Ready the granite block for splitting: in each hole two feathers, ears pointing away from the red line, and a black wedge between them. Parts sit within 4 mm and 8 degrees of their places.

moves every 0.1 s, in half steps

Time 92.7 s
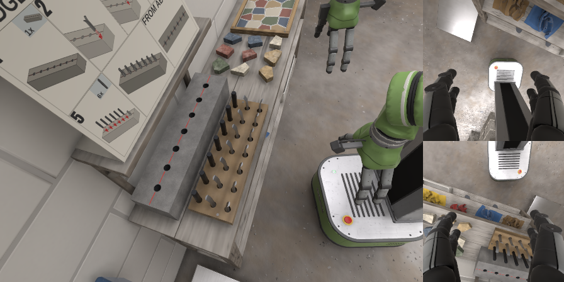C558 R563621393500600500501500400126t518426647i518574647m482574647r482426647e635585400 L563636308500600500499500600126t518574647i518426647m482426647r482574647e636595300

hold
R502500501 L502500501
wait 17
B500503498
B499511492
B499522483
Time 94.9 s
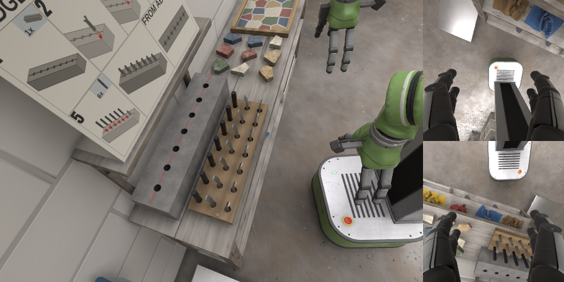C558 R563621393500600500500500400126t518426647i518574647m482574647r482426647e635585399 L562636308500600500500500600126t518574647i518426647m482426647r482574647e636595299

L502500492 B498533475
B498543468
B498551462
B498556457
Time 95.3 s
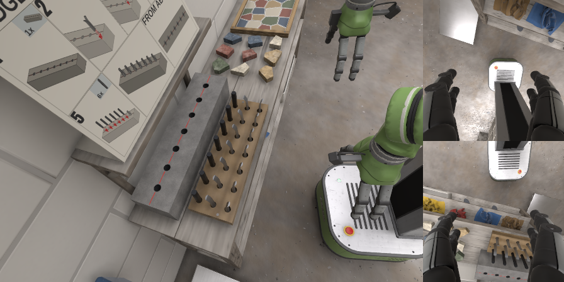C558 R568621383500600500491500400126t518426647i518574647m482574647r482426647e640585383 L560636299500600500509500600126t518574647i518426647m482426647r482574647e632595283

B498559454
R499500502 B498561454
B498560455
B498556457
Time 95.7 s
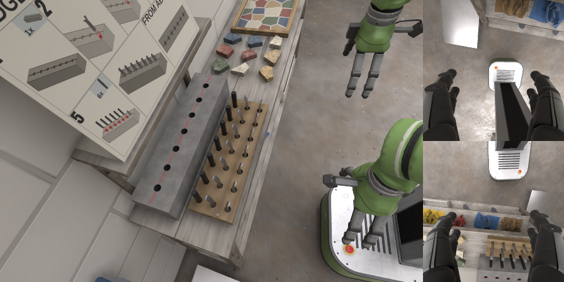C558 R574621368500600500478500402126t518426647i518574647m482574647r482426647e645585358 L554636286500600500522500598126t518574647i518426647m482426647r482574647e623595261

B499551460
B499544466
B498536473
B498526481
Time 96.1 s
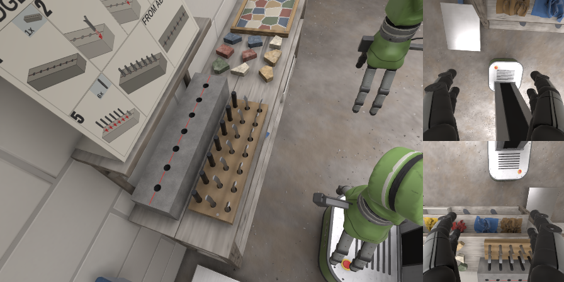C558 R576621356500600500468500405126t518426647i518574647m482574647r482426647e647585340 L548636276500600500532500595126t518574647i518426647m482426647r482574647e615595245

B499514489
hold
hold
hold
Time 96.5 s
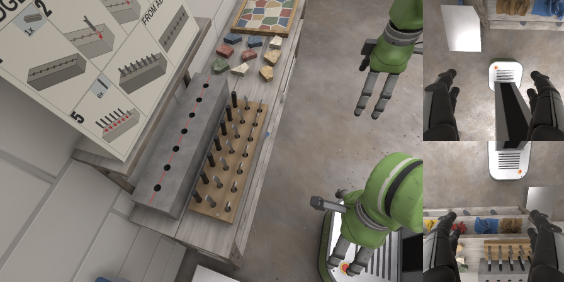C558 R577621355500600500466500406126t518426647i518574647m482574647r482426647e647585336 L547636275500600500534500594126t518574647i518426647m482426647r482574647e613595242

hold
hold
hold
R488494497512492503500t500505500i500495500m500495500r500505500 L486494496501498510500t500495500i500505500m500505500r500495500
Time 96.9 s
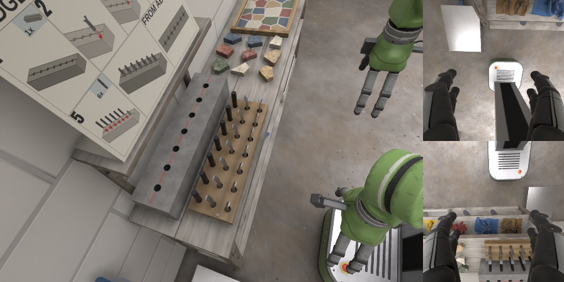C558 R577621355500600500466500406126t518426647i518574647m482574647r482426647e647585336 L547636275500600500534500594126t518574647i518426647m482426647r482574647e613595242

R476492505524484507500t500510500i500490500m500490500r500510500e490520506 L470490499501494522500t500489500i500511500m500511500r500489500e501506498
R467488509532478509500t500511500i500489500m500489500r500511500 L459486499501492531500t500488500i500512500m500512500r500488500
R461486512538474510500t500510500i500489500m500489500r500511500 L452484500501492535500t500490500i500511500m500511500r500489500
R452482511546470513500t500507500i500489500m500489500r500511500 L443480499504490541500t500493500i500511500m500511500r500489500
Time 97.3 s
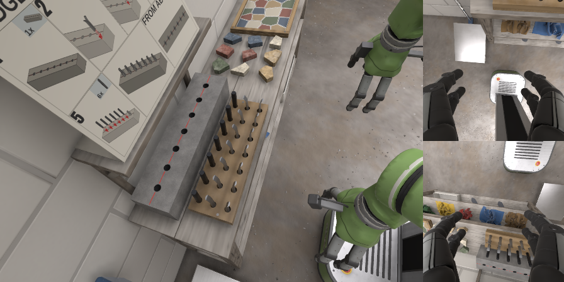C558 R570619357493598521480519404107t518438647i518561647m482561647r482439647e644589337 L538634275481598500529505596106t518561647i518439647m482439647r482561647e615598241

R448482509552466514500t500506500i500489500m500489500r500511500 L438482496504490549500t500495500i500511500m500511500r500489500
R442478508557464517500t500505500i500489500m500489500r500511500 L431480495506488554500t500495500i500511500m500511500r500489500
R439478509563462518500t500506499i500489499m500489499r500511499 L427478495507488560500t500494500i500511499m500511499r500489499
R437478510571460518500t500507500i500489495m500489495r500511495 L422476494509488565500t500493500i500511494m500511494r500489494
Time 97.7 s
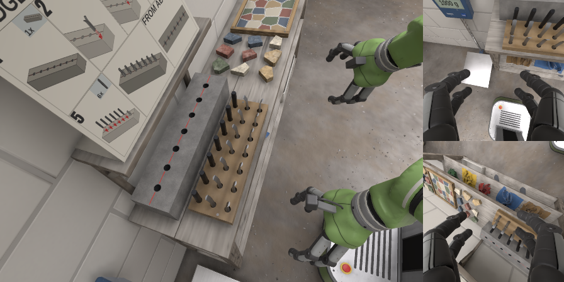C558 R557614360474580554500556417086t518446647i518548647m482548647r482452647e643596338 L523629274446584501517510598086t518554647i518452647m482452647r482548647e619605239

R433476508576458521500t500508500i500489490m500489490r500512490 L421476496510488571500t500492500i500512489m500512489r500488489
R431474507580456521500t500509499i500487485m500487485r500513485 L423474497511488576500t500491498i500513485m500513485r500487485
R432474505584456523500t500509495i500489488m500489488r500511488 L429474498511490580500t500491494i500511489m500511489r500489489
R432474502588456523500t500509491i500490493m500490493r500510493 L446468501510496582500t500491491i500510494m500510494r500490494
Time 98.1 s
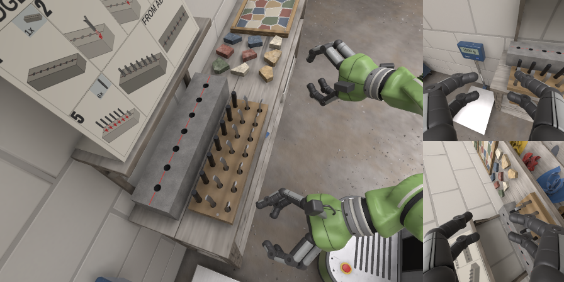C558 R542608363445535576508592463058t518457645i518531633m482531633r482469633e647604339 L505623273411546499503508600058t518543645i518469632m482469632r482531632e625611235

R434474499589456522500t500509488i500490498m500490498r500510498 L466464506508504581500t500491488i500510498m500510498r500490498
R440474495584456519500t500511489i500495500m500495500r500505500 L480462514506510570500t500489489i500505500m500505500r500495500
R448474493577460515500t500510493i500495500m500495500r500505500e521514496 L487464518505514559500t500490493i500505500m500505500r500495500e504510500
R455478495568464507500t500508496i500495500m500495500r500504500 L488462516503518546500t500492497i500504500m500504500r500496500
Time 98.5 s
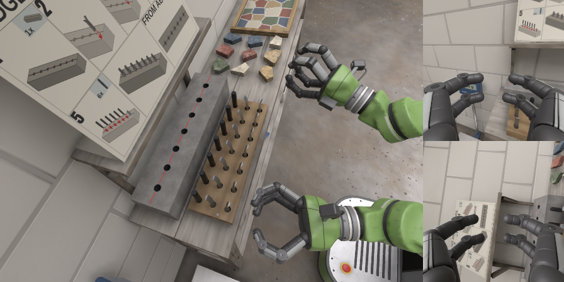C558 R528600361422483561498597523037t518470632i518524631m482524631r482477631e651608340 L499613276400498505505503600037t518529631i518477631m482477631r482523631e628614233

R462478494558468499500t500508499r500504500 L487464515500522532500t500493499
R466476494551470495500 L485462514499522525500t500494500
R470476496544476491500t500504500 L482464511499520513500
R473478498539482485500t500503500 L481468510496520500500t500496500
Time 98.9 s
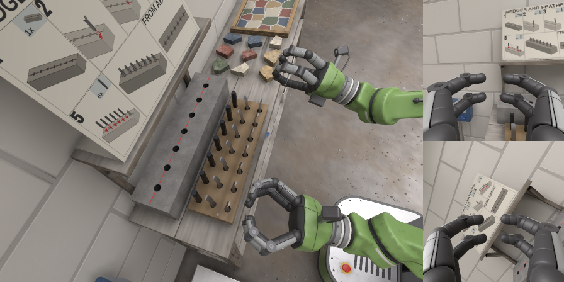C558 R519594358411468533492582557025t518478631i518519631m482519631r482480631e652611338 L495606279404480521520506598026t518522631i518480630m482480630r482520630e627616237

R477476496535486483500t500499499i500498499m500498499r500502499 L482466511492518493500t500499499i500504499m500504499r500496499
R480474495533486482500t500501500i500501500m500501500r500501500 L485460510493518492500t500499500i500501500m500501500r500499500
R480472495533488480500t500502500i500501500m500501500r500499500 L487458511494516490500t500499500
R480470495535492476500i500501500m500501500r500499500 L486458513495512488500
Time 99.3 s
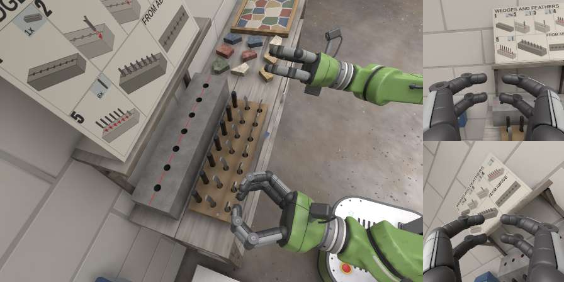C558 R514590357405474517495566575024t518480631i518519630m482519630r482481630e649612337 L491599282407487534533509594022t518520631i518482630m482482630r482518630e624612240

R478470490536494474500 L486456513497508489500i500499500m500499500r500501500
R477470487537496473500 L483452513498506487500
R475464483540500467500 L480444514500504484500
R474458481543504465500e467456504 L478438517499502481500e484456504
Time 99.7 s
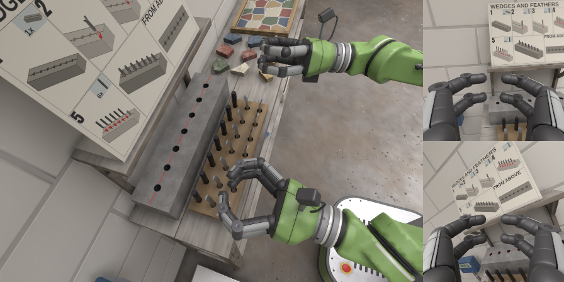C558 R508584354401491510505543590022t518481631i518519630m482519630r482481630e645604337 L488590285408497538538507592022t518519631i518481630m482481630r482519630e620600242

R479458481541512466500 L482436519500500479500
R483460481535518467500 L483440518499498481500
R489464482530520471500 L487448515499496481500
R494468483527520477500 L489454512500494484500
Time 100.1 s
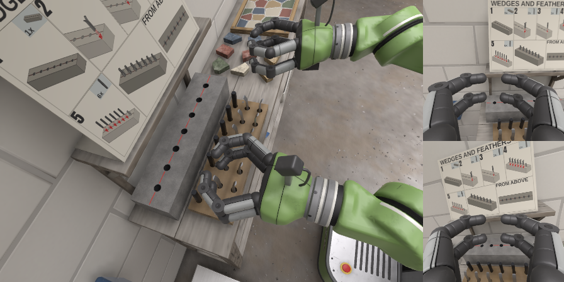C558 R504576351403510521522515596022t518481631i518519630m482519630r482481630e637598338 L484579289408511537537502593022t518519631i518481630m482481630r482519630e612593243

R497474485523520481500 L494460510501492487500
R498478487518516485500 L498468508501494491500e477492508
R502488492509510492500 Le486502504
L502494501
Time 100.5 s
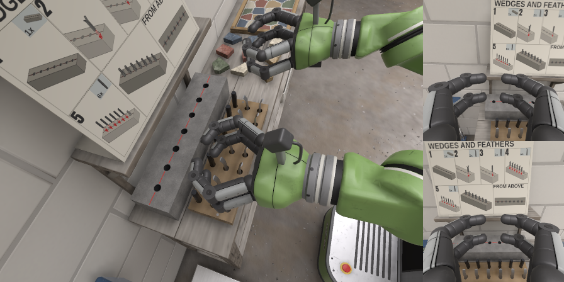C558 R503572349407517533534500594022t518481631i518519630m482519630r482481630e630596336 L482573290407517533534500594022t518519631i518481630m482481630r482519630e608590245

L503496499500500500500
hold
hold
hold
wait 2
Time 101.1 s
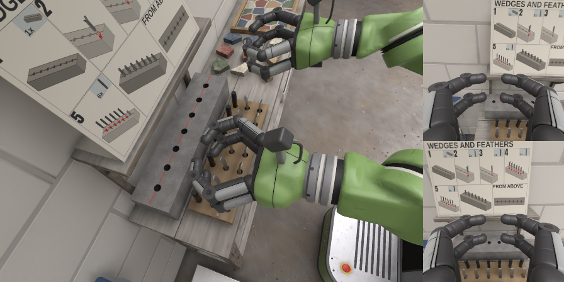C558 R503572349407517534534500594022t518481631i518519630m482519630r482481630e630596336 L482573290407517533534500594022t518519631i518481630m482481630r482519630e608590245

L503498502
R504498500
hold
hold
hold
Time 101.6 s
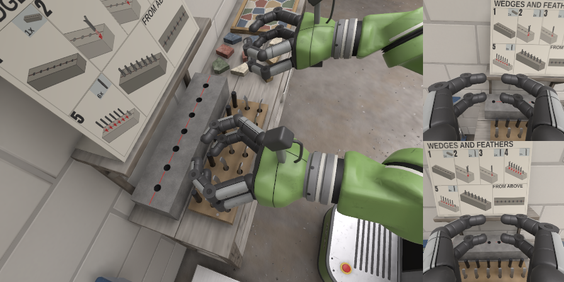C558 R504572349407517533534500594022t518481631i518519630m482519630r482481630e630596336 L482572291407517533534500594022t518519631i518481630m482481630r482519630e608590245

L503500499
R503504499 L503504499
R503514499e500512500 L502514501e499516502
R503524499e500524500 L502522501e497528501
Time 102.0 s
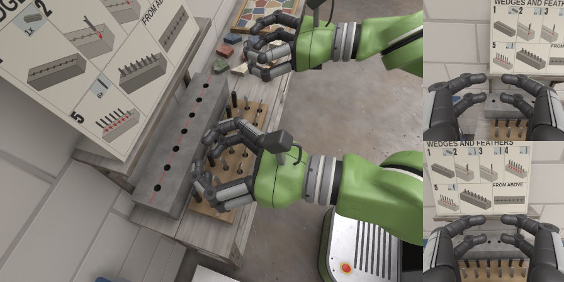C558 R504575349407517533534500594022t518481631i518519630m482519630r482481630e630597336 L482575291407517533534500594022t518519631i518481630m482481630r482519630e608591245

R502532501e498534499 L503530499e497536501
R502536501e498540499 L503536499e500542500
R503546499e498548499 L503546499e500550500
R503552499e500552500 L504554500e500552500
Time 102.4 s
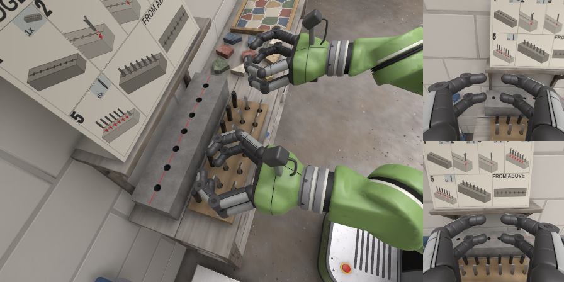C558 R503584349407517533534500594022t518481631i518519630m482519630r482481630e630605336 L482584291407517533534500594022t518519631i518481630m482481630r482519630e608600245

R503558499e504552500 L504560500e503552499
R503554499e502550501 L503556499e503550499
R503548499e500548500 L503546499e500546500
R502542501e498546499 L502542501e497544501
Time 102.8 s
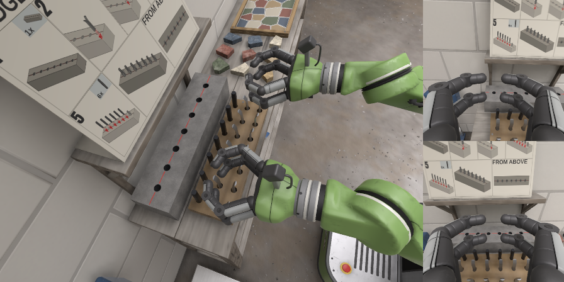C558 R503595349407517533534500594022t518481631i518519630m482519630r482481630e631616336 L482595291407517533534500594022t518519631i518481630m482481630r482519630e608611245

R502542501e500544500 L502542501e497544501
R503544499e500544500 L503544499e500544500
R503544499e500544500 L503544499e500544500
R503542499e500544500 L503542499e499544502
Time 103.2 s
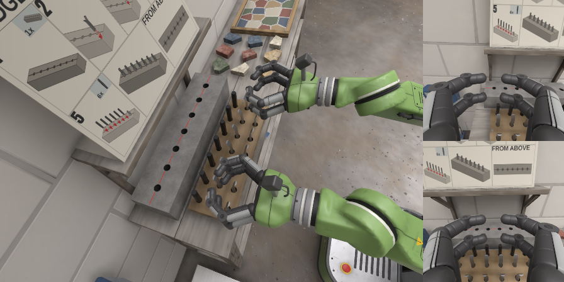C558 R503605349407517533534500594022t518481631i518519630m482519630r482481630e631626336 L482605291407517533534500594022t518519631i518481630m482481630r482519630e608620245

R503542499e500544500 L503542499e497544501
R503544499e500544500 L503544499e500544500
R502542501e498544499 L502542501e497544501
R502540501e498544499 L502540501e497544501
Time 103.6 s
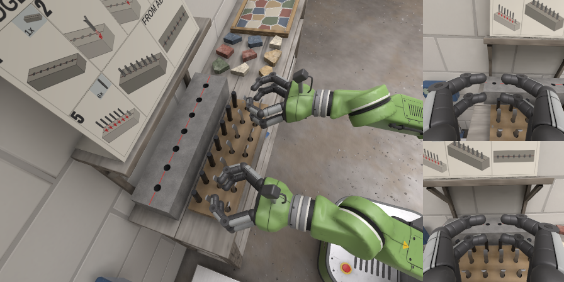C558 R503614349407517533534500594022t518481631i518519630m482519630r482481630e631635336 L482614291407517533534500594022t518519631i518481630m482481630r482519630e608630245

R503542499e498544499 L503542499e499544502
R503542499e500544500 L503542499e500544500
R503542499e500544500 L503540499e499544502
R502542501e500544500 L503542499e497544501
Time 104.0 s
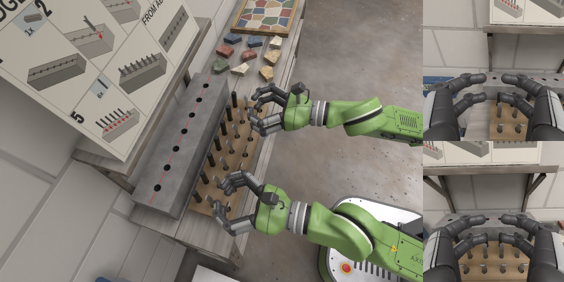C558 R504623349407517533534500594022t518481631i518519630m482519630r482481630e631644336 L483623291407517533534500594022t518519631i518481630m482481630r482519630e608639245

R502542501e500544500 L500544500e500544500
R503542499e500544500 L500542500e500542500
R503540499e500542500 L503540499e500542500
R503542499e500542500 L503540499e500542500
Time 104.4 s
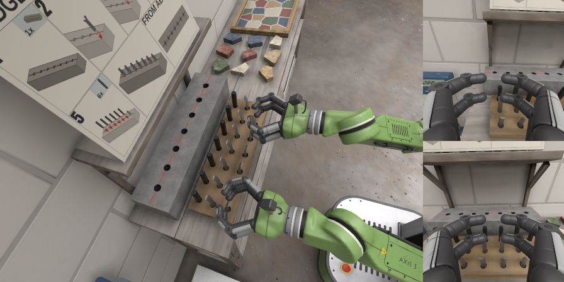C558 R504632349407517533534500594022t518481631i518519630m482519630r482481630e631654336 L482633291407517533534500594022t518519631i518481630m482481630r482519630e608648245

R502540501e500542500 L503540499e500542500
R502536501e497540501 L502534501e497540501
R501528498e496536500 L502528501e496538502
R501518498e496526500 L503518499e497528501
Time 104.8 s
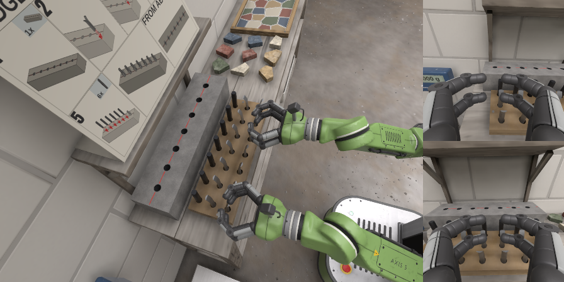C558 R503640349407517533534500594022t518481631i518519630m482519630r482481630e630662336 L482640291407517533534500594022t518519631i518481630m482481630r482519630e608657245

R503508499e497514501 L503508499
hold
hold
hold
R501502503 L502502501
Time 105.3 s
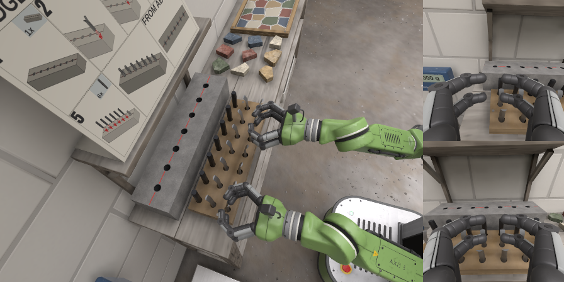C558 R504640349407517533534500594022t518481631i518519630m482519630r482481630e630664336 L482640291407517533534500594022t518519631i518481630m482481630r482519630e607659245

R501500510 L501500510
R501502522 L501502522
R500514532 L501512531
R498528536498500499500 L499526534
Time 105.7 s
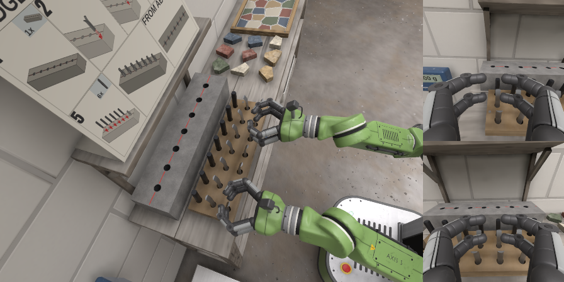C558 R503641353407517533534500594022t518481631i518519630m482519630r482481630e631664337 L482641294407517533534500594022t518519631i518481630m482481630r482519630e606659245

R494542527 L497542526
R494552515 L494552515
R497556505 L497556505
R500552500 L500552500
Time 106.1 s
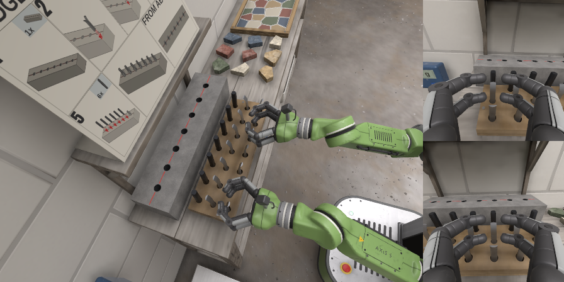C558 R502652357407518533534500594022t518481631i518519630m482519630r482481630e633666337 L481652298407517533534500594022t518519631i518481630m482481630r482519630e606662246

R501540498 L501540498
R503528499 L501528498
R503514499 L503514499
hold
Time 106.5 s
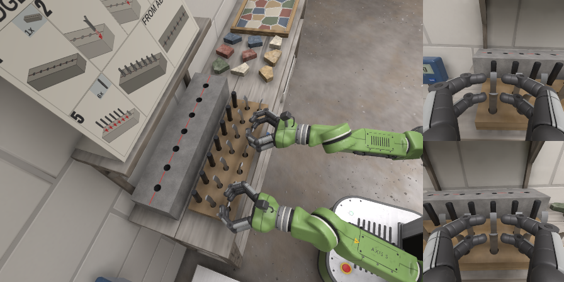C558 R502658357407518533534500594022t518481631i518519630m482519630r482481630e634668337 L481658298407517533534500594022t518519631i518481630m482481630r482519630e607663245

hold
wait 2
Rt500503500i500498500m500498500r500503500 Lt500497500i500502500m500502500r500498500
Rt500505500i500495500m500495500r500505500 Lt500495500i500505500m500505500r500495500
Lt500495500
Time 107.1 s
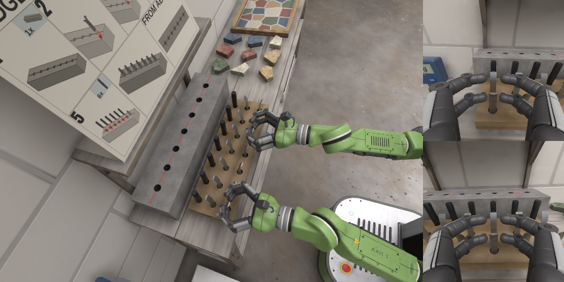C558 R502658357407518533534500594018t518484631i518518630m482518630r482483630e634668337 L481658298407517533534500594018t518517631i518483630m482483630r482517630e607663245

Rt500504500i500495500m500495500r500505500 Lt500496500i500505500m500505500r500495500
Ri500495500m500495500r500505500 Lt500497500i500505500m500505500r500495500
Rt500503500i500495500m500495500r500505500 Lt500497500i500505500m500505500r500495500
Rt500503500i500495500m500498500r500502500 Lt500497500i500505500m500500501r500500501
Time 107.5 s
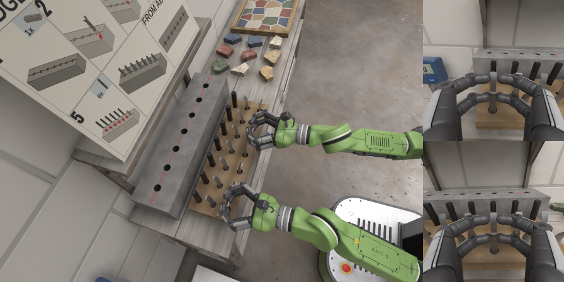C558 R502658357407518533534500594008t518488631i518512630m482513631r482487631e634668337 L481658298407517533534500594007t518512631i518489630m482487631r482513631e607663245

Rt500504499i500495500m500500499r500500499 Lt500496500i500505500m500500499r500500499
Rt500504500i500495500m500500499r500500499 Lt500496500i500505500
Rt500504500i500495500 Lt500496500i500504500m500500499
Rt500503500 Lt500496500i500503500
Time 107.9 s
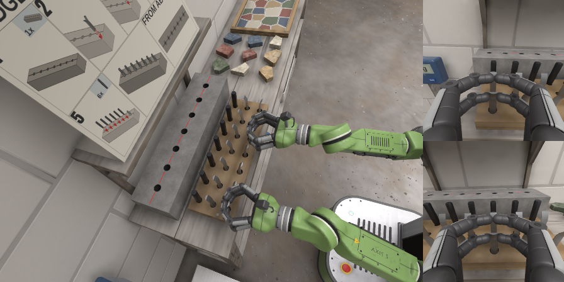C558 R502658357407518533534500594000t518492631i518506631m482513631r482487631e634668337 L481658298407517533534500594000t518507631i518494631m482487631r482513630e607663245

Rt500499500i500499500m500499500r500501500 Lt500500499i500501499m500502499r500498499
Rt500501498i500497497m500497498r500504498 Lt500500498i500503497m500504498r500497498
hold
R500496500t500504497i500494496m500493496r500507496 Lt500498499i500504499r500496499
R500486500t500501499i500498499m500497498r500503498 L500486500i500503499
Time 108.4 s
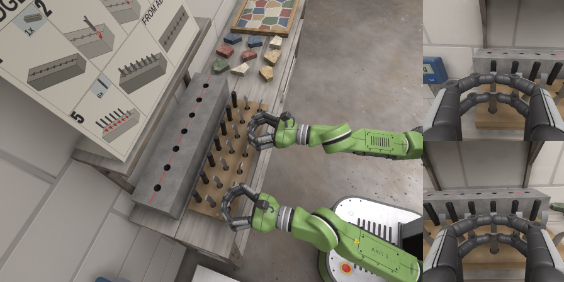C558 R502658357407518533534500594000t518493630i518505630m482513630r482487631e634668337 L481658298407517533534500594000t518508630i518495630m482487630r482513630e607663245

R502468501 L500468500
R503446499 L503444499500500500500
R500428500 L503428499
R492418502 L492416502
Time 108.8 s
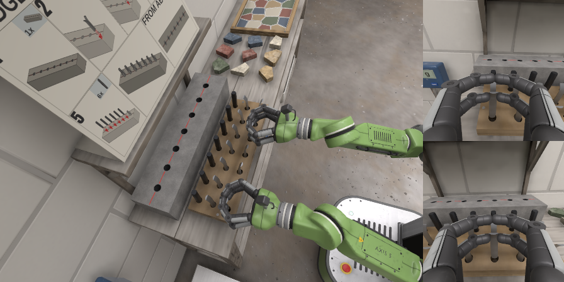C558 R502648357407518533534500594000t518492630i518505630m482513630r482487630e631666337 L481648298407517533534500594000t518508630i518495630m482487630r482513631e605661246

R481416510 L478416506
R460426516 L459426511e437482526
R443440523 L443440515e424484532
R429462526 L426462520
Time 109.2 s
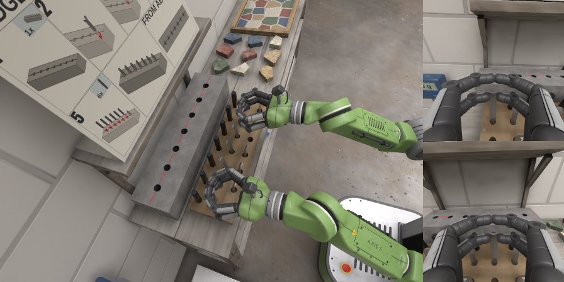C558 R494633360407518533534500594000t518492630i518505630m482513630r482487630e619660338 L473633301407517533534500594000t518508630i518495630m482487630r482513631e593657251

R420482530 L416482521
R414494533 L409494521
R412498537 L405498524t500499499
R412502537 L407500525
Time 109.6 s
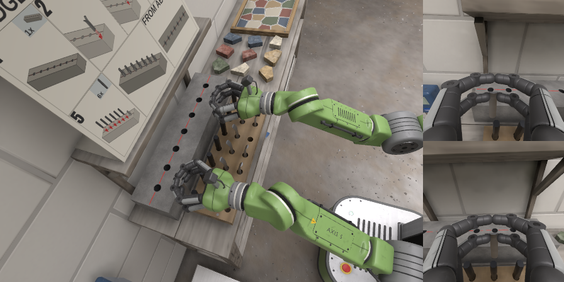C558 R475631367408518533534500594000t518492630i518505630m482513630r482487630e602653341 L453631306407518533534500594000t518508630i518495630m482487630r482513631e576652258

R415506534 L413504523
R426508529 L424508519
R438510524 L435510516i500502499
R458508517 L455508511
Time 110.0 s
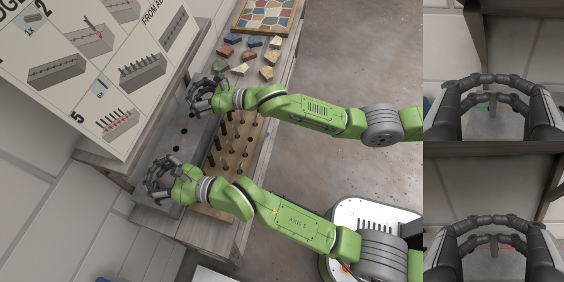C558 R459632373407518533534500594000t518492630i518505630m482513630r482487630e589647344 L436632310407518533534500594000t518508630i518495630m482487630r482513631e563646262

R472506512 L473506507
L489504503
R499500502
hold
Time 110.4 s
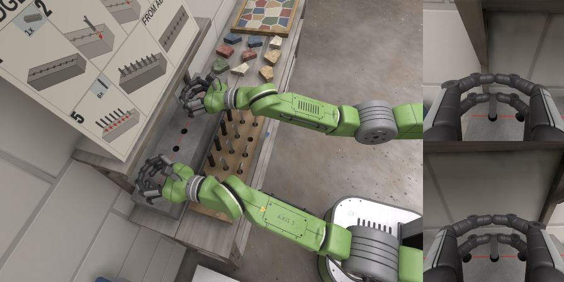C558 R455633375407518533534500594000t518492630i518505630m482513630r482487630e586645345 L432633311407517533534500594000t518508630i518495630m482487630r482513631e559644263

hold
L502498501
hold
hold
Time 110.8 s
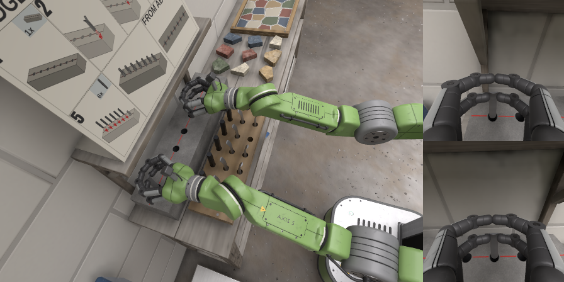C558 R455634375407518533534500594000t518492630i518505630m482513630r482487630e586645345 L432633311407517533534500594000t518508630i518495630m482487630r482513631e559644264

hold
R503504499 L502504501
R501512498 L500512500
R501524498 L500524500
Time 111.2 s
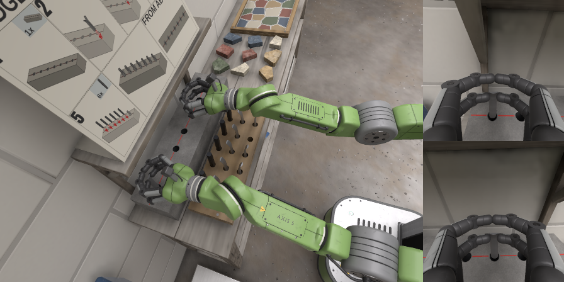C558 R455635375407518533534500594000t518492630i518505630m482513630r482487630e586646345 L432635311407517533534500594000t518508630i518495630m482487630r482513631e559645264

R503534499 L502532501
R504542500 L504540500
R504542500 L505542499
R505540499 L506540497
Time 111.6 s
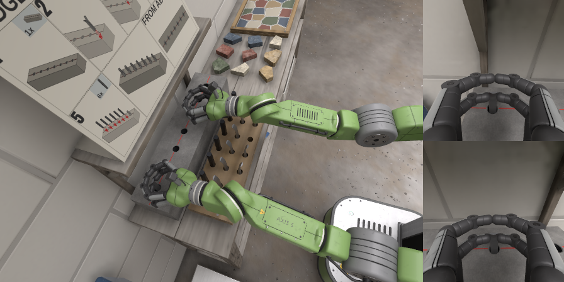C558 R455643375407518533534500594000t518492630i518505630m482513630r482487630e588649344 L432643311407517533534500594000t518508630i518495630m482487630r482513631e561648263

R506536497 L508536498
R506528497 L507528500
R505518499m500497499 L505518499r500496498
R504508500t500498500i500502500m500499499r500501499 L503508499t500502499i500498499m500502499r500498498
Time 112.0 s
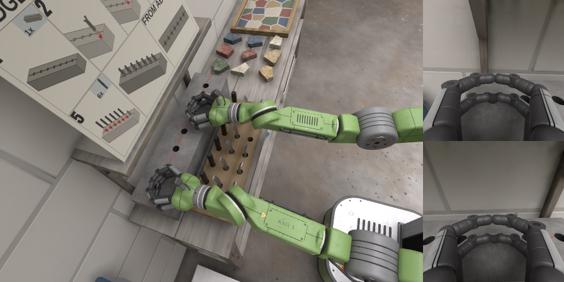C558 R455650375407518533534500594000t518492630i518505630m482513630r482487630e589652344 L433649311407517533534500594000t518508630i518495630m482487630r482513631e562651262

Rt500493501i500509501m500503500r500497500 L503504499t500508501i500491500m500497500r500503499
Rt500489502i500513501m500506500r500494500 Lt500511502i500486501m500494500r500506500
Rt500491501i500512501 Lt500509500i500488501m500494500r500506500
Rt500495500
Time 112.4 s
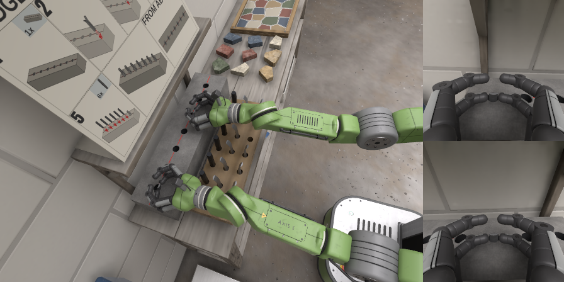C558 R456650375407518533534500594018t518482631i518516631m482518630r482483630e589653344 L433650311407517533534500594018t518518631i518484631m482483630r482517631e562651262

Lt500501499
hold
hold
hold
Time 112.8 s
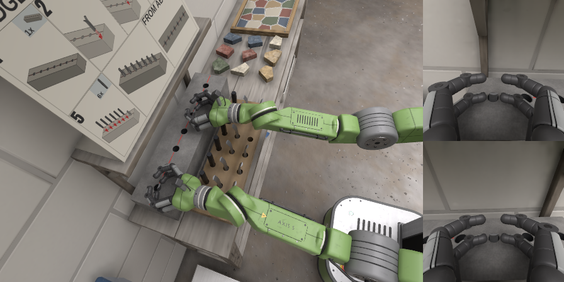C558 R455650375407518533534500594023t518481631i518519631m482519630r482481630e589652344 L433650311407517533534500594022t518519630i518481631m482481630r482519630e562651262

hold
hold
hold
hold
hold
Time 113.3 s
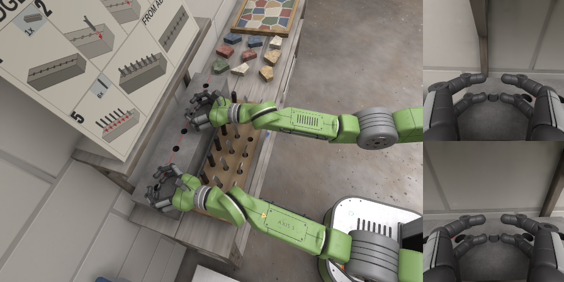C558 R456650375407518533534500594023t518481631i518519631m482519630r482481630e589652344 L433650311407517533534500594022t518519630i518481631m482481630r482519630e562651262

R508488498 L508488498
R517476494 L517478494
R535468488 L535468488
R553468484 L553466484
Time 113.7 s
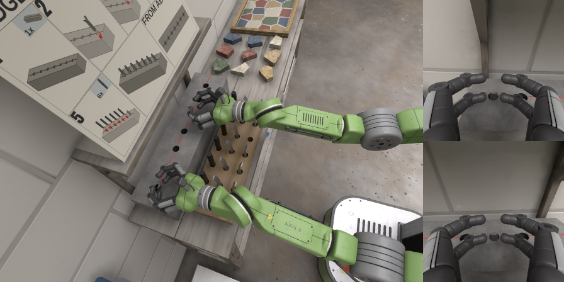C558 R460646373407518533534500594023t518481631i518519631m482519630r482481630e592653344 L437646309407517533534500594022t518519630i518481631m482481630r482519630e565651261

R571476486 L573474489
R584486491 L587486497
R596496498 L600496507
R604498505 L607498515
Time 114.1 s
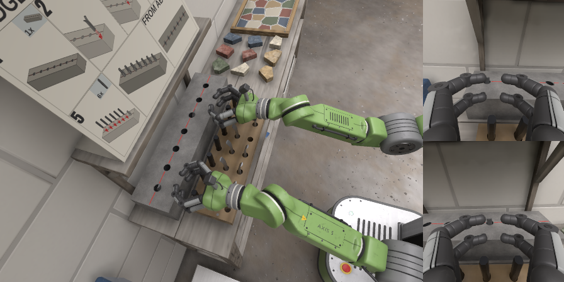C558 R478643371407518533534500594023t518481631i518519631m482519630r482481630e606658342 L456643309407517533534500594022t518519630i518481631m482481630r482519630e579656258

R604500507 L611498520
R603502506 L608500521
R594510506 L599510520
R583520504 L586520515
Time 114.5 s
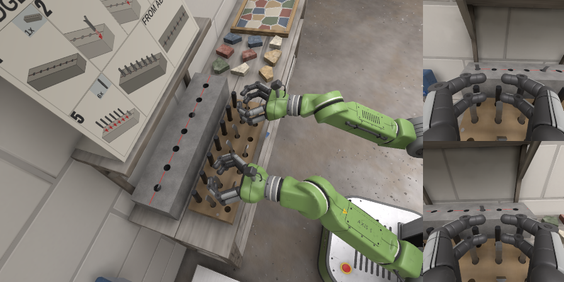C558 R499644372407518533534500594023t518481631i518519631m482519630r482481630e625663340 L478644313407517533534500594022t518519630i518481631m482481630r482519630e595660253

R564532498 L566534506
R545544494 L548544498
R525550496 L527550497
R511548497 L511548497
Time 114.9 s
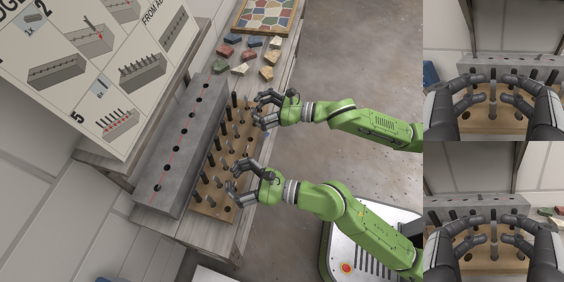C558 R507653371407518533534500594023t518481631i518519631m482519630r482481630e637666338 L486653313407517533534500594022t518519630i518481631m482481630r482519630e603664248

R503538499 L503538499
R503528499 L503526499
R503512499 L503512499
hold
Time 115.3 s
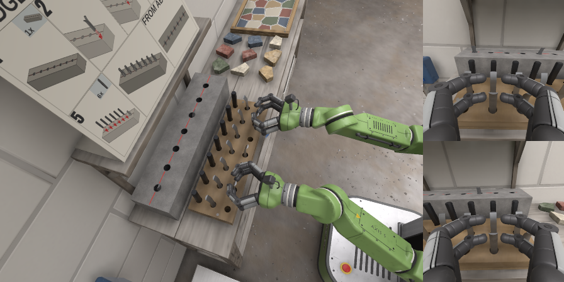C558 R507658371407518533534500594023t518481631i518519631m482519630r482481630e639668338 L486658313407517533534500594022t518519630i518481631m482481630r482519630e605665247

hold
hold
Rt500504500i500497500m500497500r500503500 Lt500496500i500503500m500503500r500497500
Rt500506500i500494500m500495500r500505500 Lt500494500i500505500m500505500r500495500
Li500505500
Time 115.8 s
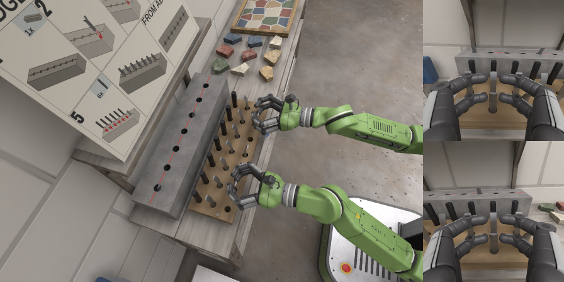C558 R507658371407518533534500594015t518485631i518516631m482516630r482484630e639668338 L486658313407517533534500594015t518515630i518484631m482484631r482516630e605665247

Rt500504499i500494499m500495500r500505500 Lt500497500i500505500m500505500r500495500
Rt500503500i500494500m500495500r500505500 Lt500498500i500505500m500505500r500495500
Ri500495500m500495500r500505500 Lt500498500i500505500m500505500r500495500
Rt500503500i500495500m500500499r500500499 Lt500497500i500505500m500501500r500499500
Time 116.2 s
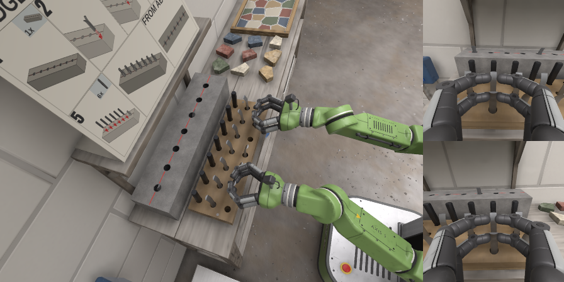C558 R507658371407518533534500594005t518488631i518510631m482513632r482487632e638668338 L486658313407517533534500594006t518512631i518489631m482487632r482513632e605665247

Rt500504500i500495500m500500499r500500499 Lt500496500i500505500m500500499r500500499
Rt500504500i500495500 Lt500496500i500505500
Rt500504500 Lt500496500i500504500
Rt500504500 Lt500496500i500503500
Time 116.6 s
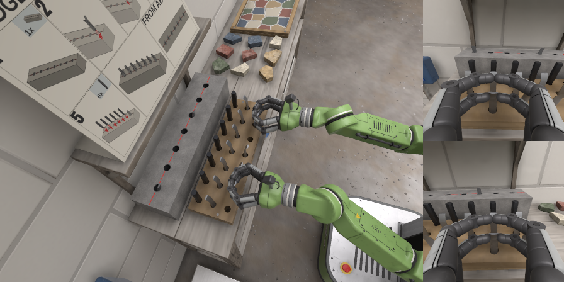C558 R507658371407518533534500594000t518493631i518506632m482513631r482487631e638668338 L486658313407517533534500594000t518507631i518494631m482487631r482513631e605665247

Rt500500499i500497498m500498499r500502499 Lt500501500i500501500m500501500r500499500
Rt500500498i500496497m500497498r500503498 Lt500500498i500504497m500504498r500496498
Rt500501498i500495497m500496498r500505498 Li500504497
R501496498 L501496498t500497498i500506497m500506498r500494498
R501484498 L501484498t500498499i500503498m500504498r500496498
R500468500 L503468499
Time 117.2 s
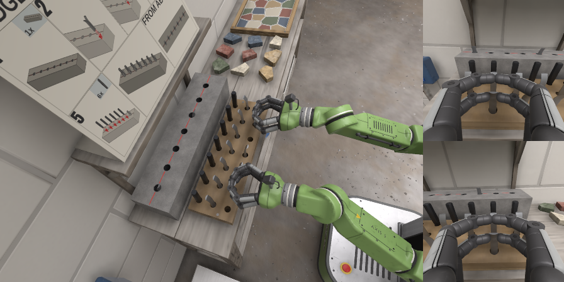C558 R507657371407518533534500594000t518492630i518504631m482513630r482487631e638667338 L486657313407517533534500594000t518508630i518496630m482487631r482513631e605665247

R502446501r500504498 L503446499i500503499m500504498r500496498
R502428501 L500428500
R494418503 L489416503
R479416509 L478416506
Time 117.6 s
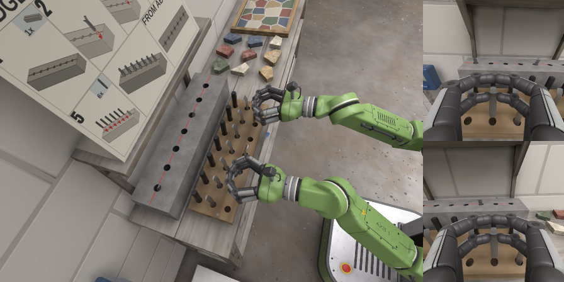C558 R506644372407518533534500594000t518492630i518504631m482513630r482487631e634664339 L485644313407517533534500594000t518508630i518495631m482487631r482513631e601661250

R460426516i500497498 L459426511i500503498
R445440524 L444440516
R430462529 L428460521
R421482533 L417482524i500502498
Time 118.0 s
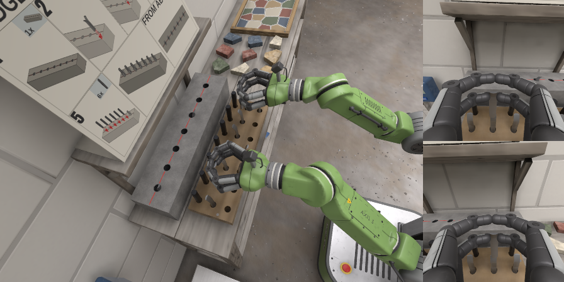C558 R495631376407518533534500594000t518492630i518504631m482513630r482487631e619658342 L474631316407517533534500594000t518508630i518496630m482487631r482513631e589655257

R414494536t500501499 L411494527t500499499
R412498537 L408498528
R413502538 L409502526
R417504535 L413504523i500502499
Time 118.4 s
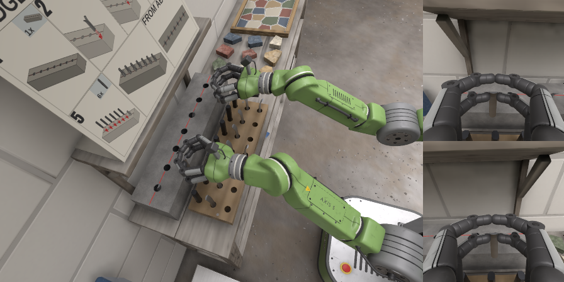C558 R476631384407518533534500594000t518492630i518504630m482513630r482487631e602652347 L454631322407518533534500594000t518508630i518495630m482487631r482513631e573650265

R426508531 L422506522
R439508525 L436508518
R457508519 L454508512
R472506512i500498498 L471506506
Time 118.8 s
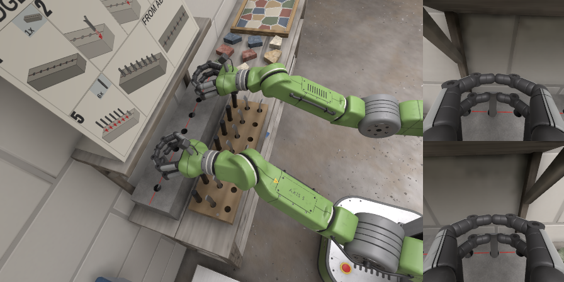C558 R462632391407518533534500594000t518492630i518504630m482513630r482487631e591647351 L439633327407518533534500594000t518508630i518495630m482487631r482513631e562644270

R489504503 L489502503
R498500499
L503500499
hold
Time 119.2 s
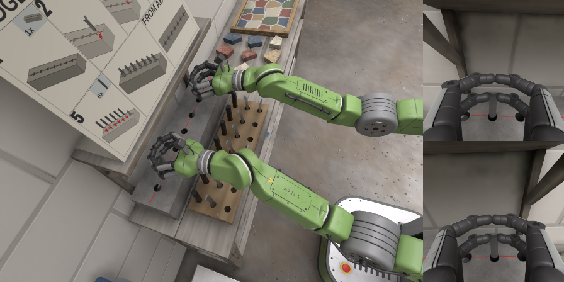C558 R460633391407518533534500594000t518492630i518505630m482513630r482487631e590646351 L438633327407517533534500594000t518508630i518495630m482487631r482513631e561644270

hold
hold
hold
R503504499 L503504499
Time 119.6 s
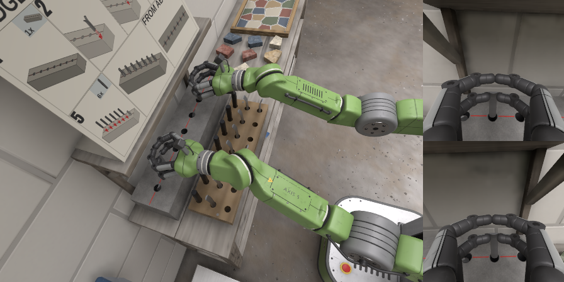C558 R460633391407518533534500594000t518492630i518505630m482513630r482487631e590646351 L438633327407517533534500594000t518508630i518495630m482487631r482513631e561644270

R503512499 L503512499
R500526500 L503526499
R500534500 L501534498
R504542498 L503540499
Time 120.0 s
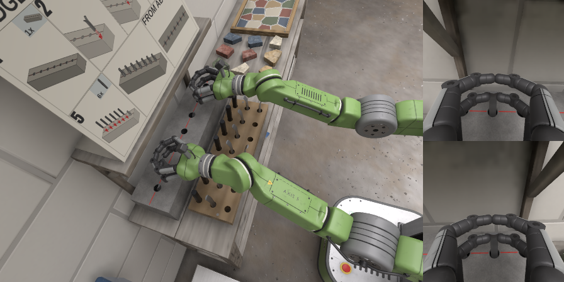C558 R460639391407518533534500594000t518492630i518505630m482513630r482487631e590648351 L437639327407517533534500594000t518508630i518495630m482487631r482513631e562646270

R506542497 L504542498
R506542497 L505540499
R506536497 L505538499
R505528499 L505528499
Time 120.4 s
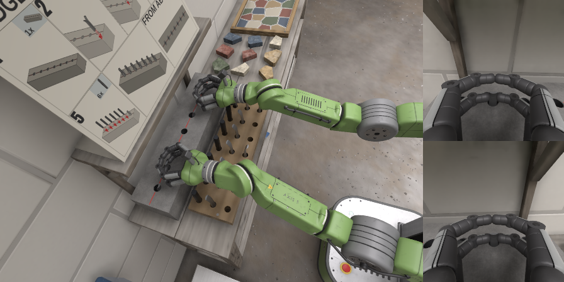C558 R461648391407518533534500594000t518492630i518505630m482513630r482487631e592652351 L438648327407517533534500594000t518508630i518495630m482487631r482513631e563650269

R505518499i500498499 L504518498
R503508499t500498500i500502500m500498499r500502499 L503508499t500502500i500498499m500502498r500498498
R503502499t500492501i500510501m500503500r500497500 Lt500508501i500490500m500497499r500503499
Rt500489501i500515501m500506500r500494500 L503498499t500511501i500486501m500494500r500506500
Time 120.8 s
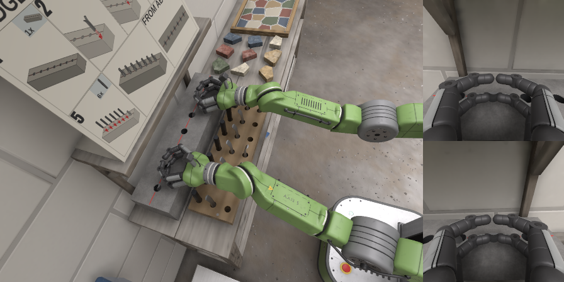C558 R461650391407518533534500594007t518487631i518510630m482514630r482486631e593653350 L438650327407517533534500594007t518513630i518490630m482486630r482514630e564651269

Rt500491500r500493500 Li500488501m500494500r500506500
Ri500508500r500496500 Lt500504500
Rr500498500 Lm500498500r500502500
hold
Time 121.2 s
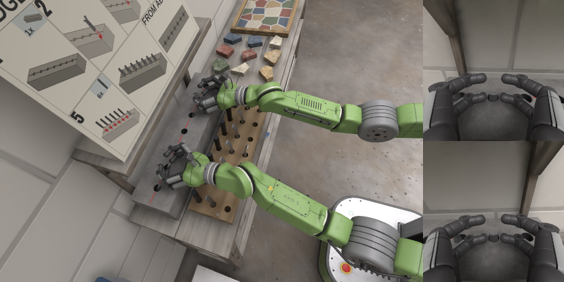C558 R461650391407518533534500594024t518480630i518520631m482519631r482481631e593653350 L438650327407517533534500594022t518519631i518481631m482481630r482519630e564651269

Rt500501500i500499500
Ri500499500
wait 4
L502498497
hold
hold
hold
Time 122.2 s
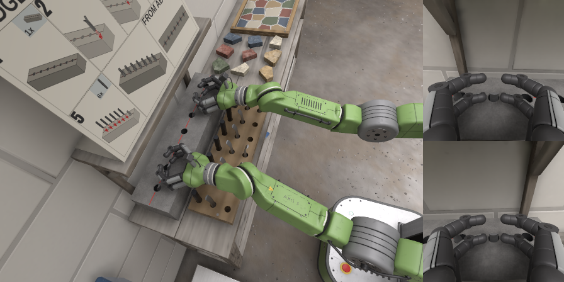C558 R461650391407518533534500594022t518481630i518519631m482519631r482481631e593653350 L438650327407517533534500594022t518519631i518481631m482481630r482519630e564651269

R509488496 L508488498
R517478494 L517478494
R535468488 L535468488
R551468483 L553466484
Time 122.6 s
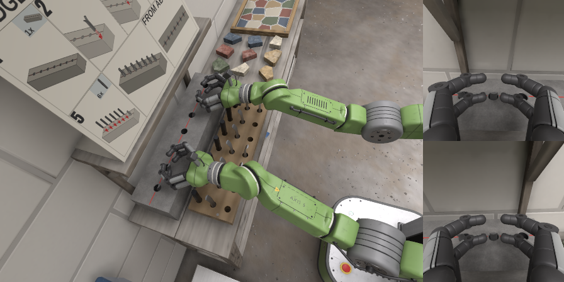C558 R466646389407518533534500594022t518481630i518519631m482519631r482481631e596653350 L443646325407517533534500594022t518519631i518481631m482481630r482519630e566651268

R570476483 L573474487
R584486486 L586486495
R594496494 L597496503
R600498498 L605498510
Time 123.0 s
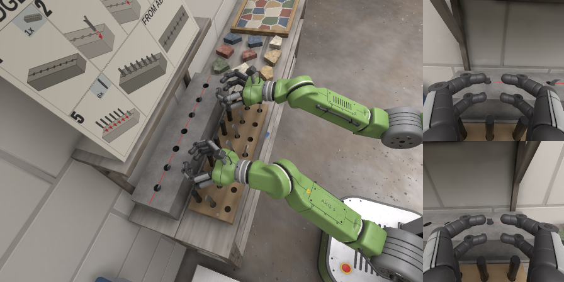C558 R484643387407518533534500594022t518481630i518519631m482519631r482481631e610658346 L462643324407517533534500594022t518519631i518481631m482481630r482519630e579656263

R603500502 L608500516
R600502503 L607502518
R593510503 L599510516
R582520499 L586518511
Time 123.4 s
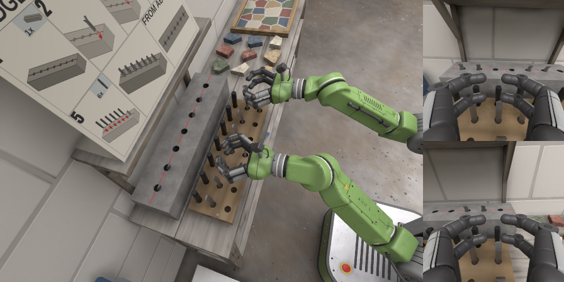C558 R504644387407518533534500594022t518481630i518519631m482519631r482481631e627662343 L483644327407517533534500594022t518519631i518481631m482481630r482519630e593661258

R565534496 L565534503
R545544494 L546546497e534514473
R525550496 L525550496e525510477
R511548497 L511546497
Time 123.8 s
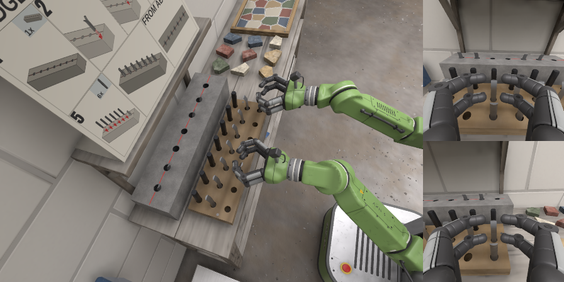C558 R512653386407518533534500594022t518481630i518519631m482519631r482481631e638665339 L491653327407517533534500594022t518519631i518481631m482481630r482519630e600664253

R504538498 L504538500
R501526498 L503526499
R503512499 L503512499
hold
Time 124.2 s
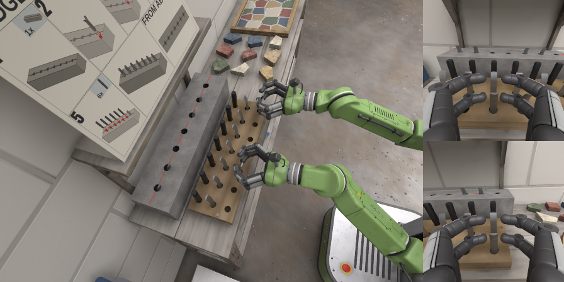C558 R512658386407518533534500594022t518481630i518519631m482519631r482481631e640667338 L492658327407517533534500594022t518519631i518481631m482481630r482519630e601665252

hold
L501500498
hold
hold
Rt500502500i500497500m500497500r500503500 Lt500496500i500503500m500503500r500497500
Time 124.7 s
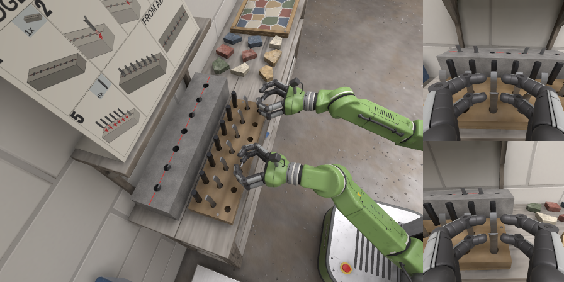C558 R512658386407518533534500594022t518481630i518519631m482519631r482481631e640667338 L491658327407517533534500594022t518519631i518481631m482481630r482519630e601665252

Rt500504500i500495500m500495500r500505500 Lt500494500i500505500m500505500r500495500
Rt500504500i500495500r500505500
Rt500504500i500495500m500495500r500505500 Lt500496500i500505500m500505500r500495500
Ri500495500m500495500r500505500 Li500505500m500505500r500495500
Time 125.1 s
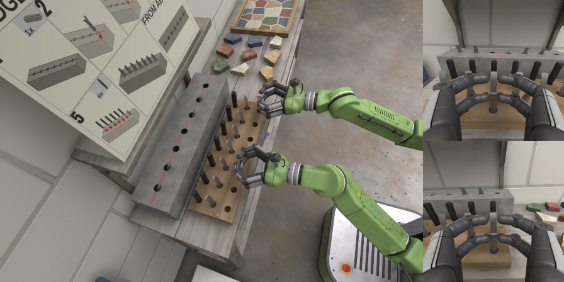C558 R513658386407518533534500594011t518486630i518513631m482514631r482486631e640667338 L491658327407517533534500594010t518513631i518486631m482486630r482514630e601665252

Rt500503500i500495500m500495500r500505500 Lt500497500i500505500m500505500r500495500
Rt500503500i500495500m500499500r500501500 Lt500497500i500505500m500501500r500499500
Rt500504500i500495500m500500499 Lt500496500i500505500m500500499r500500499
Rt500504500i500495500r500500499 Lt500496500i500505500m500500499
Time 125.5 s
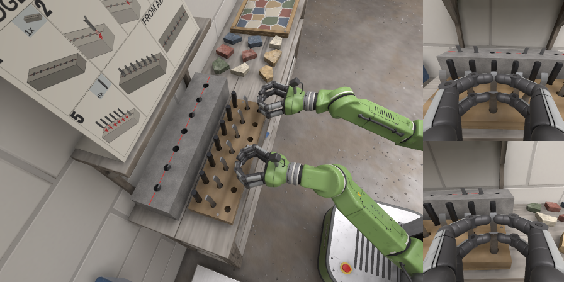C558 R513658386407518533534500594002t518490630i518508631m482513631r482487631e640667338 L492658327407517533534500594001t518509631i518492631m482487631r482513631e601665252

Rt500504500i500496500 Lt500496500i500504500
Rt500504500 Lt500496500i500503500
Rt500504500 Lt500500499i500502498m500503499r500497499
Rt500500499i500497498m500498499r500502499 Lt500500498i500503497m500504498r500496498
Rt500500498i500495497m500496498r500504498 Lt500499498i500504497m500505498r500495498
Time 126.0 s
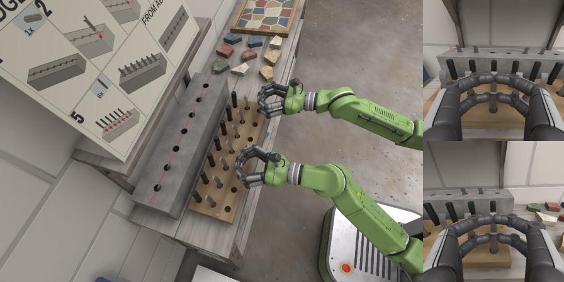C558 R513658386407518533534500594000t518493631i518506631m482513631r482487631e640667338 L491658327407517533534500594000t518508630i518494630m482487631r482513631e601665252

R501496498 L501496498
R501484498t500502499r500505498 L501484498
R501468498 L503468499
R501446498 L503446499
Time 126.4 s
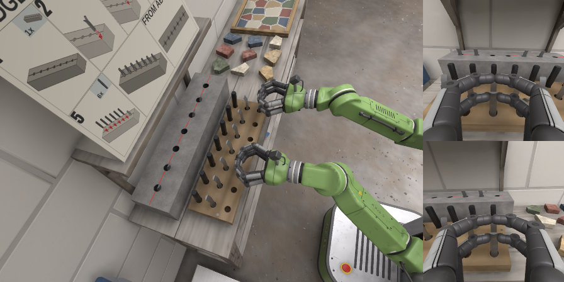C558 R512654386407518533534500594000t518492630i518504631m482513631r482487631e640666338 L492654327407518533534500594000t518507630i518495630m482487631r482513631e601665252

R500428500 L500428500
R493416505 L490416501
R481416510 L478416506
R460424516 L461424512
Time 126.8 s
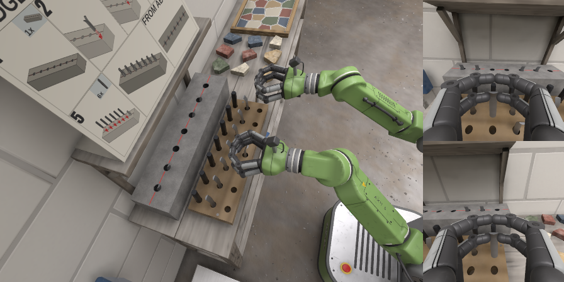C558 R509637387407518533534500594000t518492630i518504631m482513631r482487631e633662341 L488637328407517533534500594000t518507630i518495630m482487631r482513631e596660257

R445440524 L443440518
R431462532t500501499 L427462522
R422482536i500497498 L418482526
R415494539 L412494528
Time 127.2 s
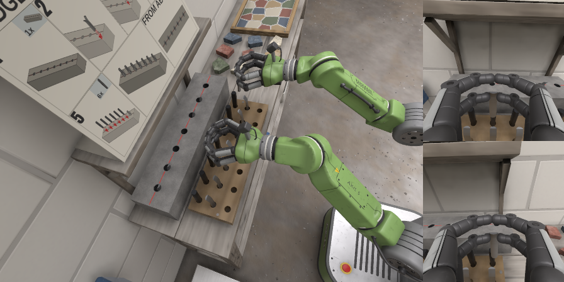C558 R494631395407518533534500594000t518492630i518504631m482513631r482487631e617656347 L472631334407518533534500594000t518507630i518495630m482487631r482513631e584653266

R412498539 L408498528
R412502539 L410502529
R416504537 L413504526
R426506531 L424506523
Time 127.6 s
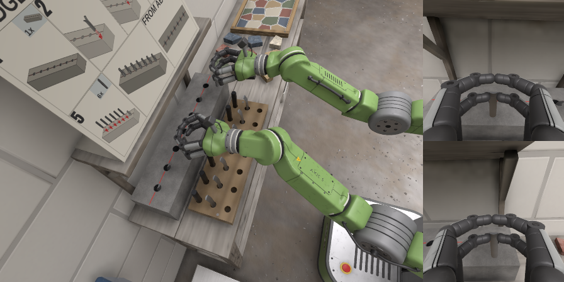C558 R475632403407518533534500594000t518492630i518504630m482513631r482487631e601650354 L453631340407518533534500594000t518507630i518495630m482487631r482513631e570647274

R438508527 L436508518
R457506519 L455508513
R474504513 L472506509i500503499
R490502506i500498498 L487504502
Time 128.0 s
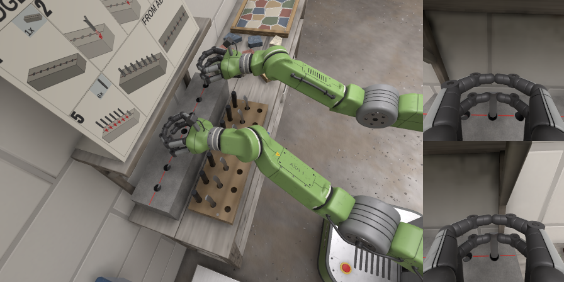C558 R466633407407518533534500594000t518492630i518504630m482513631r482487631e593646358 L443633343407517533534500594000t518507630i518495630m482487631r482513631e562642278

L498500499
Lt500499499
hold
R501500498
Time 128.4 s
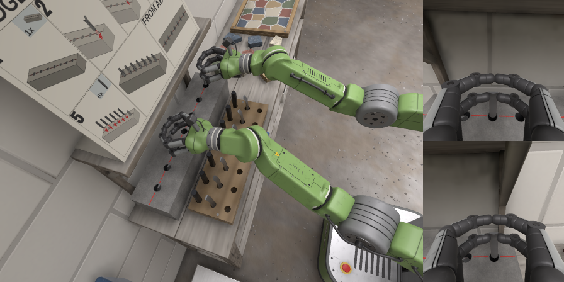C558 R466633407407518533534500594000t518492630i518505630m482513631r482487631e593645358 L443633343407517533534500594000t518508630i518495630m482487631r482513631e562642278

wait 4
R502498497
hold
hold
hold
R501504498 L501504498i500502499
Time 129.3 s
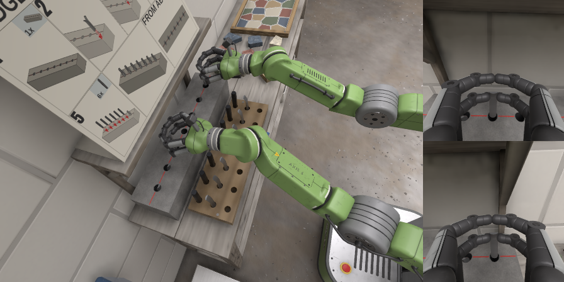C558 R466633407407518533534500594000t518492630i518505630m482513631r482487631e593645358 L443633343407517533534500594000t518508630i518495630m482487631r482513631e562642278

R501512498 L501512498
R502524497 L501524498
R504532498 L501534498
R504540498 L504542498
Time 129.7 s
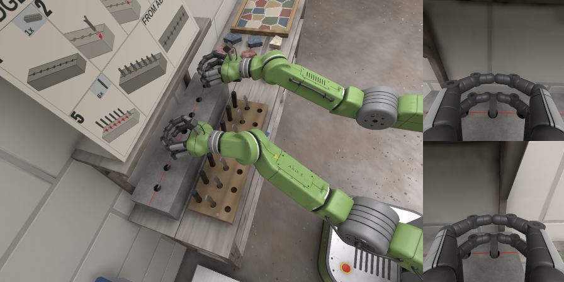C558 R466638407407518533534500594000t518492630i518505630m482513631r482487631e593647357 L443638343407518533534500594000t518508630i518495630m482487631r482513631e562644278

R504542498 L504542498
R504540498 L506540497
R504536498 L506538497
R505526499 L504530498
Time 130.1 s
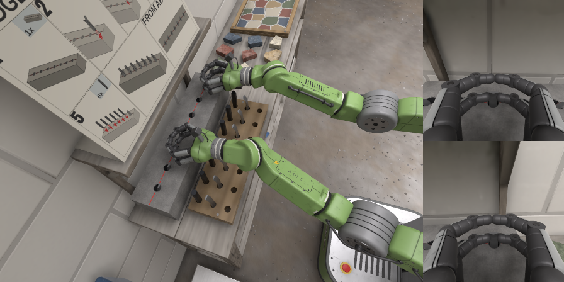C558 R467647407407518533534500594000t518492630i518505630m482513631r482487631e595651357 L444647343407517533534500594000t518508630i518495630m482487631r482513631e564649277

R504518498i500498499 L504518498
R504508498t500498500i500502500m500498499r500502498 L504506498t500502500i500498500m500502499r500498499
Rt500492501i500510501m500503500r500497499 Lt500508501i500490500m500497499r500502499
Rt500489501i500515500m500506500r500494499 L501500498t500512502i500486501m500494500r500506500
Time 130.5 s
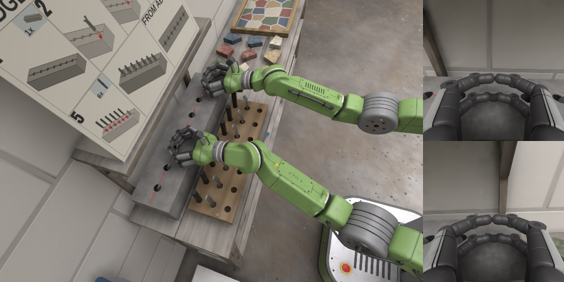C558 R467650407407518533534500594002t518489630i518507630m482513631r482487631e596652357 L444650343407517533534500594002t518511630i518492630m482487631r482513631e564650277

R501498498t500491500m500506500r500493500 Lt500509500i500488500m500493500
Rr500496500 Lm500496500
Li500497500m500498500r500502500
Li500499500
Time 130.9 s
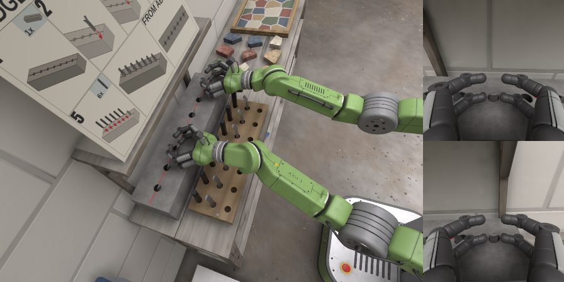C558 R467650407407518533534500594024t518480630i518520630m482519631r482481630e595652357 L444650343407517533534500594023t518520630i518481630m482481631r482519631e564650277

Ri500499500
Rt500501500i500499500
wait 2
R512488495m500499500 L509488496
R524478491 L518476492
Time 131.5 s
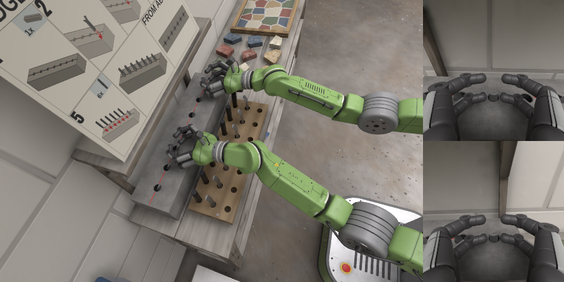C558 R467649406407518533534500594022t518481630i518519630m482519631r482481630e596652356 L444650343407517533534500594023t518520630i518481630m482481631r482519631e565650277

R545470482 L535468488
R565468475 L551466483
R581476464 L571474486
R587488453e540516484 L586486492e557516477
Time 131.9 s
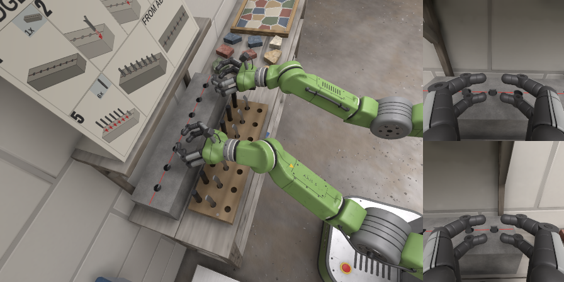C558 R480644402407518533534500594022t518481630i518519630m482518631r482481630e606655352 L454643340407517533534500594023t518520630i518481630m482481631r482519631e572652273

R586504448 L597496501
R583516449 L604498507
R571534458 L607500511
R554542471e562514476 L606500513e534516490
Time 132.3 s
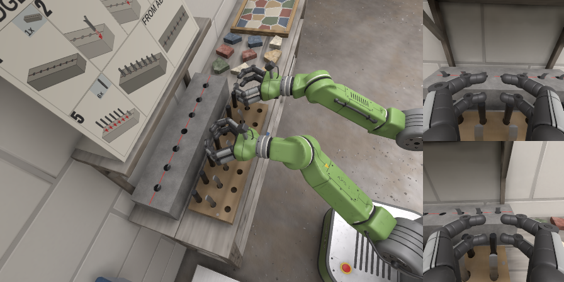C558 R497647392407518533534500594022t518481630i518519630m482518631r482481630e623662345 L476643341407517534534500594023t518520630i518481630m482481631r482519631e585657268

R531548486 L597510512e549520480
R513546494 L586520508
R504540498 L564534500
R501526498 L546544497
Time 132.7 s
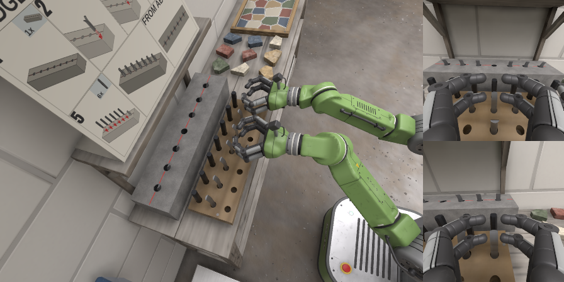C558 R501656390407518533534500594022t518481630i518519630m482518631r482481630e629664342 L493647342407517533534500594023t518520630i518481630m482481631r482519631e595661263

R501514498 L526550494
L512546495
L504538498
L503528499
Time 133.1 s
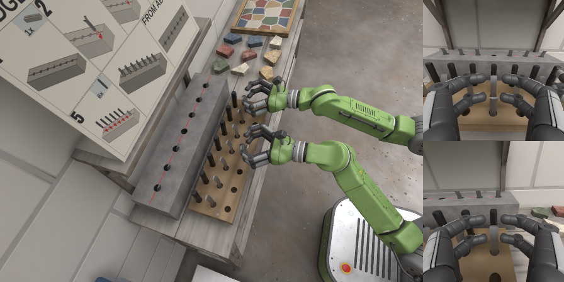C558 R501658390407518533534500594022t518481630i518519630m482518631r482481630e629664342 L497656342407517533534500594023t518520630i518481630m482481631r482519631e598665260

hold
hold
hold
L506500497502500508500
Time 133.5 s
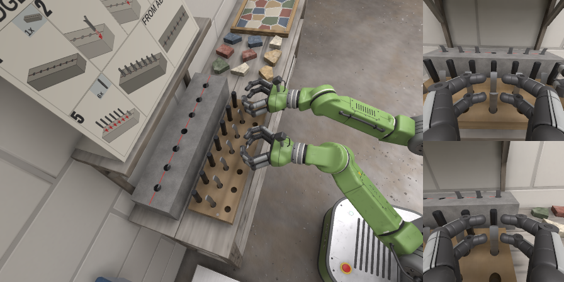C558 R501658390407518533534500594022t518481630i518519630m482518631r482481630e629664342 L497658342407517533534500594023t518520630i518481630m482481631r482519631e598665259

R503496499t500502500i500498500m500497500r500502500 L512500495505500515500t500497500i500503500m500503500r500497500
Rt500505500i500495500m500495500r500505500 L511500497505500512500t500495500i500505500m500505500r500495500
Rm500495500 Lt500495500m500505500r500495500
Rt500504500i500495500m500495500r500505500 L501500498t500496500i500505500m500505500r500495500
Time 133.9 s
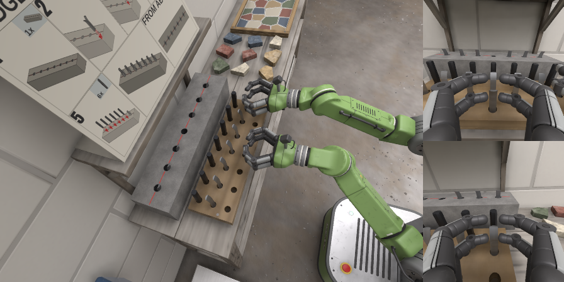C558 R501658390407518533534500594014t518485630i518516630m482515631r482485630e629664342 L498658341406510534534500594015t518515630i518484630m482485631r482515631e599668258

Rt500503500i500495500m500495500r500505500 Lt500497500i500505500m500505500r500495500
Rt500503500i500495500m500495500r500505500 Lt500497500i500505500m500505500r500495500
Rt500503500i500495500m500500499r500500499 Lt500497500i500505500m500505500r500495500
Rt500503500i500495500m500500499r500500499 Lt500496500i500505500m500505500r500495500
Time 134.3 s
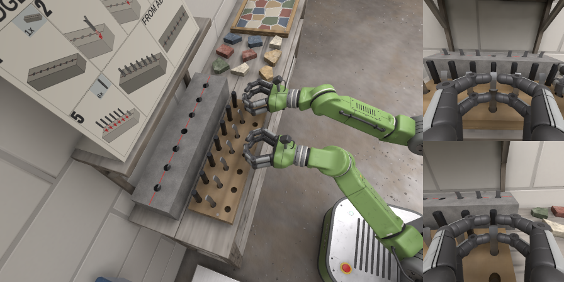C558 R501658390407518533534500594005t518489630i518510630m482513632r482487632e629664342 L498658341406510534534500594006t518512631i518490631m482490631r482510631e599668258

Rt500504500i500495500 Lt500496500i500505500m500505500r500495500
Rt500504500i500495500 Lt500496500i500505500m500504500r500496500
Rt500504500 Lt500496500i500503500m500503500
Rt500504500i500498500 Lt500500499i500501500m500502499r500498499
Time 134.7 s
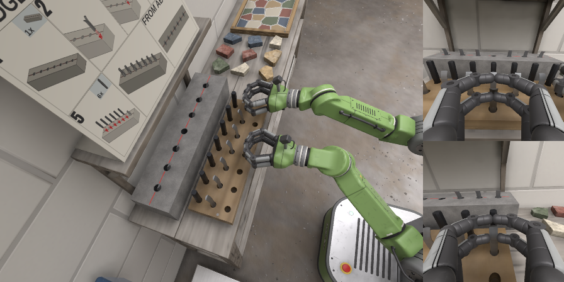C558 R501658390407518533534500594000t518492631i518506631m482513631r482487631e629664342 L498658341406510534534500594000t518507631i518494631m482493632r482507632e599668258

Rt500500499i500497498m500497498r500503499 Lt500498498i500504497m500505497r500495497
Rt500500498m500496498 Lr500494497
R501496498t500501498i500495497m500495498r500505498 L501496498i500504498
R501482498i500496498 L501484498
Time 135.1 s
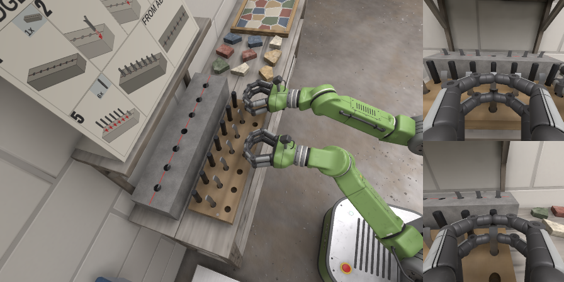C558 R501658390407518533534500594000t518492630i518505630m482513631r482486631e629664342 L498658341406510534534500594000t518508630i518495630m482494631r482506631e599668258

R501462498r500505498 L501468498
R501438498 L503446499r500496497
R500418500 L501428498
R494404503 L492416502
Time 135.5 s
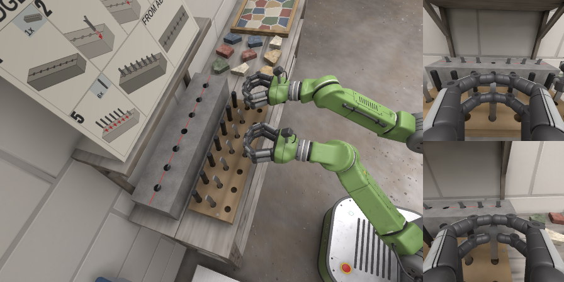C558 R501647390407518533534500594000t518492630i518505630m482513631r482487631e627661343 L498648341406510534534500594000t518508630i518495631m482494631r482506631e598665259

R486404508 L478414506m500504498
R471414513 L460426514499500497500m500503498r500497498
R459430518 L441440521
R448456526 L425462526499500497500
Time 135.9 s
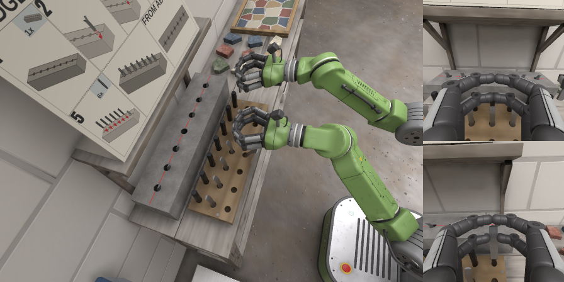C558 R495629393407518533534500594000t518492630i518505630m482513631r482487631e616654347 L490633344406511533534500594000t518508630i518495631m482494631r482506631e591658268

R442480529 L414482529498500496500i500503498
R436494530 L409494530499500495500t500499499
R434496531 L406498531
R435498529i500497498 L408502532499502497500r500497498
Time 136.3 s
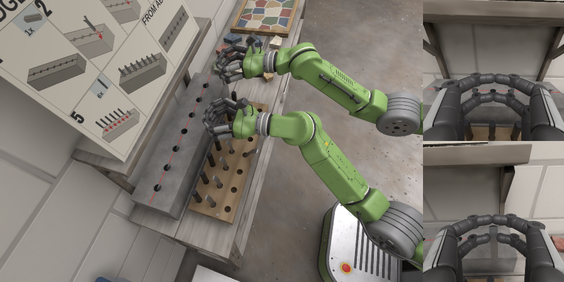C558 R481627400407518533534500594000t518492630i518505630m482513631r482487631e604648353 L471630351407514533533500594000t518508630i518495630m482494631r482506631e578650278

R438498527t500501499 L411504530498502496500
R447500525 L420506526m500502498
R456502521 L434510522499500497500
R469502514i500498499 L454510515
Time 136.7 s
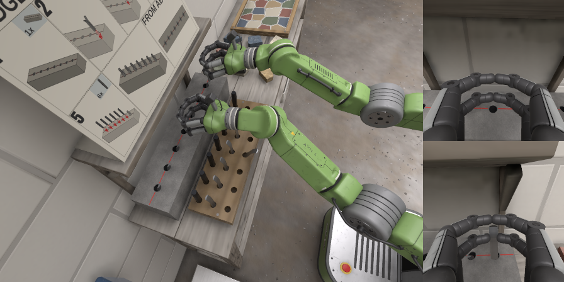C558 R469627406407518533534500594000t518492630i518505630m482513631r482487631e594643357 L453632358407517533533501594000t518508630i518495630m482493630r482506631e566642285

R481502510 L472506509501502498500r500498498
R492500502 L487502502
L498500499
R502498497 Li500502498
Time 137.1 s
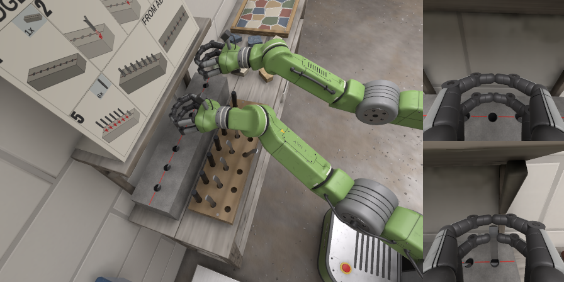C558 R466627407407518533534500594000t518492630i518505630m482513631r482487631e592642358 L449633359407517534534500594000t518508630i518495630m482493630r482506630e563640287

hold
Li500502499
Li500502499
R501498498
R496506500 L507498495
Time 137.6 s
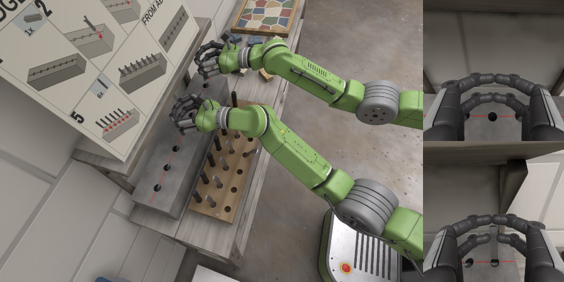C558 R466627407407518533534500594000t518492630i518505630m482513631r482487631e592642358 L449633359407517534534500594000t518508630i518495630m482494630r482506630e563640287

R492518502 L516498493
R493532500 L533498487
R497546501 L550498481501500503500
R501554498 L565498475501500505500
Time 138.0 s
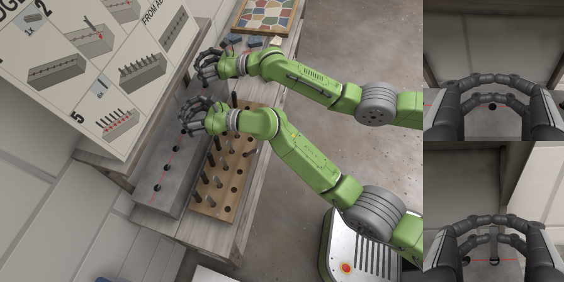C558 R464636408407518533534500594000t518492630i518505630m482513631r482487631e591644358 L457633356407516534534500594000t518508630i518495630m482494630r482506630e567644284

R501558498 L577496471503498506500m500502499r500498499
R499554497 L588498468503498506500t500503500i500497500m500497500r500503500
R498552499 L594498465501500505500t500510502i500489501m500489501r500511501
R498538499 L597498464501500505500t500513501i500484500m500483500r500517500
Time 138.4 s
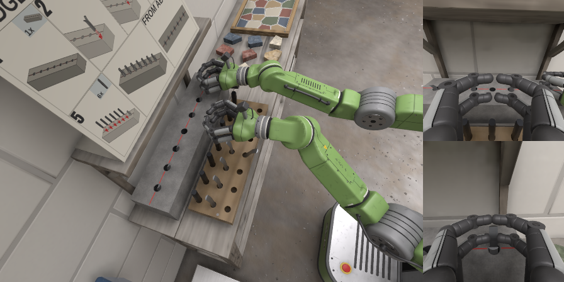C558 R464648408407518533534500594000t518492630i518505630m482513631r482487631e592648358 L476633350407512534535500594009t518514631i518489631m482488630r482512630e580653276

R501526498 L595498463503498506500t500511501
R501512498t500498499i500502499m500498498r500502498 L592506465503498506500i500492500m500492500r500508500
Rt500492500i500510500m500502499r500498499 L587516469501500505500t500502499
Rt500489502i500514501m500506500r500495500 L576534472501500505500t500500499
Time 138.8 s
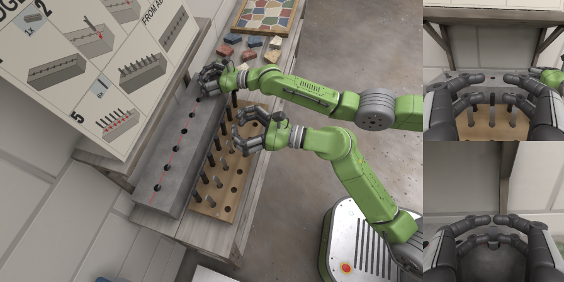C558 R463650408407518533534500594006t518487630i518510630m482513630r482486630e592649358 L494635343406508535535500594027t518522631i518479630m482477630r482523630e593661266

Rt500491501m500506500r500495500 L565552475501498505500m500501500r500499500
Rt500496500 L547566483
Ri500503500 L529574489501500503500
L515574495
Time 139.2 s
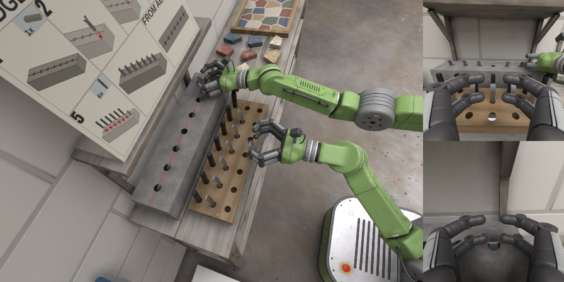C558 R463650408407518533534500594022t518481630i518519631m482519631r482482630e592649358 L503649340406506534534500594027t518522630i518479630m482478630r482522630e600668257

Rt500501500i500500499 L506568497m500501500r500499500
L501550498
L501534498
L501516498
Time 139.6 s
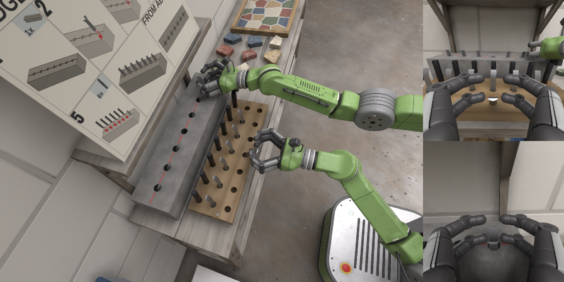C558 R463650408407518533534500594021t518482630i518519630m482519631r482482630e592649358 L503659340406506534534500594027t518522630i518479630m482479630r482521630e602671254

L503504499
hold
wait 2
Lt500495500i500505500m500505500r500495500
hold
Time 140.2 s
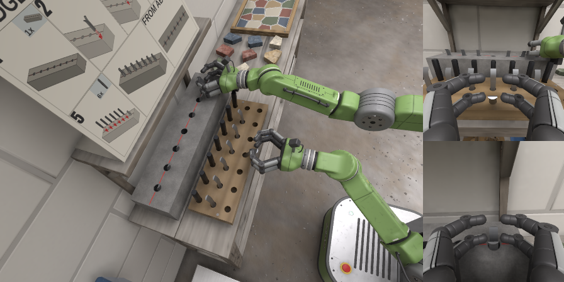C558 R463650408407518533534500594021t518482630i518519630m482519631r482482630e592649358 L503659340406506534534500594023t518519630i518481631m482481630r482519630e602671254

Li500505500
Lt500497500i500505500m500505500r500495500
Li500505500m500505500r500495500
Lt500497500i500505500
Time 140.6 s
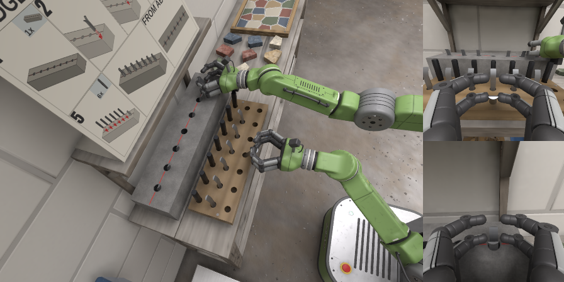C558 R463650408407518533534500594021t518482630i518519630m482519631r482482630e592649358 L503659340406506534534500594013t518515630i518487631m482486631r482514631e602671254

Lt500497500i500505500m500499500r500501500
Lt500496500i500505500m500499500r500501500
Lt500496500i500505500
Lt500496500i500505500
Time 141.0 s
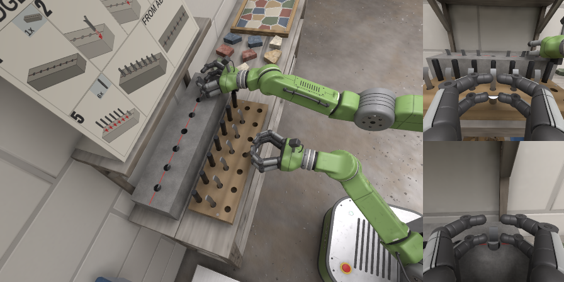C558 R463650408407518533534500594021t518482630i518519630m482519631r482482630e592649358 L503659340406506534534500594003t518511631i518492631m482485631r482515631e602671254

Lt500496500i500505500
Lt500496500i500503500
Lt500496500
Lt500496500
Lt500500499i500503498m500503499r500497499
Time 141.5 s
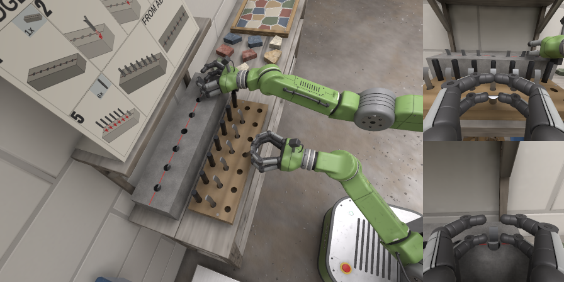C558 R463650408407518533534500594021t518482630i518519630m482519631r482482630e592649358 L503659340406506534534500594000t518507631i518494632m482485631r482515631e602671254

Lt500500498i500505497m500504498r500496498
Lt500499498i500506497m500505498r500495498
hold
L498498499501500498500m500503499r500497499
L493496500499500497500
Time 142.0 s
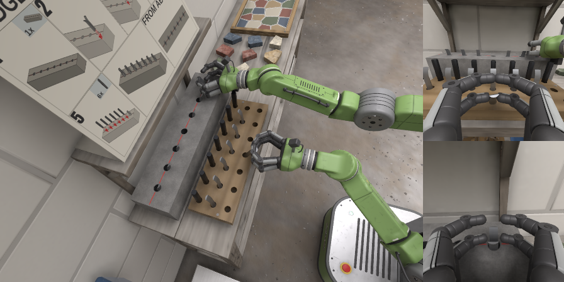C558 R463650408407518533534500594021t518482630i518519630m482519631r482482630e592649358 L503659340406506534534500594000t518508631i518496631m482487630r482513630e602671254

L486494504497500494500
L480492507497500489500
L477492508495500488500
L478492506495500488500i500503498
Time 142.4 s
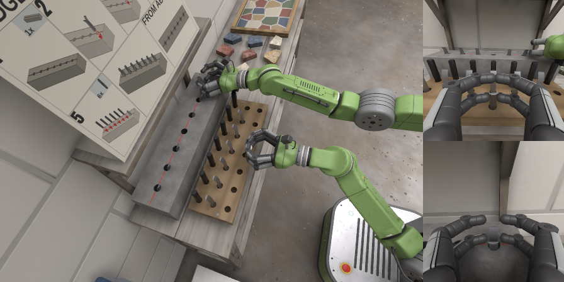C558 R463650408407518533534500594021t518482630i518519630m482519631r482482630e592649358 L499658341407513534534500594000t518508631i518496631m482487630r482513630e599669258

L484486504496500491500t500498499
L492476502499500495500
L497458501
L501436498t500499499
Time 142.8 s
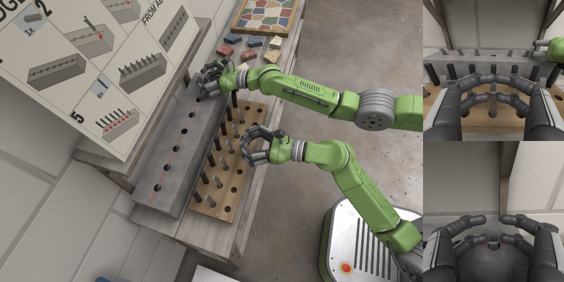C558 R463650408407518533534500594021t518482630i518519630m482519631r482482630e592649358 L496654342407518533534500594000t518508631i518496631m482487630r482513630e597666261

L496422500
L486416504
L471422511
L453430517
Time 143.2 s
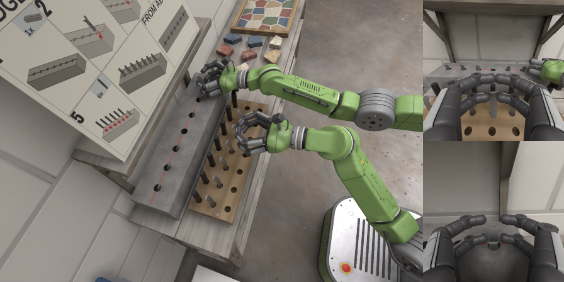C558 R463650408407518533534500594021t518482630i518519630m482519631r482482630e592649358 L493637343407517533534500594000t518509631i518496631m482487630r482513630e592660267

L437450521i500502498
L423474525
L415492527
L410496529t500499499
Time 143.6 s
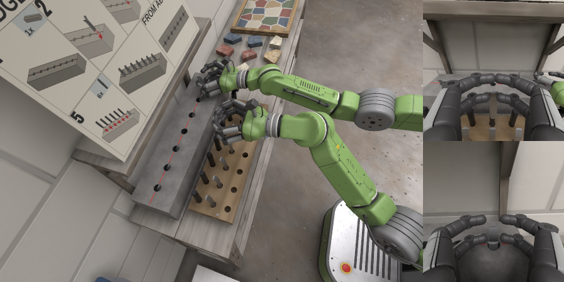C558 R463650408407518533534500594021t518482630i518519630m482519631r482482630e592649358 L477631349407518533534500594000t518509630i518496630m482487630r482513630e581653276

L411500530
L413502531
L419506527
L429508523
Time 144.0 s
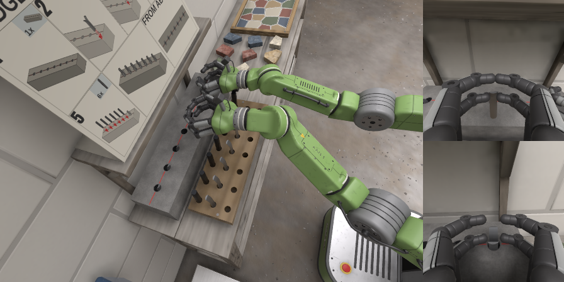C558 R463650408407518533534500594021t518482630i518519630m482519631r482482630e592649358 L458631356407518533534500594000t518509630i518496630m482487630r482513630e569645284

L446510517
L463508511
L481506505
hold
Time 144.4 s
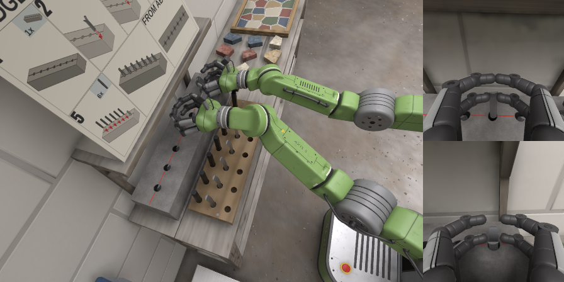C558 R463650408407518533534500594021t518482630i518519630m482519631r482482630e593649358 L449633359407518533534500594000t518509630i518496630m482487630r482513630e562641287

L501500498
hold
hold
hold
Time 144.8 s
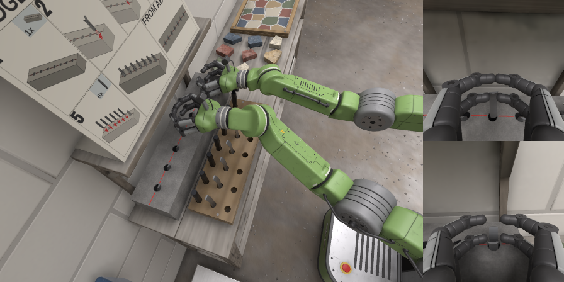C558 R463650408407518533534500594021t518482630i518519630m482519631r482482630e592649358 L449633359407518533534500594000t518509630i518496630m482487630r482513630e562641287

hold
hold
L501504498
L498512499
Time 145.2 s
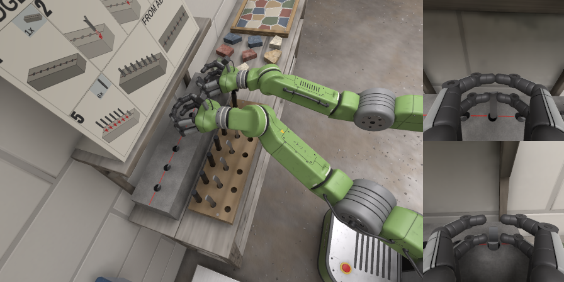C558 R463650408407518533534500594021t518482630i518519630m482519631r482482630e592649358 L449633359407517533534500594000t518509630i518496630m482487630r482513630e562641287

L498524499
L499534497
L503542495
L505542496
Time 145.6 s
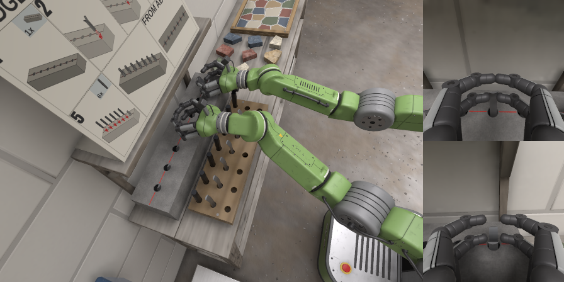C558 R463650408407518533534500594021t518482630i518519630m482519631r482482630e592649358 L448640359407518533534500594000t518509630i518496630m482487630r482513630e563644287

L506542497
L508538498
L506530497
L505518496
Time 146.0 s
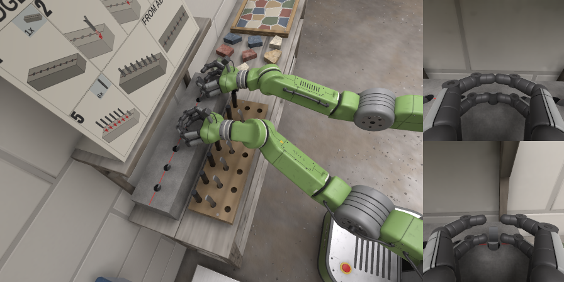C558 R463650408407518533534500594021t518482630i518519630m482519631r482482630e592649358 L449649359407517533534500594000t518509630i518496630m482487630r482513630e564648286

Lt500502499i500498499m500501499r500499499
L502502497t500508501i500490501m500497500r500503500
Lt500511501i500485501m500494500r500506500
hold
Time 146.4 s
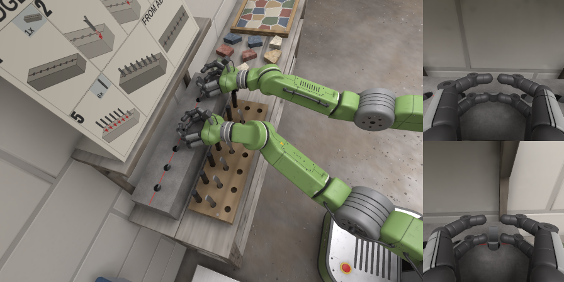C558 R463650408407518533534500594021t518482630i518519630m482519631r482482630e592649358 L450650359407517533534500594012t518516631i518488631m482485630r482515630e564649285

hold
hold
Lt500500499
hold
Lt500499500
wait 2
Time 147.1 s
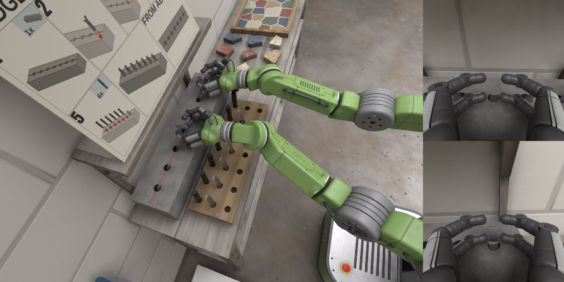C558 R463650408407518533534500594021t518482630i518519630m482519631r482482630e592649358 L450650359407518533534500594023t518519631i518480631m482481630r482519630e564649285

R507490495 L509490496t500499500i500501499
R516482493 L518482492i500501500
R530472488 L536472486i500501500
R543468481 L551468479
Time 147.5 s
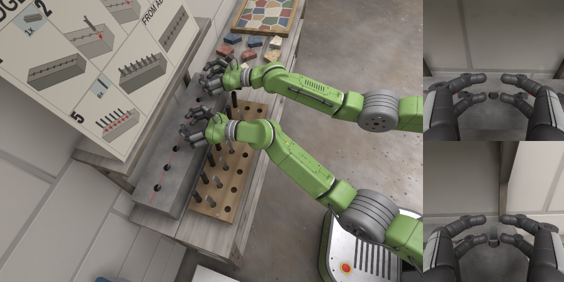C558 R468646407407518533534500594021t518482630i518519630m482519631r482482630e595650357 L455646357407518534534500594021t518519631i518481631m482481630r482519630e567650284

R555474469 L563472463
R559482453 L567482444
R559492435 L566494425
R559496418 L562504413
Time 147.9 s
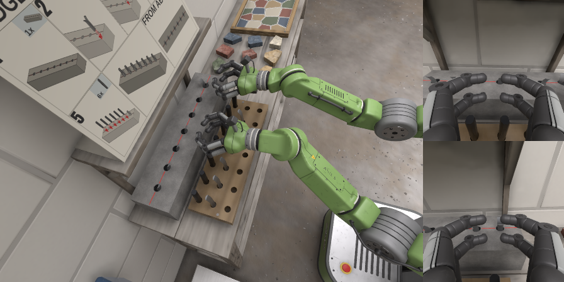C558 R480643396407518533534500594021t518482630i518519630m482519631r482482630e606654351 L468643345408518534534500594021t518518631i518481631m482481630r482519630e577657275

R557502413 L558518416
R554504411 L553528429
R550516422 L543538453
R544526440 L532542477
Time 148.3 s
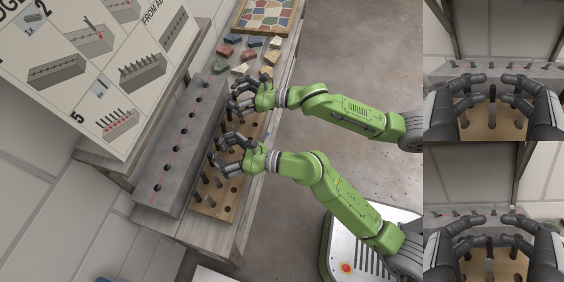C558 R491645379407518533534500594021t518482630i518519630m482519631r482482630e619659343 L479650332408518534534500594021t518518631i518481631m482481630r482519630e589664262

R535538463 L517544491
R528544479 L506542497
R517546491 L501532498
R506540497 L501522498
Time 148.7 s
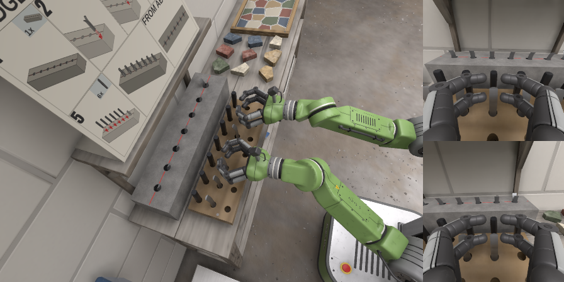C558 R496654375407518533534500594021t518482630i518519630m482519631r482482630e627662340 L480657331407517534534500594021t518518631i518481631m482481630r482519630e592667260

R501532498
R501522498
hold
hold
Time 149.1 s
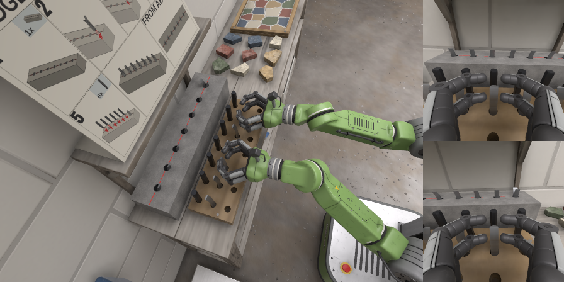C558 R496658375407518533534500594021t518482630i518519630m482519631r482482630e628664340 L480658331407517533534500594021t518518631i518481631m482481630r482519630e592667259

hold
Rt500505500i500496500m500495500r500505500 Lt500495500i500505500m500505500r500495500
hold
Ri500496500m500495500r500505500 Li500505500r500495500
Rt500503500i500495500m500495500r500505500 Lt500497500i500505500m500505500r500495500
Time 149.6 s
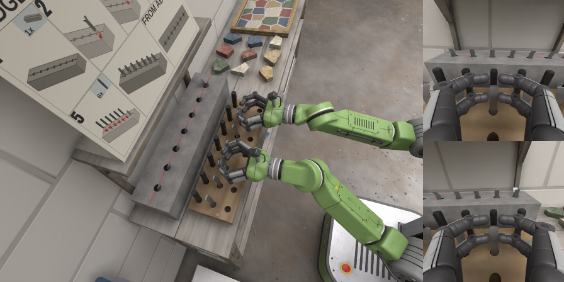C558 R495658375407518533534500594012t518486630i518515630m482514631r482486631e628664340 L480658331407518533534500594011t518514631i518486631m482486630r482514630e592667260

Rm500495500r500505500 Li500505500m500505500r500495500
Rt500503500i500496500m500498500r500502500 Lt500497500i500505500m500505500r500495500
Rt500503500i500495500m500500499r500500499 Lt500496500i500505500m500500499r500500499
Rt500504500 L502500501t500496500i500505500m500500499r500500499
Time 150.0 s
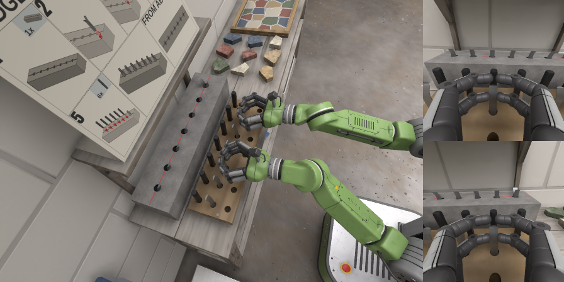C558 R496658375407518533534500594003t518490631i518509630m482513631r482487631e628664340 L480658331407517533534500594002t518510631i518492631m482487631r482513631e592667260

Rt500504500i500495500 Lt500496500i500505500
Rt500504500i500495500 Lt500496500
Rt500504500 L501498498t500496500
Rt500500499i500498499m500497499r500503499 Lt500499498i500504497m500503498r500496498
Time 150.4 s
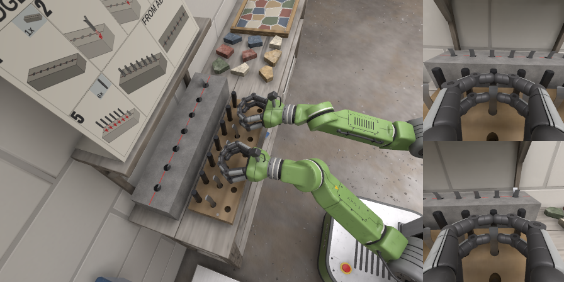C558 R495658375407518533534500594000t518494631i518506631m482513631r482487631e628664340 L480658332407518533534500594000t518507632i518494632m482487631r482513631e592667260

Rt500500498i500498497m500496498 Lm500504498
Rt500501498i500497497m500495498r500505498 Lt500499498i500505497m500505498r500495498
R501490498r500505498 L503490499t500498499
R501474498i500497499 L503474499
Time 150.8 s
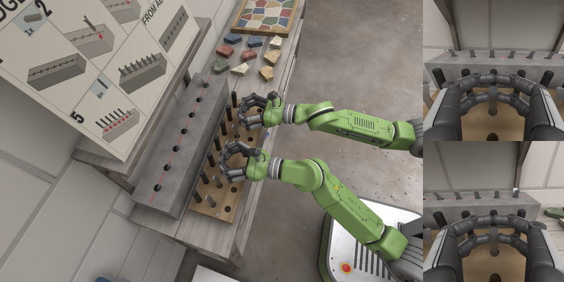C558 R495657375407518533534500594000t518493630i518506630m482513631r482487631e627664340 L480657332407518533534500594000t518508630i518495631m482487631r482513631e592667260

R503450499 L501450498
R503428499 L501426498
R496410502 L496408500
R485402505 L486400504
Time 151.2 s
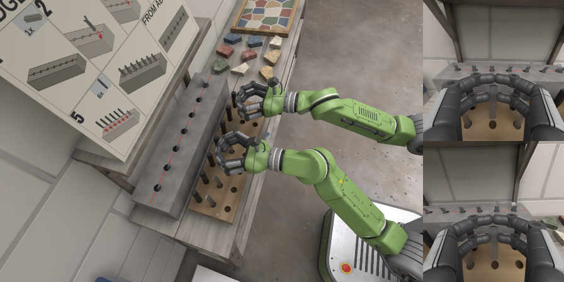C558 R495641376407518533534500594000t518493630i518506630m482513631r482487631e624660341 L479641332407517533534500594000t518508630i518495631m482487631r482513631e589663262

R470408512 L470408508
R454420520 L453420514
R440444528 L435442520i500503498
R431470532 L425468521t500499499
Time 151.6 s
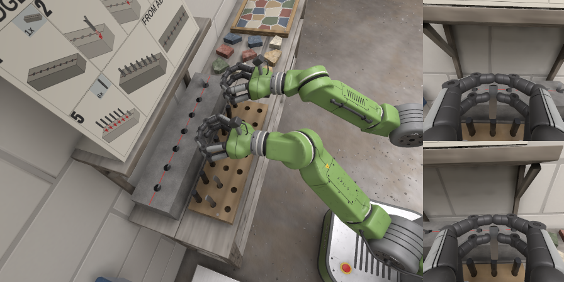C558 R484627380407518533534500594000t518493630i518506630m482513631r482487631e611652344 L467627335407518533534500594000t518508630i518495631m482487631r482513631e579654270

R424488535 L421490524
R423496534 L420496523
R426498531 L424500523
R435502529 L431502520
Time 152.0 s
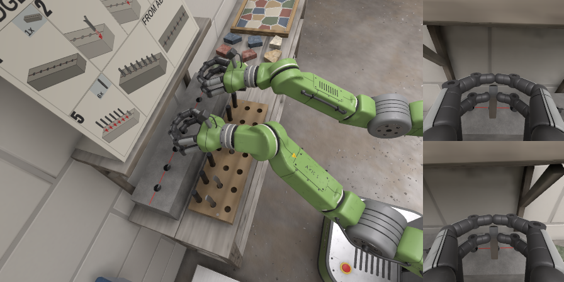C558 R467626388407518533534500594000t518493630i518506630m482513631r482487631e596645349 L450626341407518533534500594000t518508630i518495631m482487631r482513631e567647276

R449502524 L447504516
R466502515 L463502511
R482502508 L481502505
L493500500
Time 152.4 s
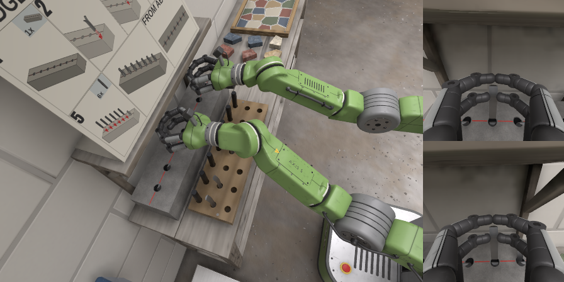C558 R460627391407518533534500594000t518493630i518506630m482513631r482487631e589641351 L443627343407518533534500594000t518508630i518495631m482487631r482513631e560642279

L501500498
hold
R501498498
Ri500498499 Li500502498
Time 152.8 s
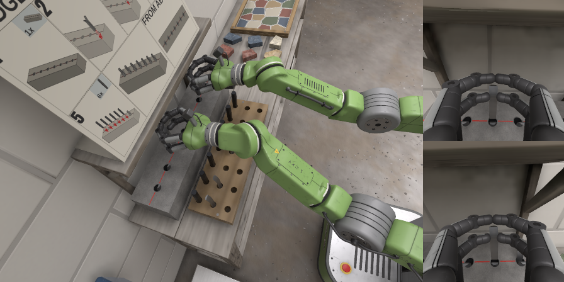C558 R460627391407518533534500594000t518493630i518506630m482513631r482487631e589641351 L443627343407518533534500594000t518508630i518495630m482487631r482513631e560642279

Lt500499499
hold
R500502500 L500500500
R495510501 L495510501
R491522504t500501499 L492522502
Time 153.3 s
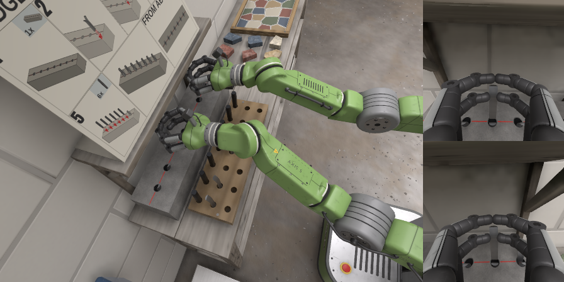C558 R460628391407518533534500594000t518493630i518506630m482513631r482487631e589641352 L442628343407517534534500594000t518508630i518495630m482487631r482513631e560642280

R492536502 L493538500
R497550501 L497550501
R501556498 L500556500
R501558498 L500558500
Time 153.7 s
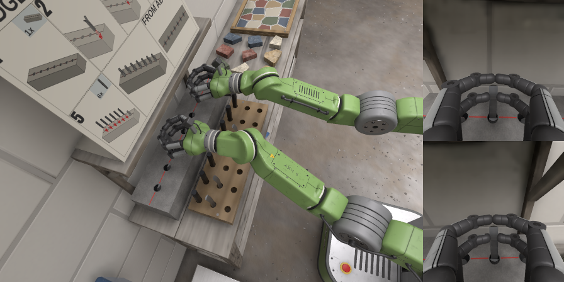C558 R458638392407518533534500594000t518492630i518506630m482513631r482487631e589645351 L441638344407518533534500594000t518508630i518495630m482487631r482513631e560646279

R498556499 L500556500
R498548499 L500548500
R500534500 L500534500
R501520498i500499499r500504498 L501520498i500502499m500504498
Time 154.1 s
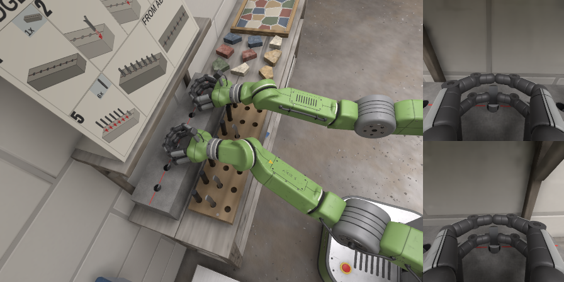C558 R457649392407518533534500594000t518492630i518506630m482513631r482487631e590649351 L440649344407518533534500594000t518508630i518495630m482487631r482513631e561650279

R503510499t500497500i500504500m500499499r500501499 L501508498t500504500i500496500m500501499r500499499
Rt500491501i500510501m500503500r500497500 Lt500509500i500488500m500497499r500503499
Rt500489501i500512501m500505500r500494500 Lt500511501i500485501m500495500r500505500
Rm500506500 Li500489501m500494500r500506500
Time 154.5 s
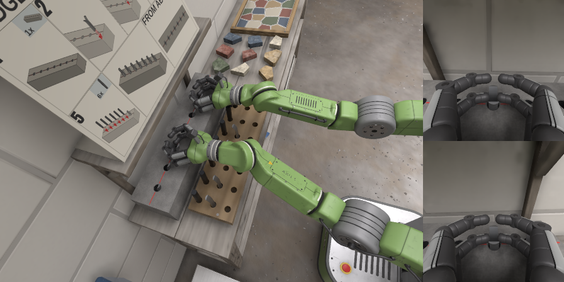C558 R458650392407518533534500594012t518485631i518513631m482515631r482485631e590649351 L440650344407517533534500594014t518516630i518486630m482485630r482515630e561650279

Rm500504500 Lt500503500r500504500
Rt500499500 Lm500498500
hold
Lt500499500i500501500
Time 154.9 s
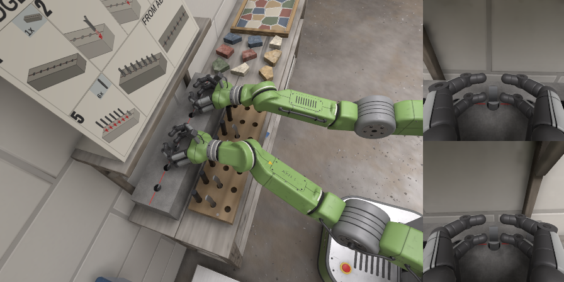C558 R458650392407518533534500594021t518481631i518518631m482519631r482481631e590649351 L440650344407518533534500594022t518519630i518481631m482481630r482519631e561650279

hold
hold
R509488496 L509488496
R518478492 L518478492
R536468486 L539468485
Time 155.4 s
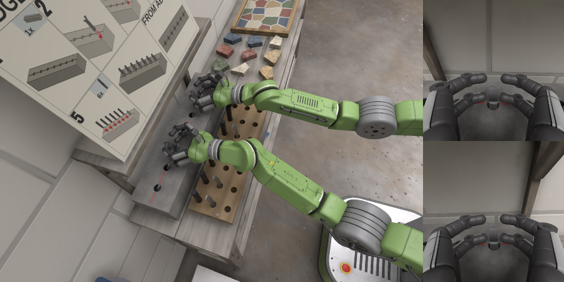C558 R459648391407518533534500594021t518481631i518518631m482519631r482481631e591649351 L442648344407518534534500594021t518518630i518482631m482481630r482519631e562650278

R553466475 L555466476
R566474457 L566474462
R570486439 L572486444
R569496420 L573496429
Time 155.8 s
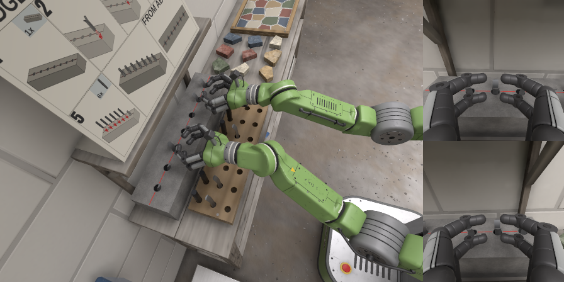C558 R472643383407518533534500594021t518481631i518518631m482519631r482481631e602653346 L455643336408517534534500594021t518518630i518482631m482481630r482519631e572656271

R567500409 L571500421
R561508411 L566510425
R558518420 L561520434
R551534444 L551534451
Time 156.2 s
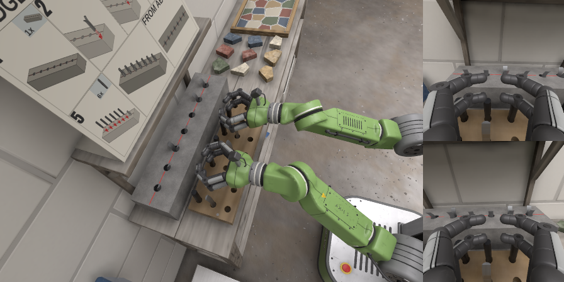C558 R485645365407518533534500594021t518481631i518518631m482519631r482481631e616659339 L469645321408517534534500594021t518518630i518482631m482481630r482519631e586663260

R541544466 L541544468
R523550484 L525550485
R510548494 L510550494
R503540499 L503540499
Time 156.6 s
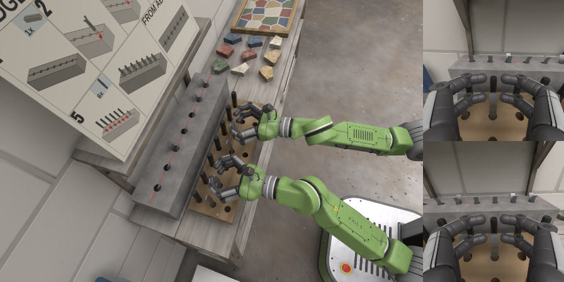C558 R490654361407518533534500594021t518481631i518518631m482519631r482481631e623663338 L475655317407517534534500594021t518518630i518482631m482481630r482519631e593667255

R503528499 L502526501
L503512499
R503502499
hold
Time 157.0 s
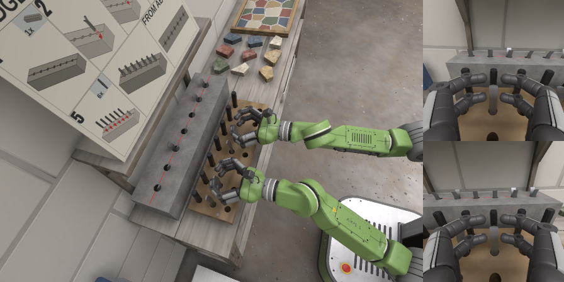C558 R490658361407518533534500594021t518481631i518518631m482519631r482481631e624664338 L475658317407517534534500594021t518518630i518482631m482481630r482519631e594668254

hold
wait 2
R502500501
hold
hold
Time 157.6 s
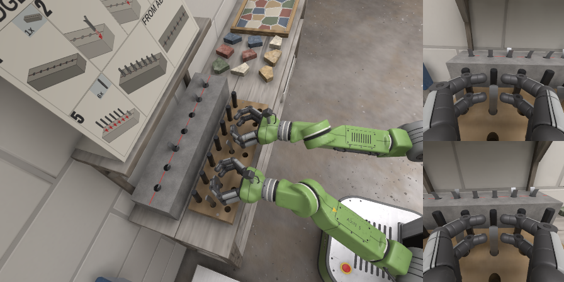C558 R490658361407518533534500594021t518481631i518518631m482519631r482481631e623664338 L475658317407518533534500594021t518518630i518482631m482481630r482519631e594668254

hold
Rt500506500i500495500m500495500r500506500 Lt500495500i500505500m500505500r500495500
hold
Rt500505500i500495500m500495500 Li500505500m500505500r500495500
Rt500503500i500494500m500495500r500506500 Lt500497500i500505500m500505500r500495500
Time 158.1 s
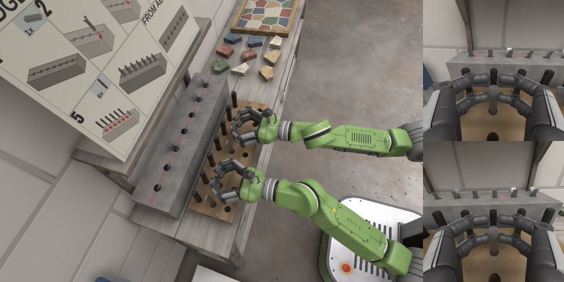C558 R490658361407518533534500594010t518487631i518513631m482514631r482487631e623664338 L475658317407518533534500594011t518514630i518487631m482486630r482514631e594668254

Rt500503500i500495500m500495500r500506500 Li500505500m500505500r500495500
Rt500503500i500495500m500498500r500503500 Lt500497500i500505500m500505500r500495500
Rt500504500i500494500m500499499r500500499 Lt500497500i500506499m500500499r500500499
Rt500504499r500500498 Lt500496500i500506500m500500499
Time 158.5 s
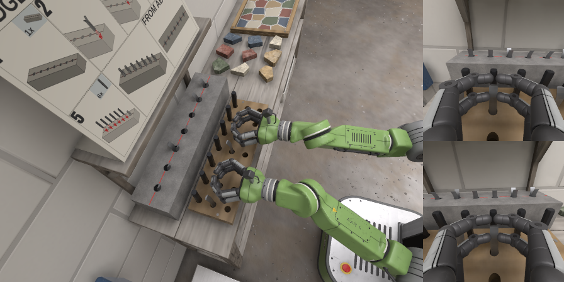C558 R490658361407518533534500594000t518491631i518507631m482513632r482488632e623664338 L475658317407517533534500594001t518510631i518493631m482487631r482513632e594668254

Rt500504500i500496500 Lt500496500i500504500
Rt500504500i500498499 Lt500496500
Rt500500499i500497498m500496498r500504498 Lt500496500
Rt500500498i500496497r500505498 Lt500500499i500503498m500503499r500498499
Lt500500498i500505497m500504498r500496498
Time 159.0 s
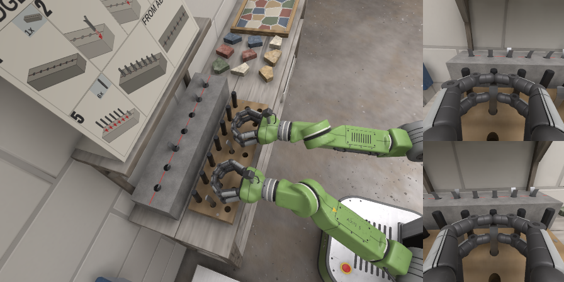C558 R490658361407518533534500594000t518492631i518505631m482513631r482487631e623664338 L475658317407518533534500594000t518507631i518494632m482487631r482513631e594668254

Lt500499498i500506497m500505498
R502490501 L503490499
R502474501 L503474499i500504498
R503450499 L500448500
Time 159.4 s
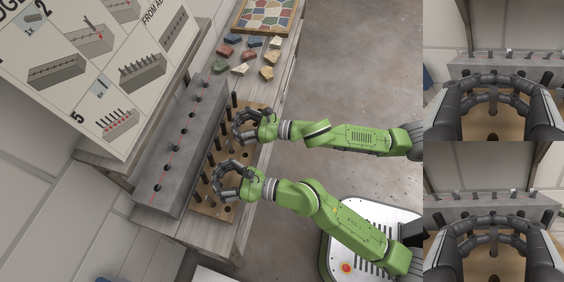C558 R490656361407518533534500594000t518492630i518505630m482513631r482487631e623664338 L475656317407518534534500594000t518508631i518496631m482487631r482513631e594667254

R501426498 L500424500
R496410500 L497408501
R485400505 L486402504
R470406512 L468406507i500503498
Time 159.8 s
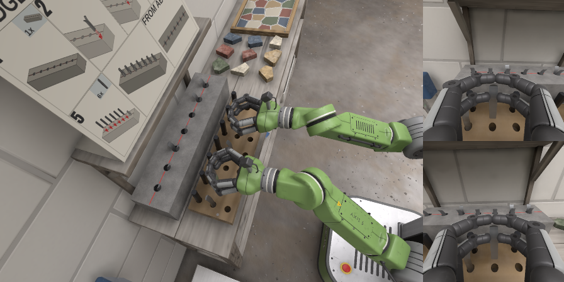C558 R489639361407518533534500594000t518492630i518505630m482513631r482487631e618658338 L473639317407517534534500594000t518508631i518496631m482487631r482513631e589662258

R454420520 L451420513t500498499
R439444525 L436442518
R428470528 L424468519
R422488531 L419488520
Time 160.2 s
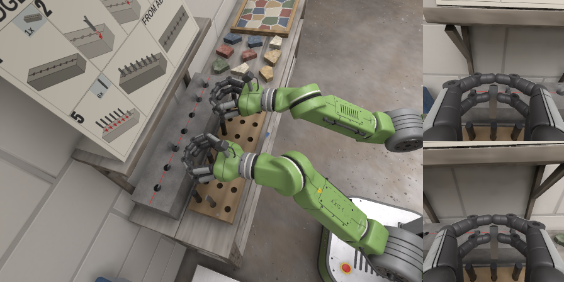C558 R476627367408518533534500594000t518492630i518505630m482513631r482487631e603650340 L460627321407518533534500594000t518508631i518496631m482487631r482513631e575654265

R422496531 L418498522
R427500530 L423500520t500499499
R434502526 L430502517i500502498
R449502521 L445502515
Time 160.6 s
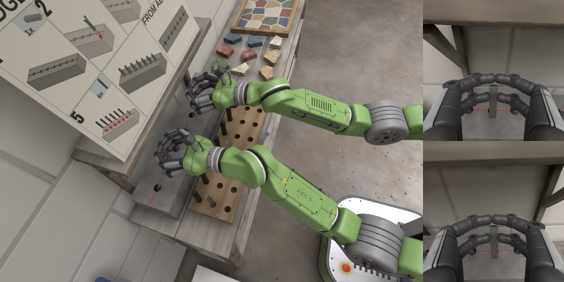C558 R460627373407518533534500594000t518492630i518505630m482513631r482487631e590643344 L443626326407518533534500594000t518509630i518496631m482487631r482513631e563647270

R464502514 L463504508
R482502508 L481504505
R494498503 L495500501
hold
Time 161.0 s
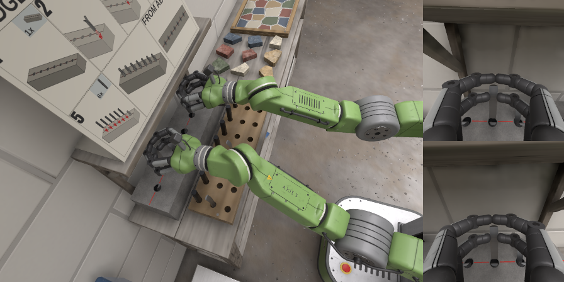C558 R454627375407518533534500594000t518492630i518505630m482513631r482487631e585641345 L437627327407518533534500594000t518509630i518496630m482487631r482513631e559644272

L503498499
hold
hold
hold
hold
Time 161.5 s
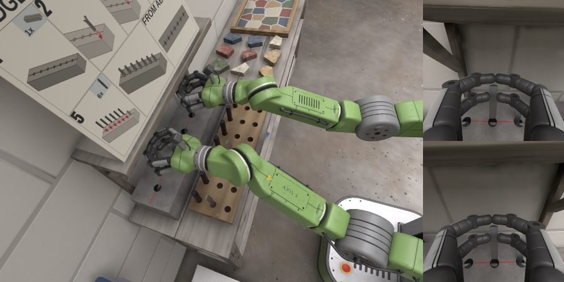C558 R454627375407518533534500594000t518492630i518505630m482513631r482487631e585641345 L437627327407518533534500594000t518509630i518496630m482487631r482513631e559644272

R498508499 L497506501
R495518501 L494518503
R495534501 L492534502
R496546502 L496548502
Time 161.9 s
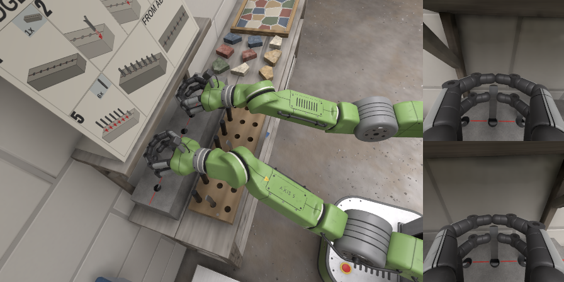C558 R453633376407518533534500594000t518492630i518505630m482513631r482487631e585642345 L435633328407518533534500594000t518509630i518496630m482487631r482513631e558645272

R499556502 L500556500
R500558500 L502558501
R501558498 L500556500
R500552500 L500552500
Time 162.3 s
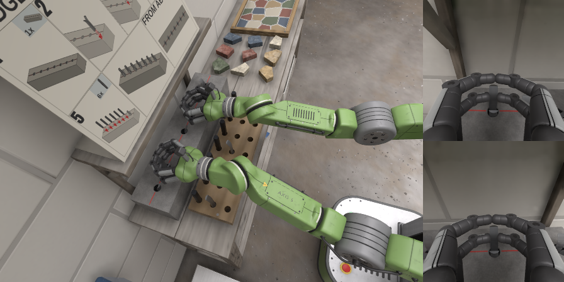C558 R452645376407518533534500594000t518492630i518505630m482513631r482487631e586647345 L435645328407518534534500594000t518509630i518496630m482487631r482513631e560650271

R500538500 L500540500
R500524500 L500526500
R503510499t500498499i500501499m500498498r500502498 Lt500502499i500498499m500502498r500498499
R503504499t500493501i500508500m500502499r500497499 L503502499t500507500i500490500m500498499r500502499
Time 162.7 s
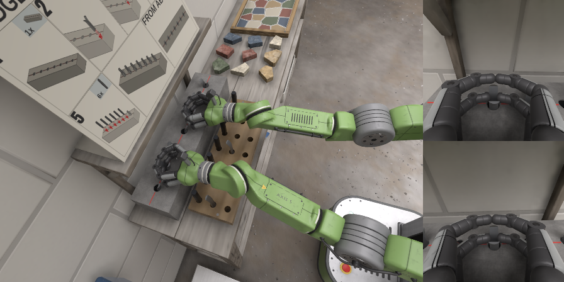C558 R452650376407518533534500594000t518491630i518505630m482513631r482487631e586649345 L435650328407517533534500594000t518510630i518495630m482487631r482513631e560652271

Rt500491501i500513501m500505500r500494500 Lt500511502i500485501m500494500r500505500
Rt500492501i500512501r500494500 Lt500509501i500487501m500494500r500505500
Rm500504500
Lt500501499i500497500
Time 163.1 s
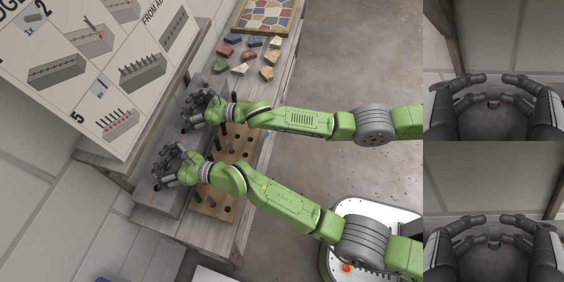C558 R452650376407518533534500594020t518482631i518518631m482518631r482482631e586649345 L435650328407517533534500594023t518520631i518481631m482482631r482518630e560652271

hold
Lt500499500
Li500501500
hold
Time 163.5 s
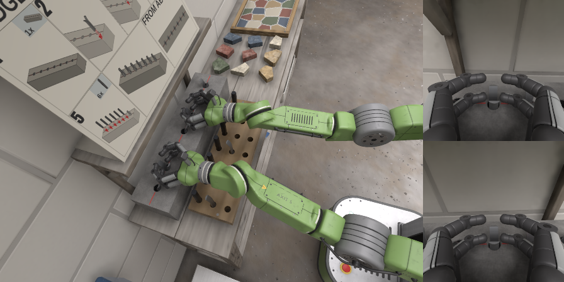C558 R452650376407518533534500594021t518481631i518518631m482519630r482481631e586649345 L435650328407517533534500594022t518519631i518481631m482481631r482518630e560652271

hold
hold
R508488498 L509488496
R519478495 L518476492
R538468487 L538466487
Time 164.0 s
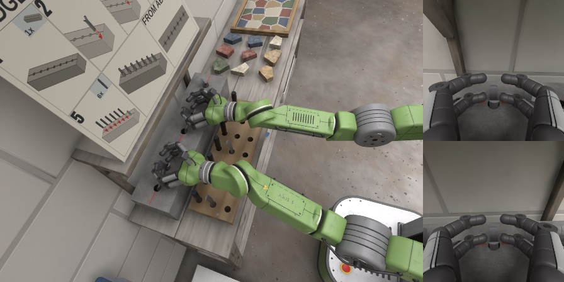C558 R453648375407518533534500594021t518481631i518518631m482519630r482481631e587649345 L436648327407518533534500594021t518519631i518482631m482481631r482518630e561652270

R555466476 L554466478
R565474459 L568474463
R571486442e558518476 L573486450e532518481
R571496425 L574496436
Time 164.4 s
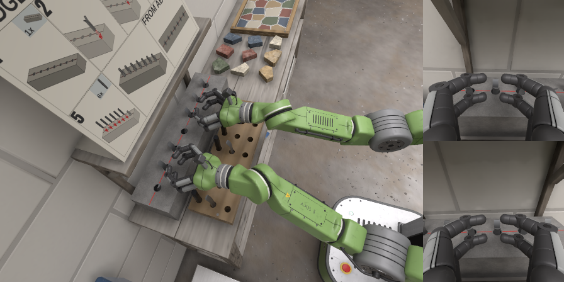C558 R466643367407518533534500594021t518481631i518518631m482519630r482481631e598653341 L449643320407518533534500594021t518519631i518482631m482481631r482518630e571657265

R569500417 L574500427
R564510417 L572510428
R559518426 L564518438
R550532446 L552534454
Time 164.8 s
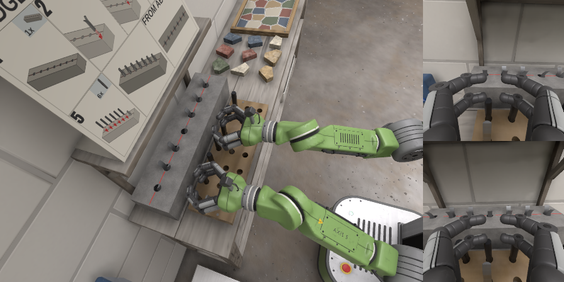C558 R479645351407518533534500594021t518481631i518518631m482519630r482481631e611658335 L464645306408517534534500594021t518519631i518482631m482481631r482518630e586663255

R540544467 L540544470
R524550486 L524548486
R512548495 L511548497
R504538498 L504538500
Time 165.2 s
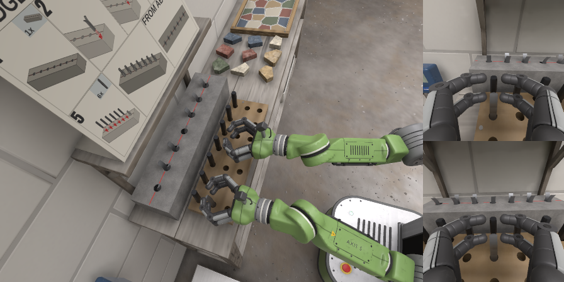C558 R485655346407518533534500594021t518481631i518518631m482519630r482481631e617663335 L469655302407517534534500594021t518519631i518482631m482481631r482518630e594667251

R503526499 L503526499
R503512499 L503512499
hold
hold
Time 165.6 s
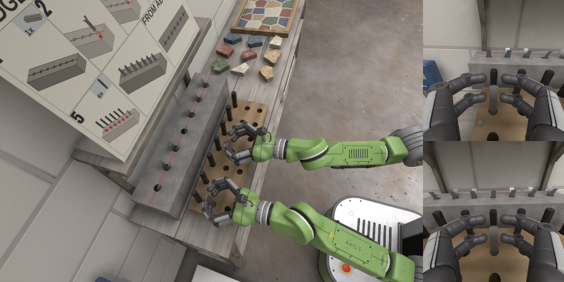C558 R485658346407518533534500594021t518481631i518518631m482519630r482481631e618664335 L469658302407517534534500594021t518519631i518482631m482481631r482518630e595668250

hold
Rt500506500i500495500m500495500r500505500 Lt500495500i500505500m500505500r500495500
hold
Rt500506500i500495500m500495500r500505500 Li500505500m500505500r500495500
Rt500504500i500495500m500495500r500505500 Lt500497500i500505500m500505500r500495500
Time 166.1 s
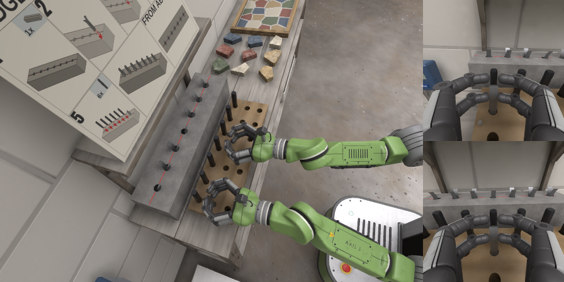C558 R485658346407518533534500594010t518488631i518514631m482514630r482486631e618664335 L469658302407518533534500594012t518514631i518486631m482486631r482514630e595668250

Ri500495500m500495500r500505500 Lt500497500i500505500m500505500r500495500
Rt500503500i500495500m500495500r500505500 Lt500497500i500505500m500502500r500498500
Rt500503499i500495499m500500499r500500499 Lt500496500i500505500m500500499r500500499
Rt500504500i500495500 Lt500496500i500505500r500500499
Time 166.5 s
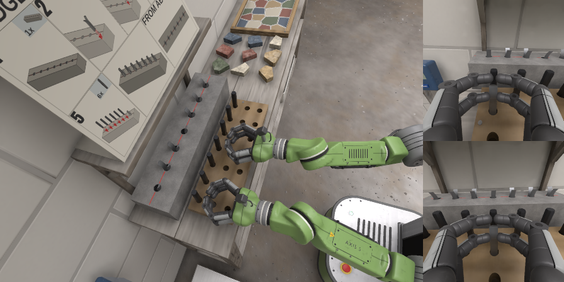C558 R485658346407518533534500594000t518491631i518508631m482513631r482487632e618664335 L469658302407518533534500594002t518510631i518492631m482487631r482513631e595668251

Rt500504500i500496500 Lt500496500i500505500
Rt500504500i500497500 Lt500496500i500503500
Rt500500499i500498498m500497499r500503499 Lt500496500
Rt500500498i500497497m500496498r500504498 Lt500499498i500504497m500504498r500496498
Rt500501498i500496497m500495498r500505498
Lt500499498i500505497m500505498r500495498
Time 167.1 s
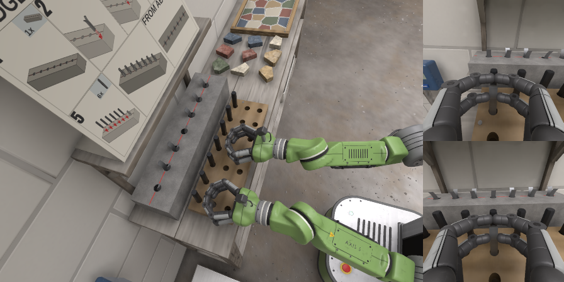C558 R485658346407518533534500594000t518493630i518506630m482513631r482487631e618664335 L469658302407518533534500594000t518508631i518495631m482487631r482513631e595668251

R502490501 L502490501
R502474501 L500474500
R500450500i500497499m500495498 L500450500
R501426498 L503426499
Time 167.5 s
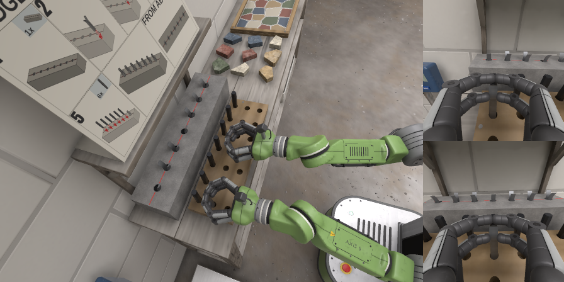C558 R485653346407518533534500594000t518493630i518505630m482513631r482487631e617663335 L469653302407517534534500594000t518508630i518495630m482487631r482513631e594666251

R497410501 L497408501
R487402506 L486400504
R470408512 L468406507
R452420519 L450420510
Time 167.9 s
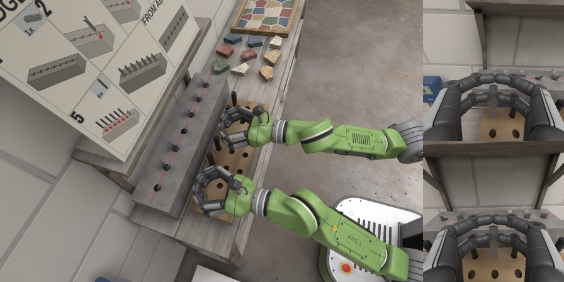C558 R482634347407518533534500594000t518493630i518505630m482513631r482487631e609655334 L466634303407517534534500594000t518508630i518495630m482487631r482513631e586660255

R438444524 L434444515i500503498
R428470525 L425468517
R422488527 L420488518
R421496528 L417496519t500499499
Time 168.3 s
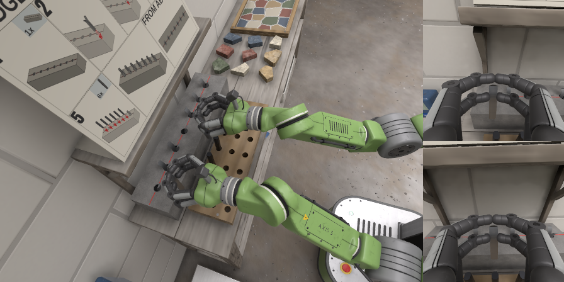C558 R466627353408518533534500594000t518493630i518505630m482513631r482487631e595647335 L450626307407518533534500594000t518508630i518495630m482487631r482513631e571652260

R426500529t500501499 L422500519
R432502525 L431502515
R447502520 L445504512
R464502514 L461502507
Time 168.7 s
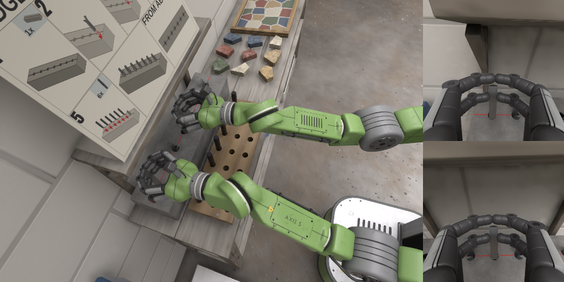C558 R451627358407518533534500594000t518492630i518505630m482513631r482487631e583640337 L434627310407518533534500594000t518508630i518496630m482487631r482513631e559646264

R482502508 L481502505
L495500501
L502500501
hold
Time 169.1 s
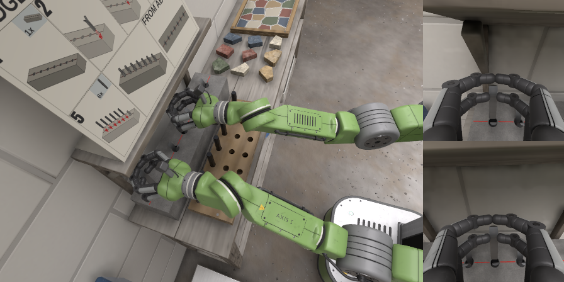C558 R449627359407518533534500594000t518492630i518505630m482513631r482487631e581639338 L431627311407517533534500594000t518508630i518496630m482487631r482513631e557644264

R502500501
Li500502499
hold
hold
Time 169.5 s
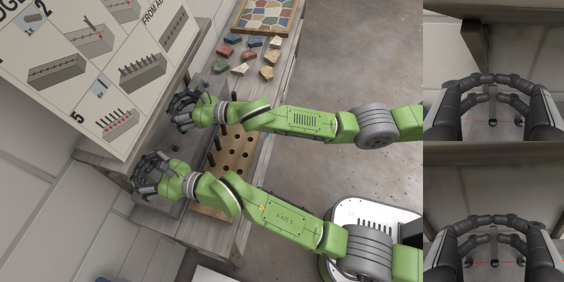C558 R449627359407518533534500594000t518492630i518505630m482513631r482487631e581639338 L431627311407517534534500594000t518508630i518495630m482487631r482513631e557644264

hold
hold
Ri500498499 L503498502
Lt500499499
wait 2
R499506502 L499506502e492508502
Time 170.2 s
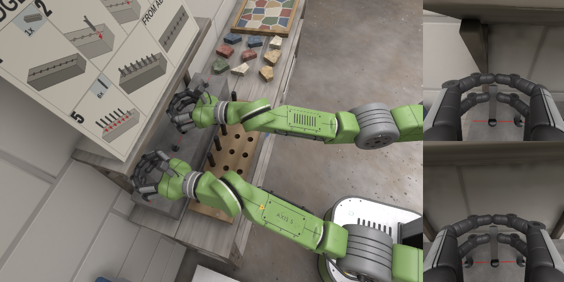C558 R449627359407518533534500594000t518492630i518505630m482513631r482487631e581639338 L431627311407518533534500594000t518509630i518495630m482487631r482513631e557644264

R494518503 L494518503
R493534505 L494534503
R496540502 L496540502
R502554501 L500556500
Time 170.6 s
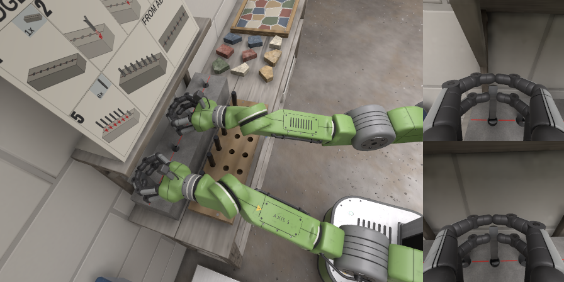C558 R447634360407518533534500594000t518492630i518505630m482513631r482487631e580642338 L430634312407518533534500594000t518509630i518495630m482487631r482513631e557647264

R502556501 L502556501
R500556500 L500556500
R499552502 L499550502
R499540502 L499540502
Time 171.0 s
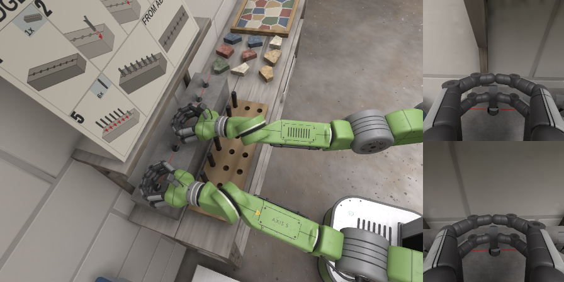C558 R446646360407518533534500594000t518492630i518505630m482513631r482487631e581647338 L429646312407518534534500594000t518509630i518495630m482487631r482513631e558652264

R502526501t500501499 L502526501
R503512499t500498499i500502499m500498498r500503498 L503512499t500502499i500498499m500502498r500498498
Rt500492500i500509500m500502499r500498499 L503502499t500507500i500490500m500498499r500502499
Rt500489501i500513501m500505500r500495500 Lt500511502i500486501m500495500r500505500
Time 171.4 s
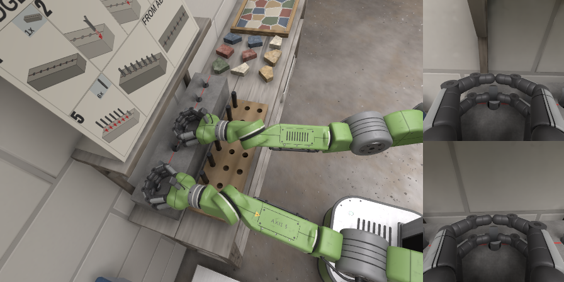C558 R446650360407518533534500594002t518489630i518507630m482513630r482487631e581648338 L429650312407517533534500594002t518511630i518493630m482487630r482513630e558653264

Rt500491501i500512501m500506500r500494500 Lt500509501i500487501m500494500r500506500
hold
Rt500499500i500503500m500502500r500498500 Lt500501499i500497500m500498500r500502500
hold
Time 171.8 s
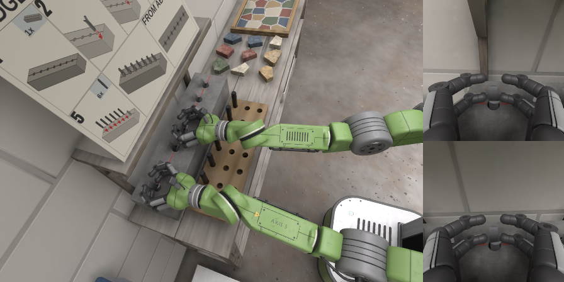C558 R446650360407518533534500594022t518481631i518519631m482519630r482481631e581648338 L429650312407517533534500594023t518520631i518481631m482481630r482519631e558653264

R503498502 Lt500499500i500501500
hold
hold
hold
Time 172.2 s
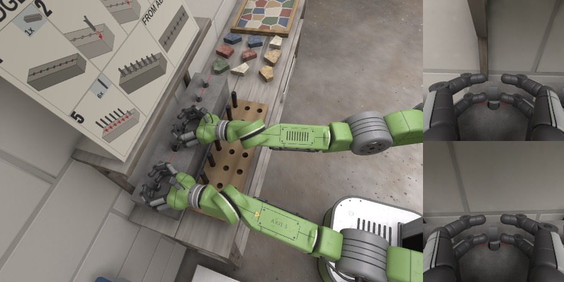C558 R446650360407518533534500594022t518481631i518519631m482519630r482481631e581648338 L429650312407517533534500594021t518519631i518481631m482481630r482519631e558653264

hold
R509488496t500498500i500502500m500502500r500498500 L510488499t500502500i500498500m500498500r500502500
R520478493 L522478494
R539468488501500503500t500499500 L539468488501500503500
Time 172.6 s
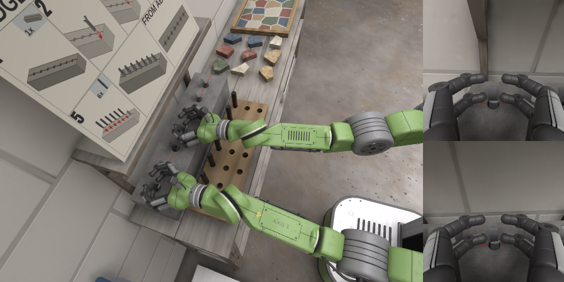C558 R448648359407518533534500594024t518480631i518520631m482520631r482480631e583648338 L431648311407518534534500594024t518520631i518480631m482480630r482520631e560653263

R554466483501500505500 L556466484501500505500
R567476476501500505500 L571474486501500505500
R575490474501500505500 L579490488501500505500
R576510477503500506500 L580510493501500505500
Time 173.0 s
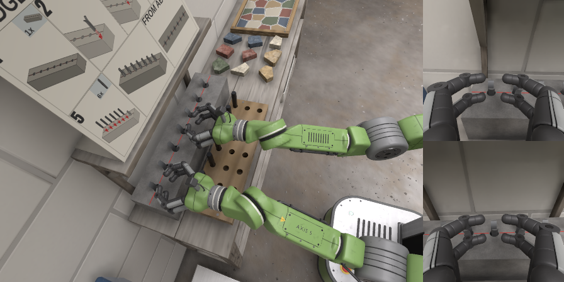C558 R461643355407514533534501594025t518480631i518521631m482521631r482479631e594655336 L444643308407514534534500594025t518521631i518480631m482479630r482520631e571659260

R570528478 L576528496501500505500
R557544482502500504500 L561544494
R543554486 L544556491501500503500
R524558491501500503500 L525558493
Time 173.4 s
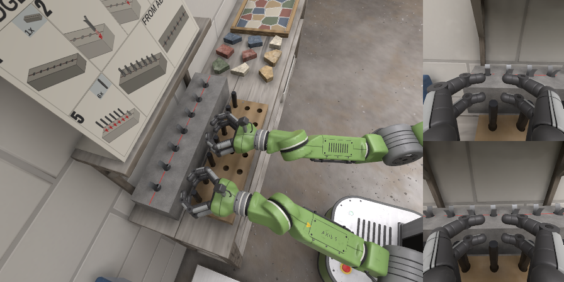C558 R473652351406512533533500594025t518480631i518521631m482521631r482479631e606663335 L457651307407511534534500594025t518521631i518480631m482479630r482520631e584666256

R509554496 L510556499
R503542499 L502542501
R502528501 L502530501
R502512501 L503514499
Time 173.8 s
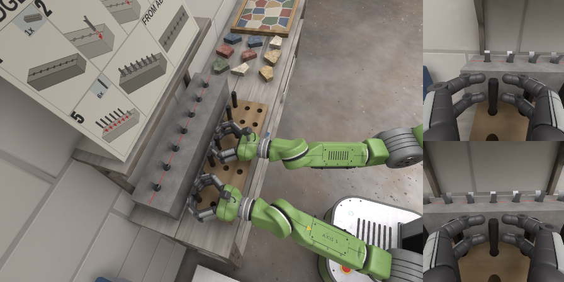C558 R474661350406511533533500594025t518480631i518521631m482521631r482479631e609667335 L458661307407511534534500594025t518521631i518480631m482479630r482520631e586668254

hold
R503498499
hold
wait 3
Rt500504500i500497500m500497500r500503500 Lt500496500i500503500m500503500r500497500
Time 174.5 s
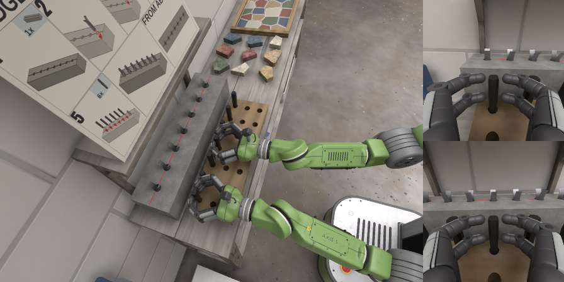C558 R474662350406511533533500594025t518480631i518521631m482521631r482479631e609667335 L458662307407511534534500594025t518521631i518480631m482479630r482520631e586669254

Rt500506500i500495500m500495500r500505500 Lt500494500i500505500m500505500r500495500
Ri500495500m500495500r500505500 Li500505500r500495500
Rt500503500i500495500m500495500r500505500 Lt500496500i500505500m500505500r500495500
Rt500502500i500495500m500495500r500505500 Li500505500m500505500r500495500
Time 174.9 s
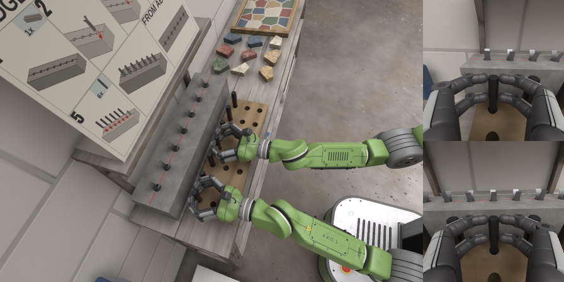C558 R474662350406511533533500594015t518485631i518516631m482516631r482485631e609667335 L458662307407511534534500594015t518515631i518484631m482484630r482515631e586669254

Rt500498500i500495500m500495500r500505500 Lt500502500i500501500m500505500r500495500
Rt500499499i500498499m500499499r500502499 Lt500501499i500502498m500501499r500498499
Rt500502497i500495496m500495496r500505496 Lt500498497i500506496m500505497r500495496
Rt500506496i500492494m500492494r500509494 Lt500494496i500510494m500509494r500491494
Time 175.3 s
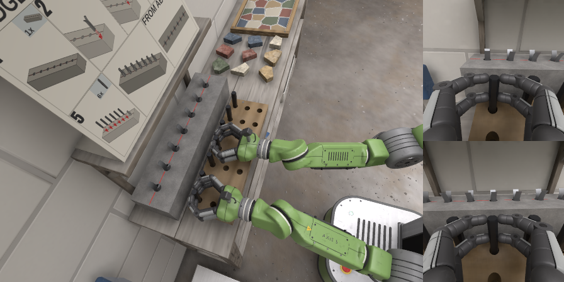C558 R474662350406511533533500594013t518484630i518513631m482514631r482486631e609667335 L458662306407511534534500594013t518516630i518486630m482486630r482514631e586669254

Rt500507497i500491495m500490495r500510494 Lt500494497i500510495m500510494r500490494
R502496501t500506498i500492496m500491496 L503496499m500509495
R502482501t500505498 L503482499m500509496
R503462499 L502462501r500491496
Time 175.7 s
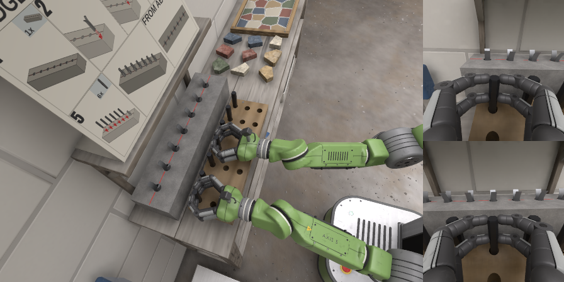C558 R474661350406511533533500594011t518486630i518513630m482513630r482487630e609667335 L458661306407511534534500594011t518515629i518487629m482487629r482513630e586668254

R503436499 L502434501
R500416500 L500414500
R491402504e470458499 L490402501e485486505
R479402509e479472500 L477402503502500501500e455464518
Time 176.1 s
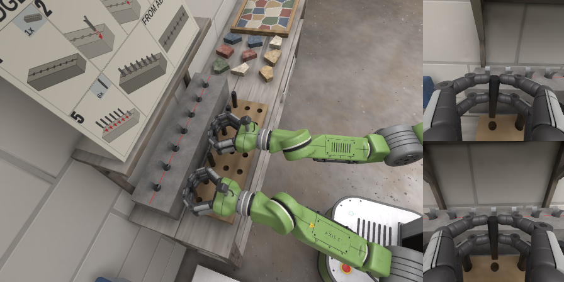C558 R473645350406511533533500594011t518486630i518513630m482513630r482487630e605661335 L457645307407511534534500594011t518515629i518488629m482487630r482513630e582665256

R461414515 L458410508
R445430519498502499500 L443430511501500498500
R435456525497500501500 L431456511
R432480525497500501500 L427478513503500499500
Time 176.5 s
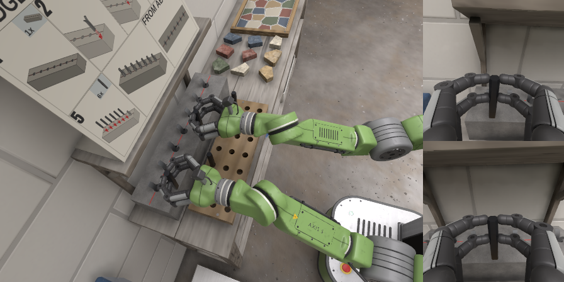C558 R462630354406511533534501594011t518486630i518513630m482513630r482487630e592652336 L446630309407511534534499594011t518515629i518488629m482487630r482513630e569655261

R435496525 L430494513
R441498521 L438500511
R458500517 L454502508
R473500510 L471502506
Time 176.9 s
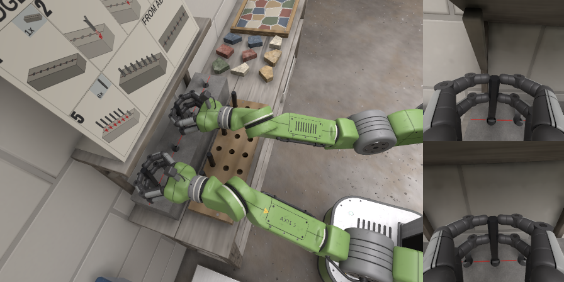C558 R449630359406511534534501594011t518486630i518513630m482513630r482487630e582646338 L432630311407511534534498594011t518515629i518488629m482487630r482513630e559649264

R488502505499498502500 L489500503
L499498502
hold
hold
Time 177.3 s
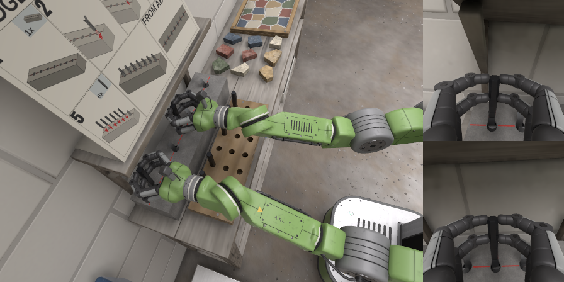C558 R447631360406511533533502594011t518486630i518513630m482513630r482487630e581645338 L430630312407511534534498594011t518515629i518488629m482487630r482513630e557648264

hold
hold
hold
R504504500 L503504499
R504512500 L503512499
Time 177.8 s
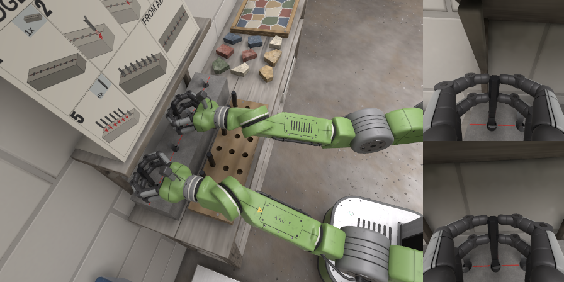C558 R447632360406511533533502594011t518486630i518513630m482513630r482487630e581645338 L430632312407511534534498594011t518515629i518488629m482487630r482513630e557648264

R504526500 L503526499
R502536501 L503536499
R502544501 L503544499
R504544500 L503544499
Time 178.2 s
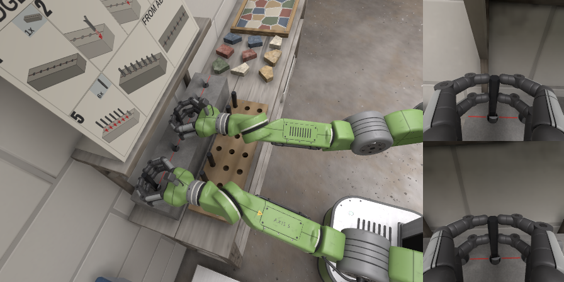C558 R447640360406511533533502594011t518486630i518513630m482513630r482487630e582648338 L430640311407511534534498594011t518515629i518488629m482487630r482513630e559651264

R504544500 L504542500
R504540500 L504538500
R503530502 L503530499
R503520502t500503499i500494498m500493497r500507497 L503520499t500496498i500506497m500506497r500493497
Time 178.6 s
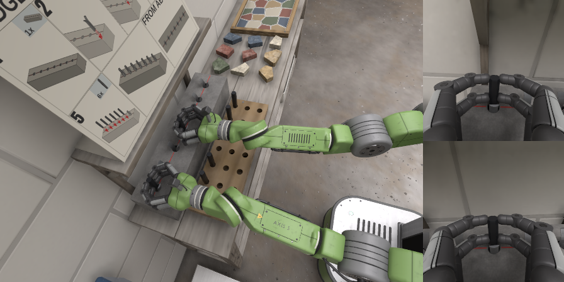C558 R447647360406510533533502594011t518486630i518513630m482513630r482487630e583652338 L430647311407511534534498594011t518515630i518487630m482487630r482513630e560654263

R504510500t500501500i500498499m500497499r500503499 L503510499t500499499i500502499m500502499r500497499
Rt500499500i500500499m500501500r500499500 Lt500501500i500499500m500499500r500501500
Rt500499500i500501500r500499500 Lt500501500i500499500m500499500
Rt500498499i500502499m500502499r500498499 Lt500502500i500499500m500498500r500502500
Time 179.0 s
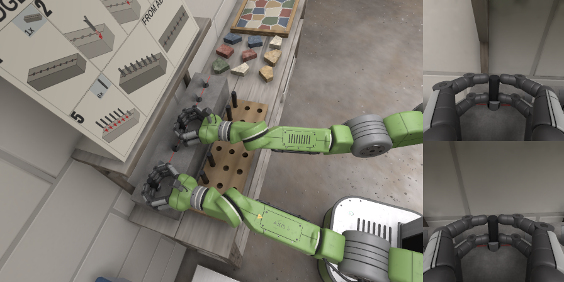C558 R447648360406511533533502594014t518484630i518515630m482515630r482485630e583652338 L430649311407511534534498594015t518516630i518486630m482485630r482515630e560654263

Rt500498499i500502499m500502499r500498499 Lt500503500i500498500m500498500r500502500
Rt500495500i500505500m500505500r500495500 Lt500505500i500495500m500495500r500505500
Rt500497501 Lt500503500i500495500
Rt500498501i500504501 Li500496500
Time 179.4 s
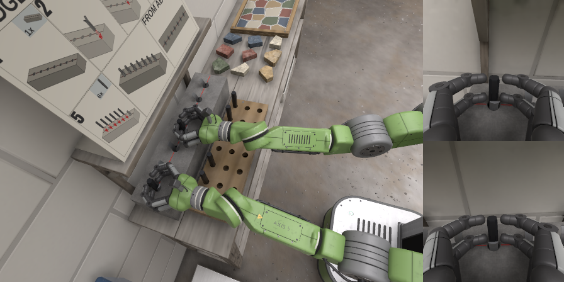C558 R447649360406511533533502594023t518480630i518519630m482519630r482481630e583652338 L430648311407511534534498594023t518520630i518481630m482481630r482519630e560655263

hold
Lt500500501
hold
Rm500501500 Lm500499500
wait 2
R510490499 L507490500
R519482495 L514482496
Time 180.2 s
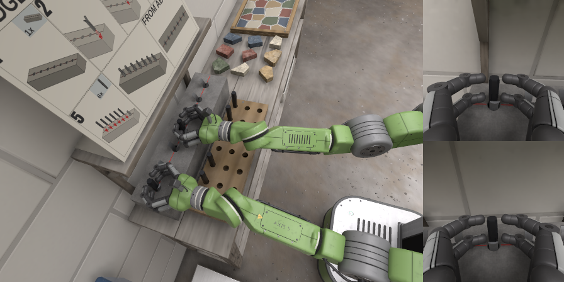C558 R448648360406511533533502594024t518480630i518520631m482521630r482480630e583652338 L430648311407511534534498594024t518521631i518480630m482479630r482520631e560655263

R537474489 L528474491
R554474487 L543470490
R575480502503502499500 L558478504
R589492522 L571488520
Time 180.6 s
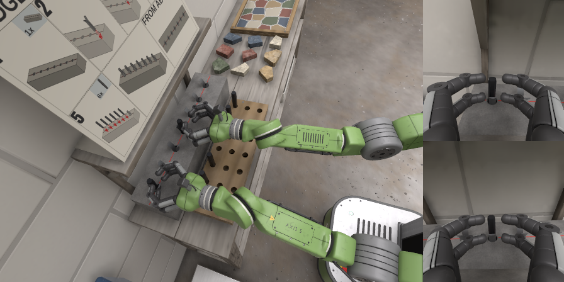C558 R458644358406511533533501594024t518480630i518520631m482521630r482480630e592656338 L438643310407511534534498594024t518521631i518480630m482479630r482520631e566657261

R594510538 L580496537497500501500
R589526542 L586500547
R572542528 L581514547
R551554508502500501500 L573528538
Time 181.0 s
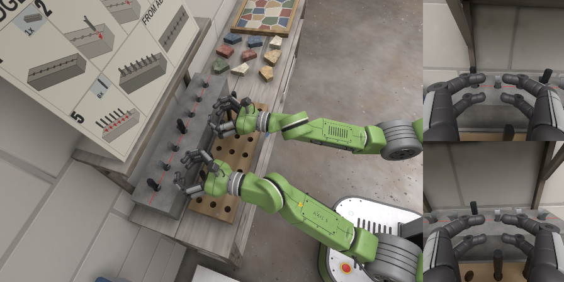C558 R476648365406511533534501594024t518480630i518520631m482521630r482480630e608664340 L455644319407511534534499594024t518521631i518480630m482479630r482520631e578661262

R526558499 L553544519
R508554498 L535554504499500502500
R501542498 L517558498
R501530498 L507554500
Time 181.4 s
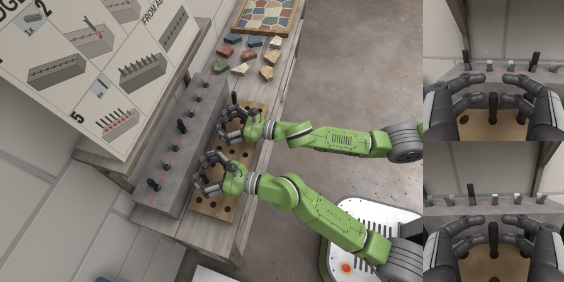C558 R479660365406510533534500594024t518480630i518520631m482521630r482480630e613669339 L463654321406511534534500594024t518521631i518480630m482479630r482520631e585667259

R503514499 L503542499
L503528499
L501514498
hold
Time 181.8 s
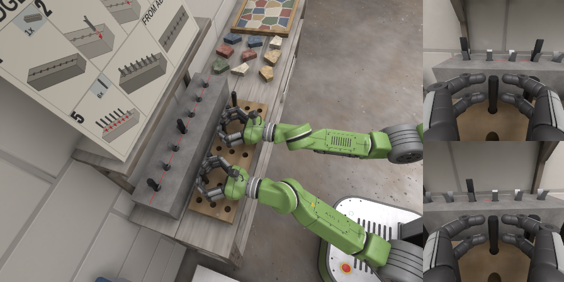C558 R479662365406510533534500594024t518480630i518520631m482521630r482480630e614669339 L464661321406510534534500594024t518521631i518480630m482479630r482520631e586669259

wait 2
L503498499
Rt500503500i500497500m500498500r500502500 Lt500497500i500502500m500502500r500497500
Rt500505500i500495500m500495500r500504500 Lt500495500i500505500m500504500r500495500
Lt500495500m500504500
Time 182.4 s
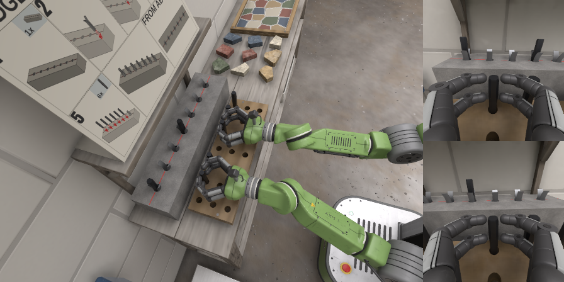C558 R479662365406510533534500594018t518483630i518517631m482518630r482483630e614669339 L464661321406510534534500594018t518517631i518483630m482482630r482517631e586669259

Rt500503500i500495500m500495500r500504500 Lt500496500i500505500m500504500r500495500
Rt500503500i500495500m500495500r500504500 Lt500497500i500505500m500504500r500495500
Ri500495500m500495500r500504500 Lt500501500i500502500m500504500r500495500
Rt500499500i500499500m500499500r500500501 Lt500502500i500499500m500505501r500500499
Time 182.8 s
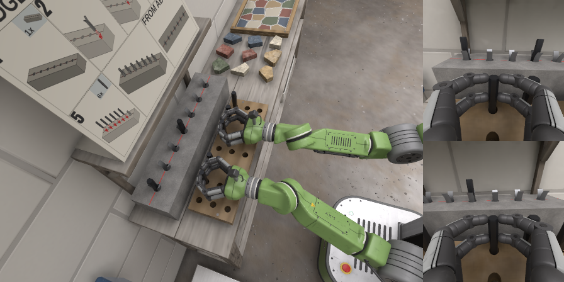C558 R479662365406510533534500594013t518485631i518514632m482514631r482485631e614669339 L464661321406510534534500594014t518516631i518485631m482485631r482513631e586669259

Rt500501498i500496497m500497498r500503498 Lt500499498i500504498m500503499r500497498
Rt500504497i500492495m500493496r500507496 Lt500495497i500508496m500506496r500492496
Rt500507496i500490494m500490494r500510494 Lt500493496i500511494m500509493r500488494
R502496501t500506497m500491495 L503496499i500509495m500509494r500489494
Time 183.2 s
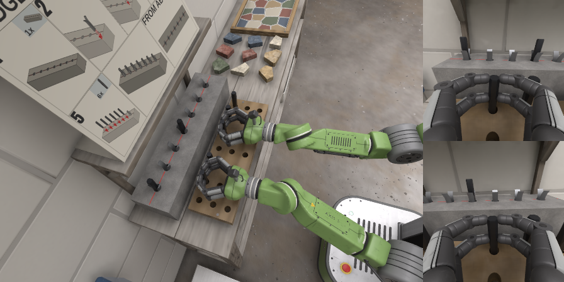C558 R479662365406510533534500594011t518485630i518513630m482513630r482486630e614669339 L464661321406511534534500594011t518515630i518487629m482486630r482513630e586669259

R502482501 L503482499
R503462499r500509496 L501462498i500508496m500509496
R501436498500500500500 L501434498
R501416498 L500414500
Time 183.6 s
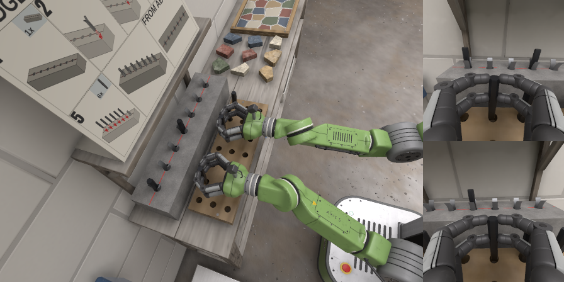C558 R479653365406511533534500594011t518486630i518513630m482513630r482486629e613667339 L463652321406510534534500594011t518514630i518487629m482486630r482513630e585667259

R492402502 L492402502
R479402509 L478402506
R460412516 L459412511501500498500
R448430523498500499500 L444428514
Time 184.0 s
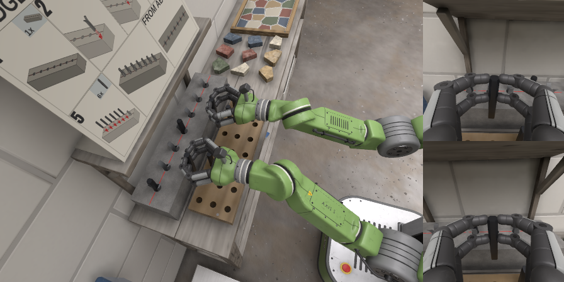C558 R473634367406511533534500594011t518486630i518513630m482513630r482486630e604659340 L457634323406511534534500594011t518514630i518487629m482486630r482513630e577659264

R437456528 L434456515
R434480531497500501500 L428480516503500499500
R436496527 L431494515
R442498524 L439498513
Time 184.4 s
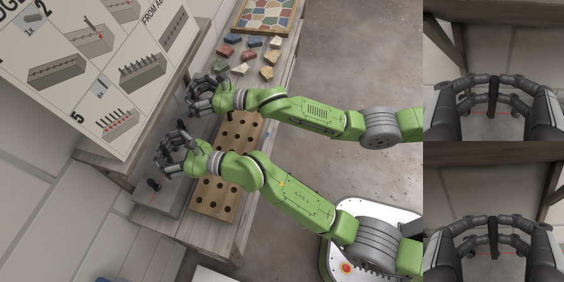C558 R458630373406511533534502594011t518486630i518513630m482513630r482486630e590651343 L442630326407511534534498594011t518514630i518487629m482486630r482513630e565651269

R457500519 L455502511
R474500513 L471502506
R490502506 L487502502
L498498499
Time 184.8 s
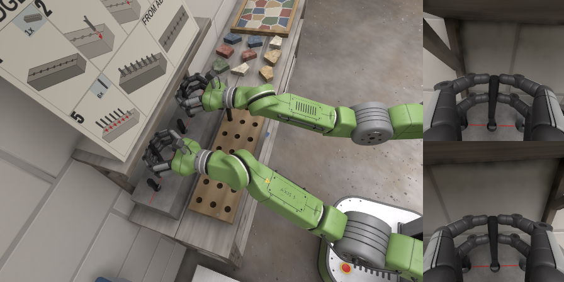C558 R453631376406511533534502594011t518486630i518513630m482513630r482486630e585647345 L435630328407511534534498594011t518514630i518487629m482486630r482513630e559648271

hold
hold
hold
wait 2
R503504499 L504504500
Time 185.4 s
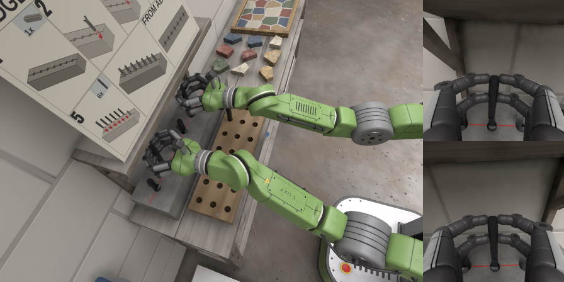C558 R453631376406511533534502594011t518486630i518513630m482513630r482486630e585647345 L436630328407511534534498594011t518514630i518487629m482486630r482513630e559648271

R502512497 L503514502
R502526497 L503526502
R501534498 L502536501m500508497r500490494
R503542499 L503542499
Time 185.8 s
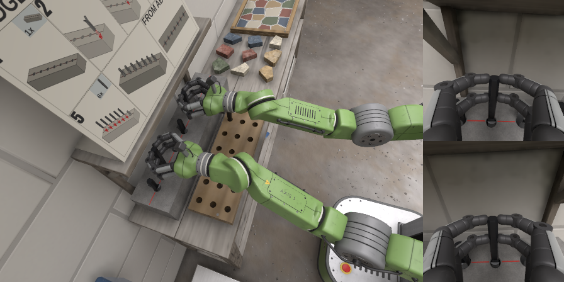C558 R453636376406511533534502594011t518486630i518513630m482513630r482486630e586649345 L436636328407511534534498594011t518514630i518487629m482486630r482513630e560650271

R504544500 L504546498
R504544500 L502544497
R504540500 L502538497
R503528499 L502528497
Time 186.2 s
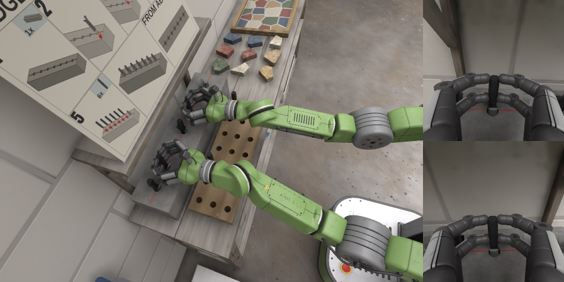C558 R453646376406511533534502594011t518486630i518513630m482513630r482486630e587653345 L436645328407511534534498594011t518514630i518487629m482486630r482513630e561653270

R503520499t500504498i500494497m500494497r500507496 L501520498t500496498i500506497m500506497r500492495
R503508499t500501499i500498499m500498499r500503499 L503508499t500499499i500502499m500502499r500497498
Rt500499500i500501500m500501500r500499500 Lt500501500i500499500m500499500r500501500
Rt500499500i500501500m500501500 L503500499t500501500i500499500m500499500r500501500
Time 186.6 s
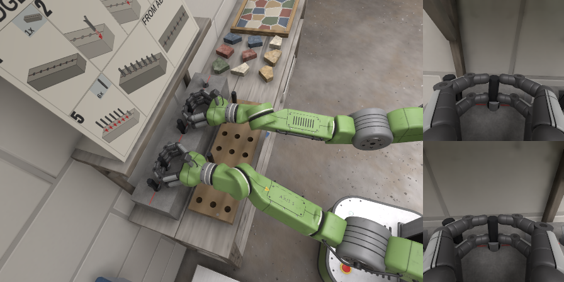C558 R453649376406511533534502594013t518485630i518514630m482514630r482486630e587654345 L436648328407511534534498594013t518515630i518486630m482485630r482513630e561654270

Rt500498500i500502500m500502500r500498500 Lt500502500i500498500m500498500r500502500
Rt500498500i500502500m500502500r500498500 Lt500502500i500498500m500498500r500502500
Rt500495500i500505500m500505500r500495500 Lt500505500i500495500m500495500r500506500
Rt500496500i500505500 Lt500503500m500496500
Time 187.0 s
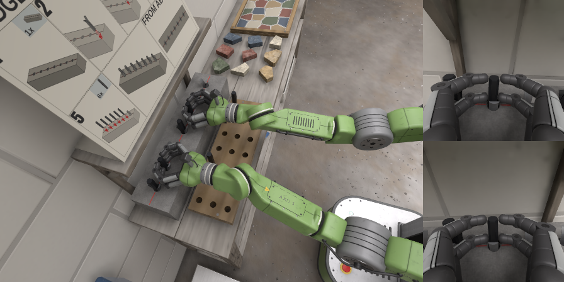C558 R453648376406511533534502594018t518482630i518516630m482516630r482483630e587654345 L436648327407511534534498594018t518518630i518484630m482483630r482516630e561654270

Rm500504500
Li500498500
Lt500500501i500499501
Li500499501
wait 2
R508490498 L506490497
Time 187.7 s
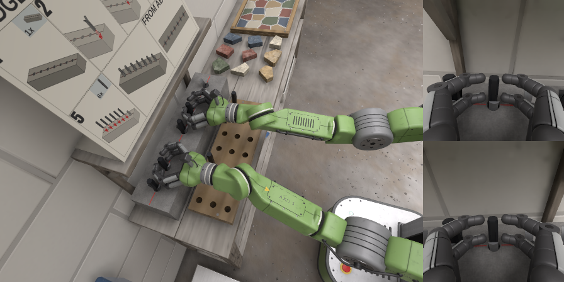C558 R453648376406511533534502594025t518479630i518520630m482520630r482480630e587654345 L436648327407511534534498594024t518520631i518480631m482480630r482520630e561654270

R519482495 L515480495
R538476487 L528472491
R555474485 L542470492
R573480501502500501500 L557478501
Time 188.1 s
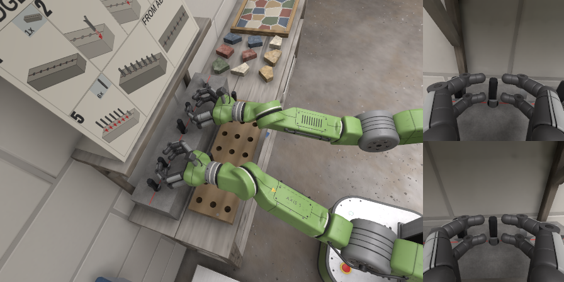C558 R460644374406511533534502594025t518479630i518520630m482520630r482480630e593656344 L441644326407511534534498594024t518520631i518480631m482480630r482520630e565655268

R587492518 L570488515499500502500
R592512533 L580498530
R588528535503500499500 L583502541
R569544521 L578514541
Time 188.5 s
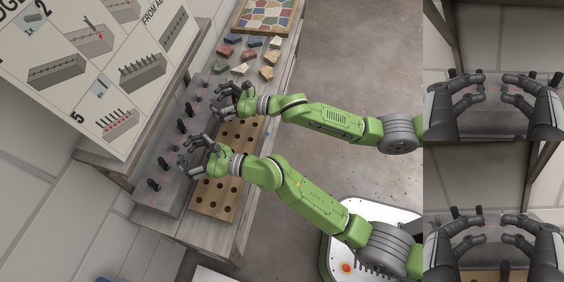C558 R478646379406511533533501594025t518479630i518520630m482520630r482480630e609663344 L457643332407511534534499594024t518520631i518480631m482480630r482520630e575660268

R547554506 L569526533499500502500
R526556499 L553544517
R511554497 L536554502
R503542499 L518558497
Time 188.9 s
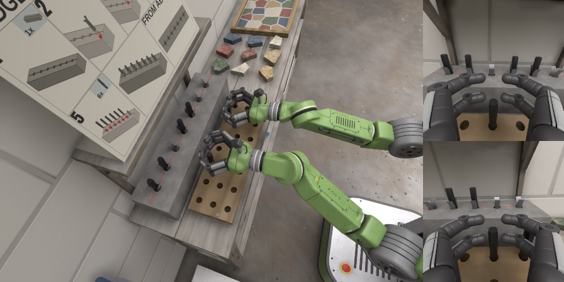C558 R484657379406511533533500594025t518479630i518520630m482520630r482480630e617668343 L468651336406510534534500594024t518520631i518480631m482480630r482520630e583666266

R501530498 L508554498
R503514499 L503542499
L501528498
L501512498
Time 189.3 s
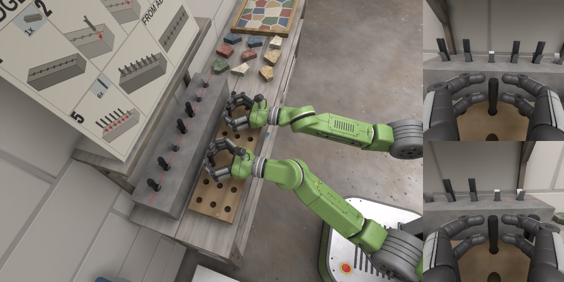C558 R485662379406511533533500594025t518479630i518520630m482520630r482480630e618669343 L469661336406510534534500594024t518520631i518480631m482480630r482520630e585669265

hold
R500498500
L503498499498500499500
hold
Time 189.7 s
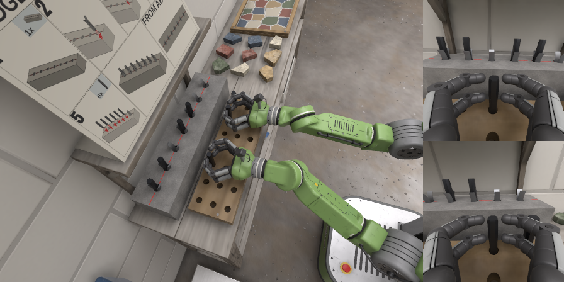C558 R484662380406511533533500594025t518479630i518520630m482520630r482480630e617669343 L469661336406511534534500594024t518520631i518480631m482480630r482520630e585669265

hold
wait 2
L499500497
hold
L499498497
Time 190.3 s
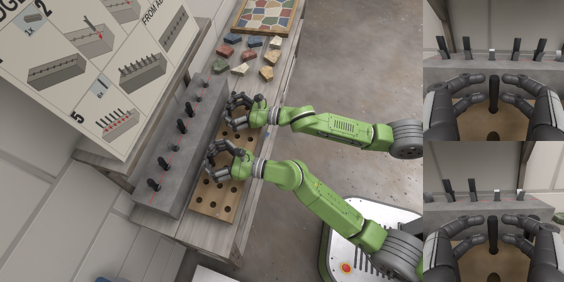C558 R484662380406511533533500594025t518479630i518520630m482520630r482480630e617669343 L469662335407511534534500594024t518520631i518480631m482480630r482520630e585669265

hold
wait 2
Rt500506500i500495500m500495500r500504500 Lt500495500i500505500m500505500r500495500
hold
Rr500504500 Lt500495500i500505500r500495500
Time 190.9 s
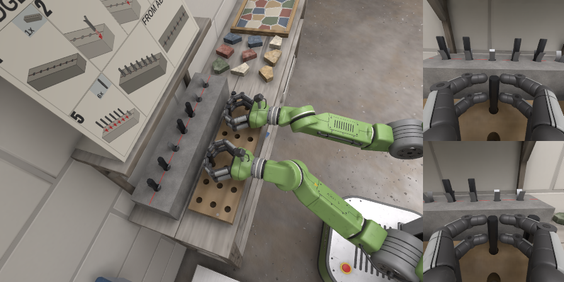C558 R484662380406511533533500594016t518484630i518516630m482517630r482483630e617669343 L469661335407511534534500594016t518516631i518483631m482484630r482516630e585669265

Rt500503500i500495500m500495500r500504500 Lt500497500i500505500m500505500r500495500
Ri500495500m500495500r500504500 Lt500497500i500505500m500505500r500495500
Rt500498500i500500501r500504500 Lt500502499i500500499r500500501
Rt500499499i500498498m500499499r500501499 Lt500500498i500503498m500502499r500497498
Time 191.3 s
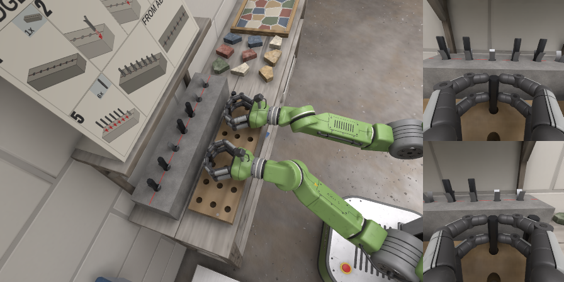C558 R484662380406511533533500594015t518484630i518515631m482513631r482485631e617669343 L469661335407511534534500594014t518516631i518485631m482486631r482515632e585669265

Rt500503498i500494496m500495497r500505497 Lt500497497i500507496m500505496r500493496
Rt500506497i500490495m500491495r500509495 Lt500493496i500510494m500509494r500489493
Rt500506497i500490495m500490495r500510495 Lt500494497i500509495
R501490498i500491496 L503490499i500508496r500490495
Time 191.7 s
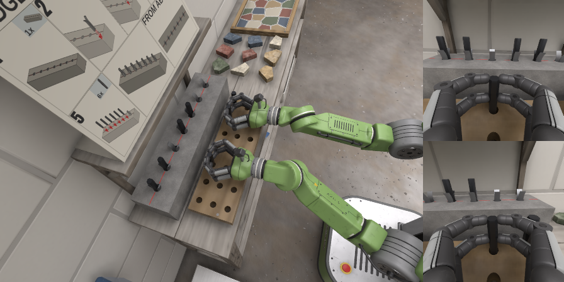C558 R484662380406511533533500594011t518485629i518512629m482512630r482486630e617669343 L469661335407511534534500594011t518514629i518487629m482487629r482513630e585669265

R501474498i500492496 L503474499t500495498
R503448499 L503448499
R503424499 L501424498
R497408501 L496406500
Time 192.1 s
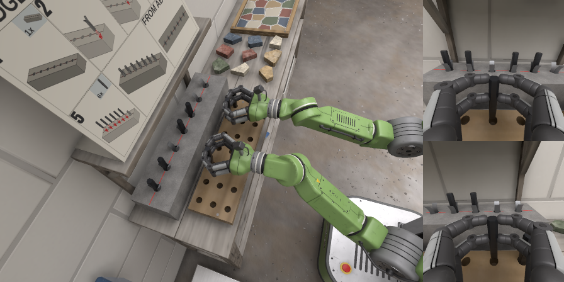C558 R484650380406511533533500594011t518485629i518512629m482512630r482486630e616667343 L468650335407511534534500594011t518514630i518487630m482487629r482513630e584666266

R485402505 L486402504
R471406513 L469408510
R455420522498500499500 L451420513503500499500
R442442529497500501500 L437440517
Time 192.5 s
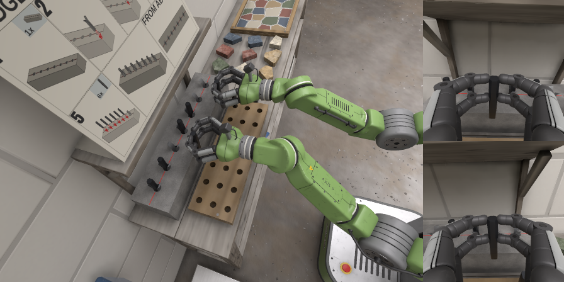C558 R477632383406511533533501594011t518485629i518512629m482512630r482486630e606659346 L460632338407511534534499594011t518514630i518487630m482487629r482513630e575658271

R434468531 L429468519
R434488531 L429488519
R439498529 L434500517503500499500
R452500523499500502500 L448502514
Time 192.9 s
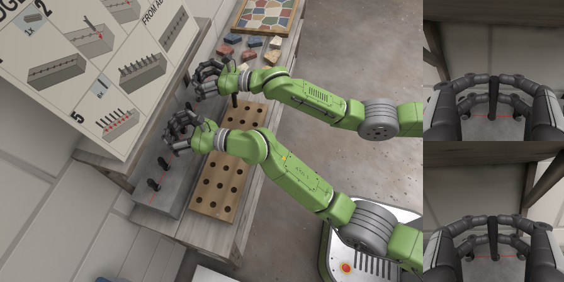C558 R462630390406511533534501594011t518485629i518512629m482512630r482486630e593651350 L445630342407511534534498594011t518514630i518487630m482487629r482513630e564649277

R466500515 L464502509
R482500508 L481502505
R495498501500500500500
L501498498
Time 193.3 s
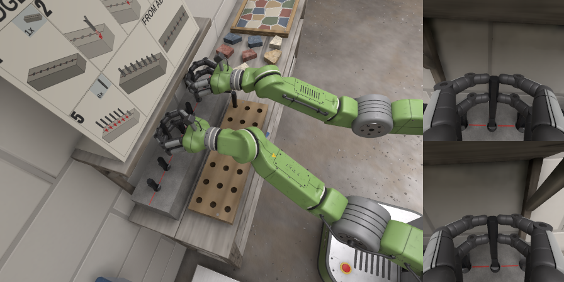C558 R458630392406511533534502594011t518485629i518512629m482512630r482486630e588648352 L441630344407511534534498594011t518514630i518487630m482487629r482513630e560647279

hold
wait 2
R503498499
R503500499 L503500499
R503504499 L503504499
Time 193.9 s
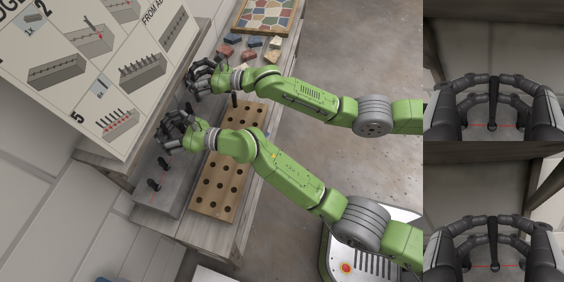C558 R459631392406511533533502594011t518485629i518512629m482512630r482486630e588648352 L441631344407511534534498594011t518514630i518487630m482487629r482513630e560647279

R502514501 L503512499
R502526501 L503526499
R503536499 L503536499
R503542499 L503542499
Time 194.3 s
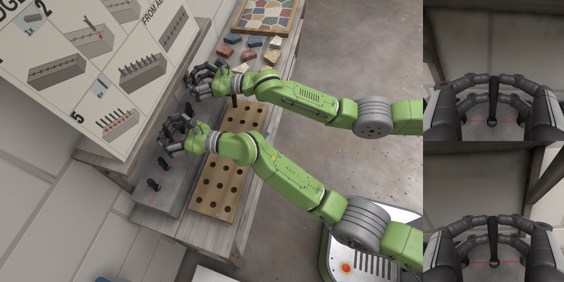C558 R459636392406511533534502594011t518485629i518512629m482512630r482486630e589650352 L441636344407511534534498594011t518514630i518487630m482487629r482513630e561649279

R504544498 L502544497
R504544498 L502542497
R502540497 L502540497
R501530498 L504528498
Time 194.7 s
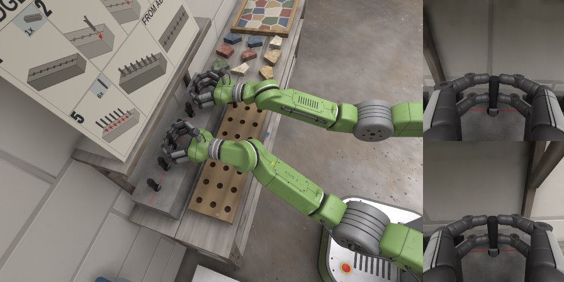C558 R459646392406511533534502594011t518485629i518512629m482512630r482486630e591654351 L441646344407511534534498594011t518514630i518487630m482487629r482513630e562653278

R503520499t500504498i500494497m500494497r500507497 L504520498t500497499i500506498m500507497r500492496
Rt500501499i500498499m500498499r500503499 L503508499t500499500i500502500m500503499r500497499
Rt500499500i500501500m500501500r500499500 Lt500501500i500499500m500499500r500501500
Rt500499500i500501500m500501500 Lr500501500
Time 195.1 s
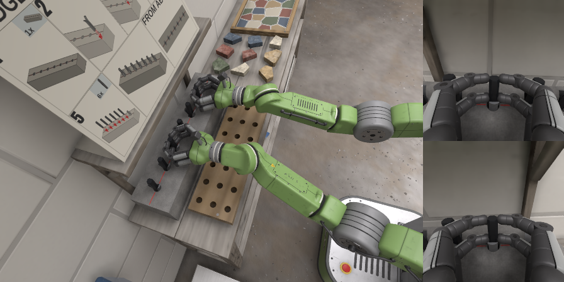C558 R459649392406511533533502594014t518484630i518514630m482514630r482485630e591655351 L441648344407511534534498594014t518516630i518486631m482486630r482515630e562654278

Rt500498500i500501500m500502500r500498500 Lt500502499i500498499m500498499r500502499
Rt500498500i500502500m500502500r500498500 Lt500502499i500498499m500498499r500502499
R501498498t500495500i500506500m500506500r500495500 Lt500505500i500495500m500495500r500505500
Rt500497500r500496500 Lt500504501
Rt500498501 Lt500502501i500496501m500496501
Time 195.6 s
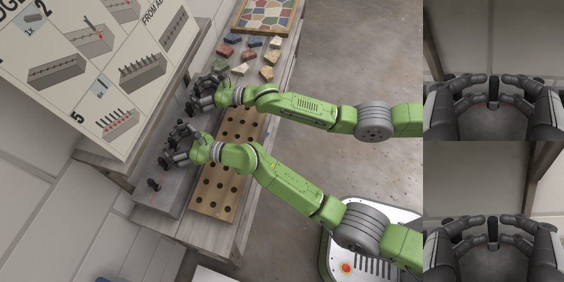C558 R459648392406511533534502594023t518480630i518518630m482518630r482481630e591655351 L441648344407511534534498594022t518520630i518482630m482482630r482519630e562654278

hold
Lm500499501
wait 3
R509490496 L507490495
R520482493 L518482492
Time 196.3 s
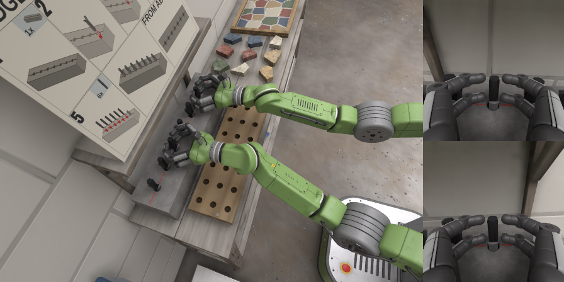C558 R459648392406511533534502594025t518479631i518520630m482520630r482480630e591655351 L442648343407511534534498594024t518520631i518480631m482480631r482520630e562654278

R538474487 L536474486
R553474484 L551472479
R572480495 L563478463
R585492512503500499500 L569488445t500503500i500497500m500498500r500503500
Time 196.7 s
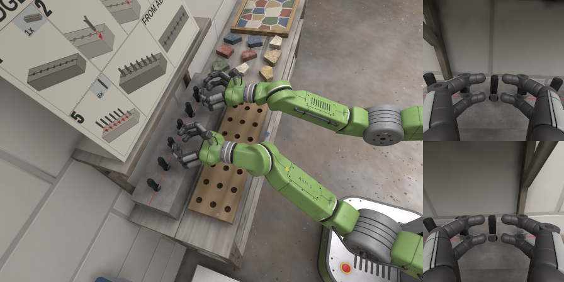C558 R469644390406511533533502594025t518479631i518520630m482520630r482480630e600658349 L451643339407511534534498594024t518520631i518480631m482480631r482520630e570658273

R590510524e538518499 L572496428t500508500i500492500m500492500r500509500e564528445
R584526526 L571496414t500511501i500490500m500490500r500511500
R570544515 L569492406i500492500
R549556503 L564486405m500495500
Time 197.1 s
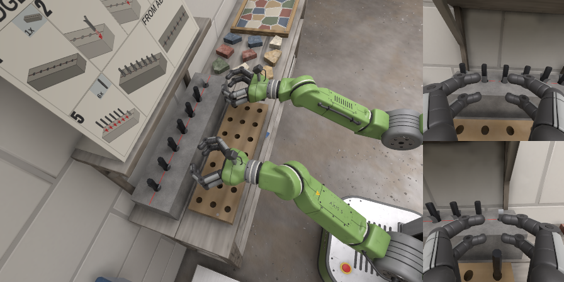C558 R487649394406511533533501594025t518479631i518520630m482520630r482480630e614664348 L466642322407511534534498594043t518530631i518471631m482471631r482530630e584663261

R524556498 L554480411t500501500
R510554499 L544480419t500500499
R503544499 L532482440
R501530498 L522486462
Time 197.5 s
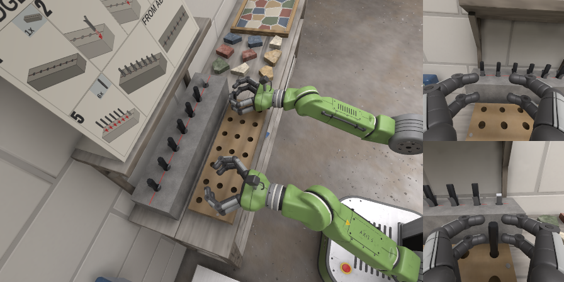C558 R490660394406511533533501594025t518479631i518520630m482520630r482480630e619668346 L476638306407511534534498594046t518531631i518469631m482469631r482531630e595665252

R500514500 L512492479
hold
hold
hold
R505498499
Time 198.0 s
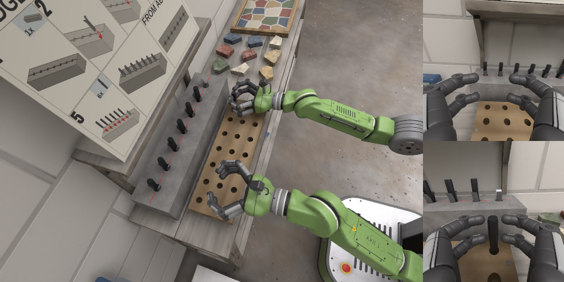C558 R489662394406511533533501594025t518479631i518520630m482520630r482480630e619668346 L477637304407511534534498594046t518531631i518469631m482469631r482531630e597665251

R507498495t500505500i500498500m500498500r500502500
Rt500507500i500495500m500495500r500505500
R503496499
Ri500495500m500495500r500505500
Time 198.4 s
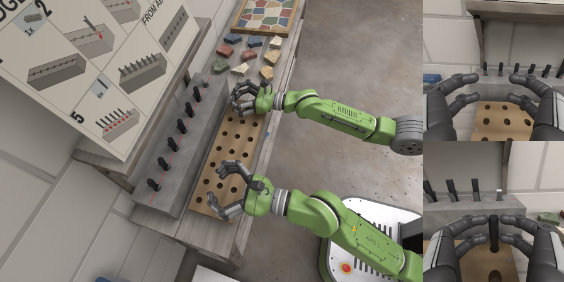C558 R490662394406511533533501594015t518485631i518517630m482517630r482483630e620669346 L477637304407511534534498594046t518531631i518469631m482469631r482531630e597665251

Rt500502500i500495500m500495500r500505500
Rt500497500i500501500m500495500r500505500
Rt500499500i500499500m500499500r500501500
Rt500502497i500495497m500496497r500504497
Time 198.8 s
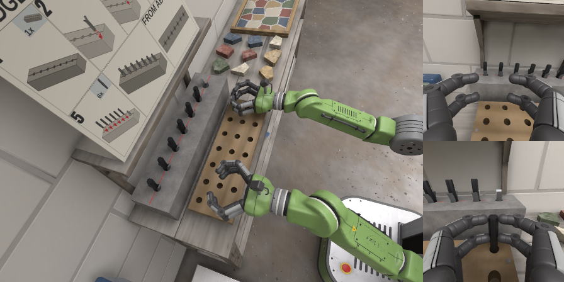C558 R490661394406511533533501594016t518484631i518516631m482514631r482486631e620668346 L477637304407511534534498594046t518531631i518469631m482469631r482531630e597665251

Rt500506497i500491496m500492495r500508495
Rt500506496i500490494m500490494r500510494
R501496498i500491495
R501482498i500492496
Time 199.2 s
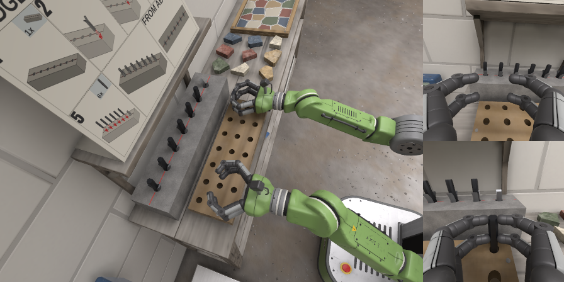C558 R490662394406511533533501594011t518486629i518513629m482513630r482487630e620668346 L477637304407511534534498594046t518531631i518469631m482469631r482531630e597665251

R501462498t500505498
R503436499
R500416500
R493404505
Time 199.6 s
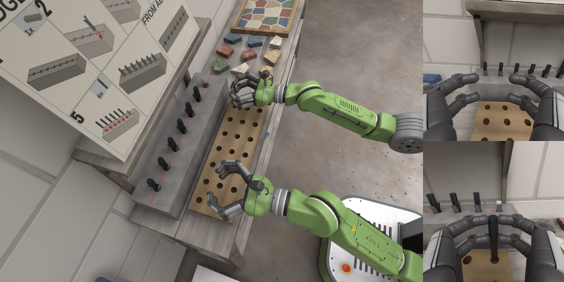C558 R490650394406511533533501594011t518486630i518513629m482513630r482487630e618666347 L477637304407511534534498594046t518531631i518469631m482469631r482531630e597665251

R480402511
R462414522
R446430529
R437456533
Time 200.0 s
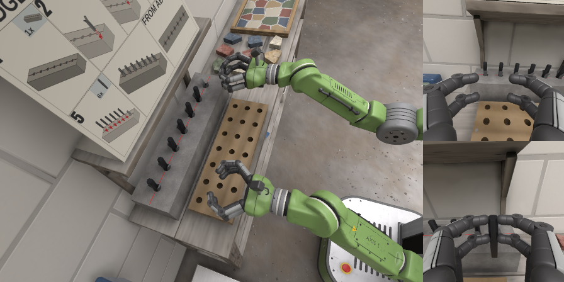C558 R482633398406511533533501594011t518486630i518513629m482513630r482487630e606657351 L477637304407511534534498594046t518531631i518469631m482469631r482531630e597665251

R433478535
R436494535497500501500
R443500531
R456502523
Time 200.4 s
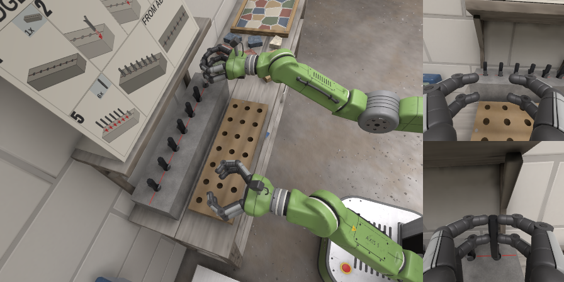C558 R468630406406511533533502594011t518486630i518513629m482513630r482487630e594650357 L477637304407511534534498594046t518531631i518469631m482469631r482531630e597665251

R472502516
R489502507
hold
R503498499
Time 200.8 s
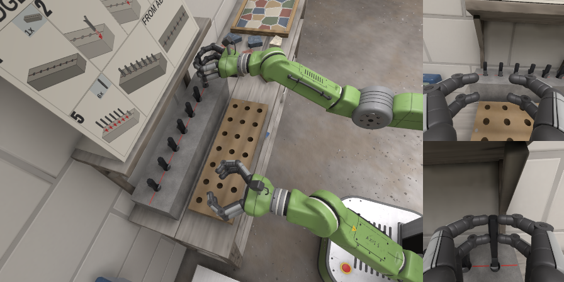C558 R464631408406511533533502594011t518486630i518513629m482513630r482487630e591648359 L477637304407511534534498594046t518531631i518469631m482469631r482531630e597665251

hold
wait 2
R501506498e496510500 Le494510503
R499514497
R499526497 L501498498
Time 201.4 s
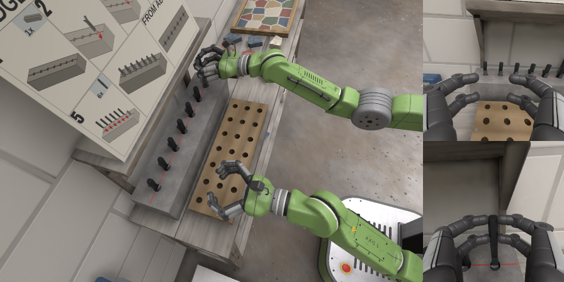C558 R464633408406511533533502594011t518486630i518513629m482513630r482487630e591650359 L477638304407511534534498594046t518531631i518469631m482469631r482531630e596667251

R501532498
R503544499
R503544499
R503546499
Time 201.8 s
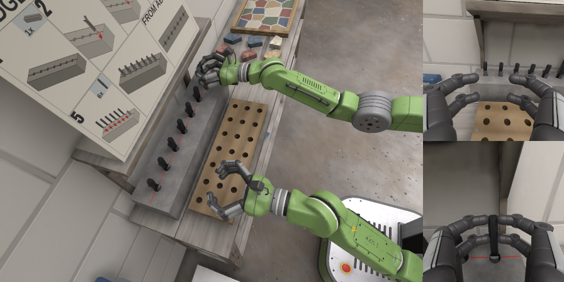C558 R464641408406511533533502594011t518486630i518513630m482513630r482487630e592653358 L477637303407511534534498594046t518531631i518469631m482469631r482531630e596666251

R503540499
R502532501
R502520501t500504498i500493497m500493497r500507497
R500512500t500501499i500498499m500498499r500503499
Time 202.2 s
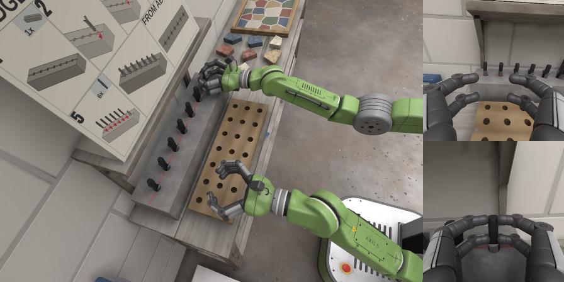C558 R465647408406511533533502594011t518486630i518513630m482513629r482487629e593655358 L477637303407511534534498594046t518531631i518469631m482469631r482531630e596666251

Rt500499500i500501500m500501500r500499500
Rt500498500
Rt500498500i500502500m500502500r500498500
Rt500498500i500502500m500502500r500498500
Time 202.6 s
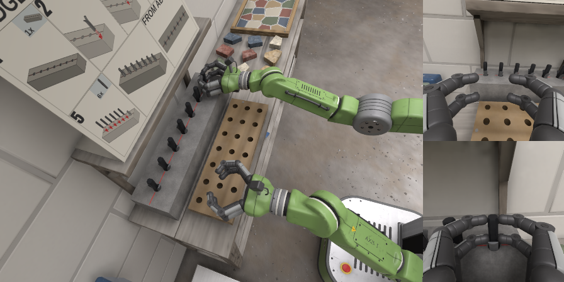C558 R464649408406511533533502594015t518484630i518515630m482515630r482485630e593655358 L477637304407511534534498594046t518531631i518469631m482469631r482531630e596666251

Rt500496500i500505500m500505500r500495500
hold
Rm500504501r500496501
Rt500499501i500502501
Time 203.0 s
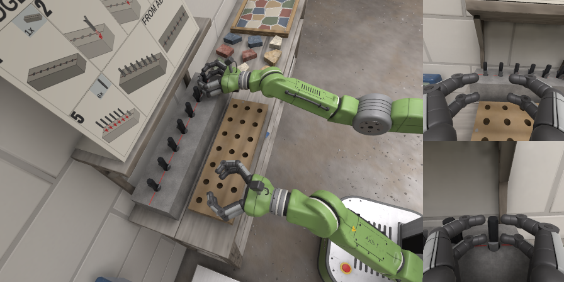C558 R464649408406511533533502594023t518480630i518520630m482520630r482480630e593655358 L477637303407511534534498594046t518531631i518469631m482469631r482531630e596666251

hold
hold
R509490496
R517482494
R535474488
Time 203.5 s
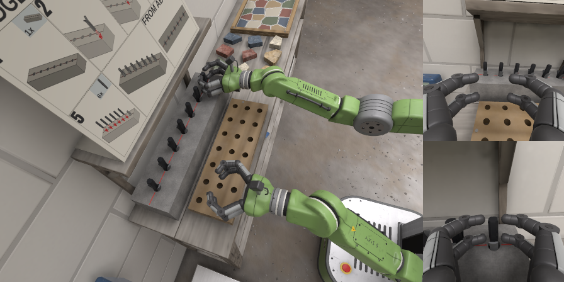C558 R466647407406511533533502594025t518480631i518520631m482520631r482480631e594656357 L477637304407511534534498594046t518531631i518469631m482469631r482531630e596666251

R550472481
R567480472
R577490463t500498500i500502500m500502500r500498500
R582496455t500492500i500508500m500508500r500492500
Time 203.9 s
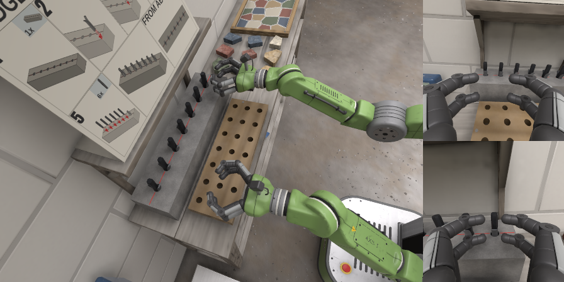C558 R479643402406511533534502594025t518479631i518521631m482521631r482479631e605660353 L477637303407511534534498594046t518531631i518469631m482469631r482531630e596666251

R585494450t500489501i500510500m500511500r500490500
R583490449
R578484448i500505500m500505500
R570480451t500499500
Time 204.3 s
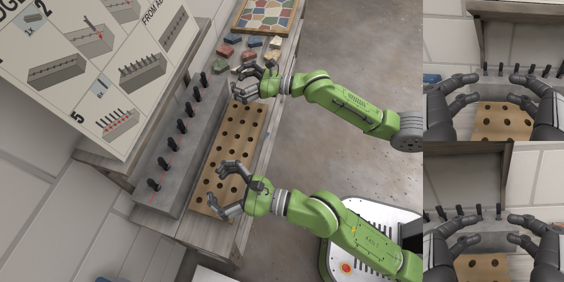C558 R496642391406511533534502594045t518469632i518530631m482531631r482470631e621665346 L477637303407511534534498594046t518531631i518469631m482469631r482531630e596666251

R559478458t500500499
R542482467
R529486478
hold
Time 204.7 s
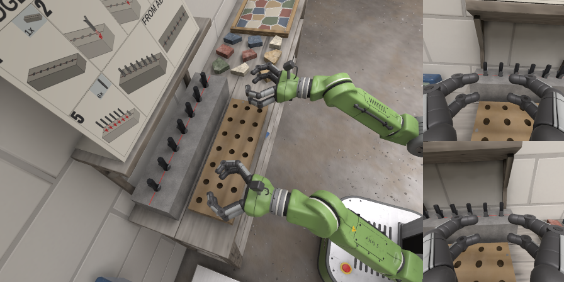C558 R505638384406511533534502594046t518469631i518531631m482531631r482469631e629666342 L477637303407511534534498594046t518531631i518469631m482469631r482531630e596666251

R505498496
hold
hold
hold
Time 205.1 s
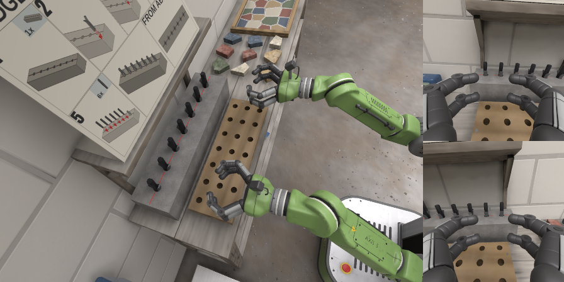C558 R506638384406511533534502594046t518469631i518531631m482531631r482469631e630666342 L477637304407511534534498594046t518531631i518469631m482469631r482531630e596666251

hold
hold
hold
hold
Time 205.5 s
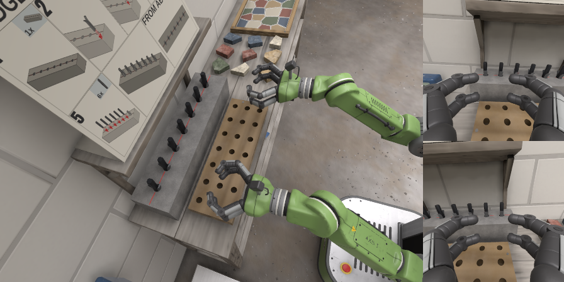C558 R506638384406511533533502594046t518469631i518531631m482531631r482469631e630666342 L477637303407511534534498594046t518531631i518469631m482469631r482531630e596666251

done
